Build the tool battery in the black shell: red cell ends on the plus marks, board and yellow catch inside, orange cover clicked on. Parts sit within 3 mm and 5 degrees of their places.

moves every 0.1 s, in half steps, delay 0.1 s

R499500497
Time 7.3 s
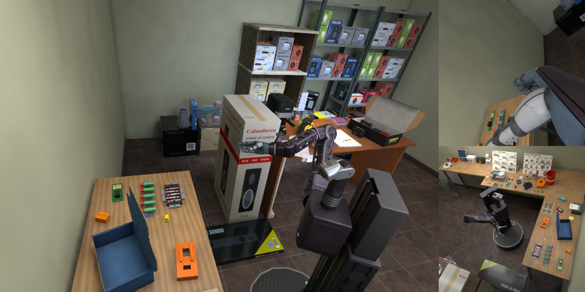C531 R545648500407501463465530589081t513490603i518589604m503590605r489590602l476588586e650636528

R499498497
R499494497e502494501
R498486499e502488501
R498478499e499480502
R499472497e501474503
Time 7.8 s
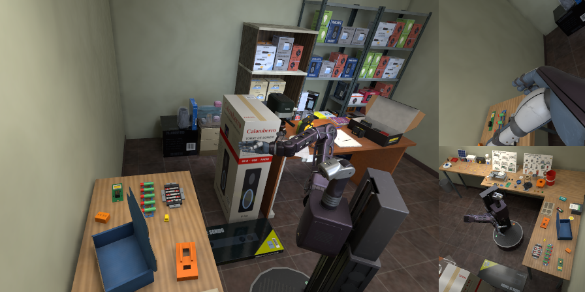C531 R545647500407501463465530589081t513490603i518589604m503590605r489590602l476588586e650634528

R499466497e501466503
R499460497e502460501
R499452497e503456499
R499446497e504454498
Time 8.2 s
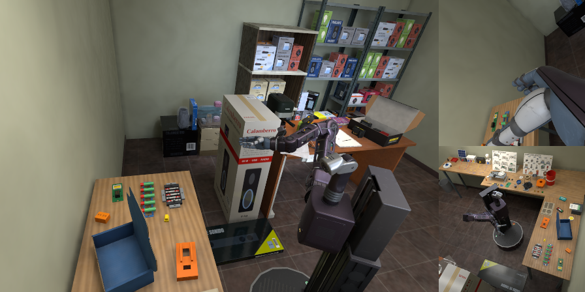C531 R545640500407501463465530589081t513490603i518589604m503590605r489590602l476588586e650628528

R499446497e504454498
R498448499e503454499
R498454499e502456501
R498456499e501456503
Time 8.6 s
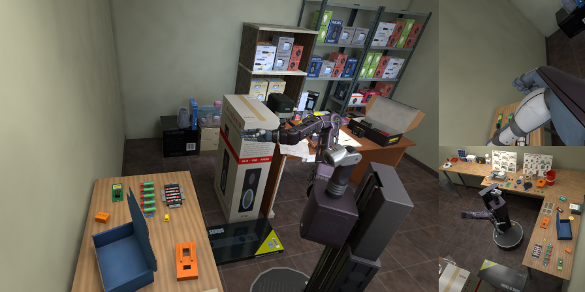C531 R545629500407501463465530589081t513490603i518589604m503590605r489590602l476588586e650618527

R499454497e502456501
R499454497e501456503
R499454497e501456503
R498454499e501456503
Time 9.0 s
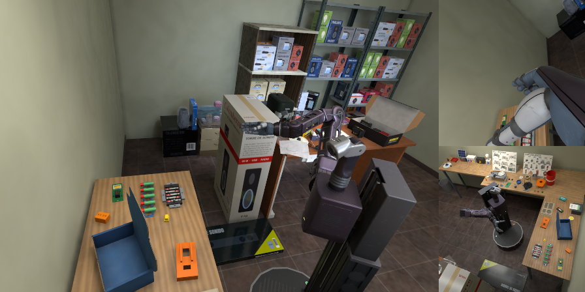C531 R545620500407501463465530589081t513490603i518589604m503590605r489590602l476588586e650609527

R498454499e500456500
R499454497e500456500
R499454497e500456500
R499456497e501456503
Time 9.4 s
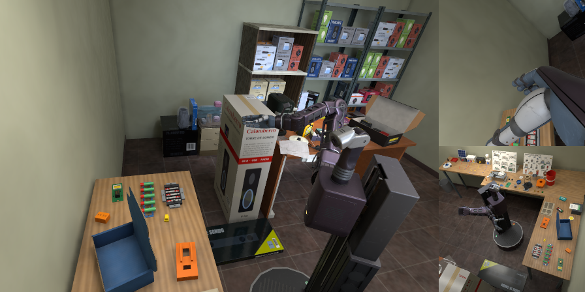C531 R545613500407501463465530589081t513490603i518589604m503590605r489590602l476588586e650600527

R499454497e502454501
R499454497e499454502
R498450496e500452500
R497452498e499454502
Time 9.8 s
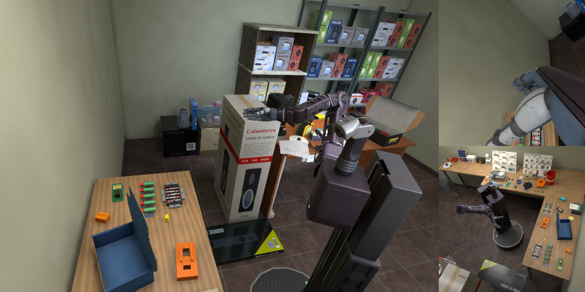C531 R545602500407501463465530589081t513490603i518589604m503590605r489590602l476588586e650591527

R498450499e502454501
R499454497e502456501
R499456497e502458501
R499458497e502458501
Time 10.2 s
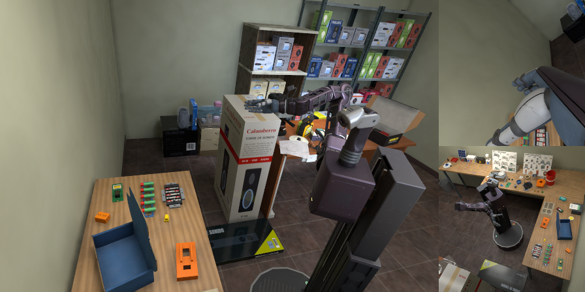C531 R545593500407501463465530589081t513490603i518589604m503590605r489590602l476588586e650582527

R498456499e501458503
R499454497e502456501
R499454497e501456503
R499452497e502454501
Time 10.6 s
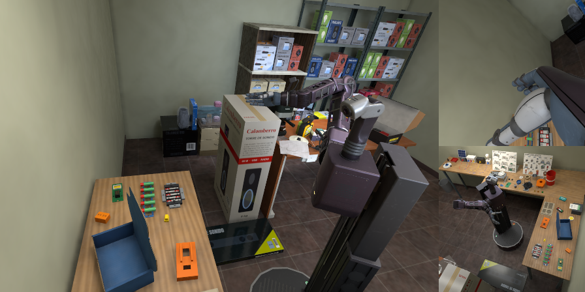C531 R545585500407501463465530589081t513490603i518589604m503590605r489590602l476588586e650573527

R499454497e501454503
R498450496e500452500
R498450496e500454500
R498454496e502456501
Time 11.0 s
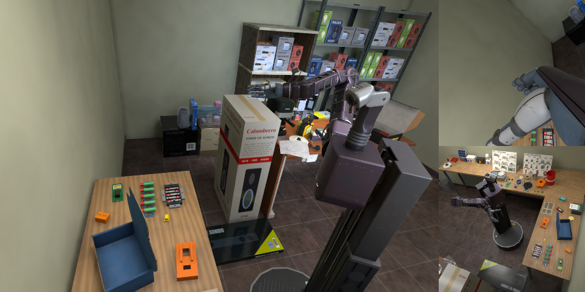C531 R545575500407501463465530589081t513490603i518589604m503590605r489590602l476588586e650563527

R499458497e501458503
R498456499e501458503
R498454499e501458503
R499456497e502458501
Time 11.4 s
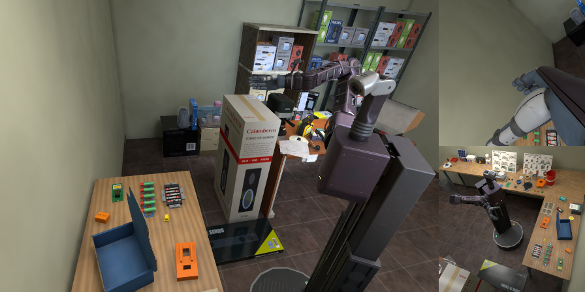C531 R545566500407501463465530589081t513490603i518589604m503590605r489590602l476588586e650555527

R499458497e502458501
R499456497e502456501
R498454496e501456503
R498458496e499458504
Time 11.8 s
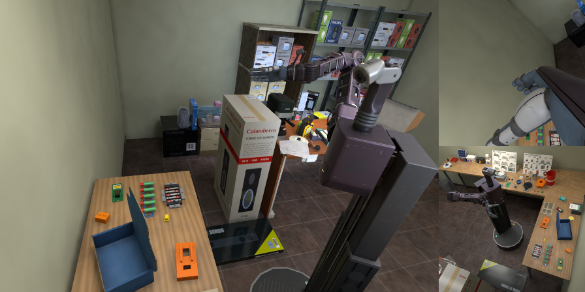C531 R545557500407501463465530589081t513490603i518589604m503590605r489590602l476588586e650546527

R499464497e498460506
R499472497e498466506
R499478497e499476504
R497486498e499486502
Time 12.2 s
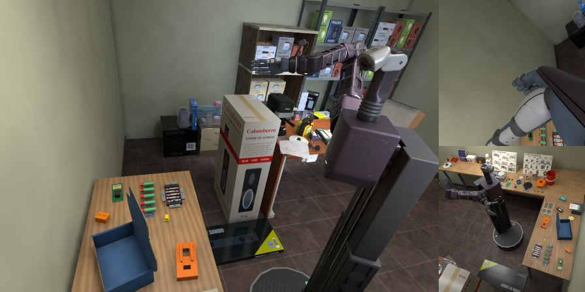C531 R545550500407501463465530589081t513490603i518589604m503590605r489590602l476588586e650537528

hold
hold
hold
hold
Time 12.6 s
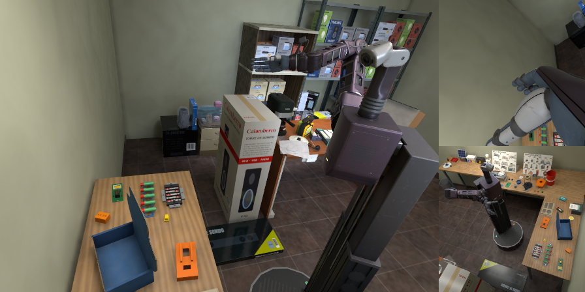C531 R545548500407501463465530589081t513490603i518589604m503590605r489590602l476588586e649535528

R501494496
R501484496e502486501
R499466497e502468501
R499450497e502454501
R498442496e504450498
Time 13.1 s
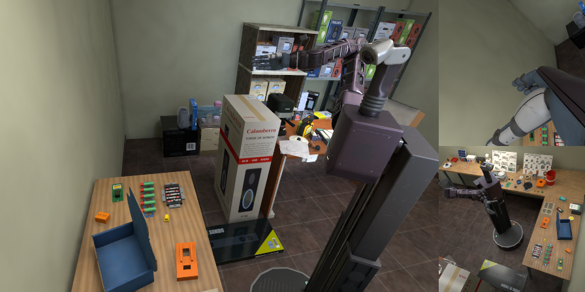C531 R545546500407501463465530589081t513490603i518589604m503590605r489590602l476588586e650533528

R498442496e504452498
R499450497e503456499
R499458497e501458503
R498470499e497462508
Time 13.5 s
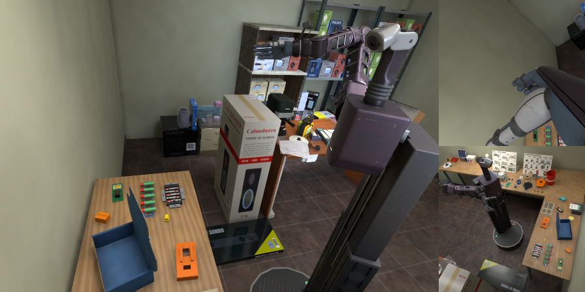C531 R545534500407501463465530589081t513490603i518589604m503590605r489590602l476588586e650523527

hold
hold
hold
hold
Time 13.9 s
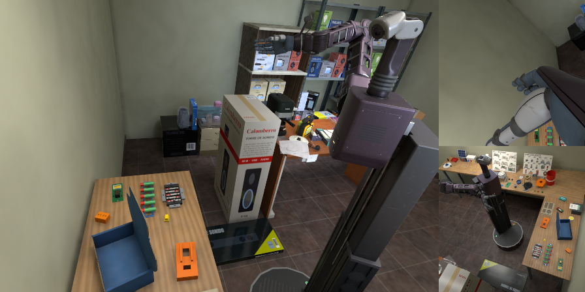C531 R545530500407501463465530589081t513490603i518589604m503590605r489590602l476588586e650518528

hold
B501500501
B504499507
B510498516
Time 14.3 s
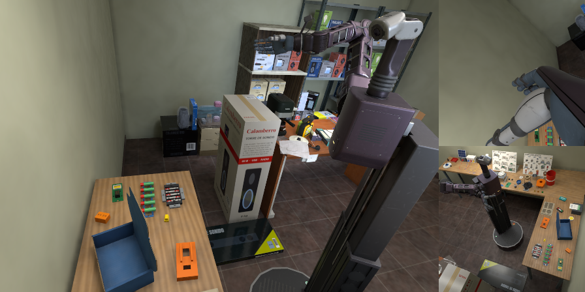C531 R545530500407501463465530589081t513490603i518589604m503590605r489590602l476588586e649518528

R494500498 B517497527
B523497537
B529496547
B535496555
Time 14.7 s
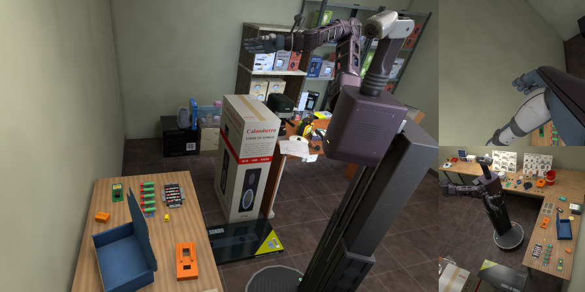C531 R532530495411501455457530585081t513490603i518589604m503590605r489590602l476588586e637518531

B539495562
B543495569
B547495575
B550495579
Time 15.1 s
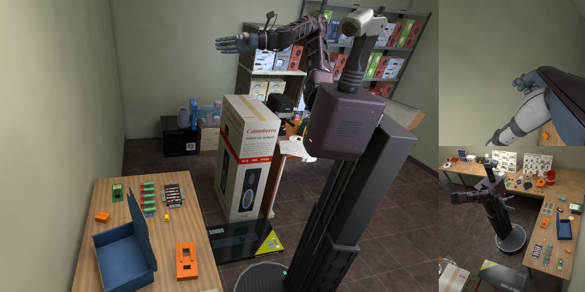C531 R506530480421501439442530576081t513490603i518589604m503590605r489590602l476588586e604518535

B551495581
B552495583
B552495583
B551495582
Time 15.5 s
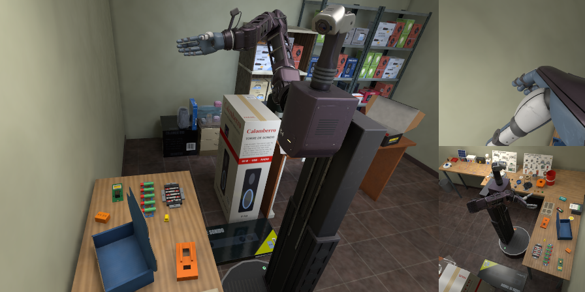C531 R480530458435501424428530562081t513490603i518589604m503590605r489590602l476588586e560517531

B549495578
B546495574
B542495568
B538495561
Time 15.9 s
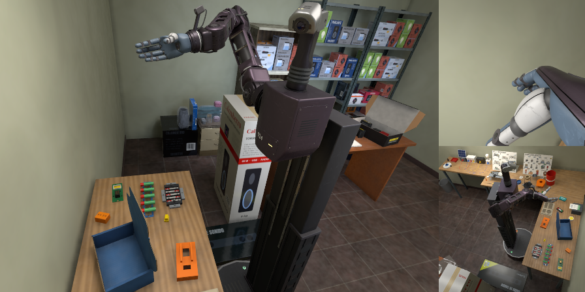C531 R456530424457501410414530541081t513490603i518589604m503590605r489590602l476588586e519517518

B534496554
B528496545
B522497536
B516497526
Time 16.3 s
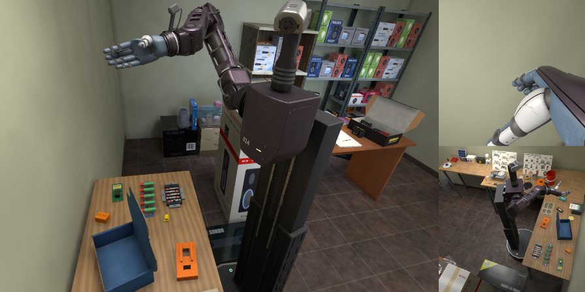C531 R446530402471501404409530528081t513490603i518589604m503590605r489590602l476588586e493517503

B510498515
hold
hold
hold
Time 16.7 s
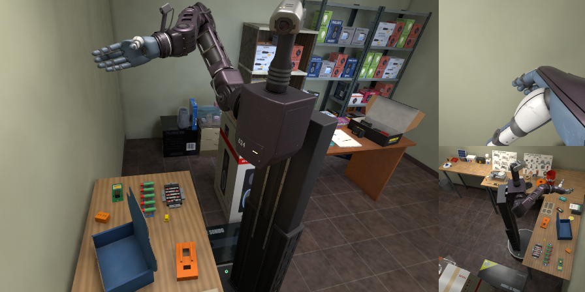C531 R444530397475501403408530525081t513490603i518589604m503590605r489590602l476588586e485518498

hold
hold
hold
hold
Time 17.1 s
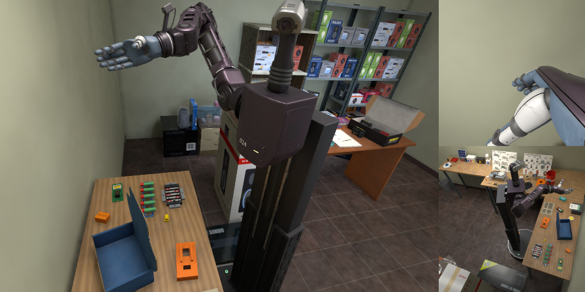C531 R445530397474501403408530525081t513490603i518589604m503590605r489590602l476588586e485518498

hold
hold
hold
Ri499500500m500492500r500497501
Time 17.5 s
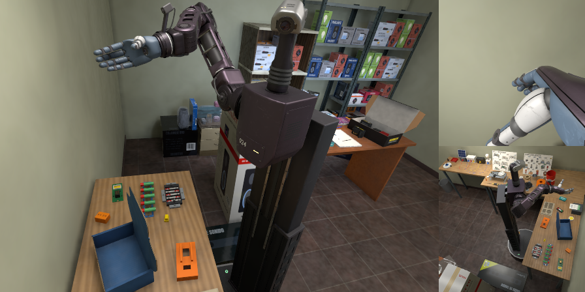C531 R445530397474501403408530525081t513490603i518589604m503590605r489590602l476588586e485518498

Ri497500500m500471494r500480500l501490505
Ri496500500m501454476r501451484l504464503
Ri496500500m502459464r502450462l506447484
Rm502478468r502469457l504459461
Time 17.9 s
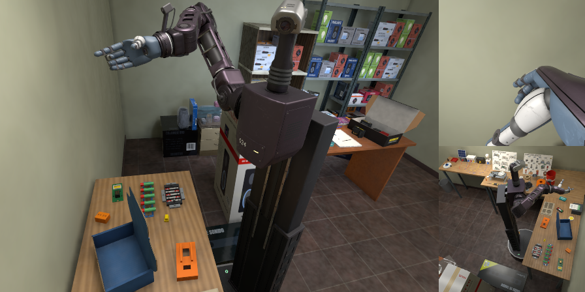C531 R445530397474501403408530525072t513490603i515589604m503559598r490564601l478573592e485518498

Rr501491473l502483463
Rm500498494l501498482
Rm500500495
Rr500501497l500501498
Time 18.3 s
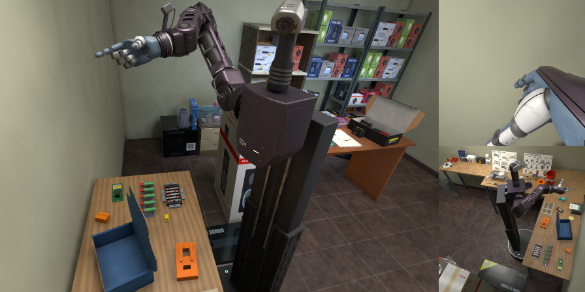C531 R445530397474501403408530525061t513490603i513589604m505536566r491533559l482532553e485518498

R497504498499500494500m500500498r500501497l500501497
R490514500497502486500r500501497
R478528504494506474500
R467542509488510461500
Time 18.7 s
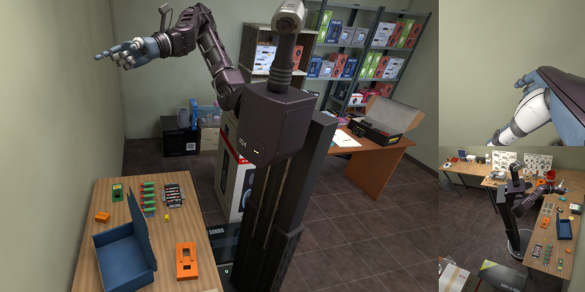C531 R444532397474501404410536525061t513489603i513589604m505537563r491534556l482533550e484518498

R459558511484512446500
R454572515480514433500
R453586516474518420500
R455598520470524409500
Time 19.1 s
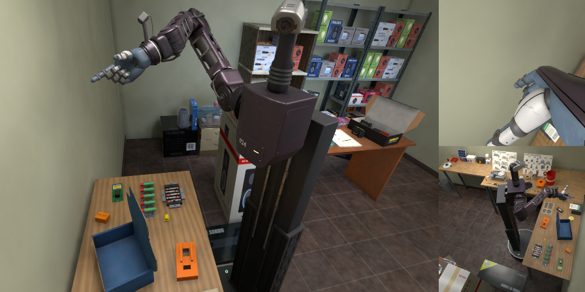C531 R435544400466501406433570525061t513489603i513589604m505537563r491534556l482533550e479523499

R458608522465530402500e465550513
R463614523461534394500e467556514
R467618524455540388500e467562514
R472618524453548381500e467570516
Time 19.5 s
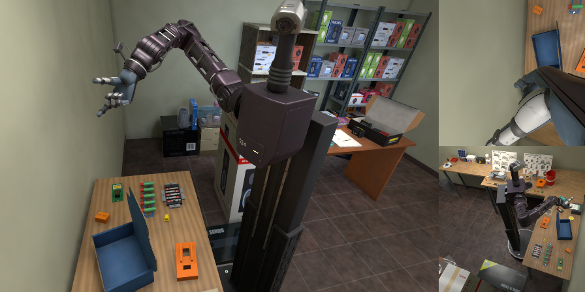C531 R426566406450507414498600509061t513489603i513589604m505537563r491534556l482533550e472532501

R472620527450558377500e470576519
R471620531449564376500e478582521
R471622539447572375500e485584522
R469624546449580376500e493588524
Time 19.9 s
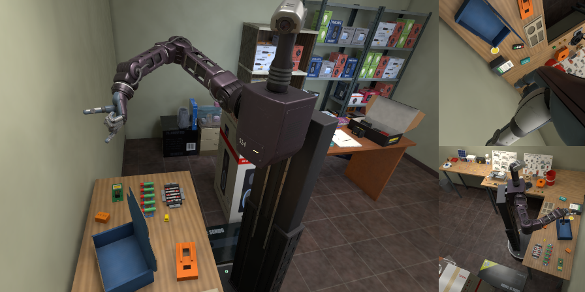C531 R419590412433530432567564463061t513489603i513589604m505537563r491534556l482533550e466547504

R466628557452586378500e502582526
R468634568456592383500e509582526
R472640580460594388500e516580526
R479646592464598393500e524576526
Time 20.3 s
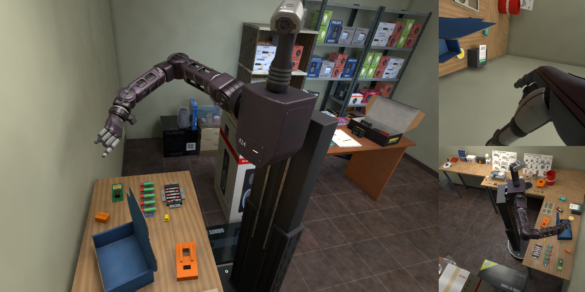C531 R412617425440567456550489414061t513489603i513589604m505537563r491534556l482533550e466563509

R488650603469598399500e528570523
R503648610475594408500e532560524
R518644613479590416500e534556521
R530634612483586426500e537552520
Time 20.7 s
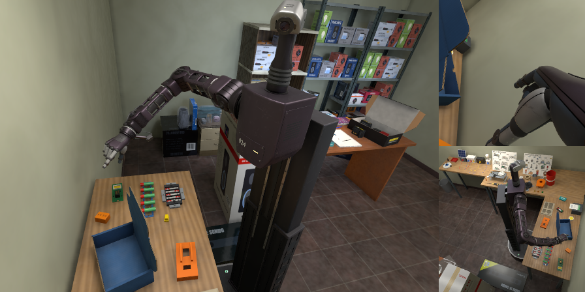C531 R412648447471591469470461413061t513489603i513589604m505537563r491534556l482533550e471577514

R541622607487580433500e538544519
R549612603492574441500e533534515
R551594592495564451500
R551578578496554459500
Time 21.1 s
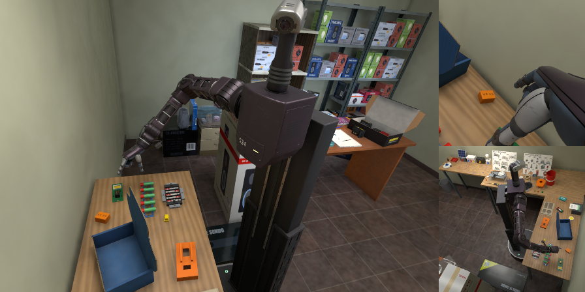C531 R421672469497595469417480447061t513489603i513589604m505537563r491534556l482533550e478586517

R545560562498544467500
R536542544498532477500
R523524527500520486500
R511510512
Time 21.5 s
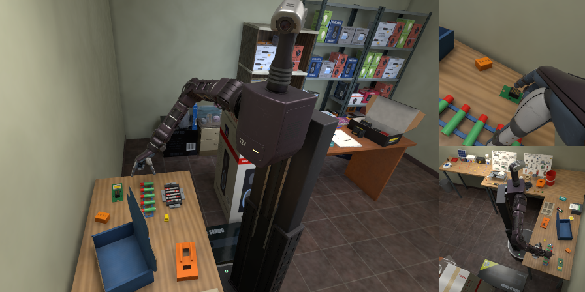C531 R429683480507594467404497471061t513489603i513589604m505537563r491534556l482533550e484590519

hold
hold
R501498496
hold
R501504498t500502501i500495502
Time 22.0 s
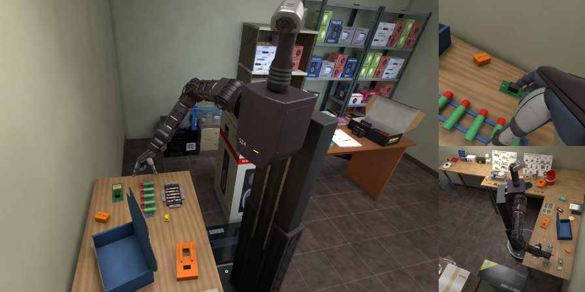C531 R430684481509594466403500475061t513489603i513589604m505537563r491534556l482533550e484590520

R502518501t500506502i500490503m500500499r500500499
R501536506t500504501i500497501r500499500
R502556508500498500500t500506501i500493501r500500499
R502570508t500499500i500502499r501500500
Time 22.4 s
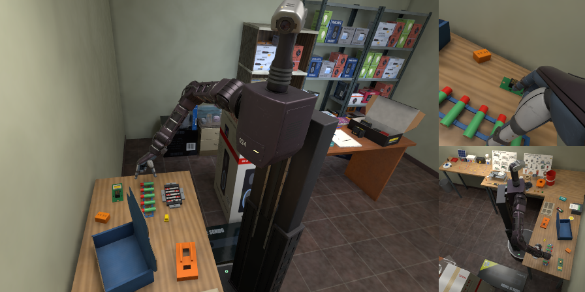C531 R430689482509594466403500474053t513494605i513582606m505537562r492533555l482533550e484593518

R502576504t500499500m500500501r500501500
R502572501502498501500
R503560499
R501546498
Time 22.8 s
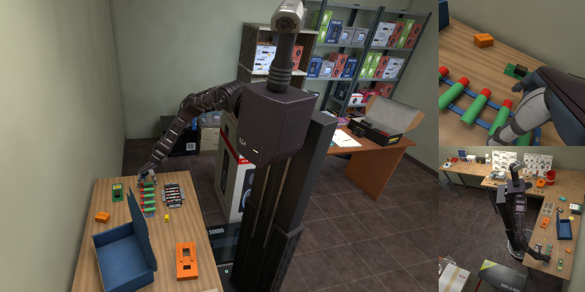C531 R430704484509594466404500473052t513494605i513580606m505537563r492534555l482533550e483606512

R501528498
R501516498i500504499
hold
hold
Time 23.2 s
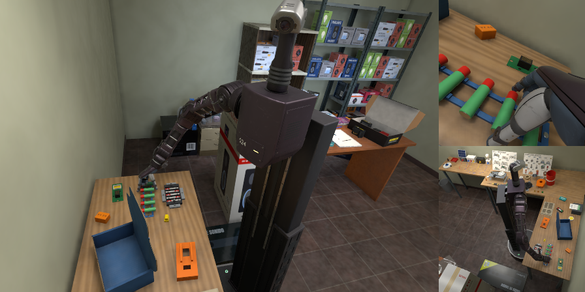C531 R430709484509594467404500473052t513494605i513581606m505537563r492534555l482533550e482612507

hold
hold
hold
R502498497
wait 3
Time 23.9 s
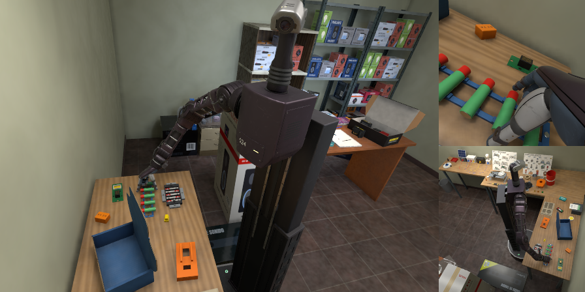C531 R430709483509594467404500473053t513494605i513584606m505537563r492534555l482533550e483612507

Rt500508500i500494500
Rt500511500i500490500
Rt500510499
Rt500498500i500502499
Rt500505501i500500501m500500498r500500499l500500499
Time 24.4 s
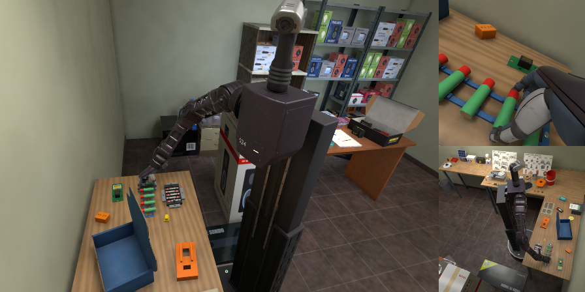C531 R430709483509594467404500473042t513502605i513576606m505537563r492534555l482533550e483612507

Rt500512501i500491502m500500497r500500497l500500498
R501492498t501521499i501481500
R501474498m500500497l501500498
R502458497501496498500r500500498l501501498
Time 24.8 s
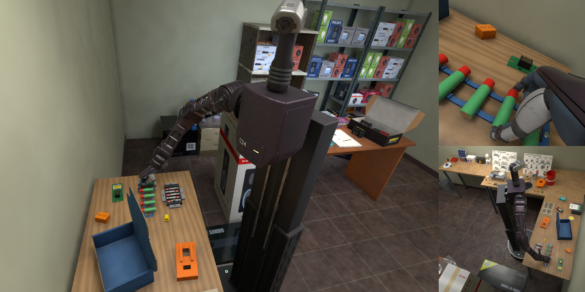C531 R430709483509594467404500473040t513504605i512576607m505537560r492534553l482533548e483612508

R507452497503488499500m500500497r500500498
R509460497506474502500r500500498l500500498
R517476497508450506500m500500497r500500498l500500498
R522490496512430508500
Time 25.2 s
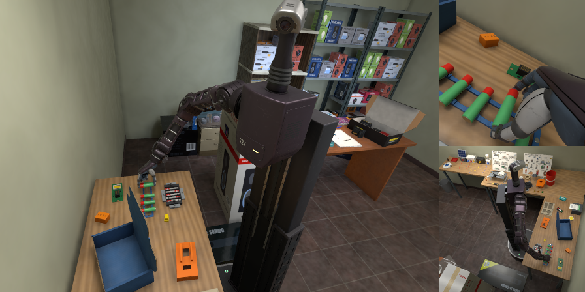C531 R431701483511595469406500465040t513504605i513577606m505537557r492534551l483534546e481604512

R528496497515416510500m500500498r500500498l500500498
R531496497515410513500
R534496496513408516500m500501498r500501498l500501499
R536498497509408518500
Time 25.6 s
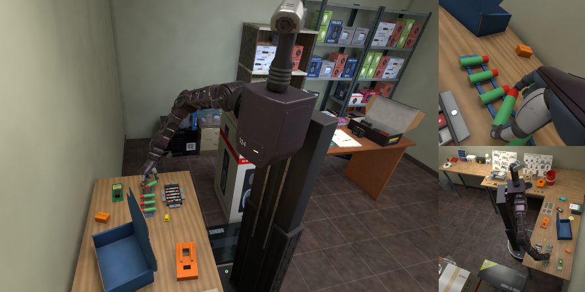C531 R436700484516598486437500423040t513504605i513577606m505537554r492534549l482534544e476601510

R537500499507408519500
R537500499502408518500
R534498499499410519500
R535498502497408519500
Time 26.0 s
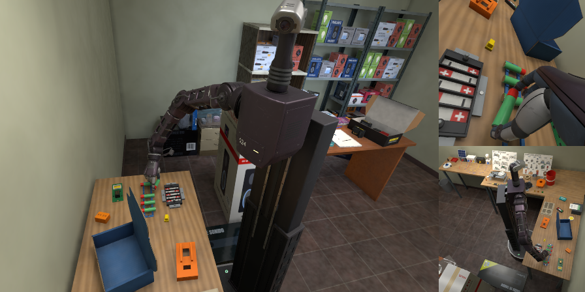C531 R443700484508600499494499400040t513504605i513577606m505538553r492535548l482535543e474601508

R535498502495408518500
R535498502493408517500
R534498504489410517500t500517499r499501499l500501499
R533498505485408514500
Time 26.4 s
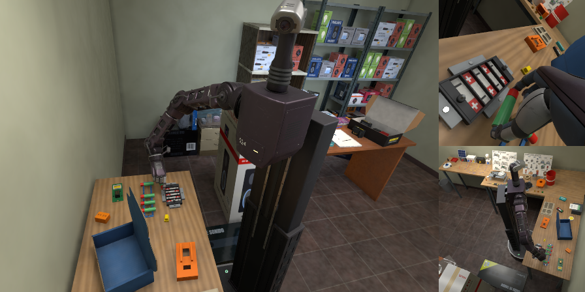C531 R449700485496600497554500416040t513504605i513577606m505538553r492535548l482535543e472601506

R533500505483410510500
R531500504484410509500
R531500504481408507500
R528500505481410504500
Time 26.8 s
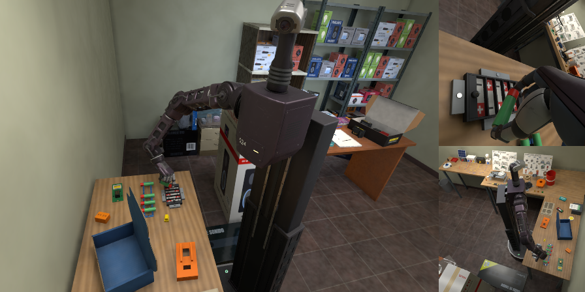C531 R455700486494598482593499464040t513504605i513577606m505538553r491536547l482536542e471602505

R524504504483420500500
R518506502487438498500
R512512501491460499500
R507516500496478499500
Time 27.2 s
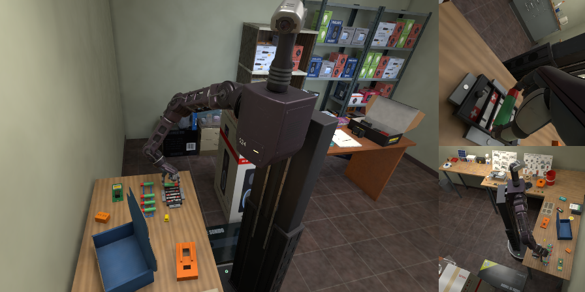C531 R460701486506595470598500517040t513504605i513577606m505538553r491536547l482536542e470603503

hold
hold
hold
R502508497502502501500
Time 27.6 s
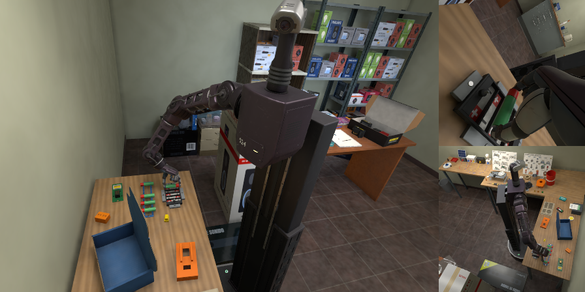C531 R461703486509594468596500527040t513504605i513577606m505538553r491536547l482536542e470606501

R503516495501504503500
R503522495
R501520498
R501518498
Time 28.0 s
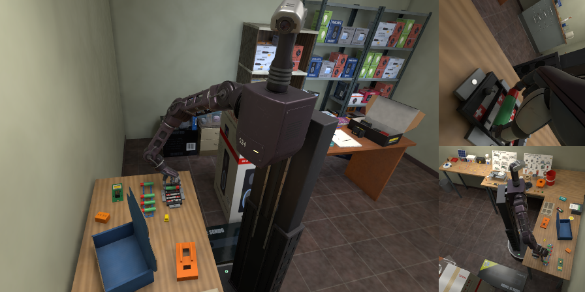C531 R461705486508595468597501526040t513504605i513577606m505538553r491536547l482536542e470608500

R501514498
hold
R501502498
hold
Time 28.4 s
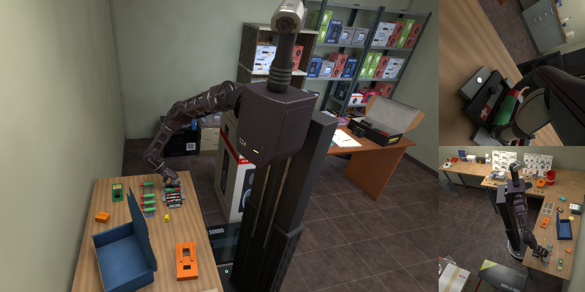C531 R461708486508595468597501525040t512504605i512577606m505538553r491536547l482536542e471610498

hold
Rt501509500i501491500
R501500498t501500500i501500500
Rt500498500i500502500
R501496498t500496500i500504500
R501480498t500496500
R501464498500502500500i500502500
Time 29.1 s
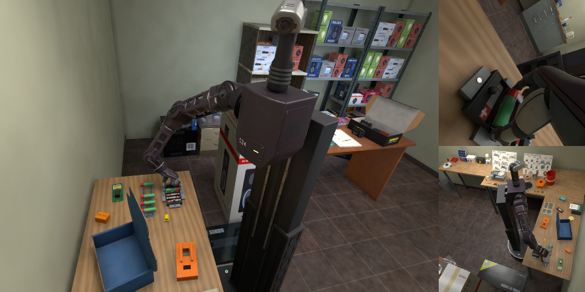C531 R461708486508595468597501525044t512502605i512580606m505538553r491536547l482536542e471610498

R499454494502512501500t500495500i500501500m500499504r500500501l500499501
R497458491504524501500i500502500m500500505r500498505l501498503
R491472484510546500500t500496500m500500505r500499504l501498505
R487488477514564500500i500501500m500500505r500499506l500499503
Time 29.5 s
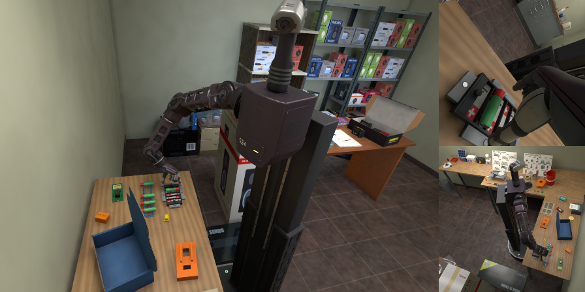C531 R461701485505595469598501518051t512496605i512583606m505537556r491535548l482535544e470603503

R483498472518580498500i500501500m500499504
R481498468519588496500m500499503r500500504l500500501
R478498468517590492500r500500502
R478498468517592490500m500500501l501500501
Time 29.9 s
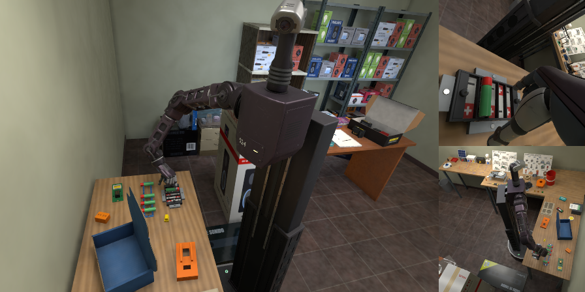C531 R456699480493598483592500461053t512494605i512584605m505536562r491534555l481533547e471601505

R477498470515592488500l500500501
R475498469515592486500l500500501
R474498470511592483500l500500501
R474500470507590483500
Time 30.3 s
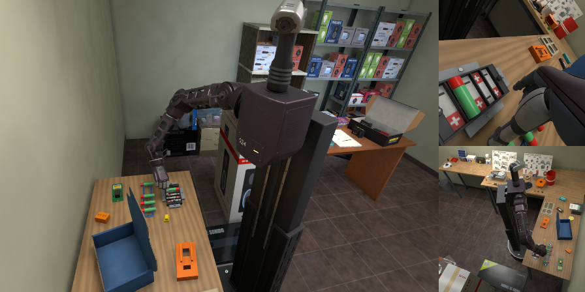C531 R451699475496600498552500414053t512494605i512584605m505536562r491534555l481533548e472600507

R475500473505590482500l501500501
R475500473502592479500
R474498475499592480500
R474498475495592482500
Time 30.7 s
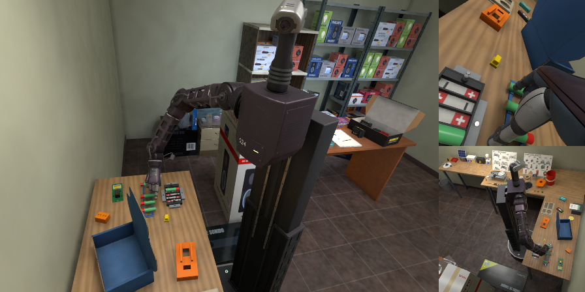C531 R446700470509600500492500400053t512494605i512584605m505536562r491534555l482533549e473600508

R474500475492590483500
R475500476490590483500
R475500476487592484500
R480500477485590487500
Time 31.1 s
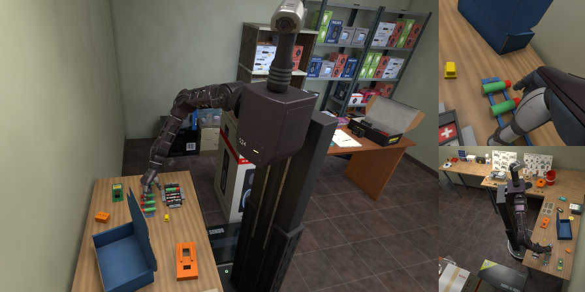C531 R441699465517597486435500424053t512494605i512584605m505536562r491534555l482533549e475600510

R482502480485582490500
R486504485487568494500
R490506490492546497500
R494510494496526499500
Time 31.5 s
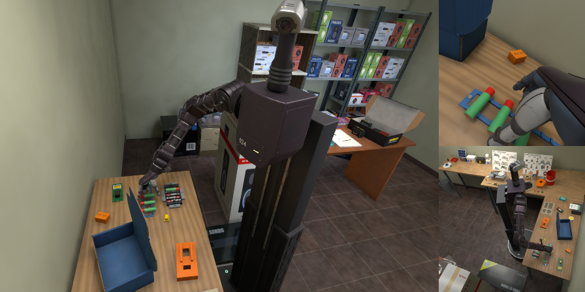C531 R438700462512594469406501466053t512494605i512584605m505536562r491534555l482533549e486608512

hold
hold
R499500497
hold
hold
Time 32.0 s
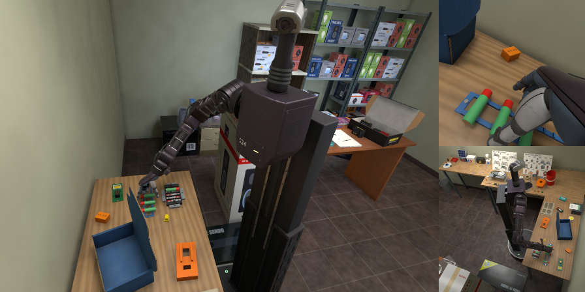C531 R437701461510594467404500473053t512494605i512584605m505536562r491534555l482533549e490612512

hold
hold
R501500496
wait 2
R499498497
hold
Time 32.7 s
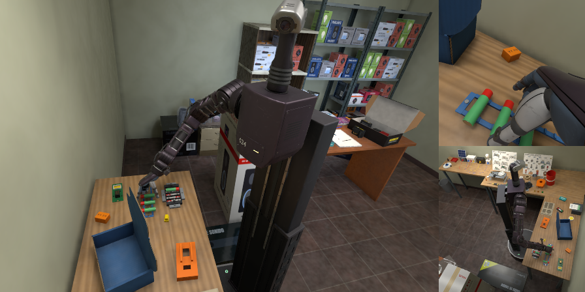C531 R437701461509594467404500473053t512494605i512584605m505536562r491534555l482533549e490612512

hold
R500512500
R499526502
R501534503
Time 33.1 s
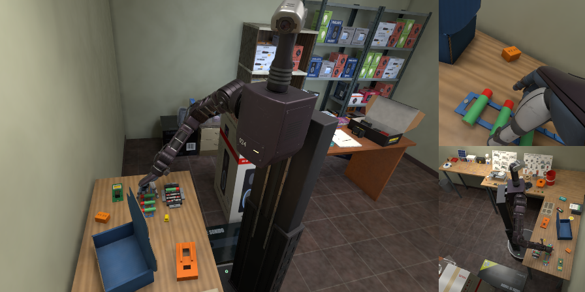C531 R437703461509594467404500473053t512494605i512584605m505536562r491534555l482533549e490613511

R500532500
R501524498
R501516498
hold
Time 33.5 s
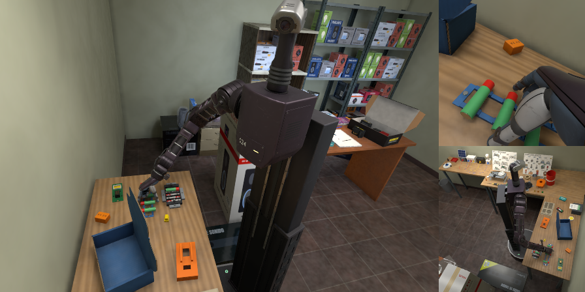C531 R437708461509594467404500473053t512494605i512584605m505536562r491534555l482533549e490617508

hold
R501500498
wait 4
R502500501
hold
hold
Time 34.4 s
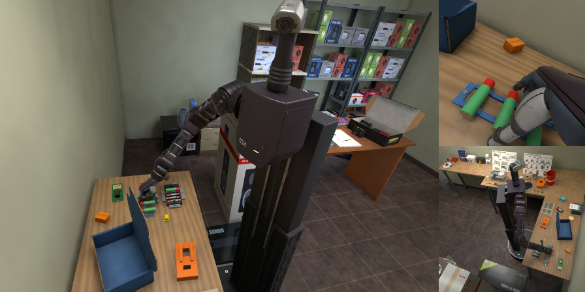C531 R437709461509594467404500473053t512494605i512584605m505536562r491534555l482533549e490618507

hold
Rt500505500i500496500
Rt500511500i500490500
Rt500511500
Rt500508500i500495499
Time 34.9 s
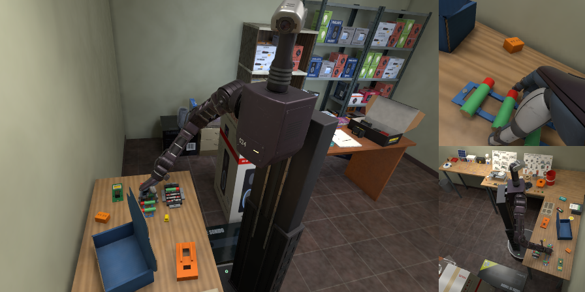C531 R437709462509594467404500473045t512500605i512579607m505536562r491534555l482533549e490618507

Rt500501500i500502500
Rt501508501i501494502m500500498r500500498l500500499
Rt501514500i501485502m500500497l500500498
Rt501515500i501483501r500500497
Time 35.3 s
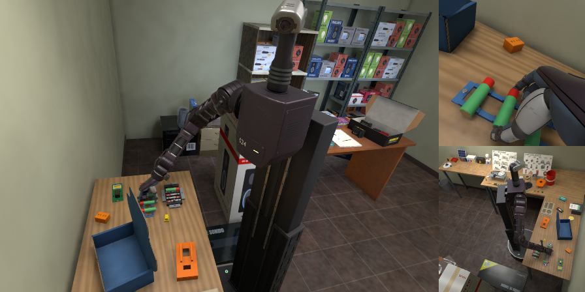C531 R437709462509594467404500473042t512503605i512579606m505536562r491534555l482533549e490618507

R501496498t501516499i501483500m500500497l501500498
R502478497r500500498l501501498
R501460498i501485500m500500497r500500498
R503454499500490500500r500500498l500500498
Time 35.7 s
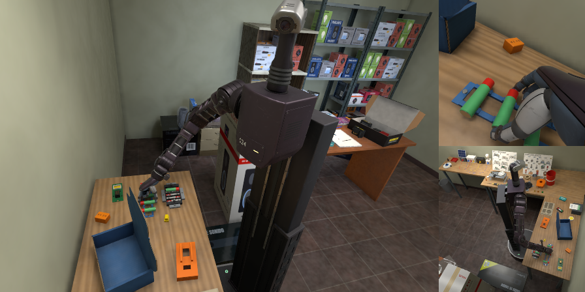C531 R437708462509594467404500473040t513503605i513576607m505536558r491534552l482534547e490617508

R507458500500476500500
R514474500500454500500m500500498r500500498l500500498
R517488504500434500500
R518498510500418500500
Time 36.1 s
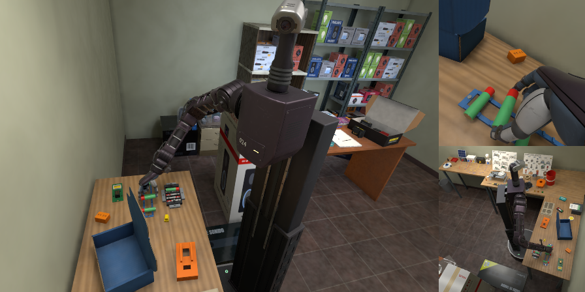C531 R438700462514594469409500459040t513504605i513576606m505536556r492534550l482534545e484608512

R523498513500412500500m500501498r500501498l500501499
R528498512502408501500
R529498510503406499500
R529500507503406499500
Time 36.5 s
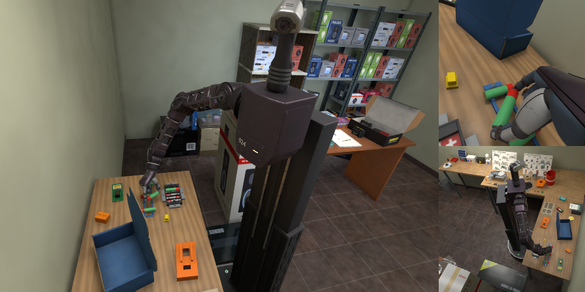C531 R443700464528594481446499416040t513504605i513576606m505537553r492534548l482535543e472603506

R529500507501406498500
R530500506500406500500
R530498506500406500500
R530498506502406501500
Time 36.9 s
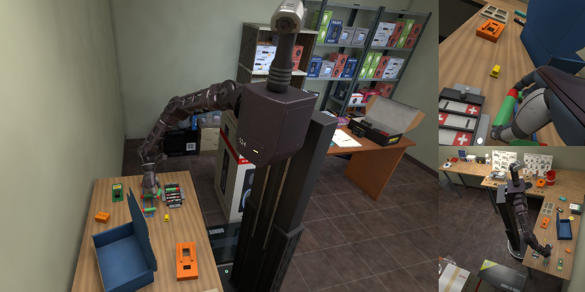C531 R448700467533594501506500400040t513504605i513576606m505537553r492535548l482535543e467606498

R530498509502406501500
R532500507500406500500
R533500508500406500500
R534500506500406500500
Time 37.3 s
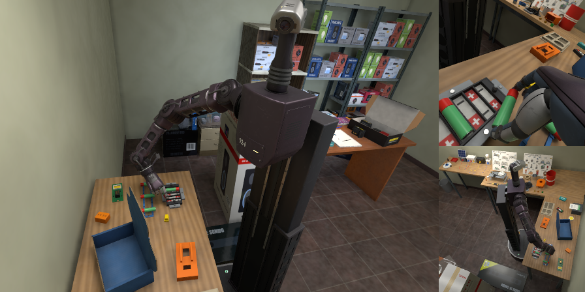C531 R454700470525594521564500423040t513504605i513576606m505537553r492535548l482535543e463607491

R533498508500408500500
R534498511500408500500
R533498512500410500500
R529502510500418500500
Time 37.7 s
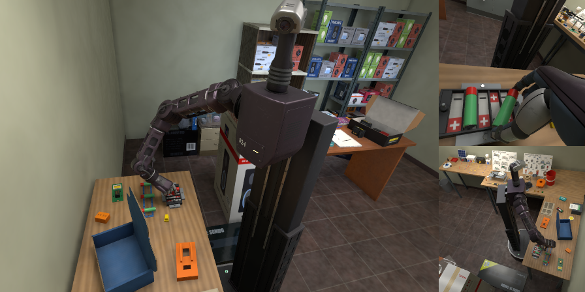C531 R460700472508594532597500475040t513504605i513576606m505537553r492535548l482535543e460606488

R524504507498432499500
R518510505500454500500e493502486
R512514503500474500500e494504484
R504512501e496504488
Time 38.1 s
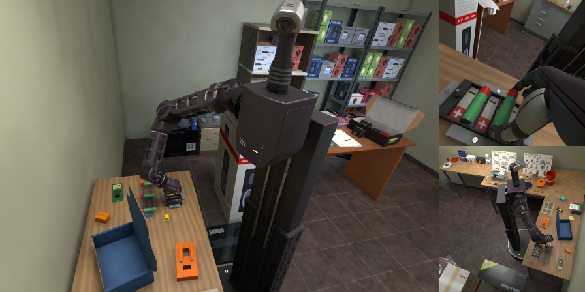C531 R464701474493595531597500523040t513504605i513576606m505537553r492535548l482535543e459606486

hold
R501500498500500500500
hold
hold
R501506498
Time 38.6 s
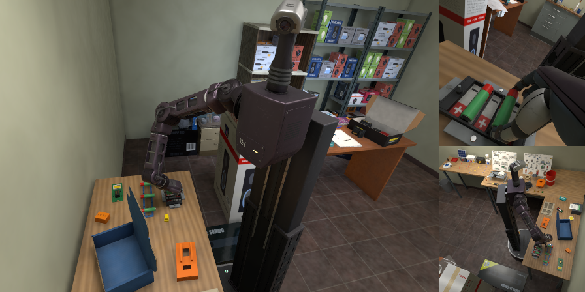C531 R464703475491595531596500527040t513504605i513576606m505537553r492535548l482535543e458607484

R499512497499500502500
R501518498
R501520498
R503518499
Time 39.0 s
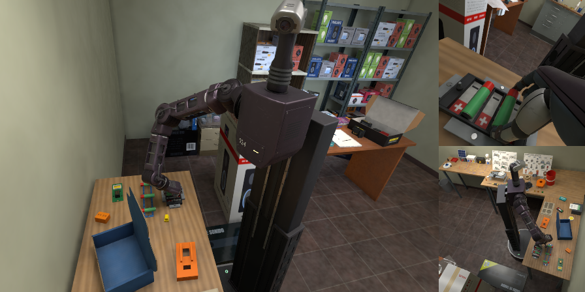C531 R464704474491595530596501527040t513504605i513576606m505537553r492535548l482535543e459608483

R501514498
R501508498
hold
hold
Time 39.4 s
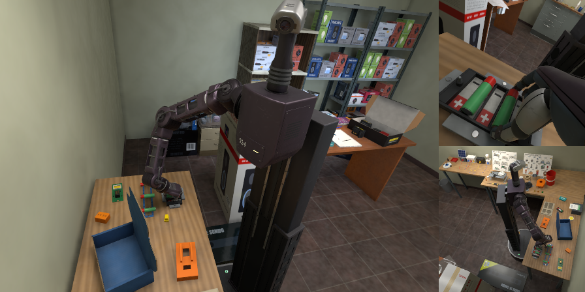C531 R464708475491595530596501527040t513504605i513576606m505537553r492535548l482535543e459610482

Rt500512500i500488501r500501500
R501498498t500504500i500496500
Rt500499500i500501500r500499500
R501496498t500497500i500503500r500499500
R503480499t500496500i500504500
R501464498502502501500i500503500
R498456496502510501500t500495500m500499503r500500503l500499502
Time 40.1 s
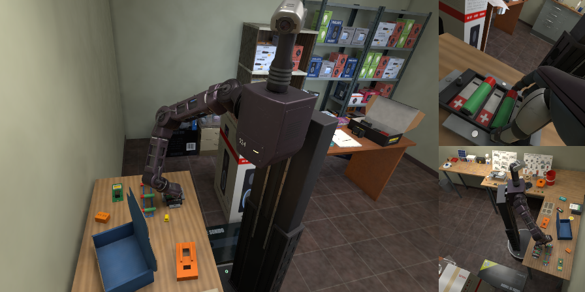C531 R464707474491595530596501527046t513501605i513580606m505537553r492534548l482535543e459609482

R493460493500524500500t500495500i500501500m500500505l501498503
R487474487500546500500i500502499m500500505l500499504
R480490479500566500500m500500505r500500504l500499503
R475500476500582500500i500502499m500500504
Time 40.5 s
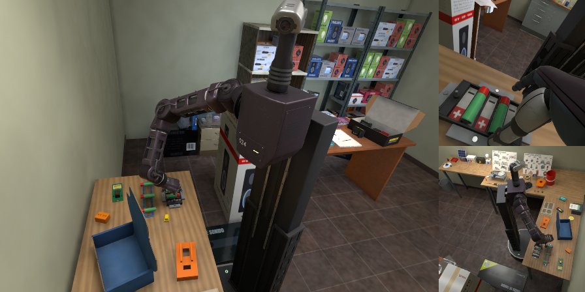C531 R463699473495595532599501512052t512494605i513582606m505537557r492534551l482533546e458604486

R472500474500588500500m500500503r500500504l500500501
R474500475501592498500i500504499m500500502r500500502l500500501
R474500475501592498500l501500501
R474500475500592500500l501500502
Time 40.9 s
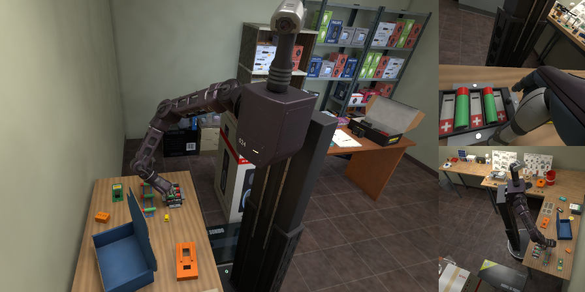C531 R459699469511595530593501463052t512494605i513580606m505537561r492534555l482533548e460606488

R475498476500590500500
R476498479500590500500
R476500479500592500500
R476500479500592500500
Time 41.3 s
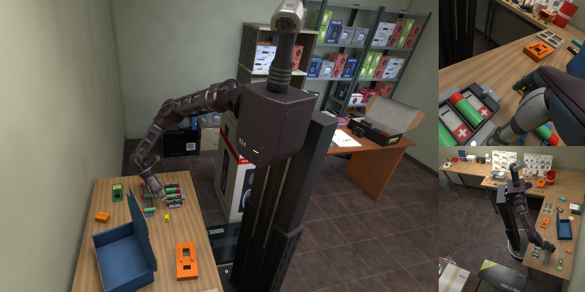C531 R453699463530594516546500411053t512494605i513584606m505537562r492534555l482533550e463606492

R477498477500592500500
R479498478500592500500
R481498478500592500500
R481500478497590501500
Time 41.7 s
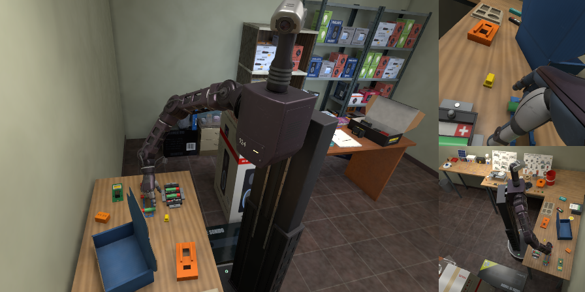C531 R448699459534594496485501401053t512494605i513584606m505537562r492534555l482533550e467604500

R480500477497590501500
R482500476499586502500
R484500477500580500500
R489500478500572500500
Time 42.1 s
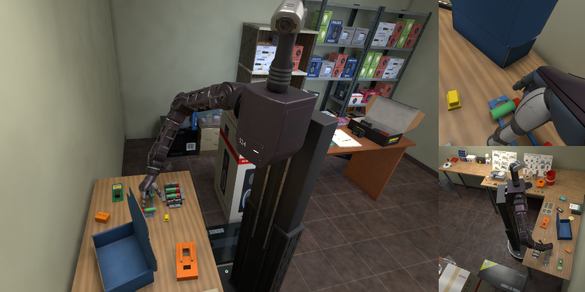C531 R443699454525594476431500428053t512494605i513584606m505537562r492534555l482533550e474604507

R489502481500568500500
R492504487499554502500
R494508494501534503500
R497508493501516503500
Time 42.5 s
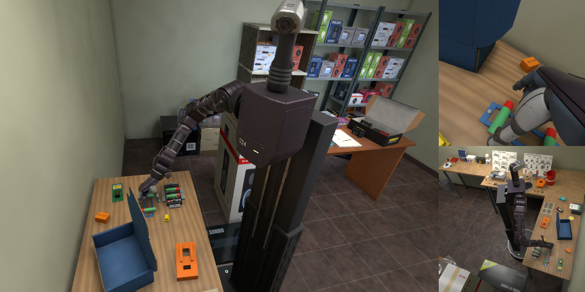C531 R440700451513594467406501466053t512494605i513584606m505537562r492534555l482533550e488613510

R499506494500506500500
R501502496500502500500
hold
hold
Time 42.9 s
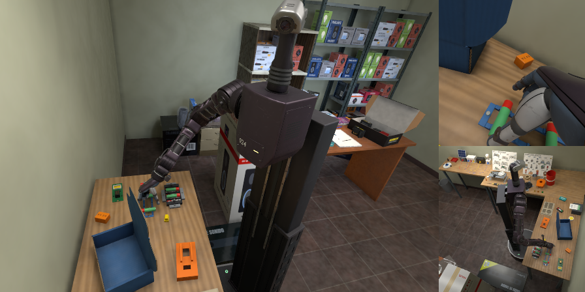C531 R440701450510594467404500473053t512494605i513584606m505537562r492534555l482533550e491616509

hold
R501502498
R500512500
R500524500
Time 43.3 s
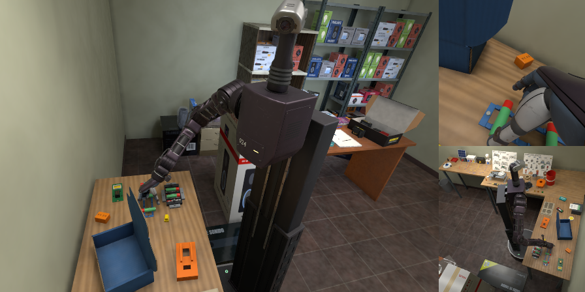C531 R440701450509594467404500473053t512494605i513584606m505537562r492534555l482533550e492617509

R500532500
R501532498
R501526498
R499516497
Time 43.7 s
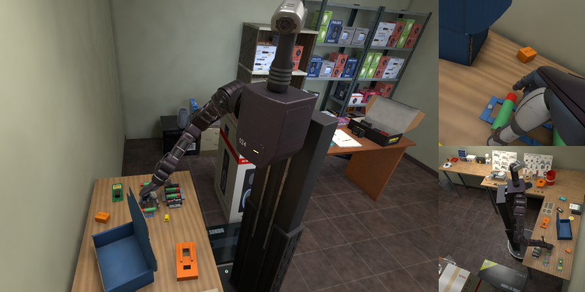C531 R440707451509594467404500473053t512494605i513584606m505537562r492534555l482533550e492620506

R501508498
hold
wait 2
Rt500511500i500490500
hold
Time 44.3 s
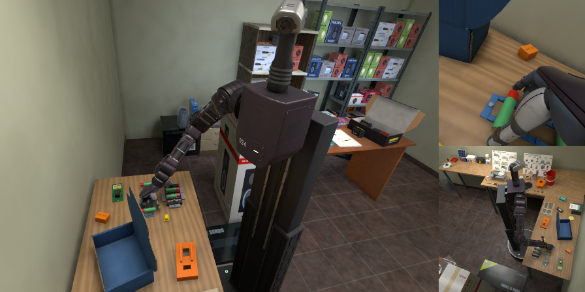C531 R440709451509594467404500473053t512494605i513584606m505537562r492534555l482533550e492622505

Rt500509499i500491499
Rt500499500i500501500
Rt500506501i500494501m500500498r500500499l500500499
Rt501514501i501486501m500500497r500500497l500500498
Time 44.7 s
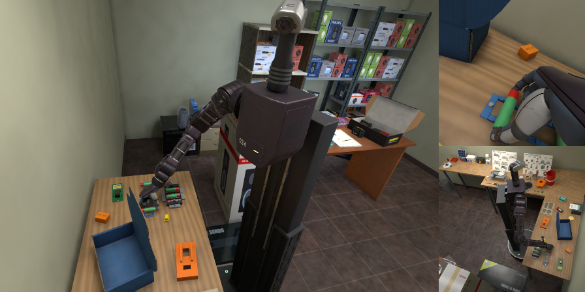C531 R440709451509594467404500473043t512501604i513577605m505537562r492534555l482533550e492622505

R501490498t501516501i501484501
R501472498t501517499i501483499m500500497l501500498
R503458502502500501500r500500498l501500498
R511452505508500503500m500500497r500500498
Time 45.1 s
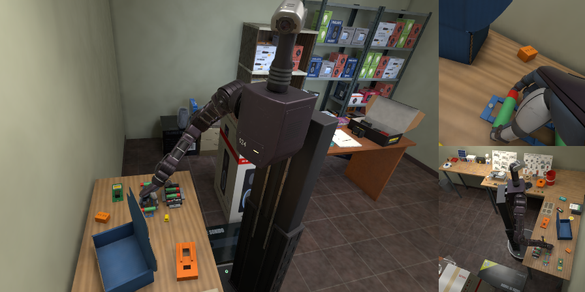C531 R440707451509594467404500473041t513503605i513575606m505537559r492534552l482533548e492620506

R525462512518500505500r500500498l500500498
R543480522529500507500
R556494531538500511500t501517500i501484500m500500498r500500498l500500498
R566498538544500513500
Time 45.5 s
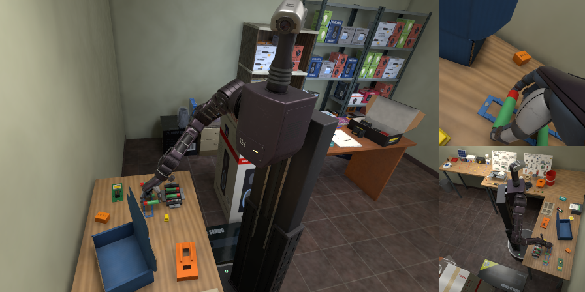C531 R444700454506597477404500473041t513503605i513575606m505537556r492534550l483533545e496616512

R569500542549500514500
R569500542550500515500m500501498r500501499l500501499
R565502536546502514500
R558506532541502511500
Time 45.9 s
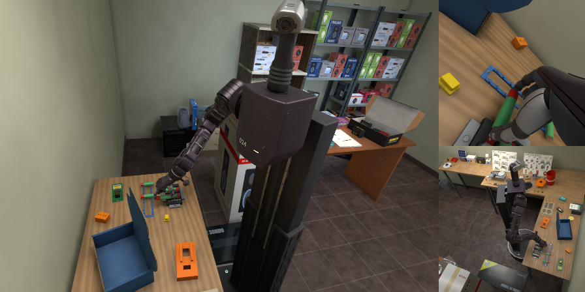C531 R457700463497600509404500473041t513503605i513575606m505537554r492534549l482533544e509618514

R542510524530500509500r499501499l500501499
R524516511518500505500
R512516503509500501500
hold
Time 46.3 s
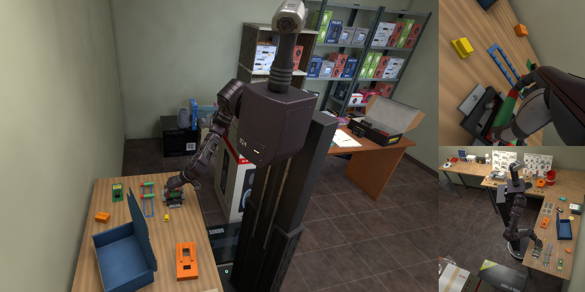C531 R465701469491595529404499473041t513503605i513575606m505538553r492535548l482535543e517621512

hold
R499500497
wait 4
R498500499
hold
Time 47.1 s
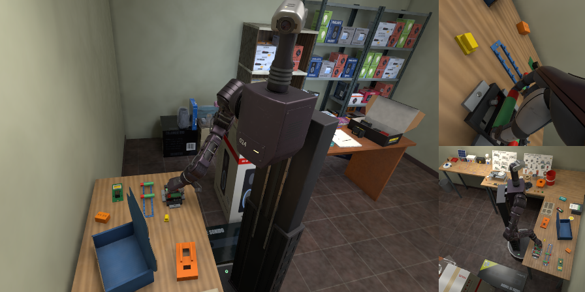C531 R466703469491595531404500473041t513503605i513575606m505538553r491535547l482535543e518622512

hold
hold
R499506497501498503500
R499514497
R502522497501498503500
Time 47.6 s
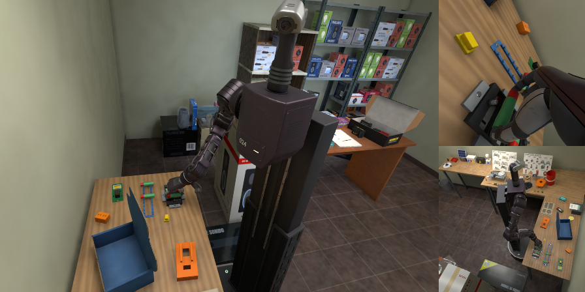C531 R466703469491595531404500473041t513503605i513575606m505538553r491535547l482535543e518622512

R502522497
R501518498
R499514497
R499508497
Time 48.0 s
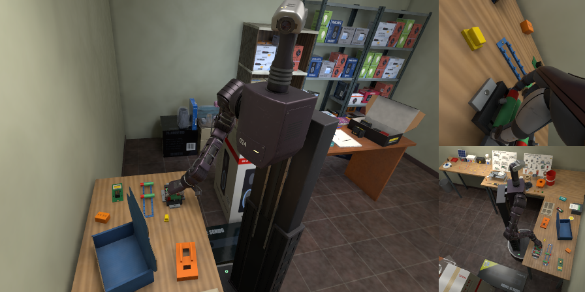C531 R466708469489594531404498472041t513503605i513575606m505538553r491535547l482535543e519625509

R499504497
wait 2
R498500499t501508500i500491500
R498498499t501500500i500499500
Rt500498500i500502500
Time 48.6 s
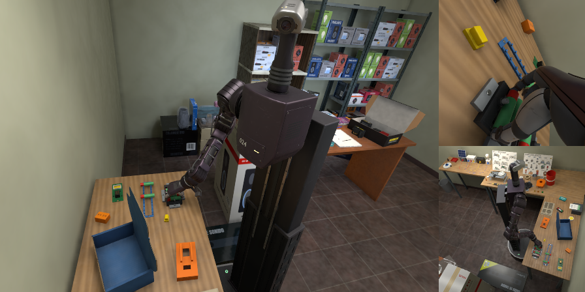C531 R466708469490594531404499472042t512502605i513576606m505538553r491535547l482535543e519625509

R501498498t500496500i500504500
R501484498t500494500i500506500m500499502r500500501l500500501
R499470497t500493500i500506500m500499505r500499504l501498502
R489458498m500498506r500499503l500498504
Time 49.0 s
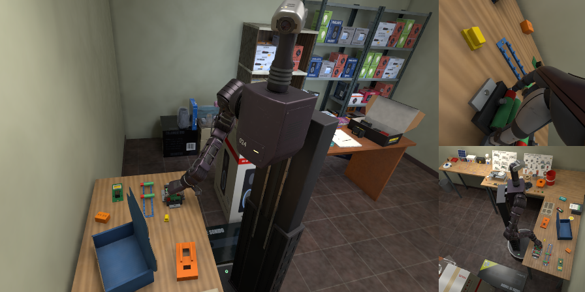C531 R466706469489594531404498472050t512497605i513582606m505537554r491535548l482535543e519625509

R477458499m500499506r500499505l500499503
R448470501m500500504
R423488503503500499500m500501503r500500504l500500501
R400498505503502499500r500500502l500500501
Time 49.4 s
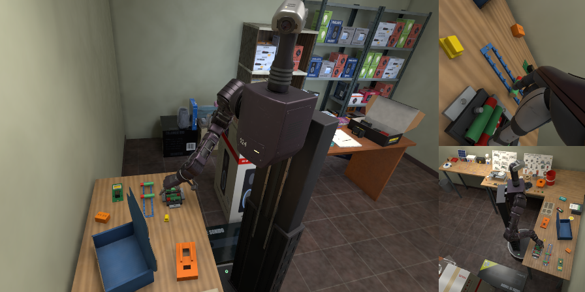C531 R459700470489594531404498472054t512494604i513584605m505536561r491534553l482533547e515621513

R390500503503502499500r500500502l500500501e423502482
R398500504503502499500l501500501
R418502503l501500501
R448506501l500500501
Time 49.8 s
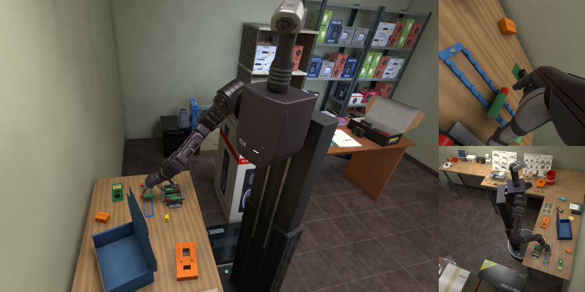C531 R439700471491594533404500473054t512494604i513584605m505537562r491534556l482533548e502622509

R473508501l500500502
R491506499
hold
hold
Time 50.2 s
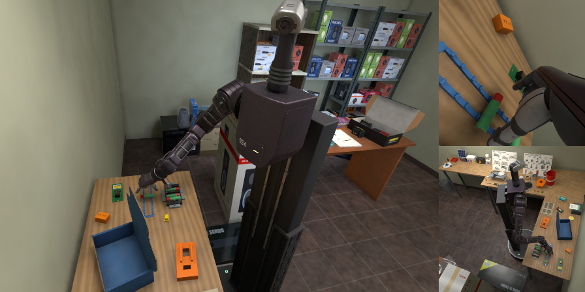C531 R434701472490594533404500473054t512494604i513584605m505537562r491534556l482533550e497623507

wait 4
R503500499
hold
hold
hold
R501512498
R500524500
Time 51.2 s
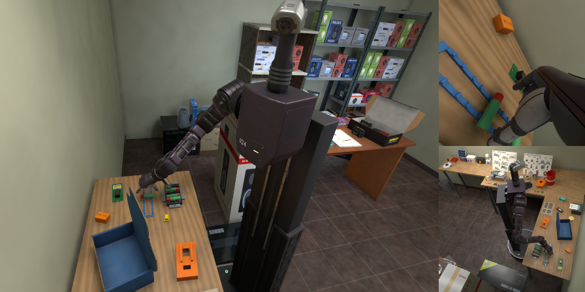C531 R434701472490594533404500473054t512494604i513584605m505537562r491534556l482533550e498623507

R500532500
R500532500
R501526498
R501516498
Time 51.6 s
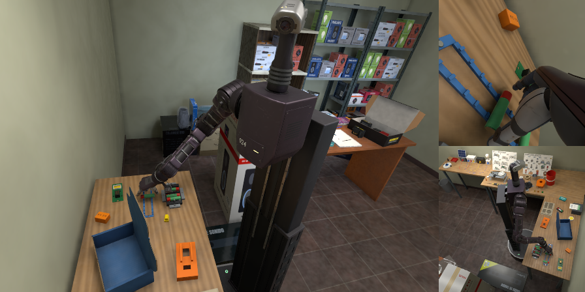C531 R434707472490594533404500473054t512494604i513584605m505537562r491534556l482533550e499626504

R499508497
hold
hold
R501498498
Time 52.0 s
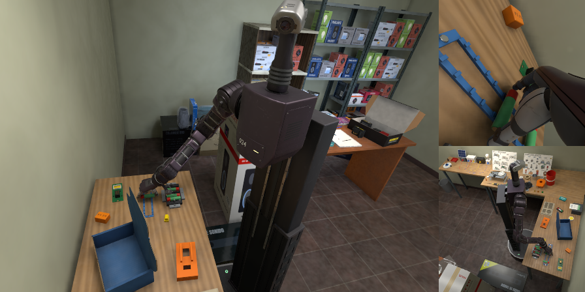C531 R434709472490594533404500473054t512494604i513584605m505537562r491534556l482533550e499628502

hold
Rt501512500i500490500
hold
Rt500510499i500491499
Rt500499500i500501500
Rt500506501i500493501m500500499r500500498l500500499
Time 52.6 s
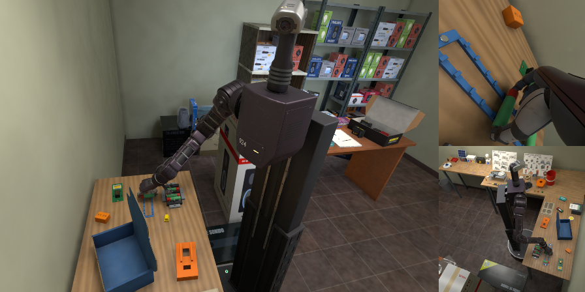C531 R434709472490594533404500473042t513502604i513577605m505537562r491534556l482533550e499627502

Rt500514501i500486501m500500497l501500498
R501490498t500516500i501484500r500500497
R501476498t500518499i501482499m500500497l501500498
R506462499m500500497r500500498l500500498
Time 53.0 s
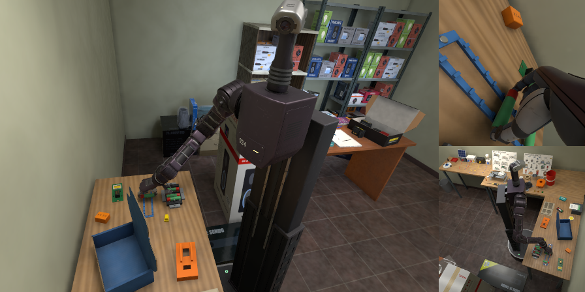C531 R434709472490594533404500473041t513503605i513575606m505537560r492534554l482533548e499627503

R513452502r500500498l500500498
R533460508m500500497r500500498l500500498
R556478514e524472536
R581494519498500499500t501518500m500500498r500500498l500501498
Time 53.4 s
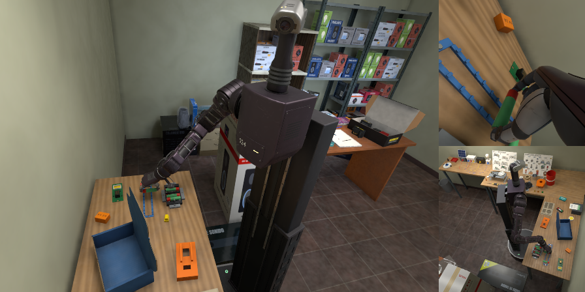C531 R438700473490594533404500473041t512503605i513575606m505537556r492534551l482533546e500622508

R599498526m500500498r500500498
R600500527497500501500
R589504522
R565510515498500499500m500501499r500501499l500501499
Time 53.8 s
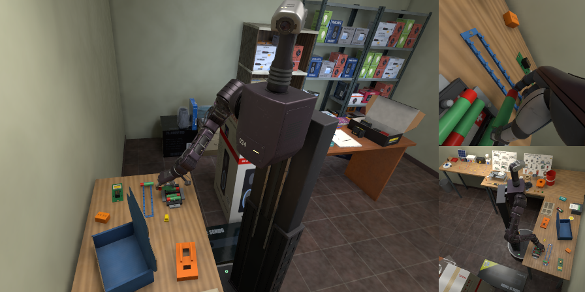C531 R456700478490594531404499473041t512503605i513575606m505537554r492534549l482534544e511617515

R536514507
R516514501
hold
Rr500501499l500500499
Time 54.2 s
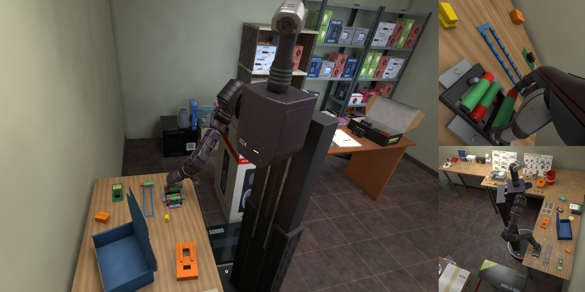C531 R463703480491595531404499473041t512502605i513575606m505538553r492534548l482535543e518617516

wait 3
R498500499
R497500498
hold
hold
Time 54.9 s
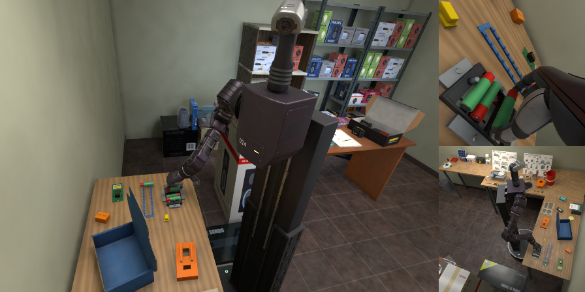C531 R463703480491595531404500473041t512502605i513575606m505538553r492535547l481535542e518617516

hold
R499506497499500502500
R498514496501498503500
R498520496
R499520497
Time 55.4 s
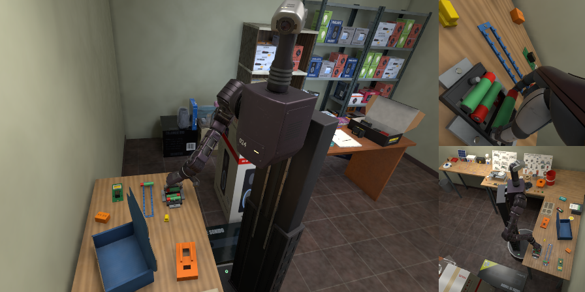C531 R463704480490595531404499473041t512502605i513575606m505538553r492535547l481535542e518618515

R501518498e498510492
R501516498e497508493
R499510497e498504496
Re499502497
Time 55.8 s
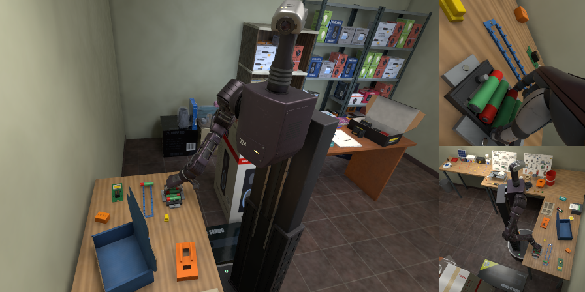C531 R463707480489594531404498472041t512502605i513575606m505538553r492535547l481535542e519620513

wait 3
R499498497t501509500i500492500
Rt501500500i500499500
Rt500498500i500502500
R499496497t500496500i500504500
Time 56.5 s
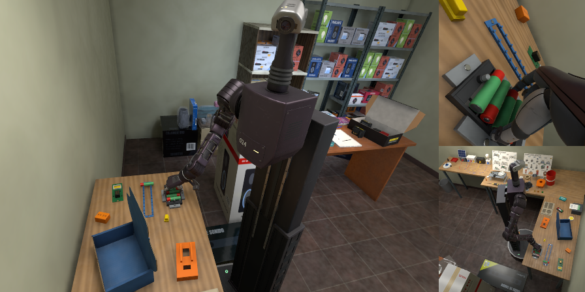C531 R463708480490594531404499472043t512501605i512576606m505538553r492535547l481535542e519621513

R501482498t500494500i500507500m500499502r500500501l500500501
R498466499t500493500i500506500m500499506l501498504
R488458504t500496500i500504500m500498506r500499505l500499503
R473460508m500500506r500499504l501499505
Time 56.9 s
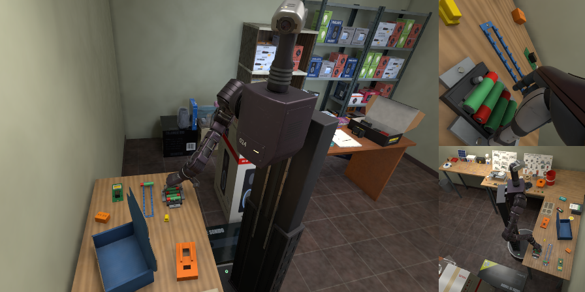C531 R462704480489594531404498472054t512494605i512584605m505537557r492535548l482534545e518619515

R442474518500502500500m500500504
R415490529503502499500r500500502l500499503e435482504
R392498538503502499500e420484497
R385500541503502499500m500500501r500500502l500500501
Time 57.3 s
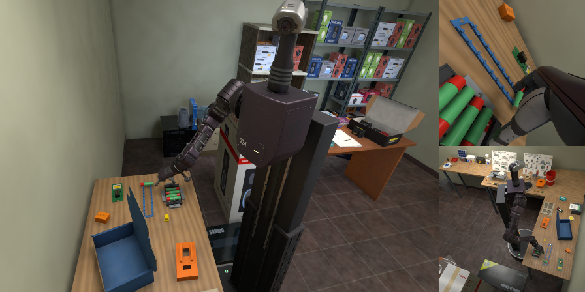C531 R450700485490594532404499473053t512494605i512583606m505536562r492534553l482533549e510614517

R395500538503502499500
R414500531r500500502
R443504520
R470508509
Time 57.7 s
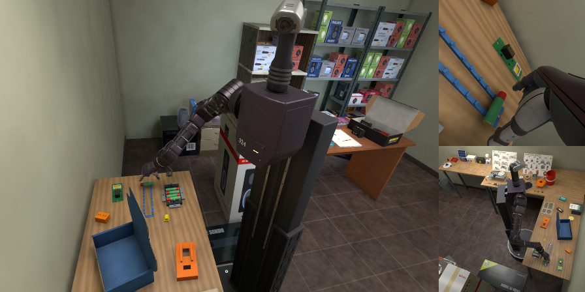C531 R430700492491594533403500474053t512494605i512583606m505536562r492534555l482533550e497612515

R489508502
hold
hold
hold
hold
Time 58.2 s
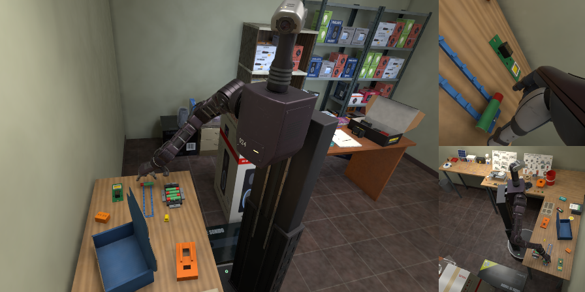C531 R428701493491594533403499474053t512494605i512583606m505536562r492534555l482533550e495614513

hold
hold
R504500498
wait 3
R498512499
R500524500
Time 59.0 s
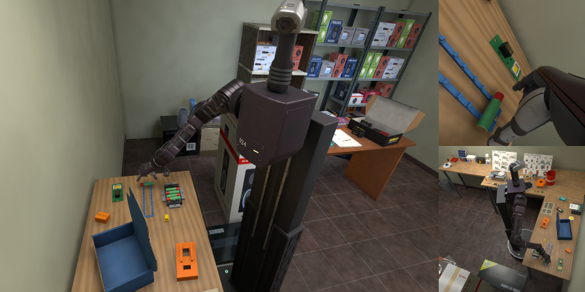C531 R428701493491594533403499474053t512494605i512583606m505536562r492534555l482533550e495614513

R500532500501498498500
R501530498
R499524497
R499516497
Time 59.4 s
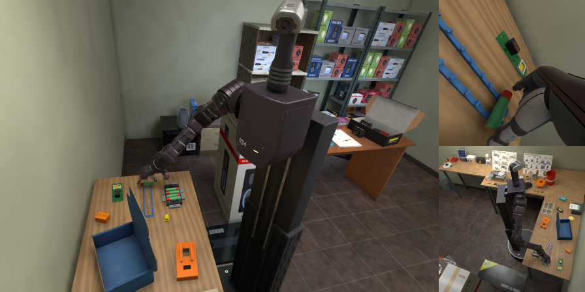C531 R428707494491594533404500473053t512494605i512583606m505536562r492534555l482533550e495618510

hold
hold
hold
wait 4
Rt500512500i500491500
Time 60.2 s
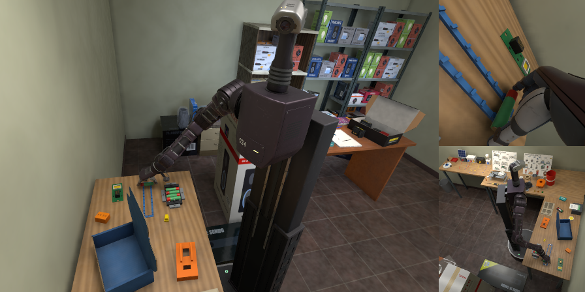C531 R428709493491594533404500473053t512494604i512583606m505536562r492534555l482533550e496620509

hold
Ri500492499
Rt500498500i500502500
Rt501505501i501494501m500500498r500500499l500500499
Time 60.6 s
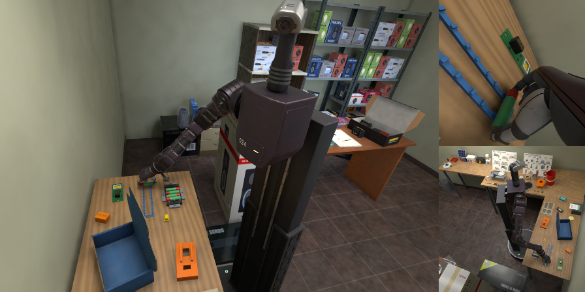C531 R428709493491594533404500473042t512502604i512577605m505536562r492534555l482533550e496620509

Rt501514501i501486501m500500497r500500497l500500498
R501490498t501519499i501481499l501500498
R501474498m500500497r500500498l501500498
R506460499r500500498l501500498
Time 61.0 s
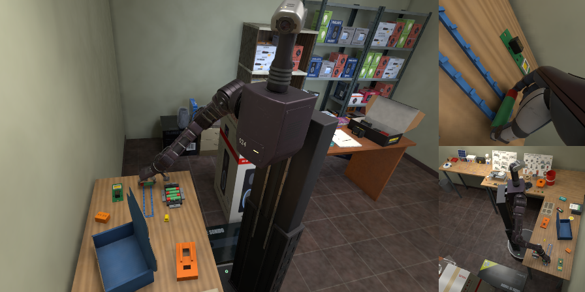C531 R428708493491594533404500473040t513503605i513575606m505536560r492534553l482533548e496619509

R516452498m500500497r500500498
R537460496i501484500r500500498l500500498
R563478492e531474529
R592494490498500499500m500500498r500500498l500500498e551484528
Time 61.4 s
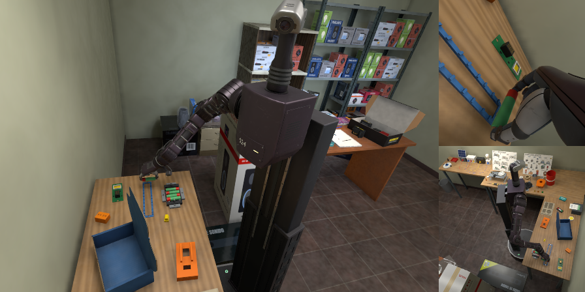C531 R433700493491594533404500473040t513503605i512575606m505536556r492534550l483533545e497612515

R610498487e568492524
R609502489497500501500e574496519
R594504489497500501500i501482500m500501498r499501498l500501499
R568510493
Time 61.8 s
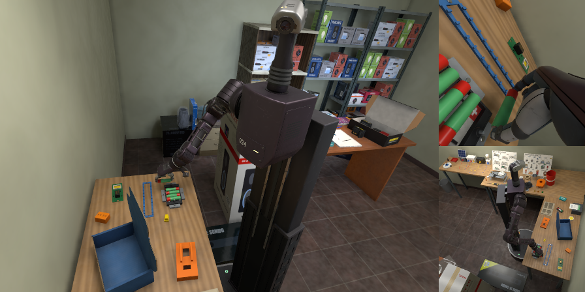C531 R450700491491594532404500473040t513504605i512576606m505536555r492534549l482533544e509610519

R539514492
R518514495
hold
hold
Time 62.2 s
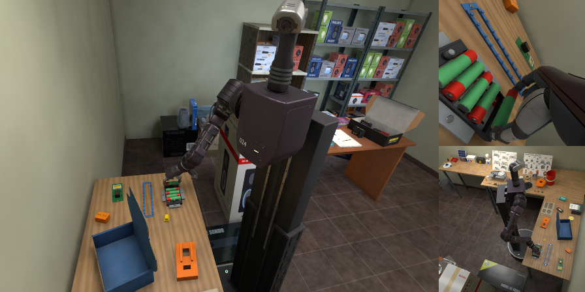C531 R460702490491595531404500473041t513503605i512576606m505537553r491535547l482534543e516612519

hold
R501506498
R501514498501498498500
R499520497
R498520499
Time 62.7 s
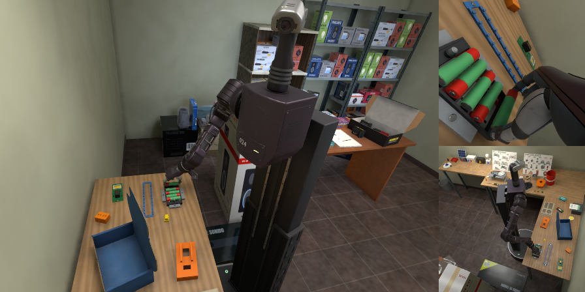C531 R460704491491594532404500473041t513503605i512576606m505537553r491535547l482534543e517613519

R499518497
R501516498
hold
hold
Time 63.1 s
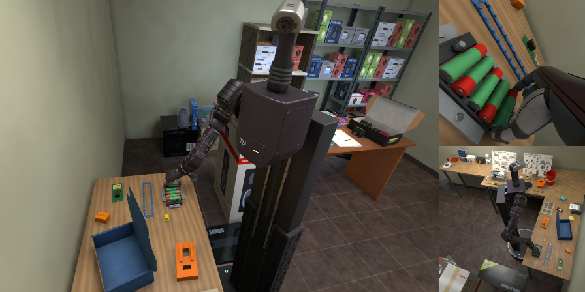C531 R460708491491594532404500472041t513503605i512576606m505537553r491535547l482534543e517616517

R499500497
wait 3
R499498497t500513500i501487500r500501500l500501500
R499496497t500504500i500496500
Rt500499500i500501500r500499500l500499500
R499496497t500497500i500503500r500499500l500499500
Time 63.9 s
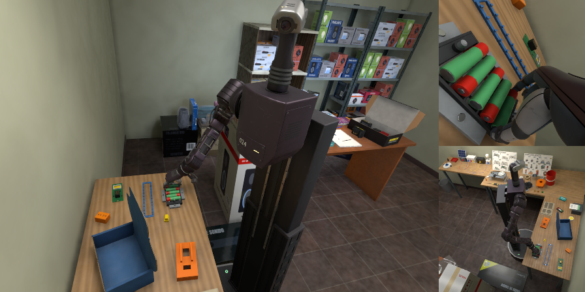C531 R460708491491594532404500472041t513503605i513576606m505537553r491535547l482535543e517616517

R501486498t500495500i500504500
R501474498
R499472497t500496500i500502500m500499503r500500503l501499503
R498478496500502500500t500497500i500502500m500500505
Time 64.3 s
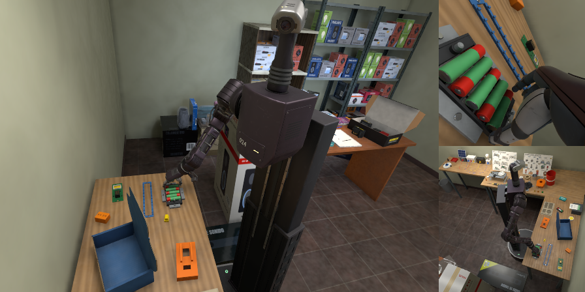C531 R460705491491594532404501472048t512498605i512581606m505537553r491534548l481534543e517614518

R497488493m500500505
R499494494499502502500i500501500m500500505r500500504l500500504
Ri500501500m500500504
R499500497m500500503r500500504
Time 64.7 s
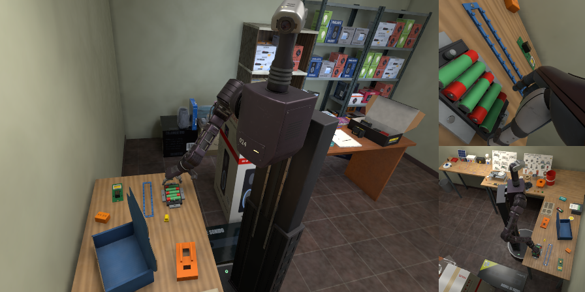C531 R460702490492595531404500473052t512495605i512583606m505537558r492534551l482533546e517612519

Rr500500502
Rl500500501
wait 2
Rt500506500i500496500
Rt500512500i500490500
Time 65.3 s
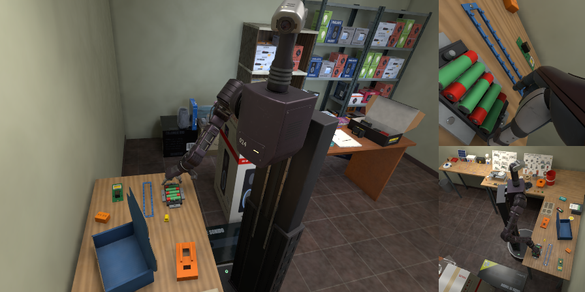C531 R460702490491595531404500473053t512495605i512584606m505537562r492534555l482533550e517612519

Ri500490500
Rt500510499i500491499
Rt500501500i500495500
Rt500505500i500496500
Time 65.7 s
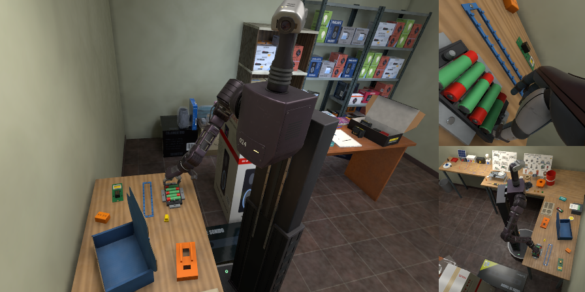C531 R460702490491595531404500473034t512507605i512572606m505537562r492534555l482533550e517612519

Ri500496500
Rt500503500i500496500
Rt500502500i500497500
Rt501510499i501490499m500500499r500500499l501500499
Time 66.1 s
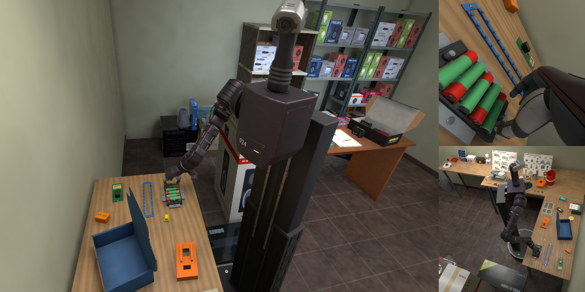C531 R460702490491595531404500473028t512512605i512567605m505537562r492534555l482533550e517612519

Rt500503500i500496500m500500501r500500501l501500500
R500506500t500499500i500502500
R500514500m500500501r500500501
R500518500
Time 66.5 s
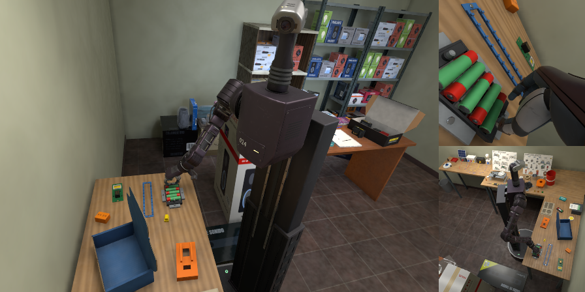C531 R460703490491595531404500473021t513516604i513562605m505537562r492534556l482533550e517613519

R499518497
R499518497
R501520498
hold
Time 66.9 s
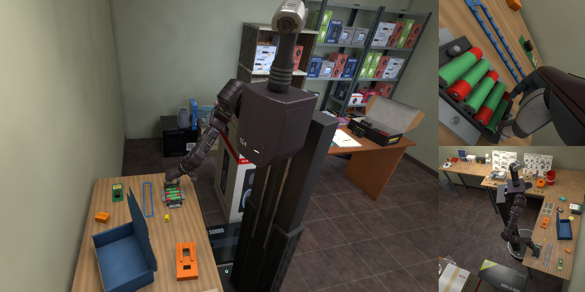C531 R460706490491595531404499473025t512513604i512565605m505537563r492534556l482533550e518615517

Ri501501500
Rt503500500
hold
Rt504500501
R502504501
R502492501i502501501e492488509
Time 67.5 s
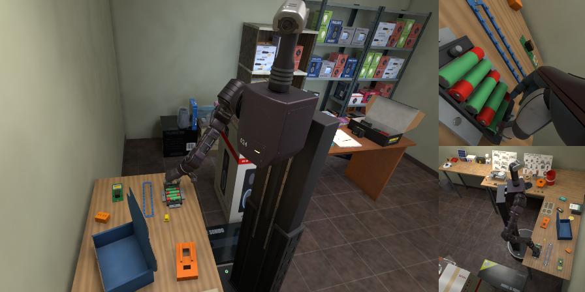C531 R460706490491595531404499473026t511512604i512565605m505537563r492534556l482533550e518616517

R502484489t504500501e492488509
R507482468
R512492460t499500500i499499500
R509506472
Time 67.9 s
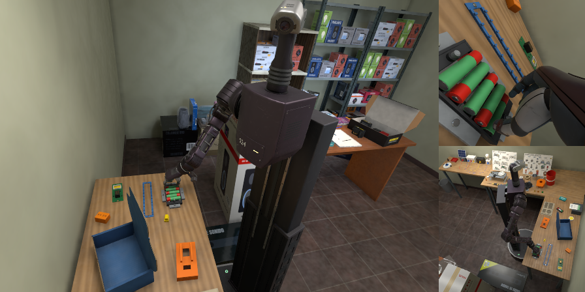C531 R460704488491595531404500473026t515513605i514566606m505537563r492534556l482533550e517614518

R502518489t498500499
R498522499
R500520500
Ri500501500
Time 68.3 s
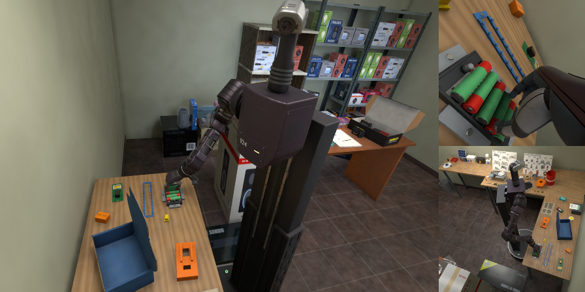C531 R461705485491595531404499473026t513512605i513565606m505537563r492534556l482533550e518617516

R498512506
hold
R498510506
R498508506
R498496506t500501501
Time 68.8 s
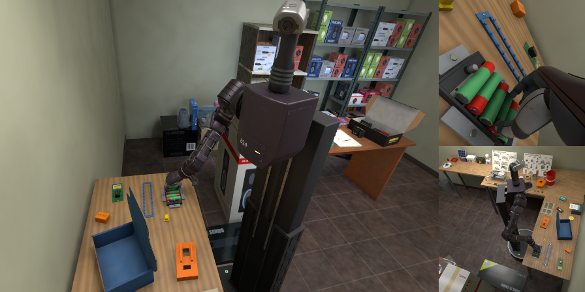C531 R462706484491595531404499473026t513512604i513565605m505537563r492534556l482533550e518618515

R499484502
R502480482t499501501
R509486462
R512500465t500500499
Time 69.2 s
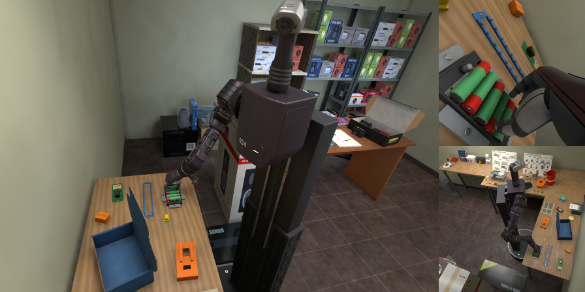C531 R461704484491595531404500473026t513513605i513566605m505537563r492534556l482533550e518616516

R506514480
R501522496
R498522499
R499518502
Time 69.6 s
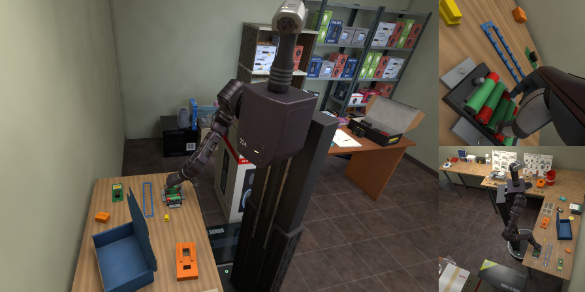C531 R463705479491595531404499473026t512513604i512566605m505537563r492534556l482533550e519620514

Rt500500501
hold
hold
R498496506t501500501
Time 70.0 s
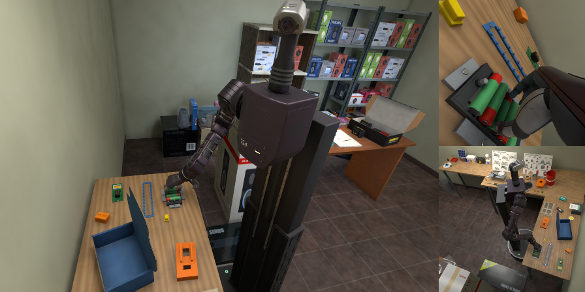C531 R463706479491595531404499473026t512513604i512566605m505537563r492534556l482533550e519620513

R501484503e492486512
R504480483i500499500
R510486461
R510500463
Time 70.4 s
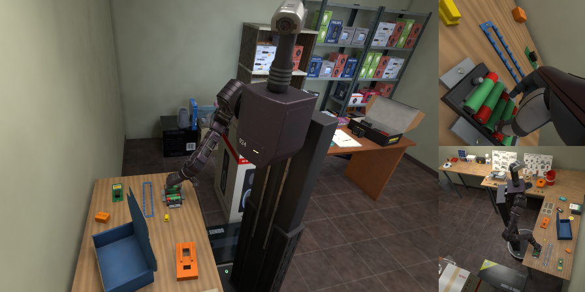C531 R463704479491595531404500473026t513513605i513566605m505537563r492534556l482533550e518619515

R506514480t500500499
R501522496
R498522499
R499518502t501501500i500501500
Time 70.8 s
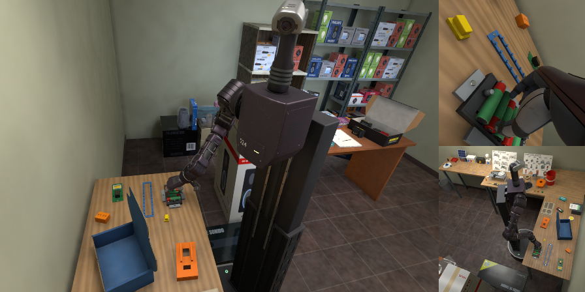C531 R464705474491595531404499473026t512512604i512565605m505537563r492534556l482533550e519622512

hold
hold
Ri501501500
Rt502502501
R501504503
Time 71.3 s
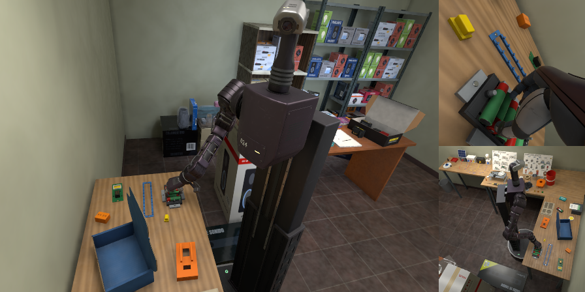C531 R464706474491595531404499473026t512512604i512565605m505537563r492534556l482533550e519623512

R499490504
R501482491t502502500
R507482468t501501500
R511494459t500499499
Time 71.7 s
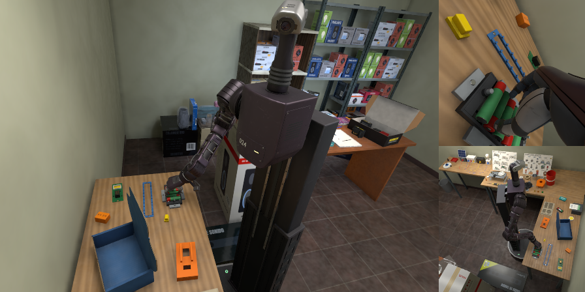C531 R464705474491595531404500473025t513514605i513566605m505537563r492534556l482533550e519622513

R508508474t499499500
R504518491t499499500
R498522499
R499520502
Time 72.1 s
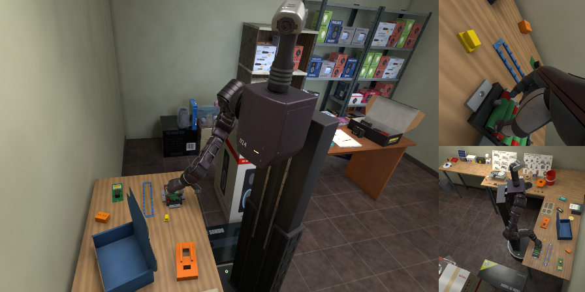C531 R466705469491595531404500473026t513513604i513566605m505537563r492534556l482533550e521625510

Rt499500500
Ri499500501
hold
R498510506t498501500
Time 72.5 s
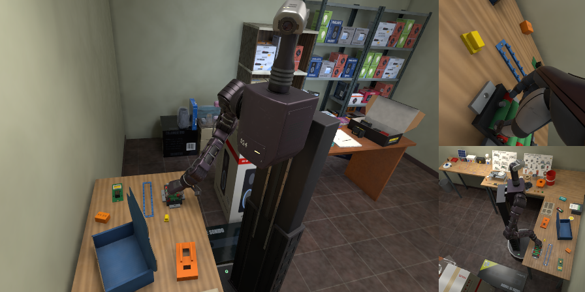C531 R466706468491595531404499473026t513512604i513565605m505537563r492534556l482533550e521625509

R498508506
R498498506
R497486508i500501500e491486513
R498474506
R500470500t501500500
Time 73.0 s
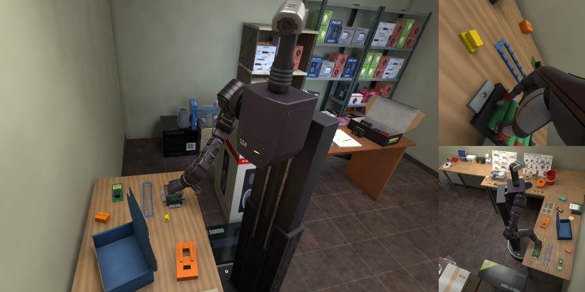C531 R466706469491595531404500473025t512513604i513565606m505537563r492534556l482533550e521625510

R502478494
hold
hold
hold
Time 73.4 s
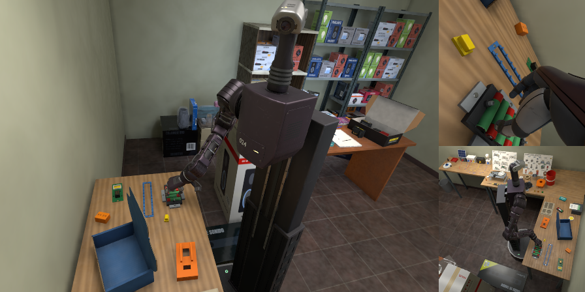C531 R466701469491595531404500473025t512513604i513566606m505537563r492534556l482533550e520622512

hold
hold
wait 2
R499502497
hold
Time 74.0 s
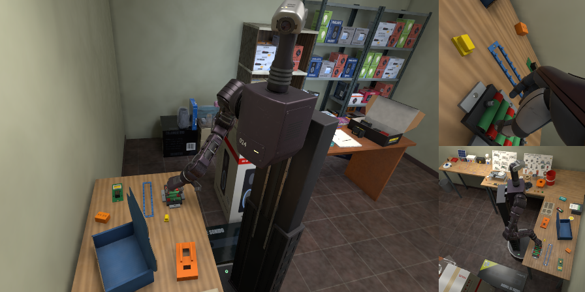C531 R466701469491595531404500473025t513513604i513566606m505537563r492534556l482533550e520622512

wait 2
Rt500499500i500501500
Rt500494501i501507501m500500510
Rt500486501i504514501m499508527
Rt500483500i504520499m499532539
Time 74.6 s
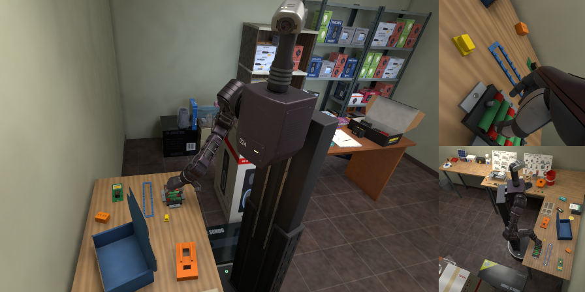C531 R466702469491595531404500473031t512510605i513570606m505536569r492534556l482533550e520623512

Rt500484498i505513498m500550530
Rt500489498i504509498m501543514
Rm501523502
Rm501509499
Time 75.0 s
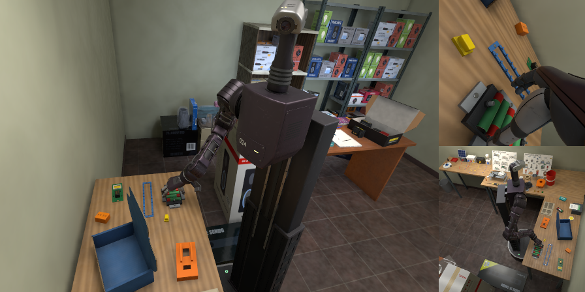C531 R466702469491595531404500473081t512491604i519588605m505585606r492534556l482533550e520623512

Rm500503500
R494496498t500510501i500490501m500488500
R478488500t500511501i500488501m500487500
R451486501500498500500t500514501i500488500m500488500
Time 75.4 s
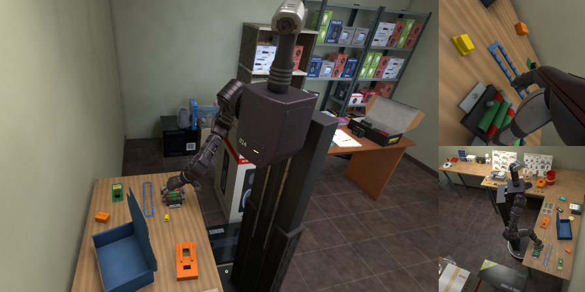C531 R465701469491595531404500473075t512495604i519583606m505582605r492534556l482533550e519622512

R418492500t500512500i500489500m500488500
R388496501500496500500t500511500i500488500m500488500
R372498500500496500500t500501500i500499500m500499500
R365498503500494500500t500507499i500496499m500497499r500500499l500500499e405496477
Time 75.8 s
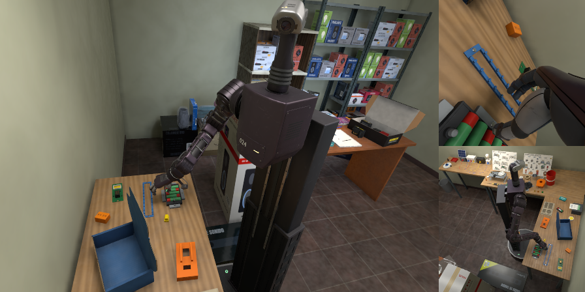C531 R448700470491595531404500471046t512510605i519568605m505567605r492534556l482533550e510622511

R365498503500494500500t500504500i500496500m500497500r500499500l500500501e408494469
R362498503500494500500m500495500l500500501e410496461
R365498503500496500500t500503500i500498500m500499500l500500501e417500451
R372498503500496500500t501511498i500495499m500495499r500501498l500500498
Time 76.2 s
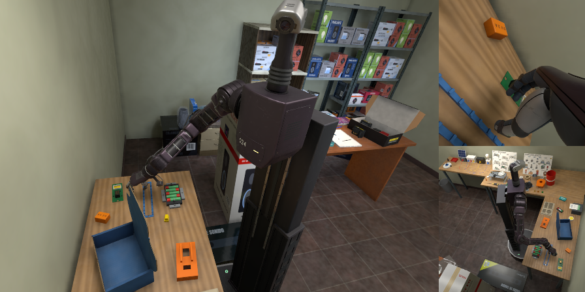C531 R421700471490595531405500468039t513513605i519565605m505565605r492533556l482533551e492622505

R384496504502496501500t500502500i500498500m500498500r500501500l500500499
R410498502t500498500i500501500m500500501
R445502499m500502501r500500501l500500501
R474506499499498502500
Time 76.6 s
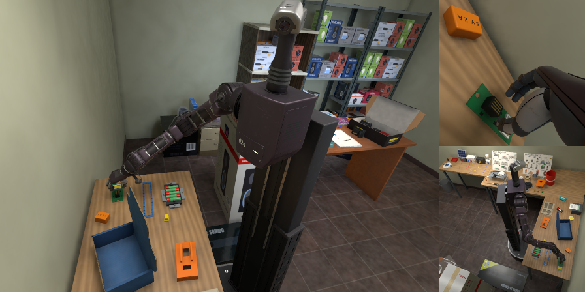C531 R400700472489594531406500466034t513516604i519563605m505563605r492534555l482533550e478622494

hold
hold
hold
hold
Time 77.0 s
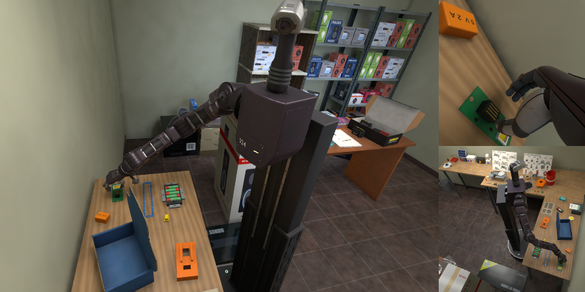C531 R397701472489595530406500465037t513515604i520564605m505564606r492534556l482533550e475622491

hold
R504498498
hold
R503498499
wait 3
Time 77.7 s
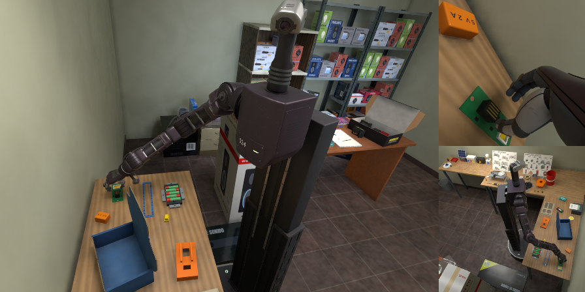C531 R398701472488595530406500465037t513515604i520564605m505564606r492534556l482533550e476622491

R503514499
R503528502
R503538502
R502536501
R501530498
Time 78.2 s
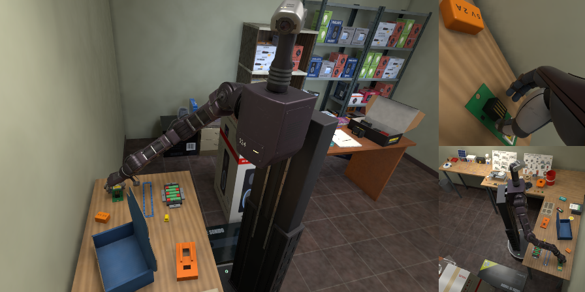C531 R398705473489595530406500465037t513515604i520564605m505564606r492534556l482533550e475624488

R501520498
R502508497
hold
hold
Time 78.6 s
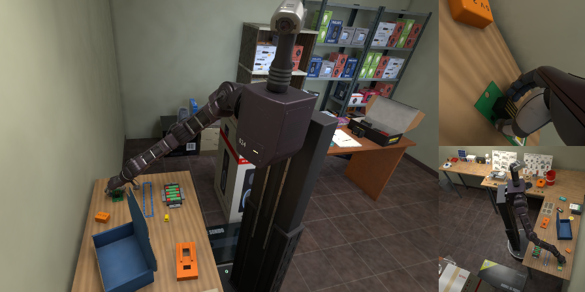C531 R398710473488595530406500465037t513515604i520564605m505564606r492534556l482533550e475626483

Rt501506501i498495501m498494500
Rt500509501i500496501m498496501
Rt502516498i500491498m499491497
Rt502518496i500491498m500491497
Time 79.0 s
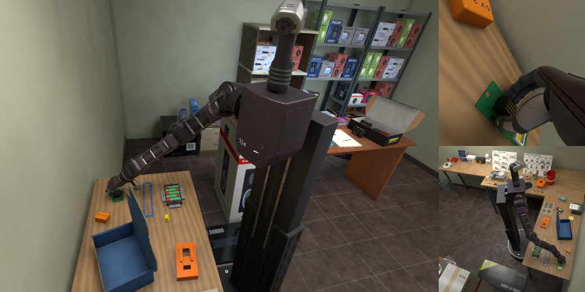C531 R398710473488595530406500465027t513521605i519561606m503560606r492534556l482533550e475627483

Rt503518496i499491498m500491497
Rt502519494i499491497m500491496
Ri500491497
Rt500520493
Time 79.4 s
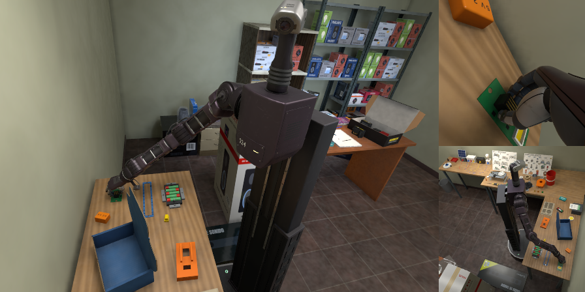C531 R398710473488595530406500465017t515527605i519557605m503556604r492534556l482533550e475626484

Rm501492497
hold
hold
R502480501
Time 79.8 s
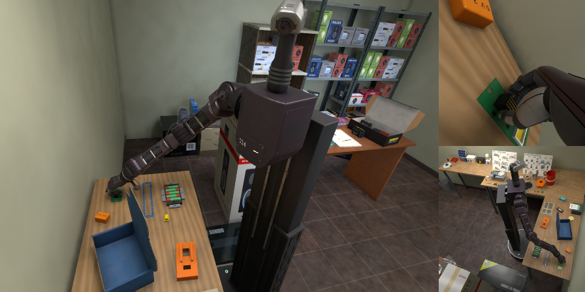C531 R398710473488595530406500465017t514528605i520557604m503557604r492534556l482533550e475626484

R504458501
R517440500500500500500
R539440500
R573458499
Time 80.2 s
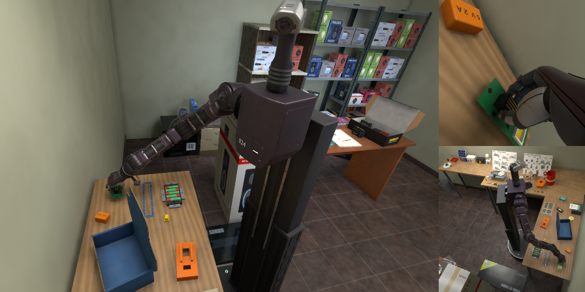C531 R400702473489595530406500465017t514528605i520557604m504557604r492534556l482533550e476624490

R604482500501500498500
R625496500e564484563
R634500501
R637500501
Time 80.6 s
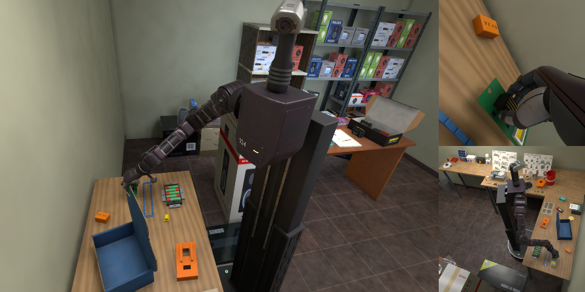C531 R420698473489594531406500466017t514528605i520557604m504557604r492534556l482533550e487620504

R637502501501500498500
R637502501
R635502500
R623502501499500497500e575490524
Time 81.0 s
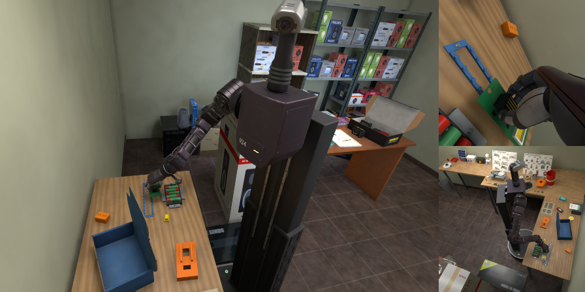C531 R446698474489594531406501465017t514528605i520557604m504557604r492534556l482533550e503617513

R605504501e564492517
R570512499e544498506
R538516497
R514512497
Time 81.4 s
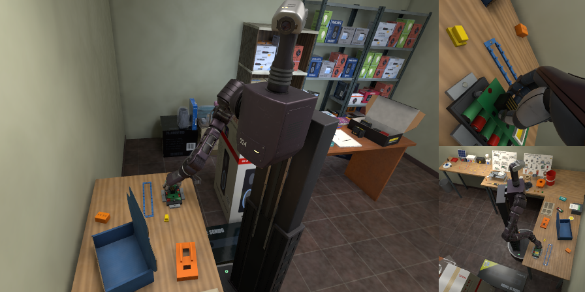C531 R464699474490595531406502465017t514528605i520557604m504557604r492534556l482533550e516616517

hold
hold
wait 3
R498500496
hold
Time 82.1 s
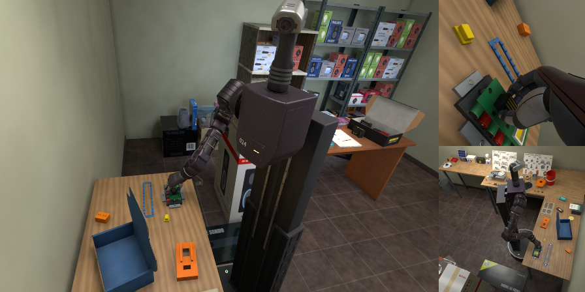C531 R466700474491595531406502465017t514528605i520557604m504557604r492534556l482533550e518617516

hold
hold
R497502498502500501500
R497504498503502502500
R497504498
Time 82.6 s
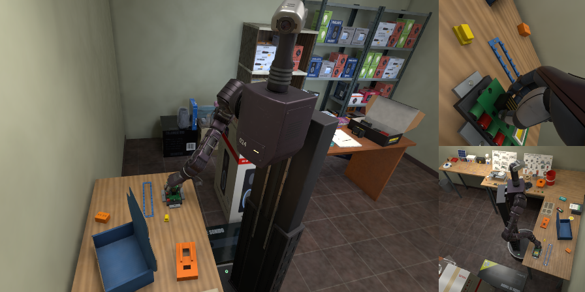C531 R466700474491595531406502465017t514528605i520557604m504557604r492534556l482533550e518617516

R498506499502502501500
R498510499
R499514497
R499514497
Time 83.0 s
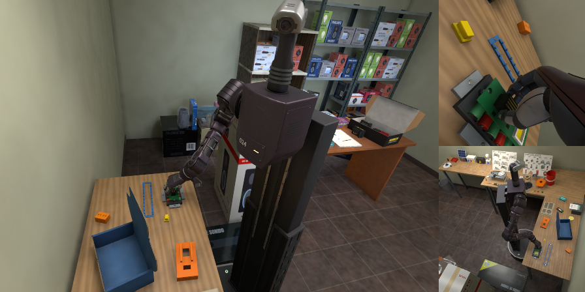C531 R465702474490594532406501466017t514528605i520557604m504557604r492534556l482533550e518619514

R499512497
R501508498
hold
hold
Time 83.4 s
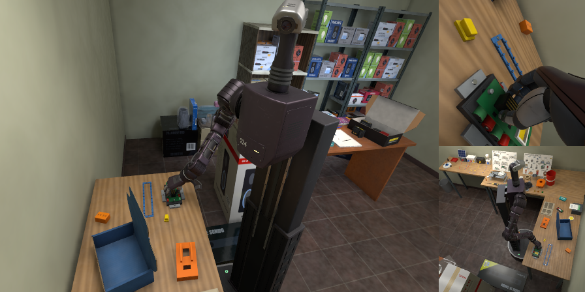C531 R465704474490594532406501466017t514528605i520557604m504557604r492534556l482533550e519620513

R501496498
R501486498
R498480499
R499482497
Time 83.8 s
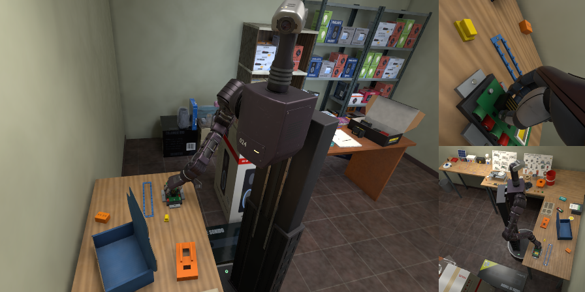C531 R465703474490594532406501467017t514528605i520557604m504557604r492534556l482533550e519620514

R499488497
hold
hold
hold
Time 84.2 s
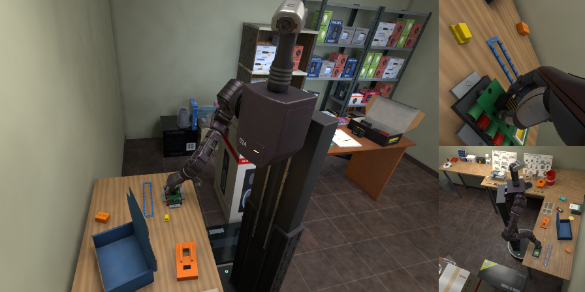C531 R465700474490594532406501467017t514528605i520557604m504557604r492534556l482533550e518618515

R501502498500504500500
R501502498501508498500
R501504498
R501506498500504500500
R499510497500502500500
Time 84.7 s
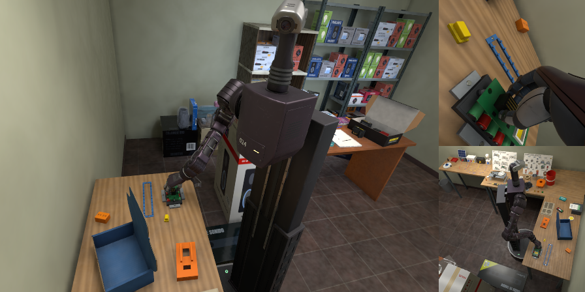C531 R465701474492594533405502470017t514528605i520557604m504557604r492534556l482533550e519619514

R499514497
R499514497
R499512497
R499508497
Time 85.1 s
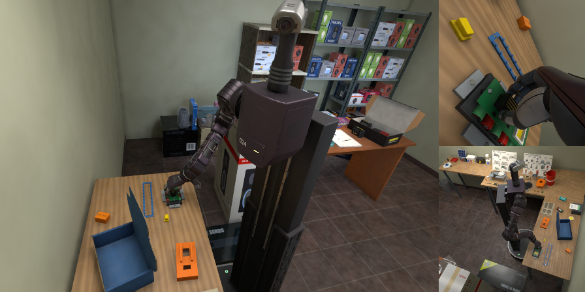C531 R465703474492594533404502471017t514528605i520557604m504557604r492534556l482533550e519621513

hold
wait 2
Rt500510497i500495499m500495499
R501498498t499500500i500499500m500499500
Rt500498500i500502500m500502500
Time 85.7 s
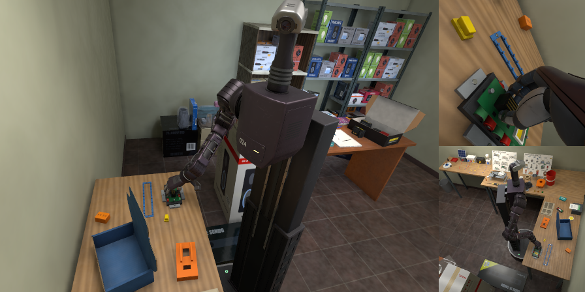C531 R465704474492594533404502471018t513527605i520558605m503557605r492534556l482533550e520621513

Rt500496500i500504500m500504500
Rt500490499i500508500m500508500
R499496497t500490499m501506500
R499484497t499493499i500502500m501501500
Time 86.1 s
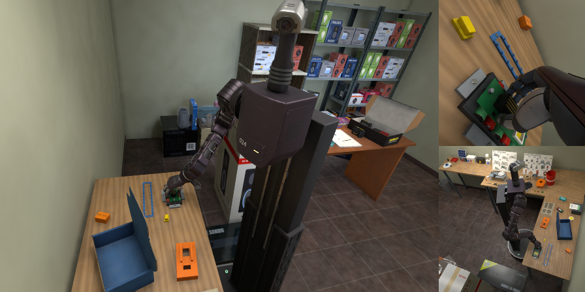C531 R465704474492594533404502471031t513520605i520564605m504563605r492534556l482533550e520621513

R499472497t499498500i500498500m501498500
R500466490496502499500
R497468479489504498500i500498501e485484514
R495478461480506494500
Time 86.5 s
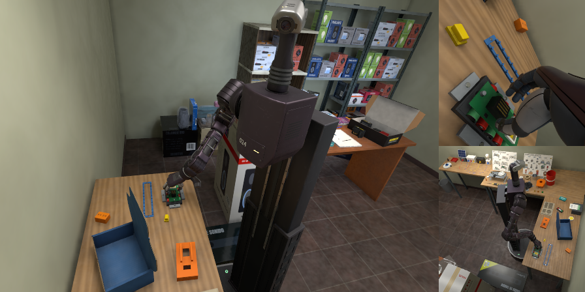C531 R465700474492594532404502471035t513516604i520563605m505563605r492534556l482533550e519619515

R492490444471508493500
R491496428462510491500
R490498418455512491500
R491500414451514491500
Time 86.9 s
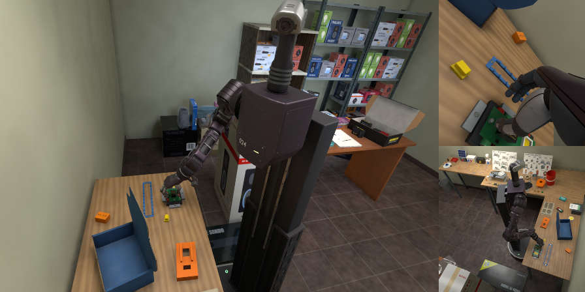C531 R464697464498599515403501476034t512516604i520562606m505562605r492534556l482533550e517620514

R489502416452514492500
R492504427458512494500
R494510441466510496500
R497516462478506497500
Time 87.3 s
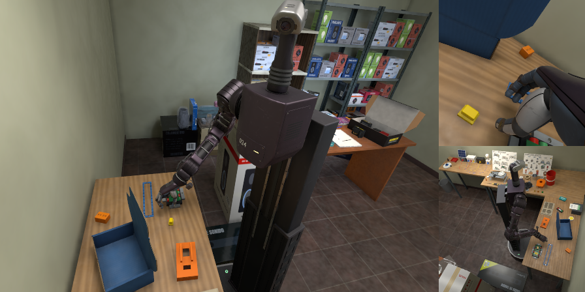C531 R462697447503599483401500485034t512516604i520562606m505562605r492534556l482533550e518625509

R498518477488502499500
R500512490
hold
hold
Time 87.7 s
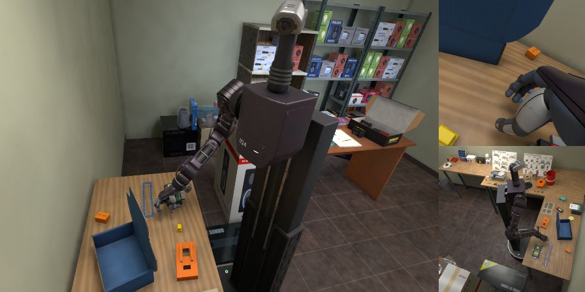C531 R462700441503596473401500487034t512516604i520562606m505562605r492534556l482533550e519629505

hold
R501480498t500503500i500497500m501499500
R501462498t501510498i499494499m500496499r500500498l500500498
R500452500t500505499i500497499m500498500r500500499l501500500e487476523
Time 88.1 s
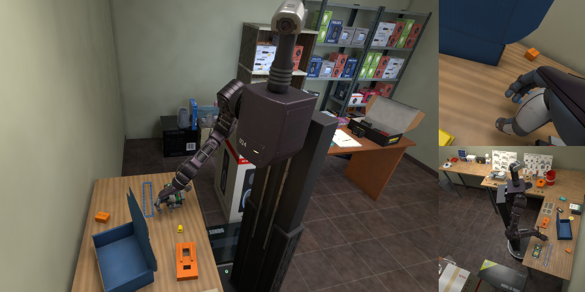C531 R462698441503596473401500487031t513518604i520561606m505562605r492534556l482533550e519628506

R499458497t500499501i500501500m500500501r500500501e485478522
R499474497r500500501l500500501
R499490497
Rt500499500
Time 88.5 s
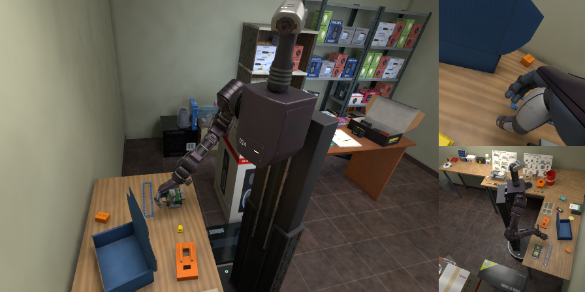C531 R462691441503596473401500487029t513519605i520560605m505561605r492534556l482533550e517625509

hold
hold
B499501504
B497505516
B495510534
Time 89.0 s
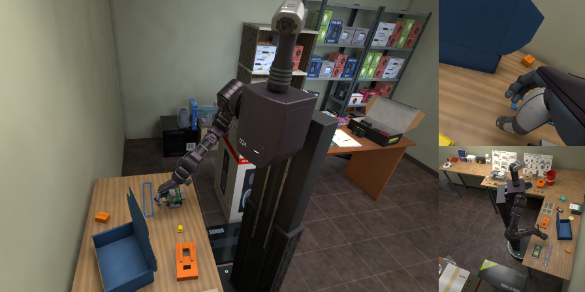C531 R462691441504596473401500486030t513518605i520560605m505561606r492534556l482533550e517625509

B493514550
B490517561
B489518566
B489519568
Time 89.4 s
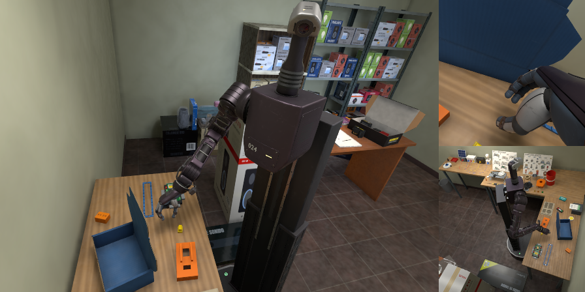C531 R468691423508596474404500471030t513518605i520560605m505561606r492534556l482533550e513625501

B490517562
R500500500 B491515552
B494510537
B497506521
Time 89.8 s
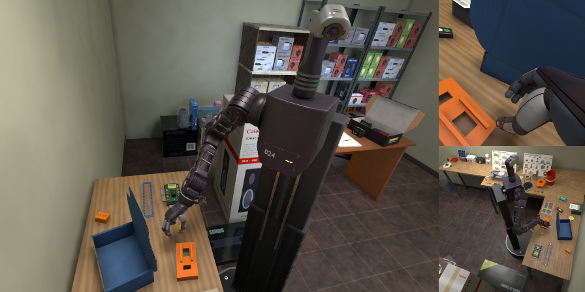C531 R477691406511596475410500457030t513518605i520560605m505561606r492534556l482533550e509625489

hold
hold
hold
hold
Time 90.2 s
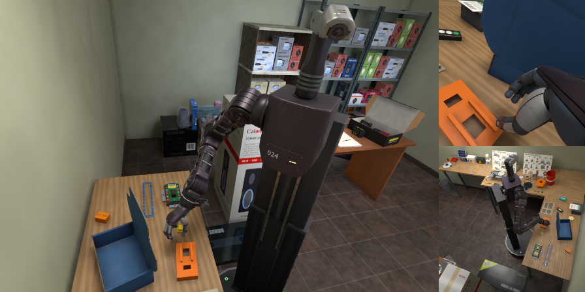C531 R479691403513596476411500454030t513518605i520560605m505561606r492534556l482533550e508625486

hold
R501500513500506500500
R498500535500514500500
R493500570500528500500
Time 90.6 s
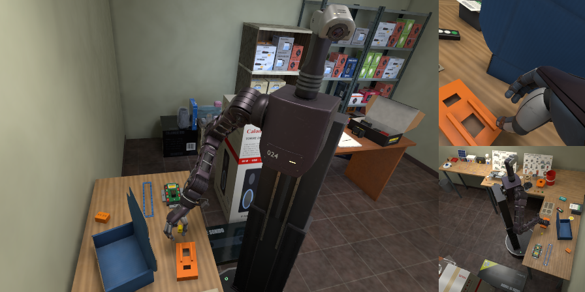C531 R480691403512596476411500455030t513518605i520560605m505561606r492534556l482533550e509624486

R492504598500538500500
R492522608500542500500
R493540599502540501500
R495546569502528501500
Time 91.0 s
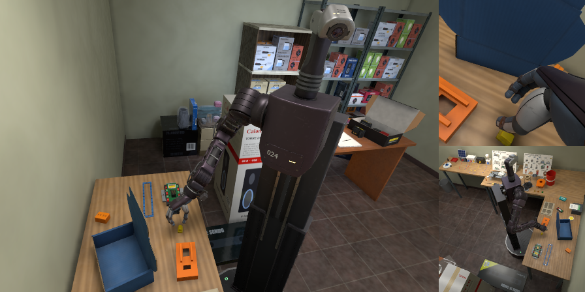C531 R478694423506596473402500479030t513518605i520560605m505561606r492534556l482533550e522621494

R497542537502516501500
R497526512500508500500
hold
hold
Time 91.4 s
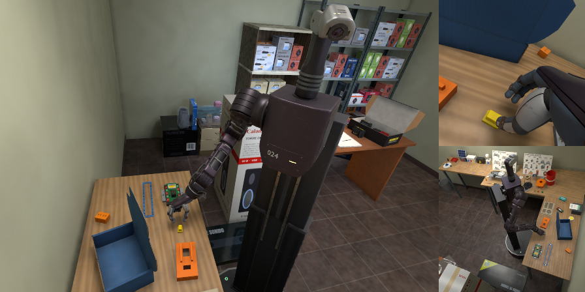C531 R477701431503596472401500490030t513518605i520560605m505561606r492534556l482533550e531623492

hold
R506514492502494501500e492504497
R509528487502492501500
R509536487500492500500
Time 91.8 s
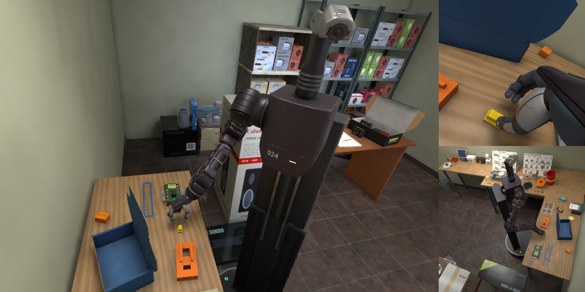C531 R477701430503596473401500489030t513518605i520560605m505561606r492534556l482533550e531623492

R507534490
R503528495
R502518497
R499508497
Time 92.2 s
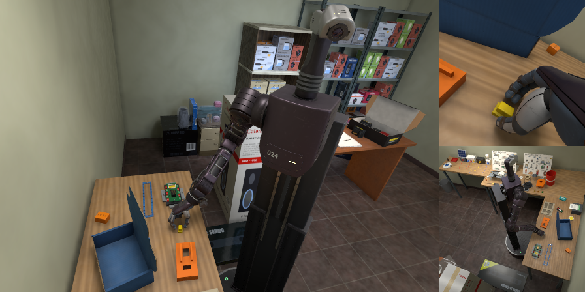C531 R478708429504596472401500485030t513518605i520560605m505561606r492534556l482533550e531626489

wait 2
R501500498
hold
Rt500508501i499497501m498496501
Rt502515498i499492499m498493498
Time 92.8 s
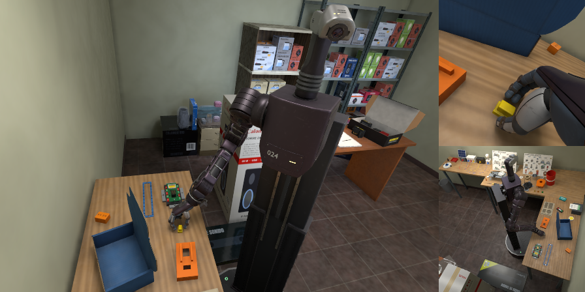C531 R478709429504596472401500485030t513518605i520560605m505561606r492534556l482533550e531627488

Rt502516497m499493498
Rt503516495i499492498m500493497
Rt502516495i499493498m500493497
Rt501515494m500493497
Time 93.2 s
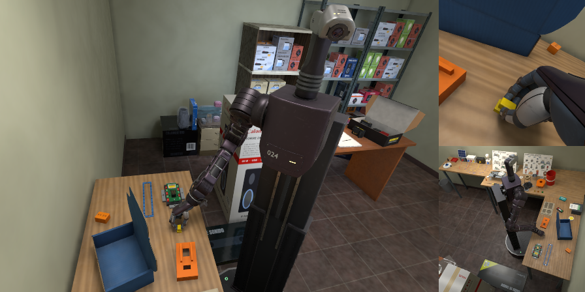C531 R478709429504596473401500485010t515532603i519555605m503554604r492534556l482533550e531627488

Rt500516493
hold
Ri500491497
hold
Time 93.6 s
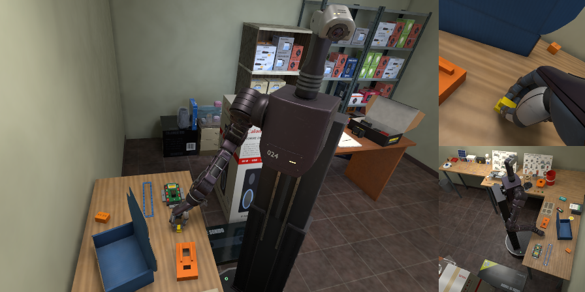C531 R478709429504596472401500485009t515533603i518555605m503554604r492534556l482533550e531627488

hold
R499480497
R500460500
R498436511500508500500
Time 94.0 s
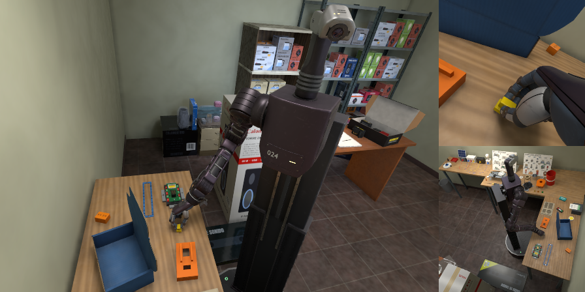C531 R478708429504596472401500485009t515533603i519555605m503554604r492534556l482533550e531627489

R493426529499520497500e503456538
R485442558498538496500e523462530
R476470585494556494500e542476516
R470492608492572494500e558492500
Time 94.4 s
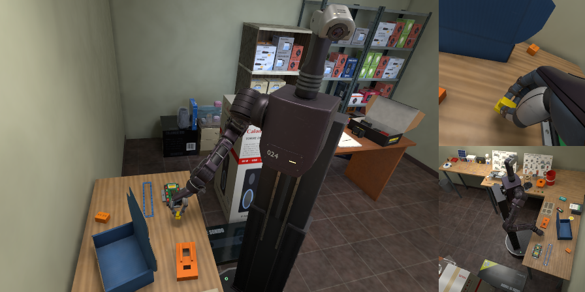C531 R477696435502596472400501498009t515533603i519555605m503554604r492534556l482533550e533619495

R468498618492580494500e556500492
R468500623492582497500e548506486
R468502623491582499500e534512485
R468502626491584499500e522516481
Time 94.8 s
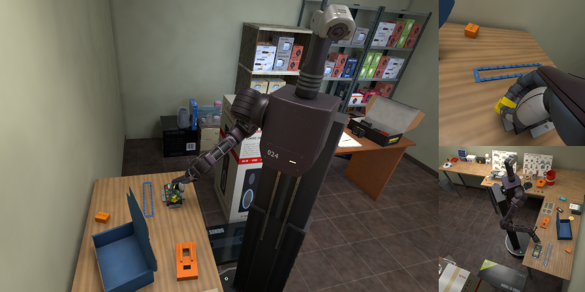C531 R469694460488594468415507553009t515533603i519555605m503554604r492534556l482533550e543618495

R470504620490582500500e509522480
R473510605492572502500
R477518588494560501500
R484524556497540501500
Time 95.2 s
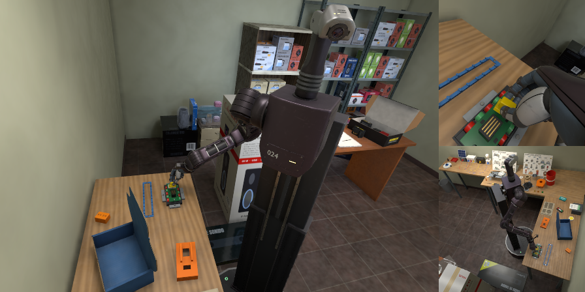C531 R463696483472592472453512587009t515533603i519555605m503554604r492534556l482533550e545621492

R491528530499524502500
R498520511
hold
hold
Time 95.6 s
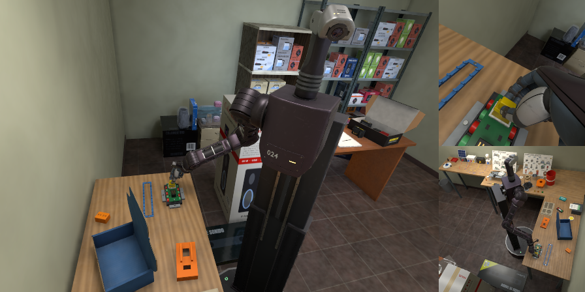C531 R461700490467591475466513593009t515533603i519555605m503554604r492534556l482533550e543626488

hold
R501502496502502501500
R502504494
R502506494502502501500
R502506497
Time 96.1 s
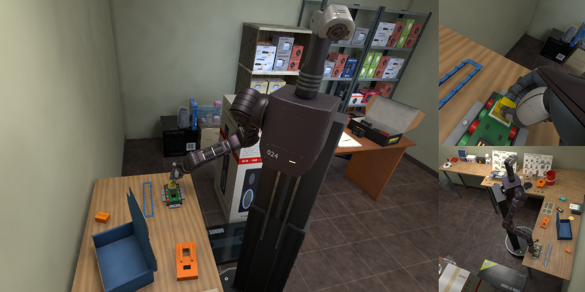C531 R461701490466591476467512594009t515533603i519555605m503554604r492534556l482533550e544627487

R504506501
R505504503
R502504501507500497500
R499506497515500496500
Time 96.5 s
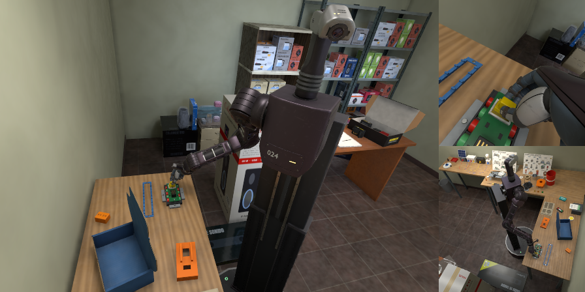C531 R462702490466591477467512594009t515533603i519555605m503554604r492534556l482533550e544627486

R498508492524500492500e483518482
R497510491528502490500e476516486
R497506493522502493500e478510493
R498502496
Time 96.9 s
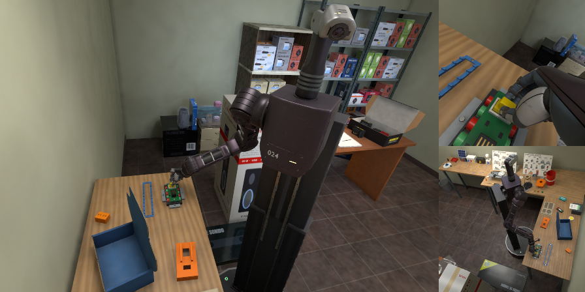C531 R462703489470595489467501595009t515533603i519555605m503554604r492534556l482533550e541630483

R501500498503500499500
hold
hold
Rt500508497i500496499m500497499
R500498500t499500500i500499500m500500501e493494510
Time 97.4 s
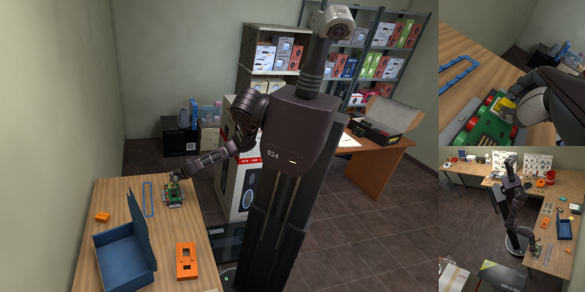C531 R462703489472596494468497595009t515533603i519555605m503554604r492534556l482533550e540630483

Rt500498500i500502500m500502500e492492512
Rt500496500i500504500m500505500
Rt499486500i500512500m500511500
R501496496t498471500i500521500m501521501
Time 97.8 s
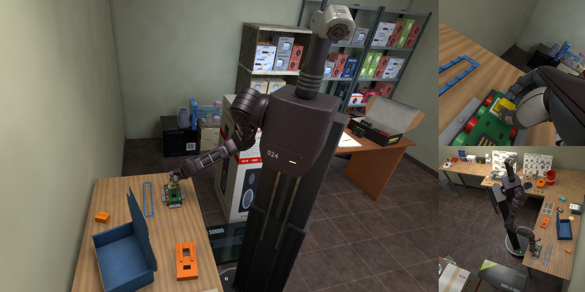C531 R461703489472596494468497595015t515529604i519556605m503556604r492534556l482533550e539629485

R501484496t498475500i500515500m501516501
R502472494t499486500m502509500
R505470486501496498500
R507476471501488498500i501501500m501501500e502482518
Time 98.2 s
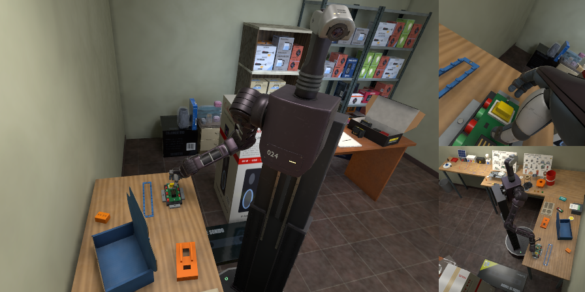C531 R462701489472596494468497595059t513503604i519575605m504575605r492534556l482533550e540628486

R515488445501476496500e500484517
R522494418502466494500e503490509
R530498395504458491500e506500499
R533498380506452492500e502504497
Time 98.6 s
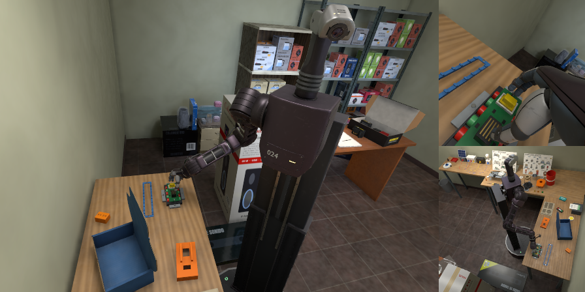C531 R464698480475596491455497589060t513503604i520575605m505575605r492534556l482533550e541626488

R534500375506450492500
R532500377506450492500
R534500375507450490500e496520478
R535500377508448491500e490522476
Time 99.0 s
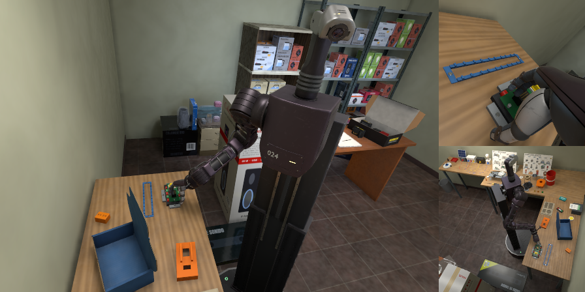C531 R471697456485598488428497570060t513503604i520575605m505575605r492534556l482533550e541628486

R535500377507450493500e482524473
R534500375507450493500e473526472
R535498374508450496500
R535500377508450496500e481534453
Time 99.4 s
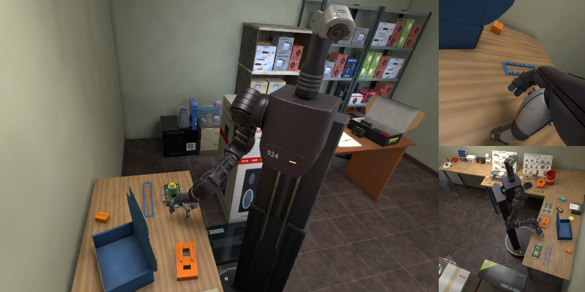C531 R478698432494599490409498541060t513503604i520575605m505575605r492534556l482533550e538633481

R536500375509450497500
R535500377509450497500
R532500384509452497500
R529500396508458498500
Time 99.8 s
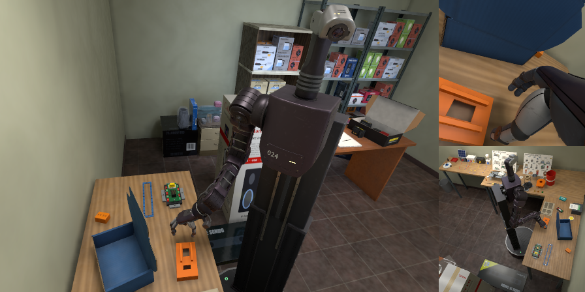C531 R485697408498600496400499508060t513503604i520575605m505575605r492534556l482533550e534640470

R523502424506470499500
R516502451503480499500
R510502475
hold
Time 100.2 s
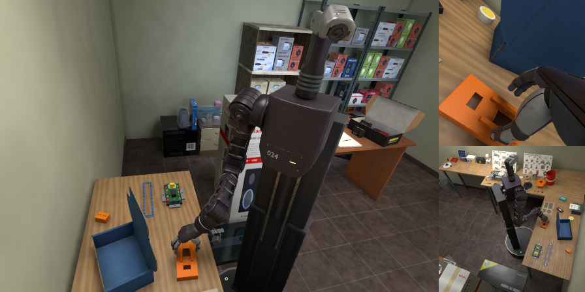C531 R489698393499600500401499486060t513503604i520575605m505575605r492534556l482533550e531644461

hold
R500500500500500500500
hold
R501500498
R501502498
R500512500
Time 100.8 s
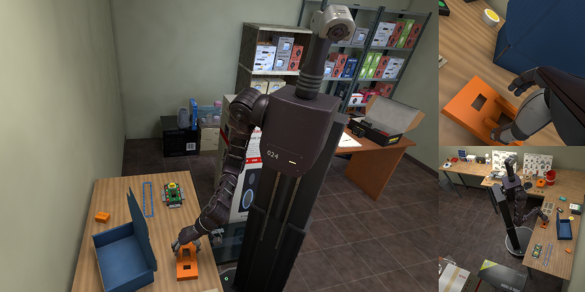C531 R490698391500600500401500484060t513503604i520575605m505575605r492534556l482533550e530644461

R496524502
R496530502e490500500
R497530501
R500524500
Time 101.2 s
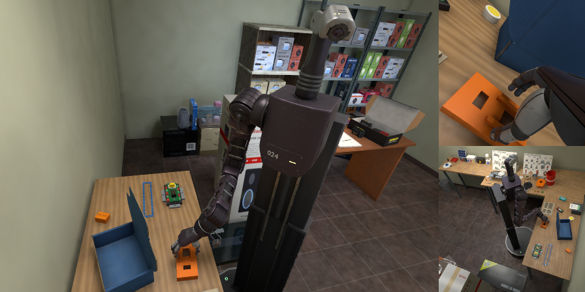C531 R489702392500600500401500484060t513503604i520575605m505575605r492534556l482533550e530644461

R501516498
R503508499
hold
R501500498
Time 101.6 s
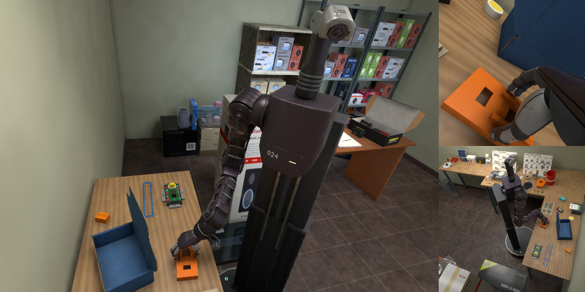C531 R489705392500600500401500484060t513503604i520575605m505575605r492534556l482533550e529644460

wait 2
Rt502515500i497490500m498491500
Rt501518501i499494501m497494502
Rt502524498i500488499m498489498
Rt502523497i501488499m500489498
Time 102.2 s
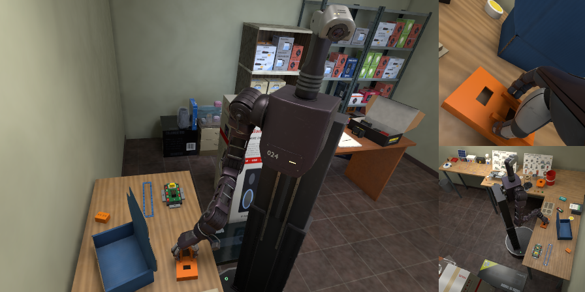C531 R489705392500600500401500484044t514513605i518569606m503570606r492534556l482533550e529644460

Rt501523496i502488499
Rt500523496i502488498m500489497
Rt498523496i502488499
Rt497523496i500488499
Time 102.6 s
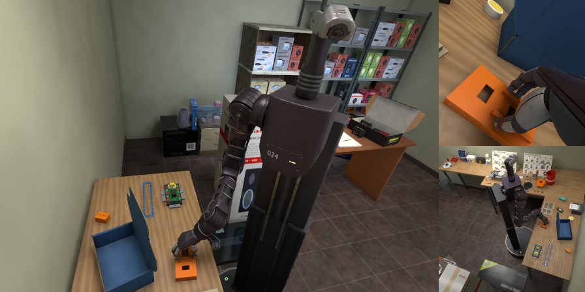C531 R489705392500600500401500484041t515516606i521569605m503569606r492534556l482533550e529644460

Rt497524495m500489498
hold
hold
R501482498
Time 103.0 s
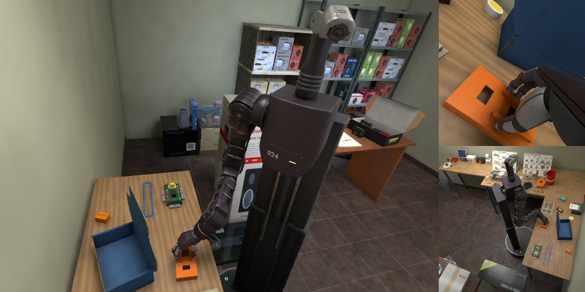C531 R489705392500600500401500484041t513515606i522568606m503569606r492534556l482533550e529644460

R502462501500498500500
R500440507500490500500e509490523
R495434518500478500500e517484536
R487448537502458501500e493468568
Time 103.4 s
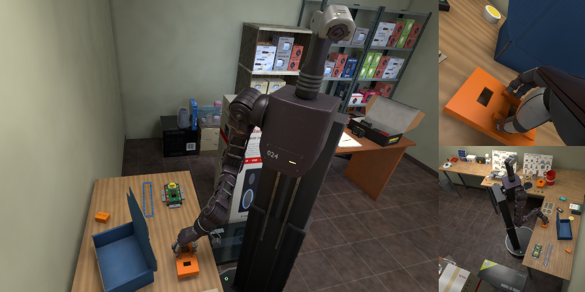C531 R489699393500600500402500482041t510515606i522568606m503569606r492534556l482533550e530643462

R482472555502440501500
R478492572500424500500
R475498580500416500500
R475500580500412500500
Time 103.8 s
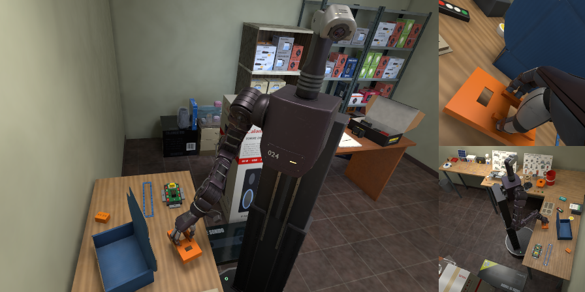C531 R486692403500600501415500447041t510515606i522568606m503569606r492534556l482533550e521633480

R475500580500412500500
R478500579501412498500
R478500579501412498500
R475500580501410498500
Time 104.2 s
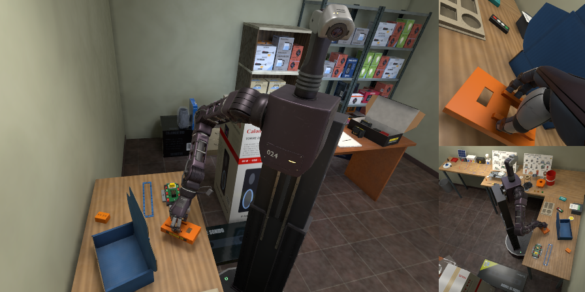C531 R481692419499600500460500408041t510515606i522568606m503569606r492534556l482533550e495607493

R474500581501412498500
R474498581500412500500
R476498582500412500500
R477498584502410501500
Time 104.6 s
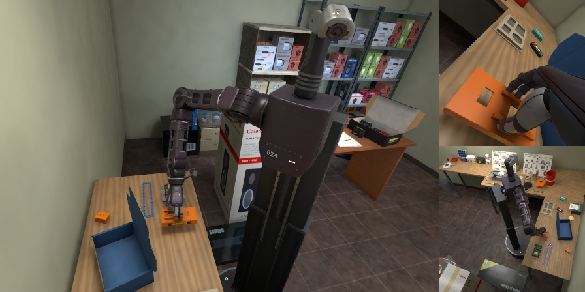C531 R476692433500600500512500401041t510515606i522568606m503569606r492534556l482533550e475589486

R477498584503412499500
R477498584503410499500
R477500584502412501500
R477502584502412501500
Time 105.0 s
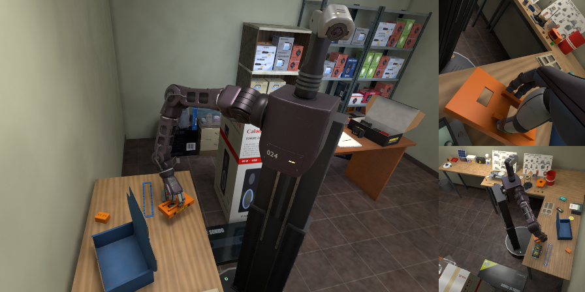C531 R471692452499600500572500430041t510515606i522568606m503569606r492534556l482533550e469586480

R478502582502410501500
R478500579502410501500
R478502575500416500500
R482512563500428500500
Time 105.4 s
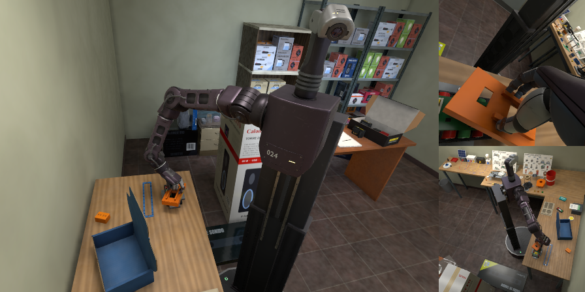C531 R466692467499600500597501477041t510515606i522568606m503569606r492534556l482533550e469588479

R487522547500444500500
R494528527501466503500
R499530512502484501500
R502520501
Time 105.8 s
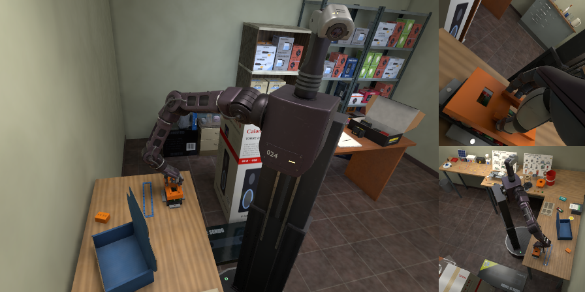C531 R462695480499600499597501523041t510515606i522568606m503569606r492534556l482533550e471592479

R501508496500498500500
hold
hold
hold
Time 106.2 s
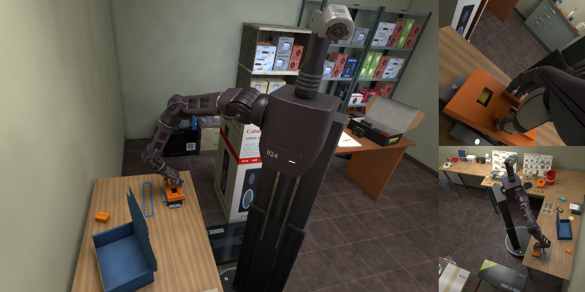C531 R462697480499600499597501526041t510515606i522568606m503569606r492534556l482533550e472596479

hold
R503500499500508500500
R503500499502514501500
R503500499502514501500
R501500498502510501500
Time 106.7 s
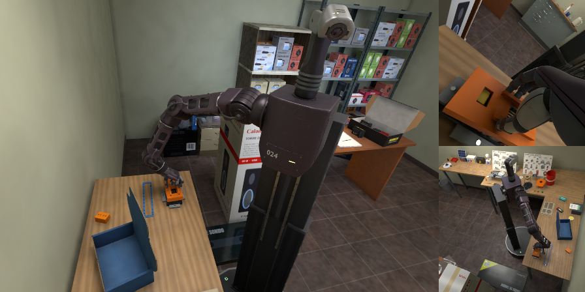C531 R462698480499600500598501520041t510515606i522568606m503569606r492534556l482533550e472596479

hold
R501498498500502500500
hold
hold
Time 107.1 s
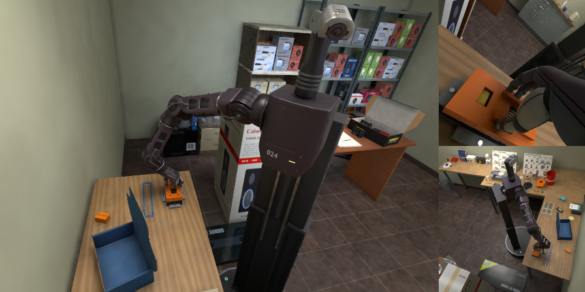C531 R462698480498600500599501517041t510515606i522568606m503569606r492534556l482533550e472596479

hold
hold
hold
R504498498
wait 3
R501500498
R501502498
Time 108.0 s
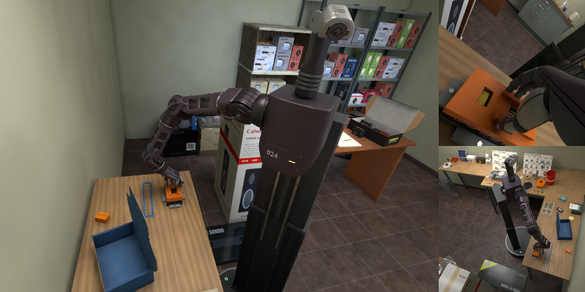C531 R462698480499600500599501517041t510515606i522568606m503569606r492534556l482533550e472596479

R501506498
R501508498e511516502
R502508497
R503506499
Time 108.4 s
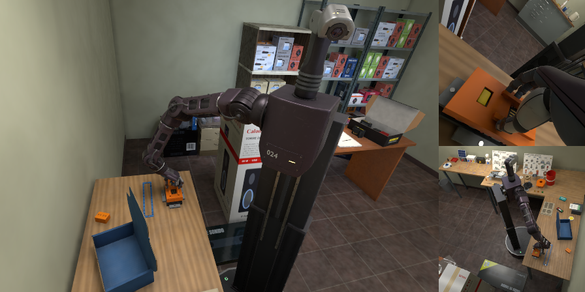C531 R462699480499600500599501517041t510515606i522568606m503569606r492534556l482533550e473598479

hold
hold
hold
R499506497
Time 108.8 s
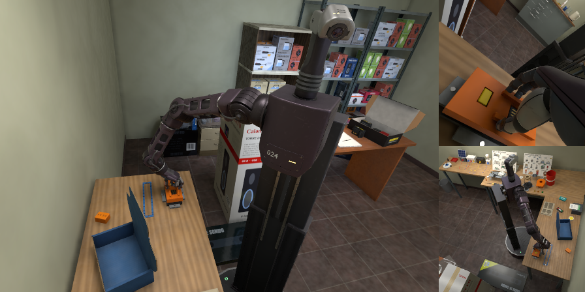C531 R463700481498600500599502517041t510515606i522568606m503569606r492534556l482533550e474599480

R499510497501502496500
R501514496
R501520496
R502526497t501518497
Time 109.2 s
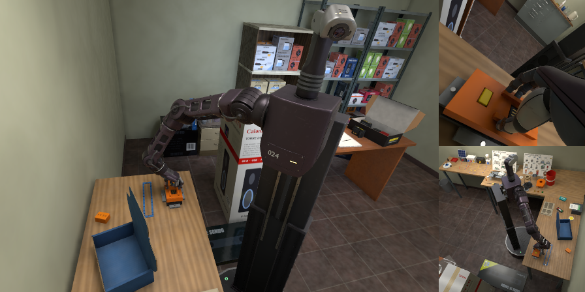C531 R462700481499600500599501516041t510516606i522568606m503570606r492534556l482533550e474601479

R502528497
R501530496
hold
hold
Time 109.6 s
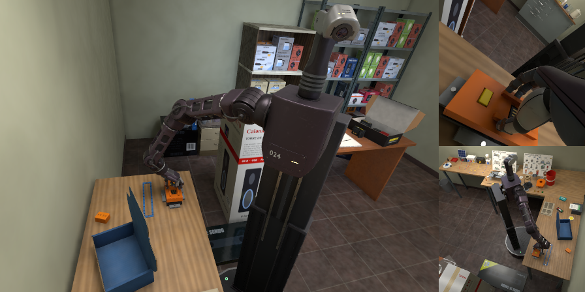C531 R463700481497600500599503516041t510515606i522568606m503570606r492534556l482533550e474601479

hold
R499514497
R499500497
R499494497
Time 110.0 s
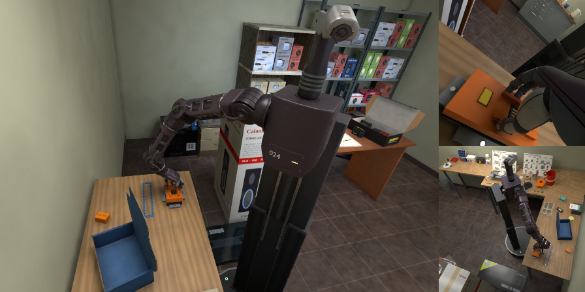C531 R463700481497600500599503516041t510515606i522568606m503570606r492534556l482533550e474601479

R501492496
Rt502518498i500490499
R505492496t501516498
Rt501516498m500490498
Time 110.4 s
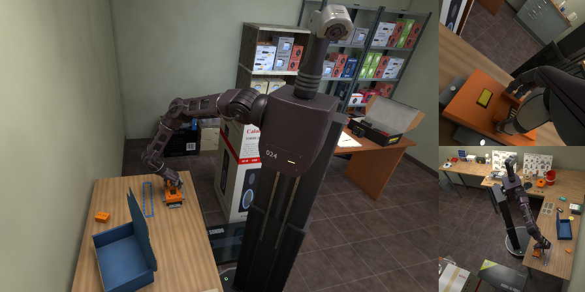C531 R462699480500600500599500516041t509513606i522566606m503568606r492534556l482533550e473599479

Rt501516498
Rt501515498
hold
hold
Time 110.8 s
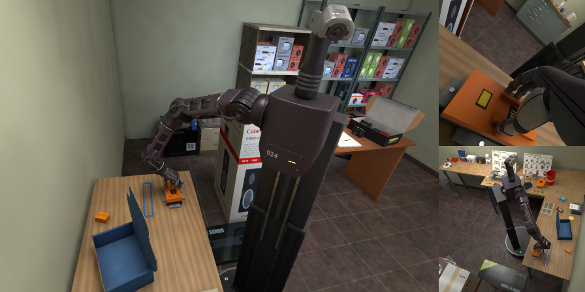C531 R462699481500600500599500516041t509512606i523565606m504567606r492534556l482533550e474599479

R504498498502502504500
R504498498503504507500
hold
hold
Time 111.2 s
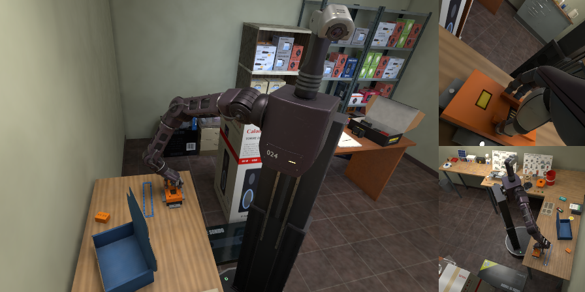C531 R463699481498600501599502514041t509512606i523564606m504567606r492534556l482533550e473598480

hold
R501500498499500502500
hold
R502502497
R502504497
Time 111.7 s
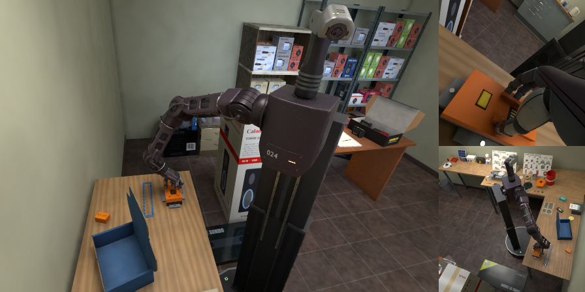C531 R462699481497600501599503514041t509512606i523564606m504567606r492534556l482533550e473598480

hold
R501502498
hold
hold
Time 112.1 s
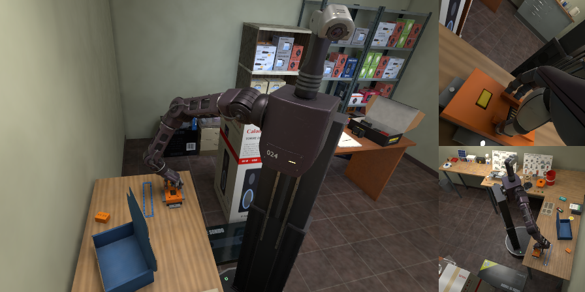C531 R463700480497600501599503514041t509512606i523564606m504567606r492534556l482533550e474599480

R503500499500502500500
hold
R504502498
R504504498
hold
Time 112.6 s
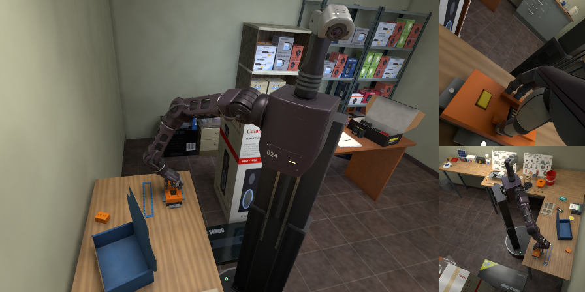C531 R463700481497600501599503513041t509511606i523564606m504567606r492534556l482533550e474599480

hold
hold
R501500498
hold
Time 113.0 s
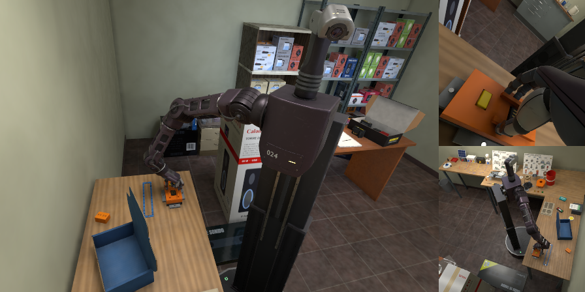C531 R463701481497600501599503513041t509511606i523564606m504567606r492534556l482533550e474599480

R501506498
R501510498
R501512498
R501516498
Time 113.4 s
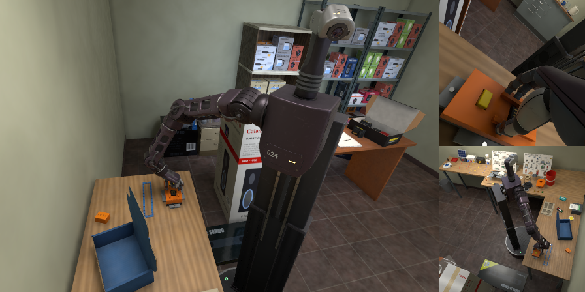C531 R463702481497600501599503513041t509511606i523564606m504566605r492534556l482533550e474601480

Rt501516498
R499514497t501515499
Rt501514499i500495500
Rt501513499
hold
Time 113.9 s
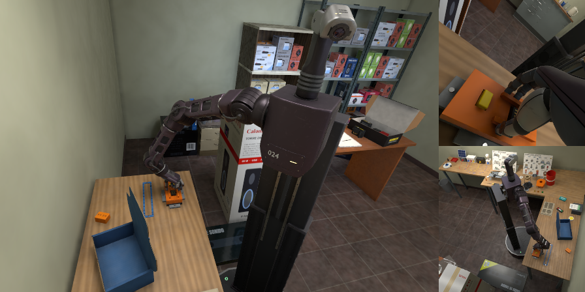C531 R463702481498600501599502513041t508511606i523563605m504566605r492534556l482533550e475602479

R499510497t500512500
R499504497
R499498497
R499496497
R501494496
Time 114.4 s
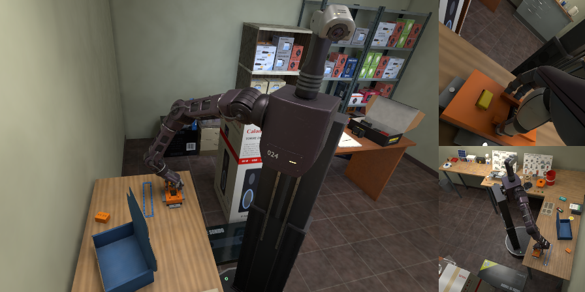C531 R463702481497600501599502513041t508511606i523564606m504566605r492534556l482533550e474601479

Rt500511499
hold
hold
R501500498t500508500i500496500m500494499
R501502498t500503500i500499500m500498500
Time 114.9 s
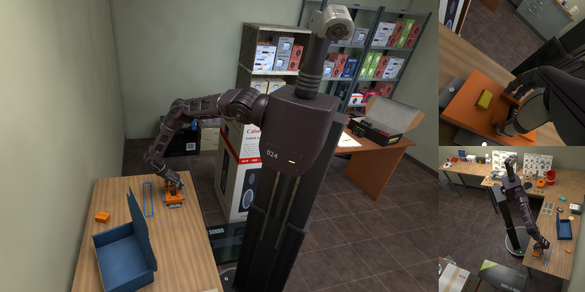C531 R463701480497600501599503513041t508511606i523564606m504566605r492534556l482533550e474600480

R501500498t500499500i500501500m500501500
R499490497
R499464497t500501500
R501436498t500501500i500499500m500499500
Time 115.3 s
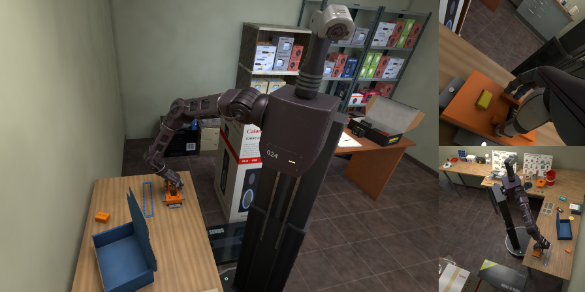C531 R463700481497600501599503513045t508510606i523565606m504568606r492534556l482533550e474600480

R503416499t501500500i499502500m500502500
R504414498500502500500t502497499i498510499m501506500
R502430497t503496498
R502452497t503497498i498506499
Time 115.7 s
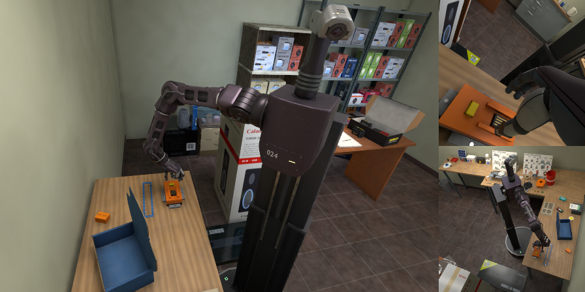C531 R463685481496600501599504513049t510509606i522571606m504571606r492534556l482533550e467582478

R501474498t502498499
Rt501498500
hold
Rt501499500i499499500
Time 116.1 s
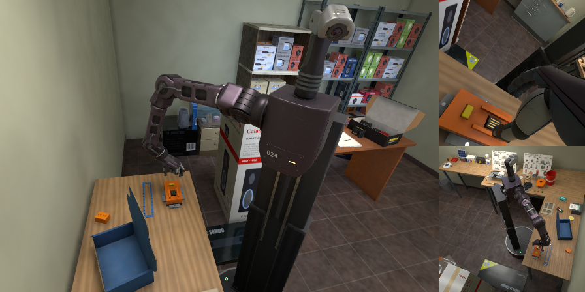C531 R463681480497600501599503512055t512506605i521574605m505573606r492534556l482533550e463574473

Rm501500500
hold
hold
hold
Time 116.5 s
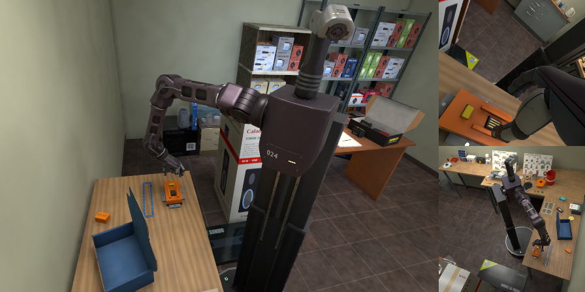C531 R463681481497600501599503512055t513505604i520573605m506573606r492534556l482533550e463574473

hold
hold
hold
hold
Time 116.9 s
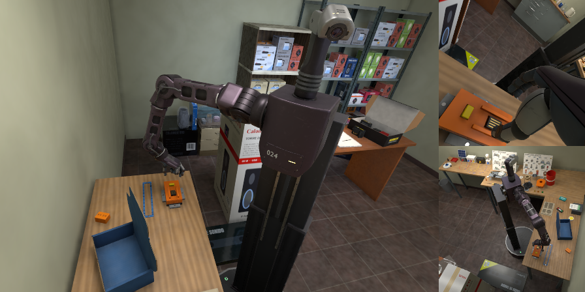C531 R463681481497600501599503512055t513505604i520573605m506573606r492534556l482533550e463574473

done
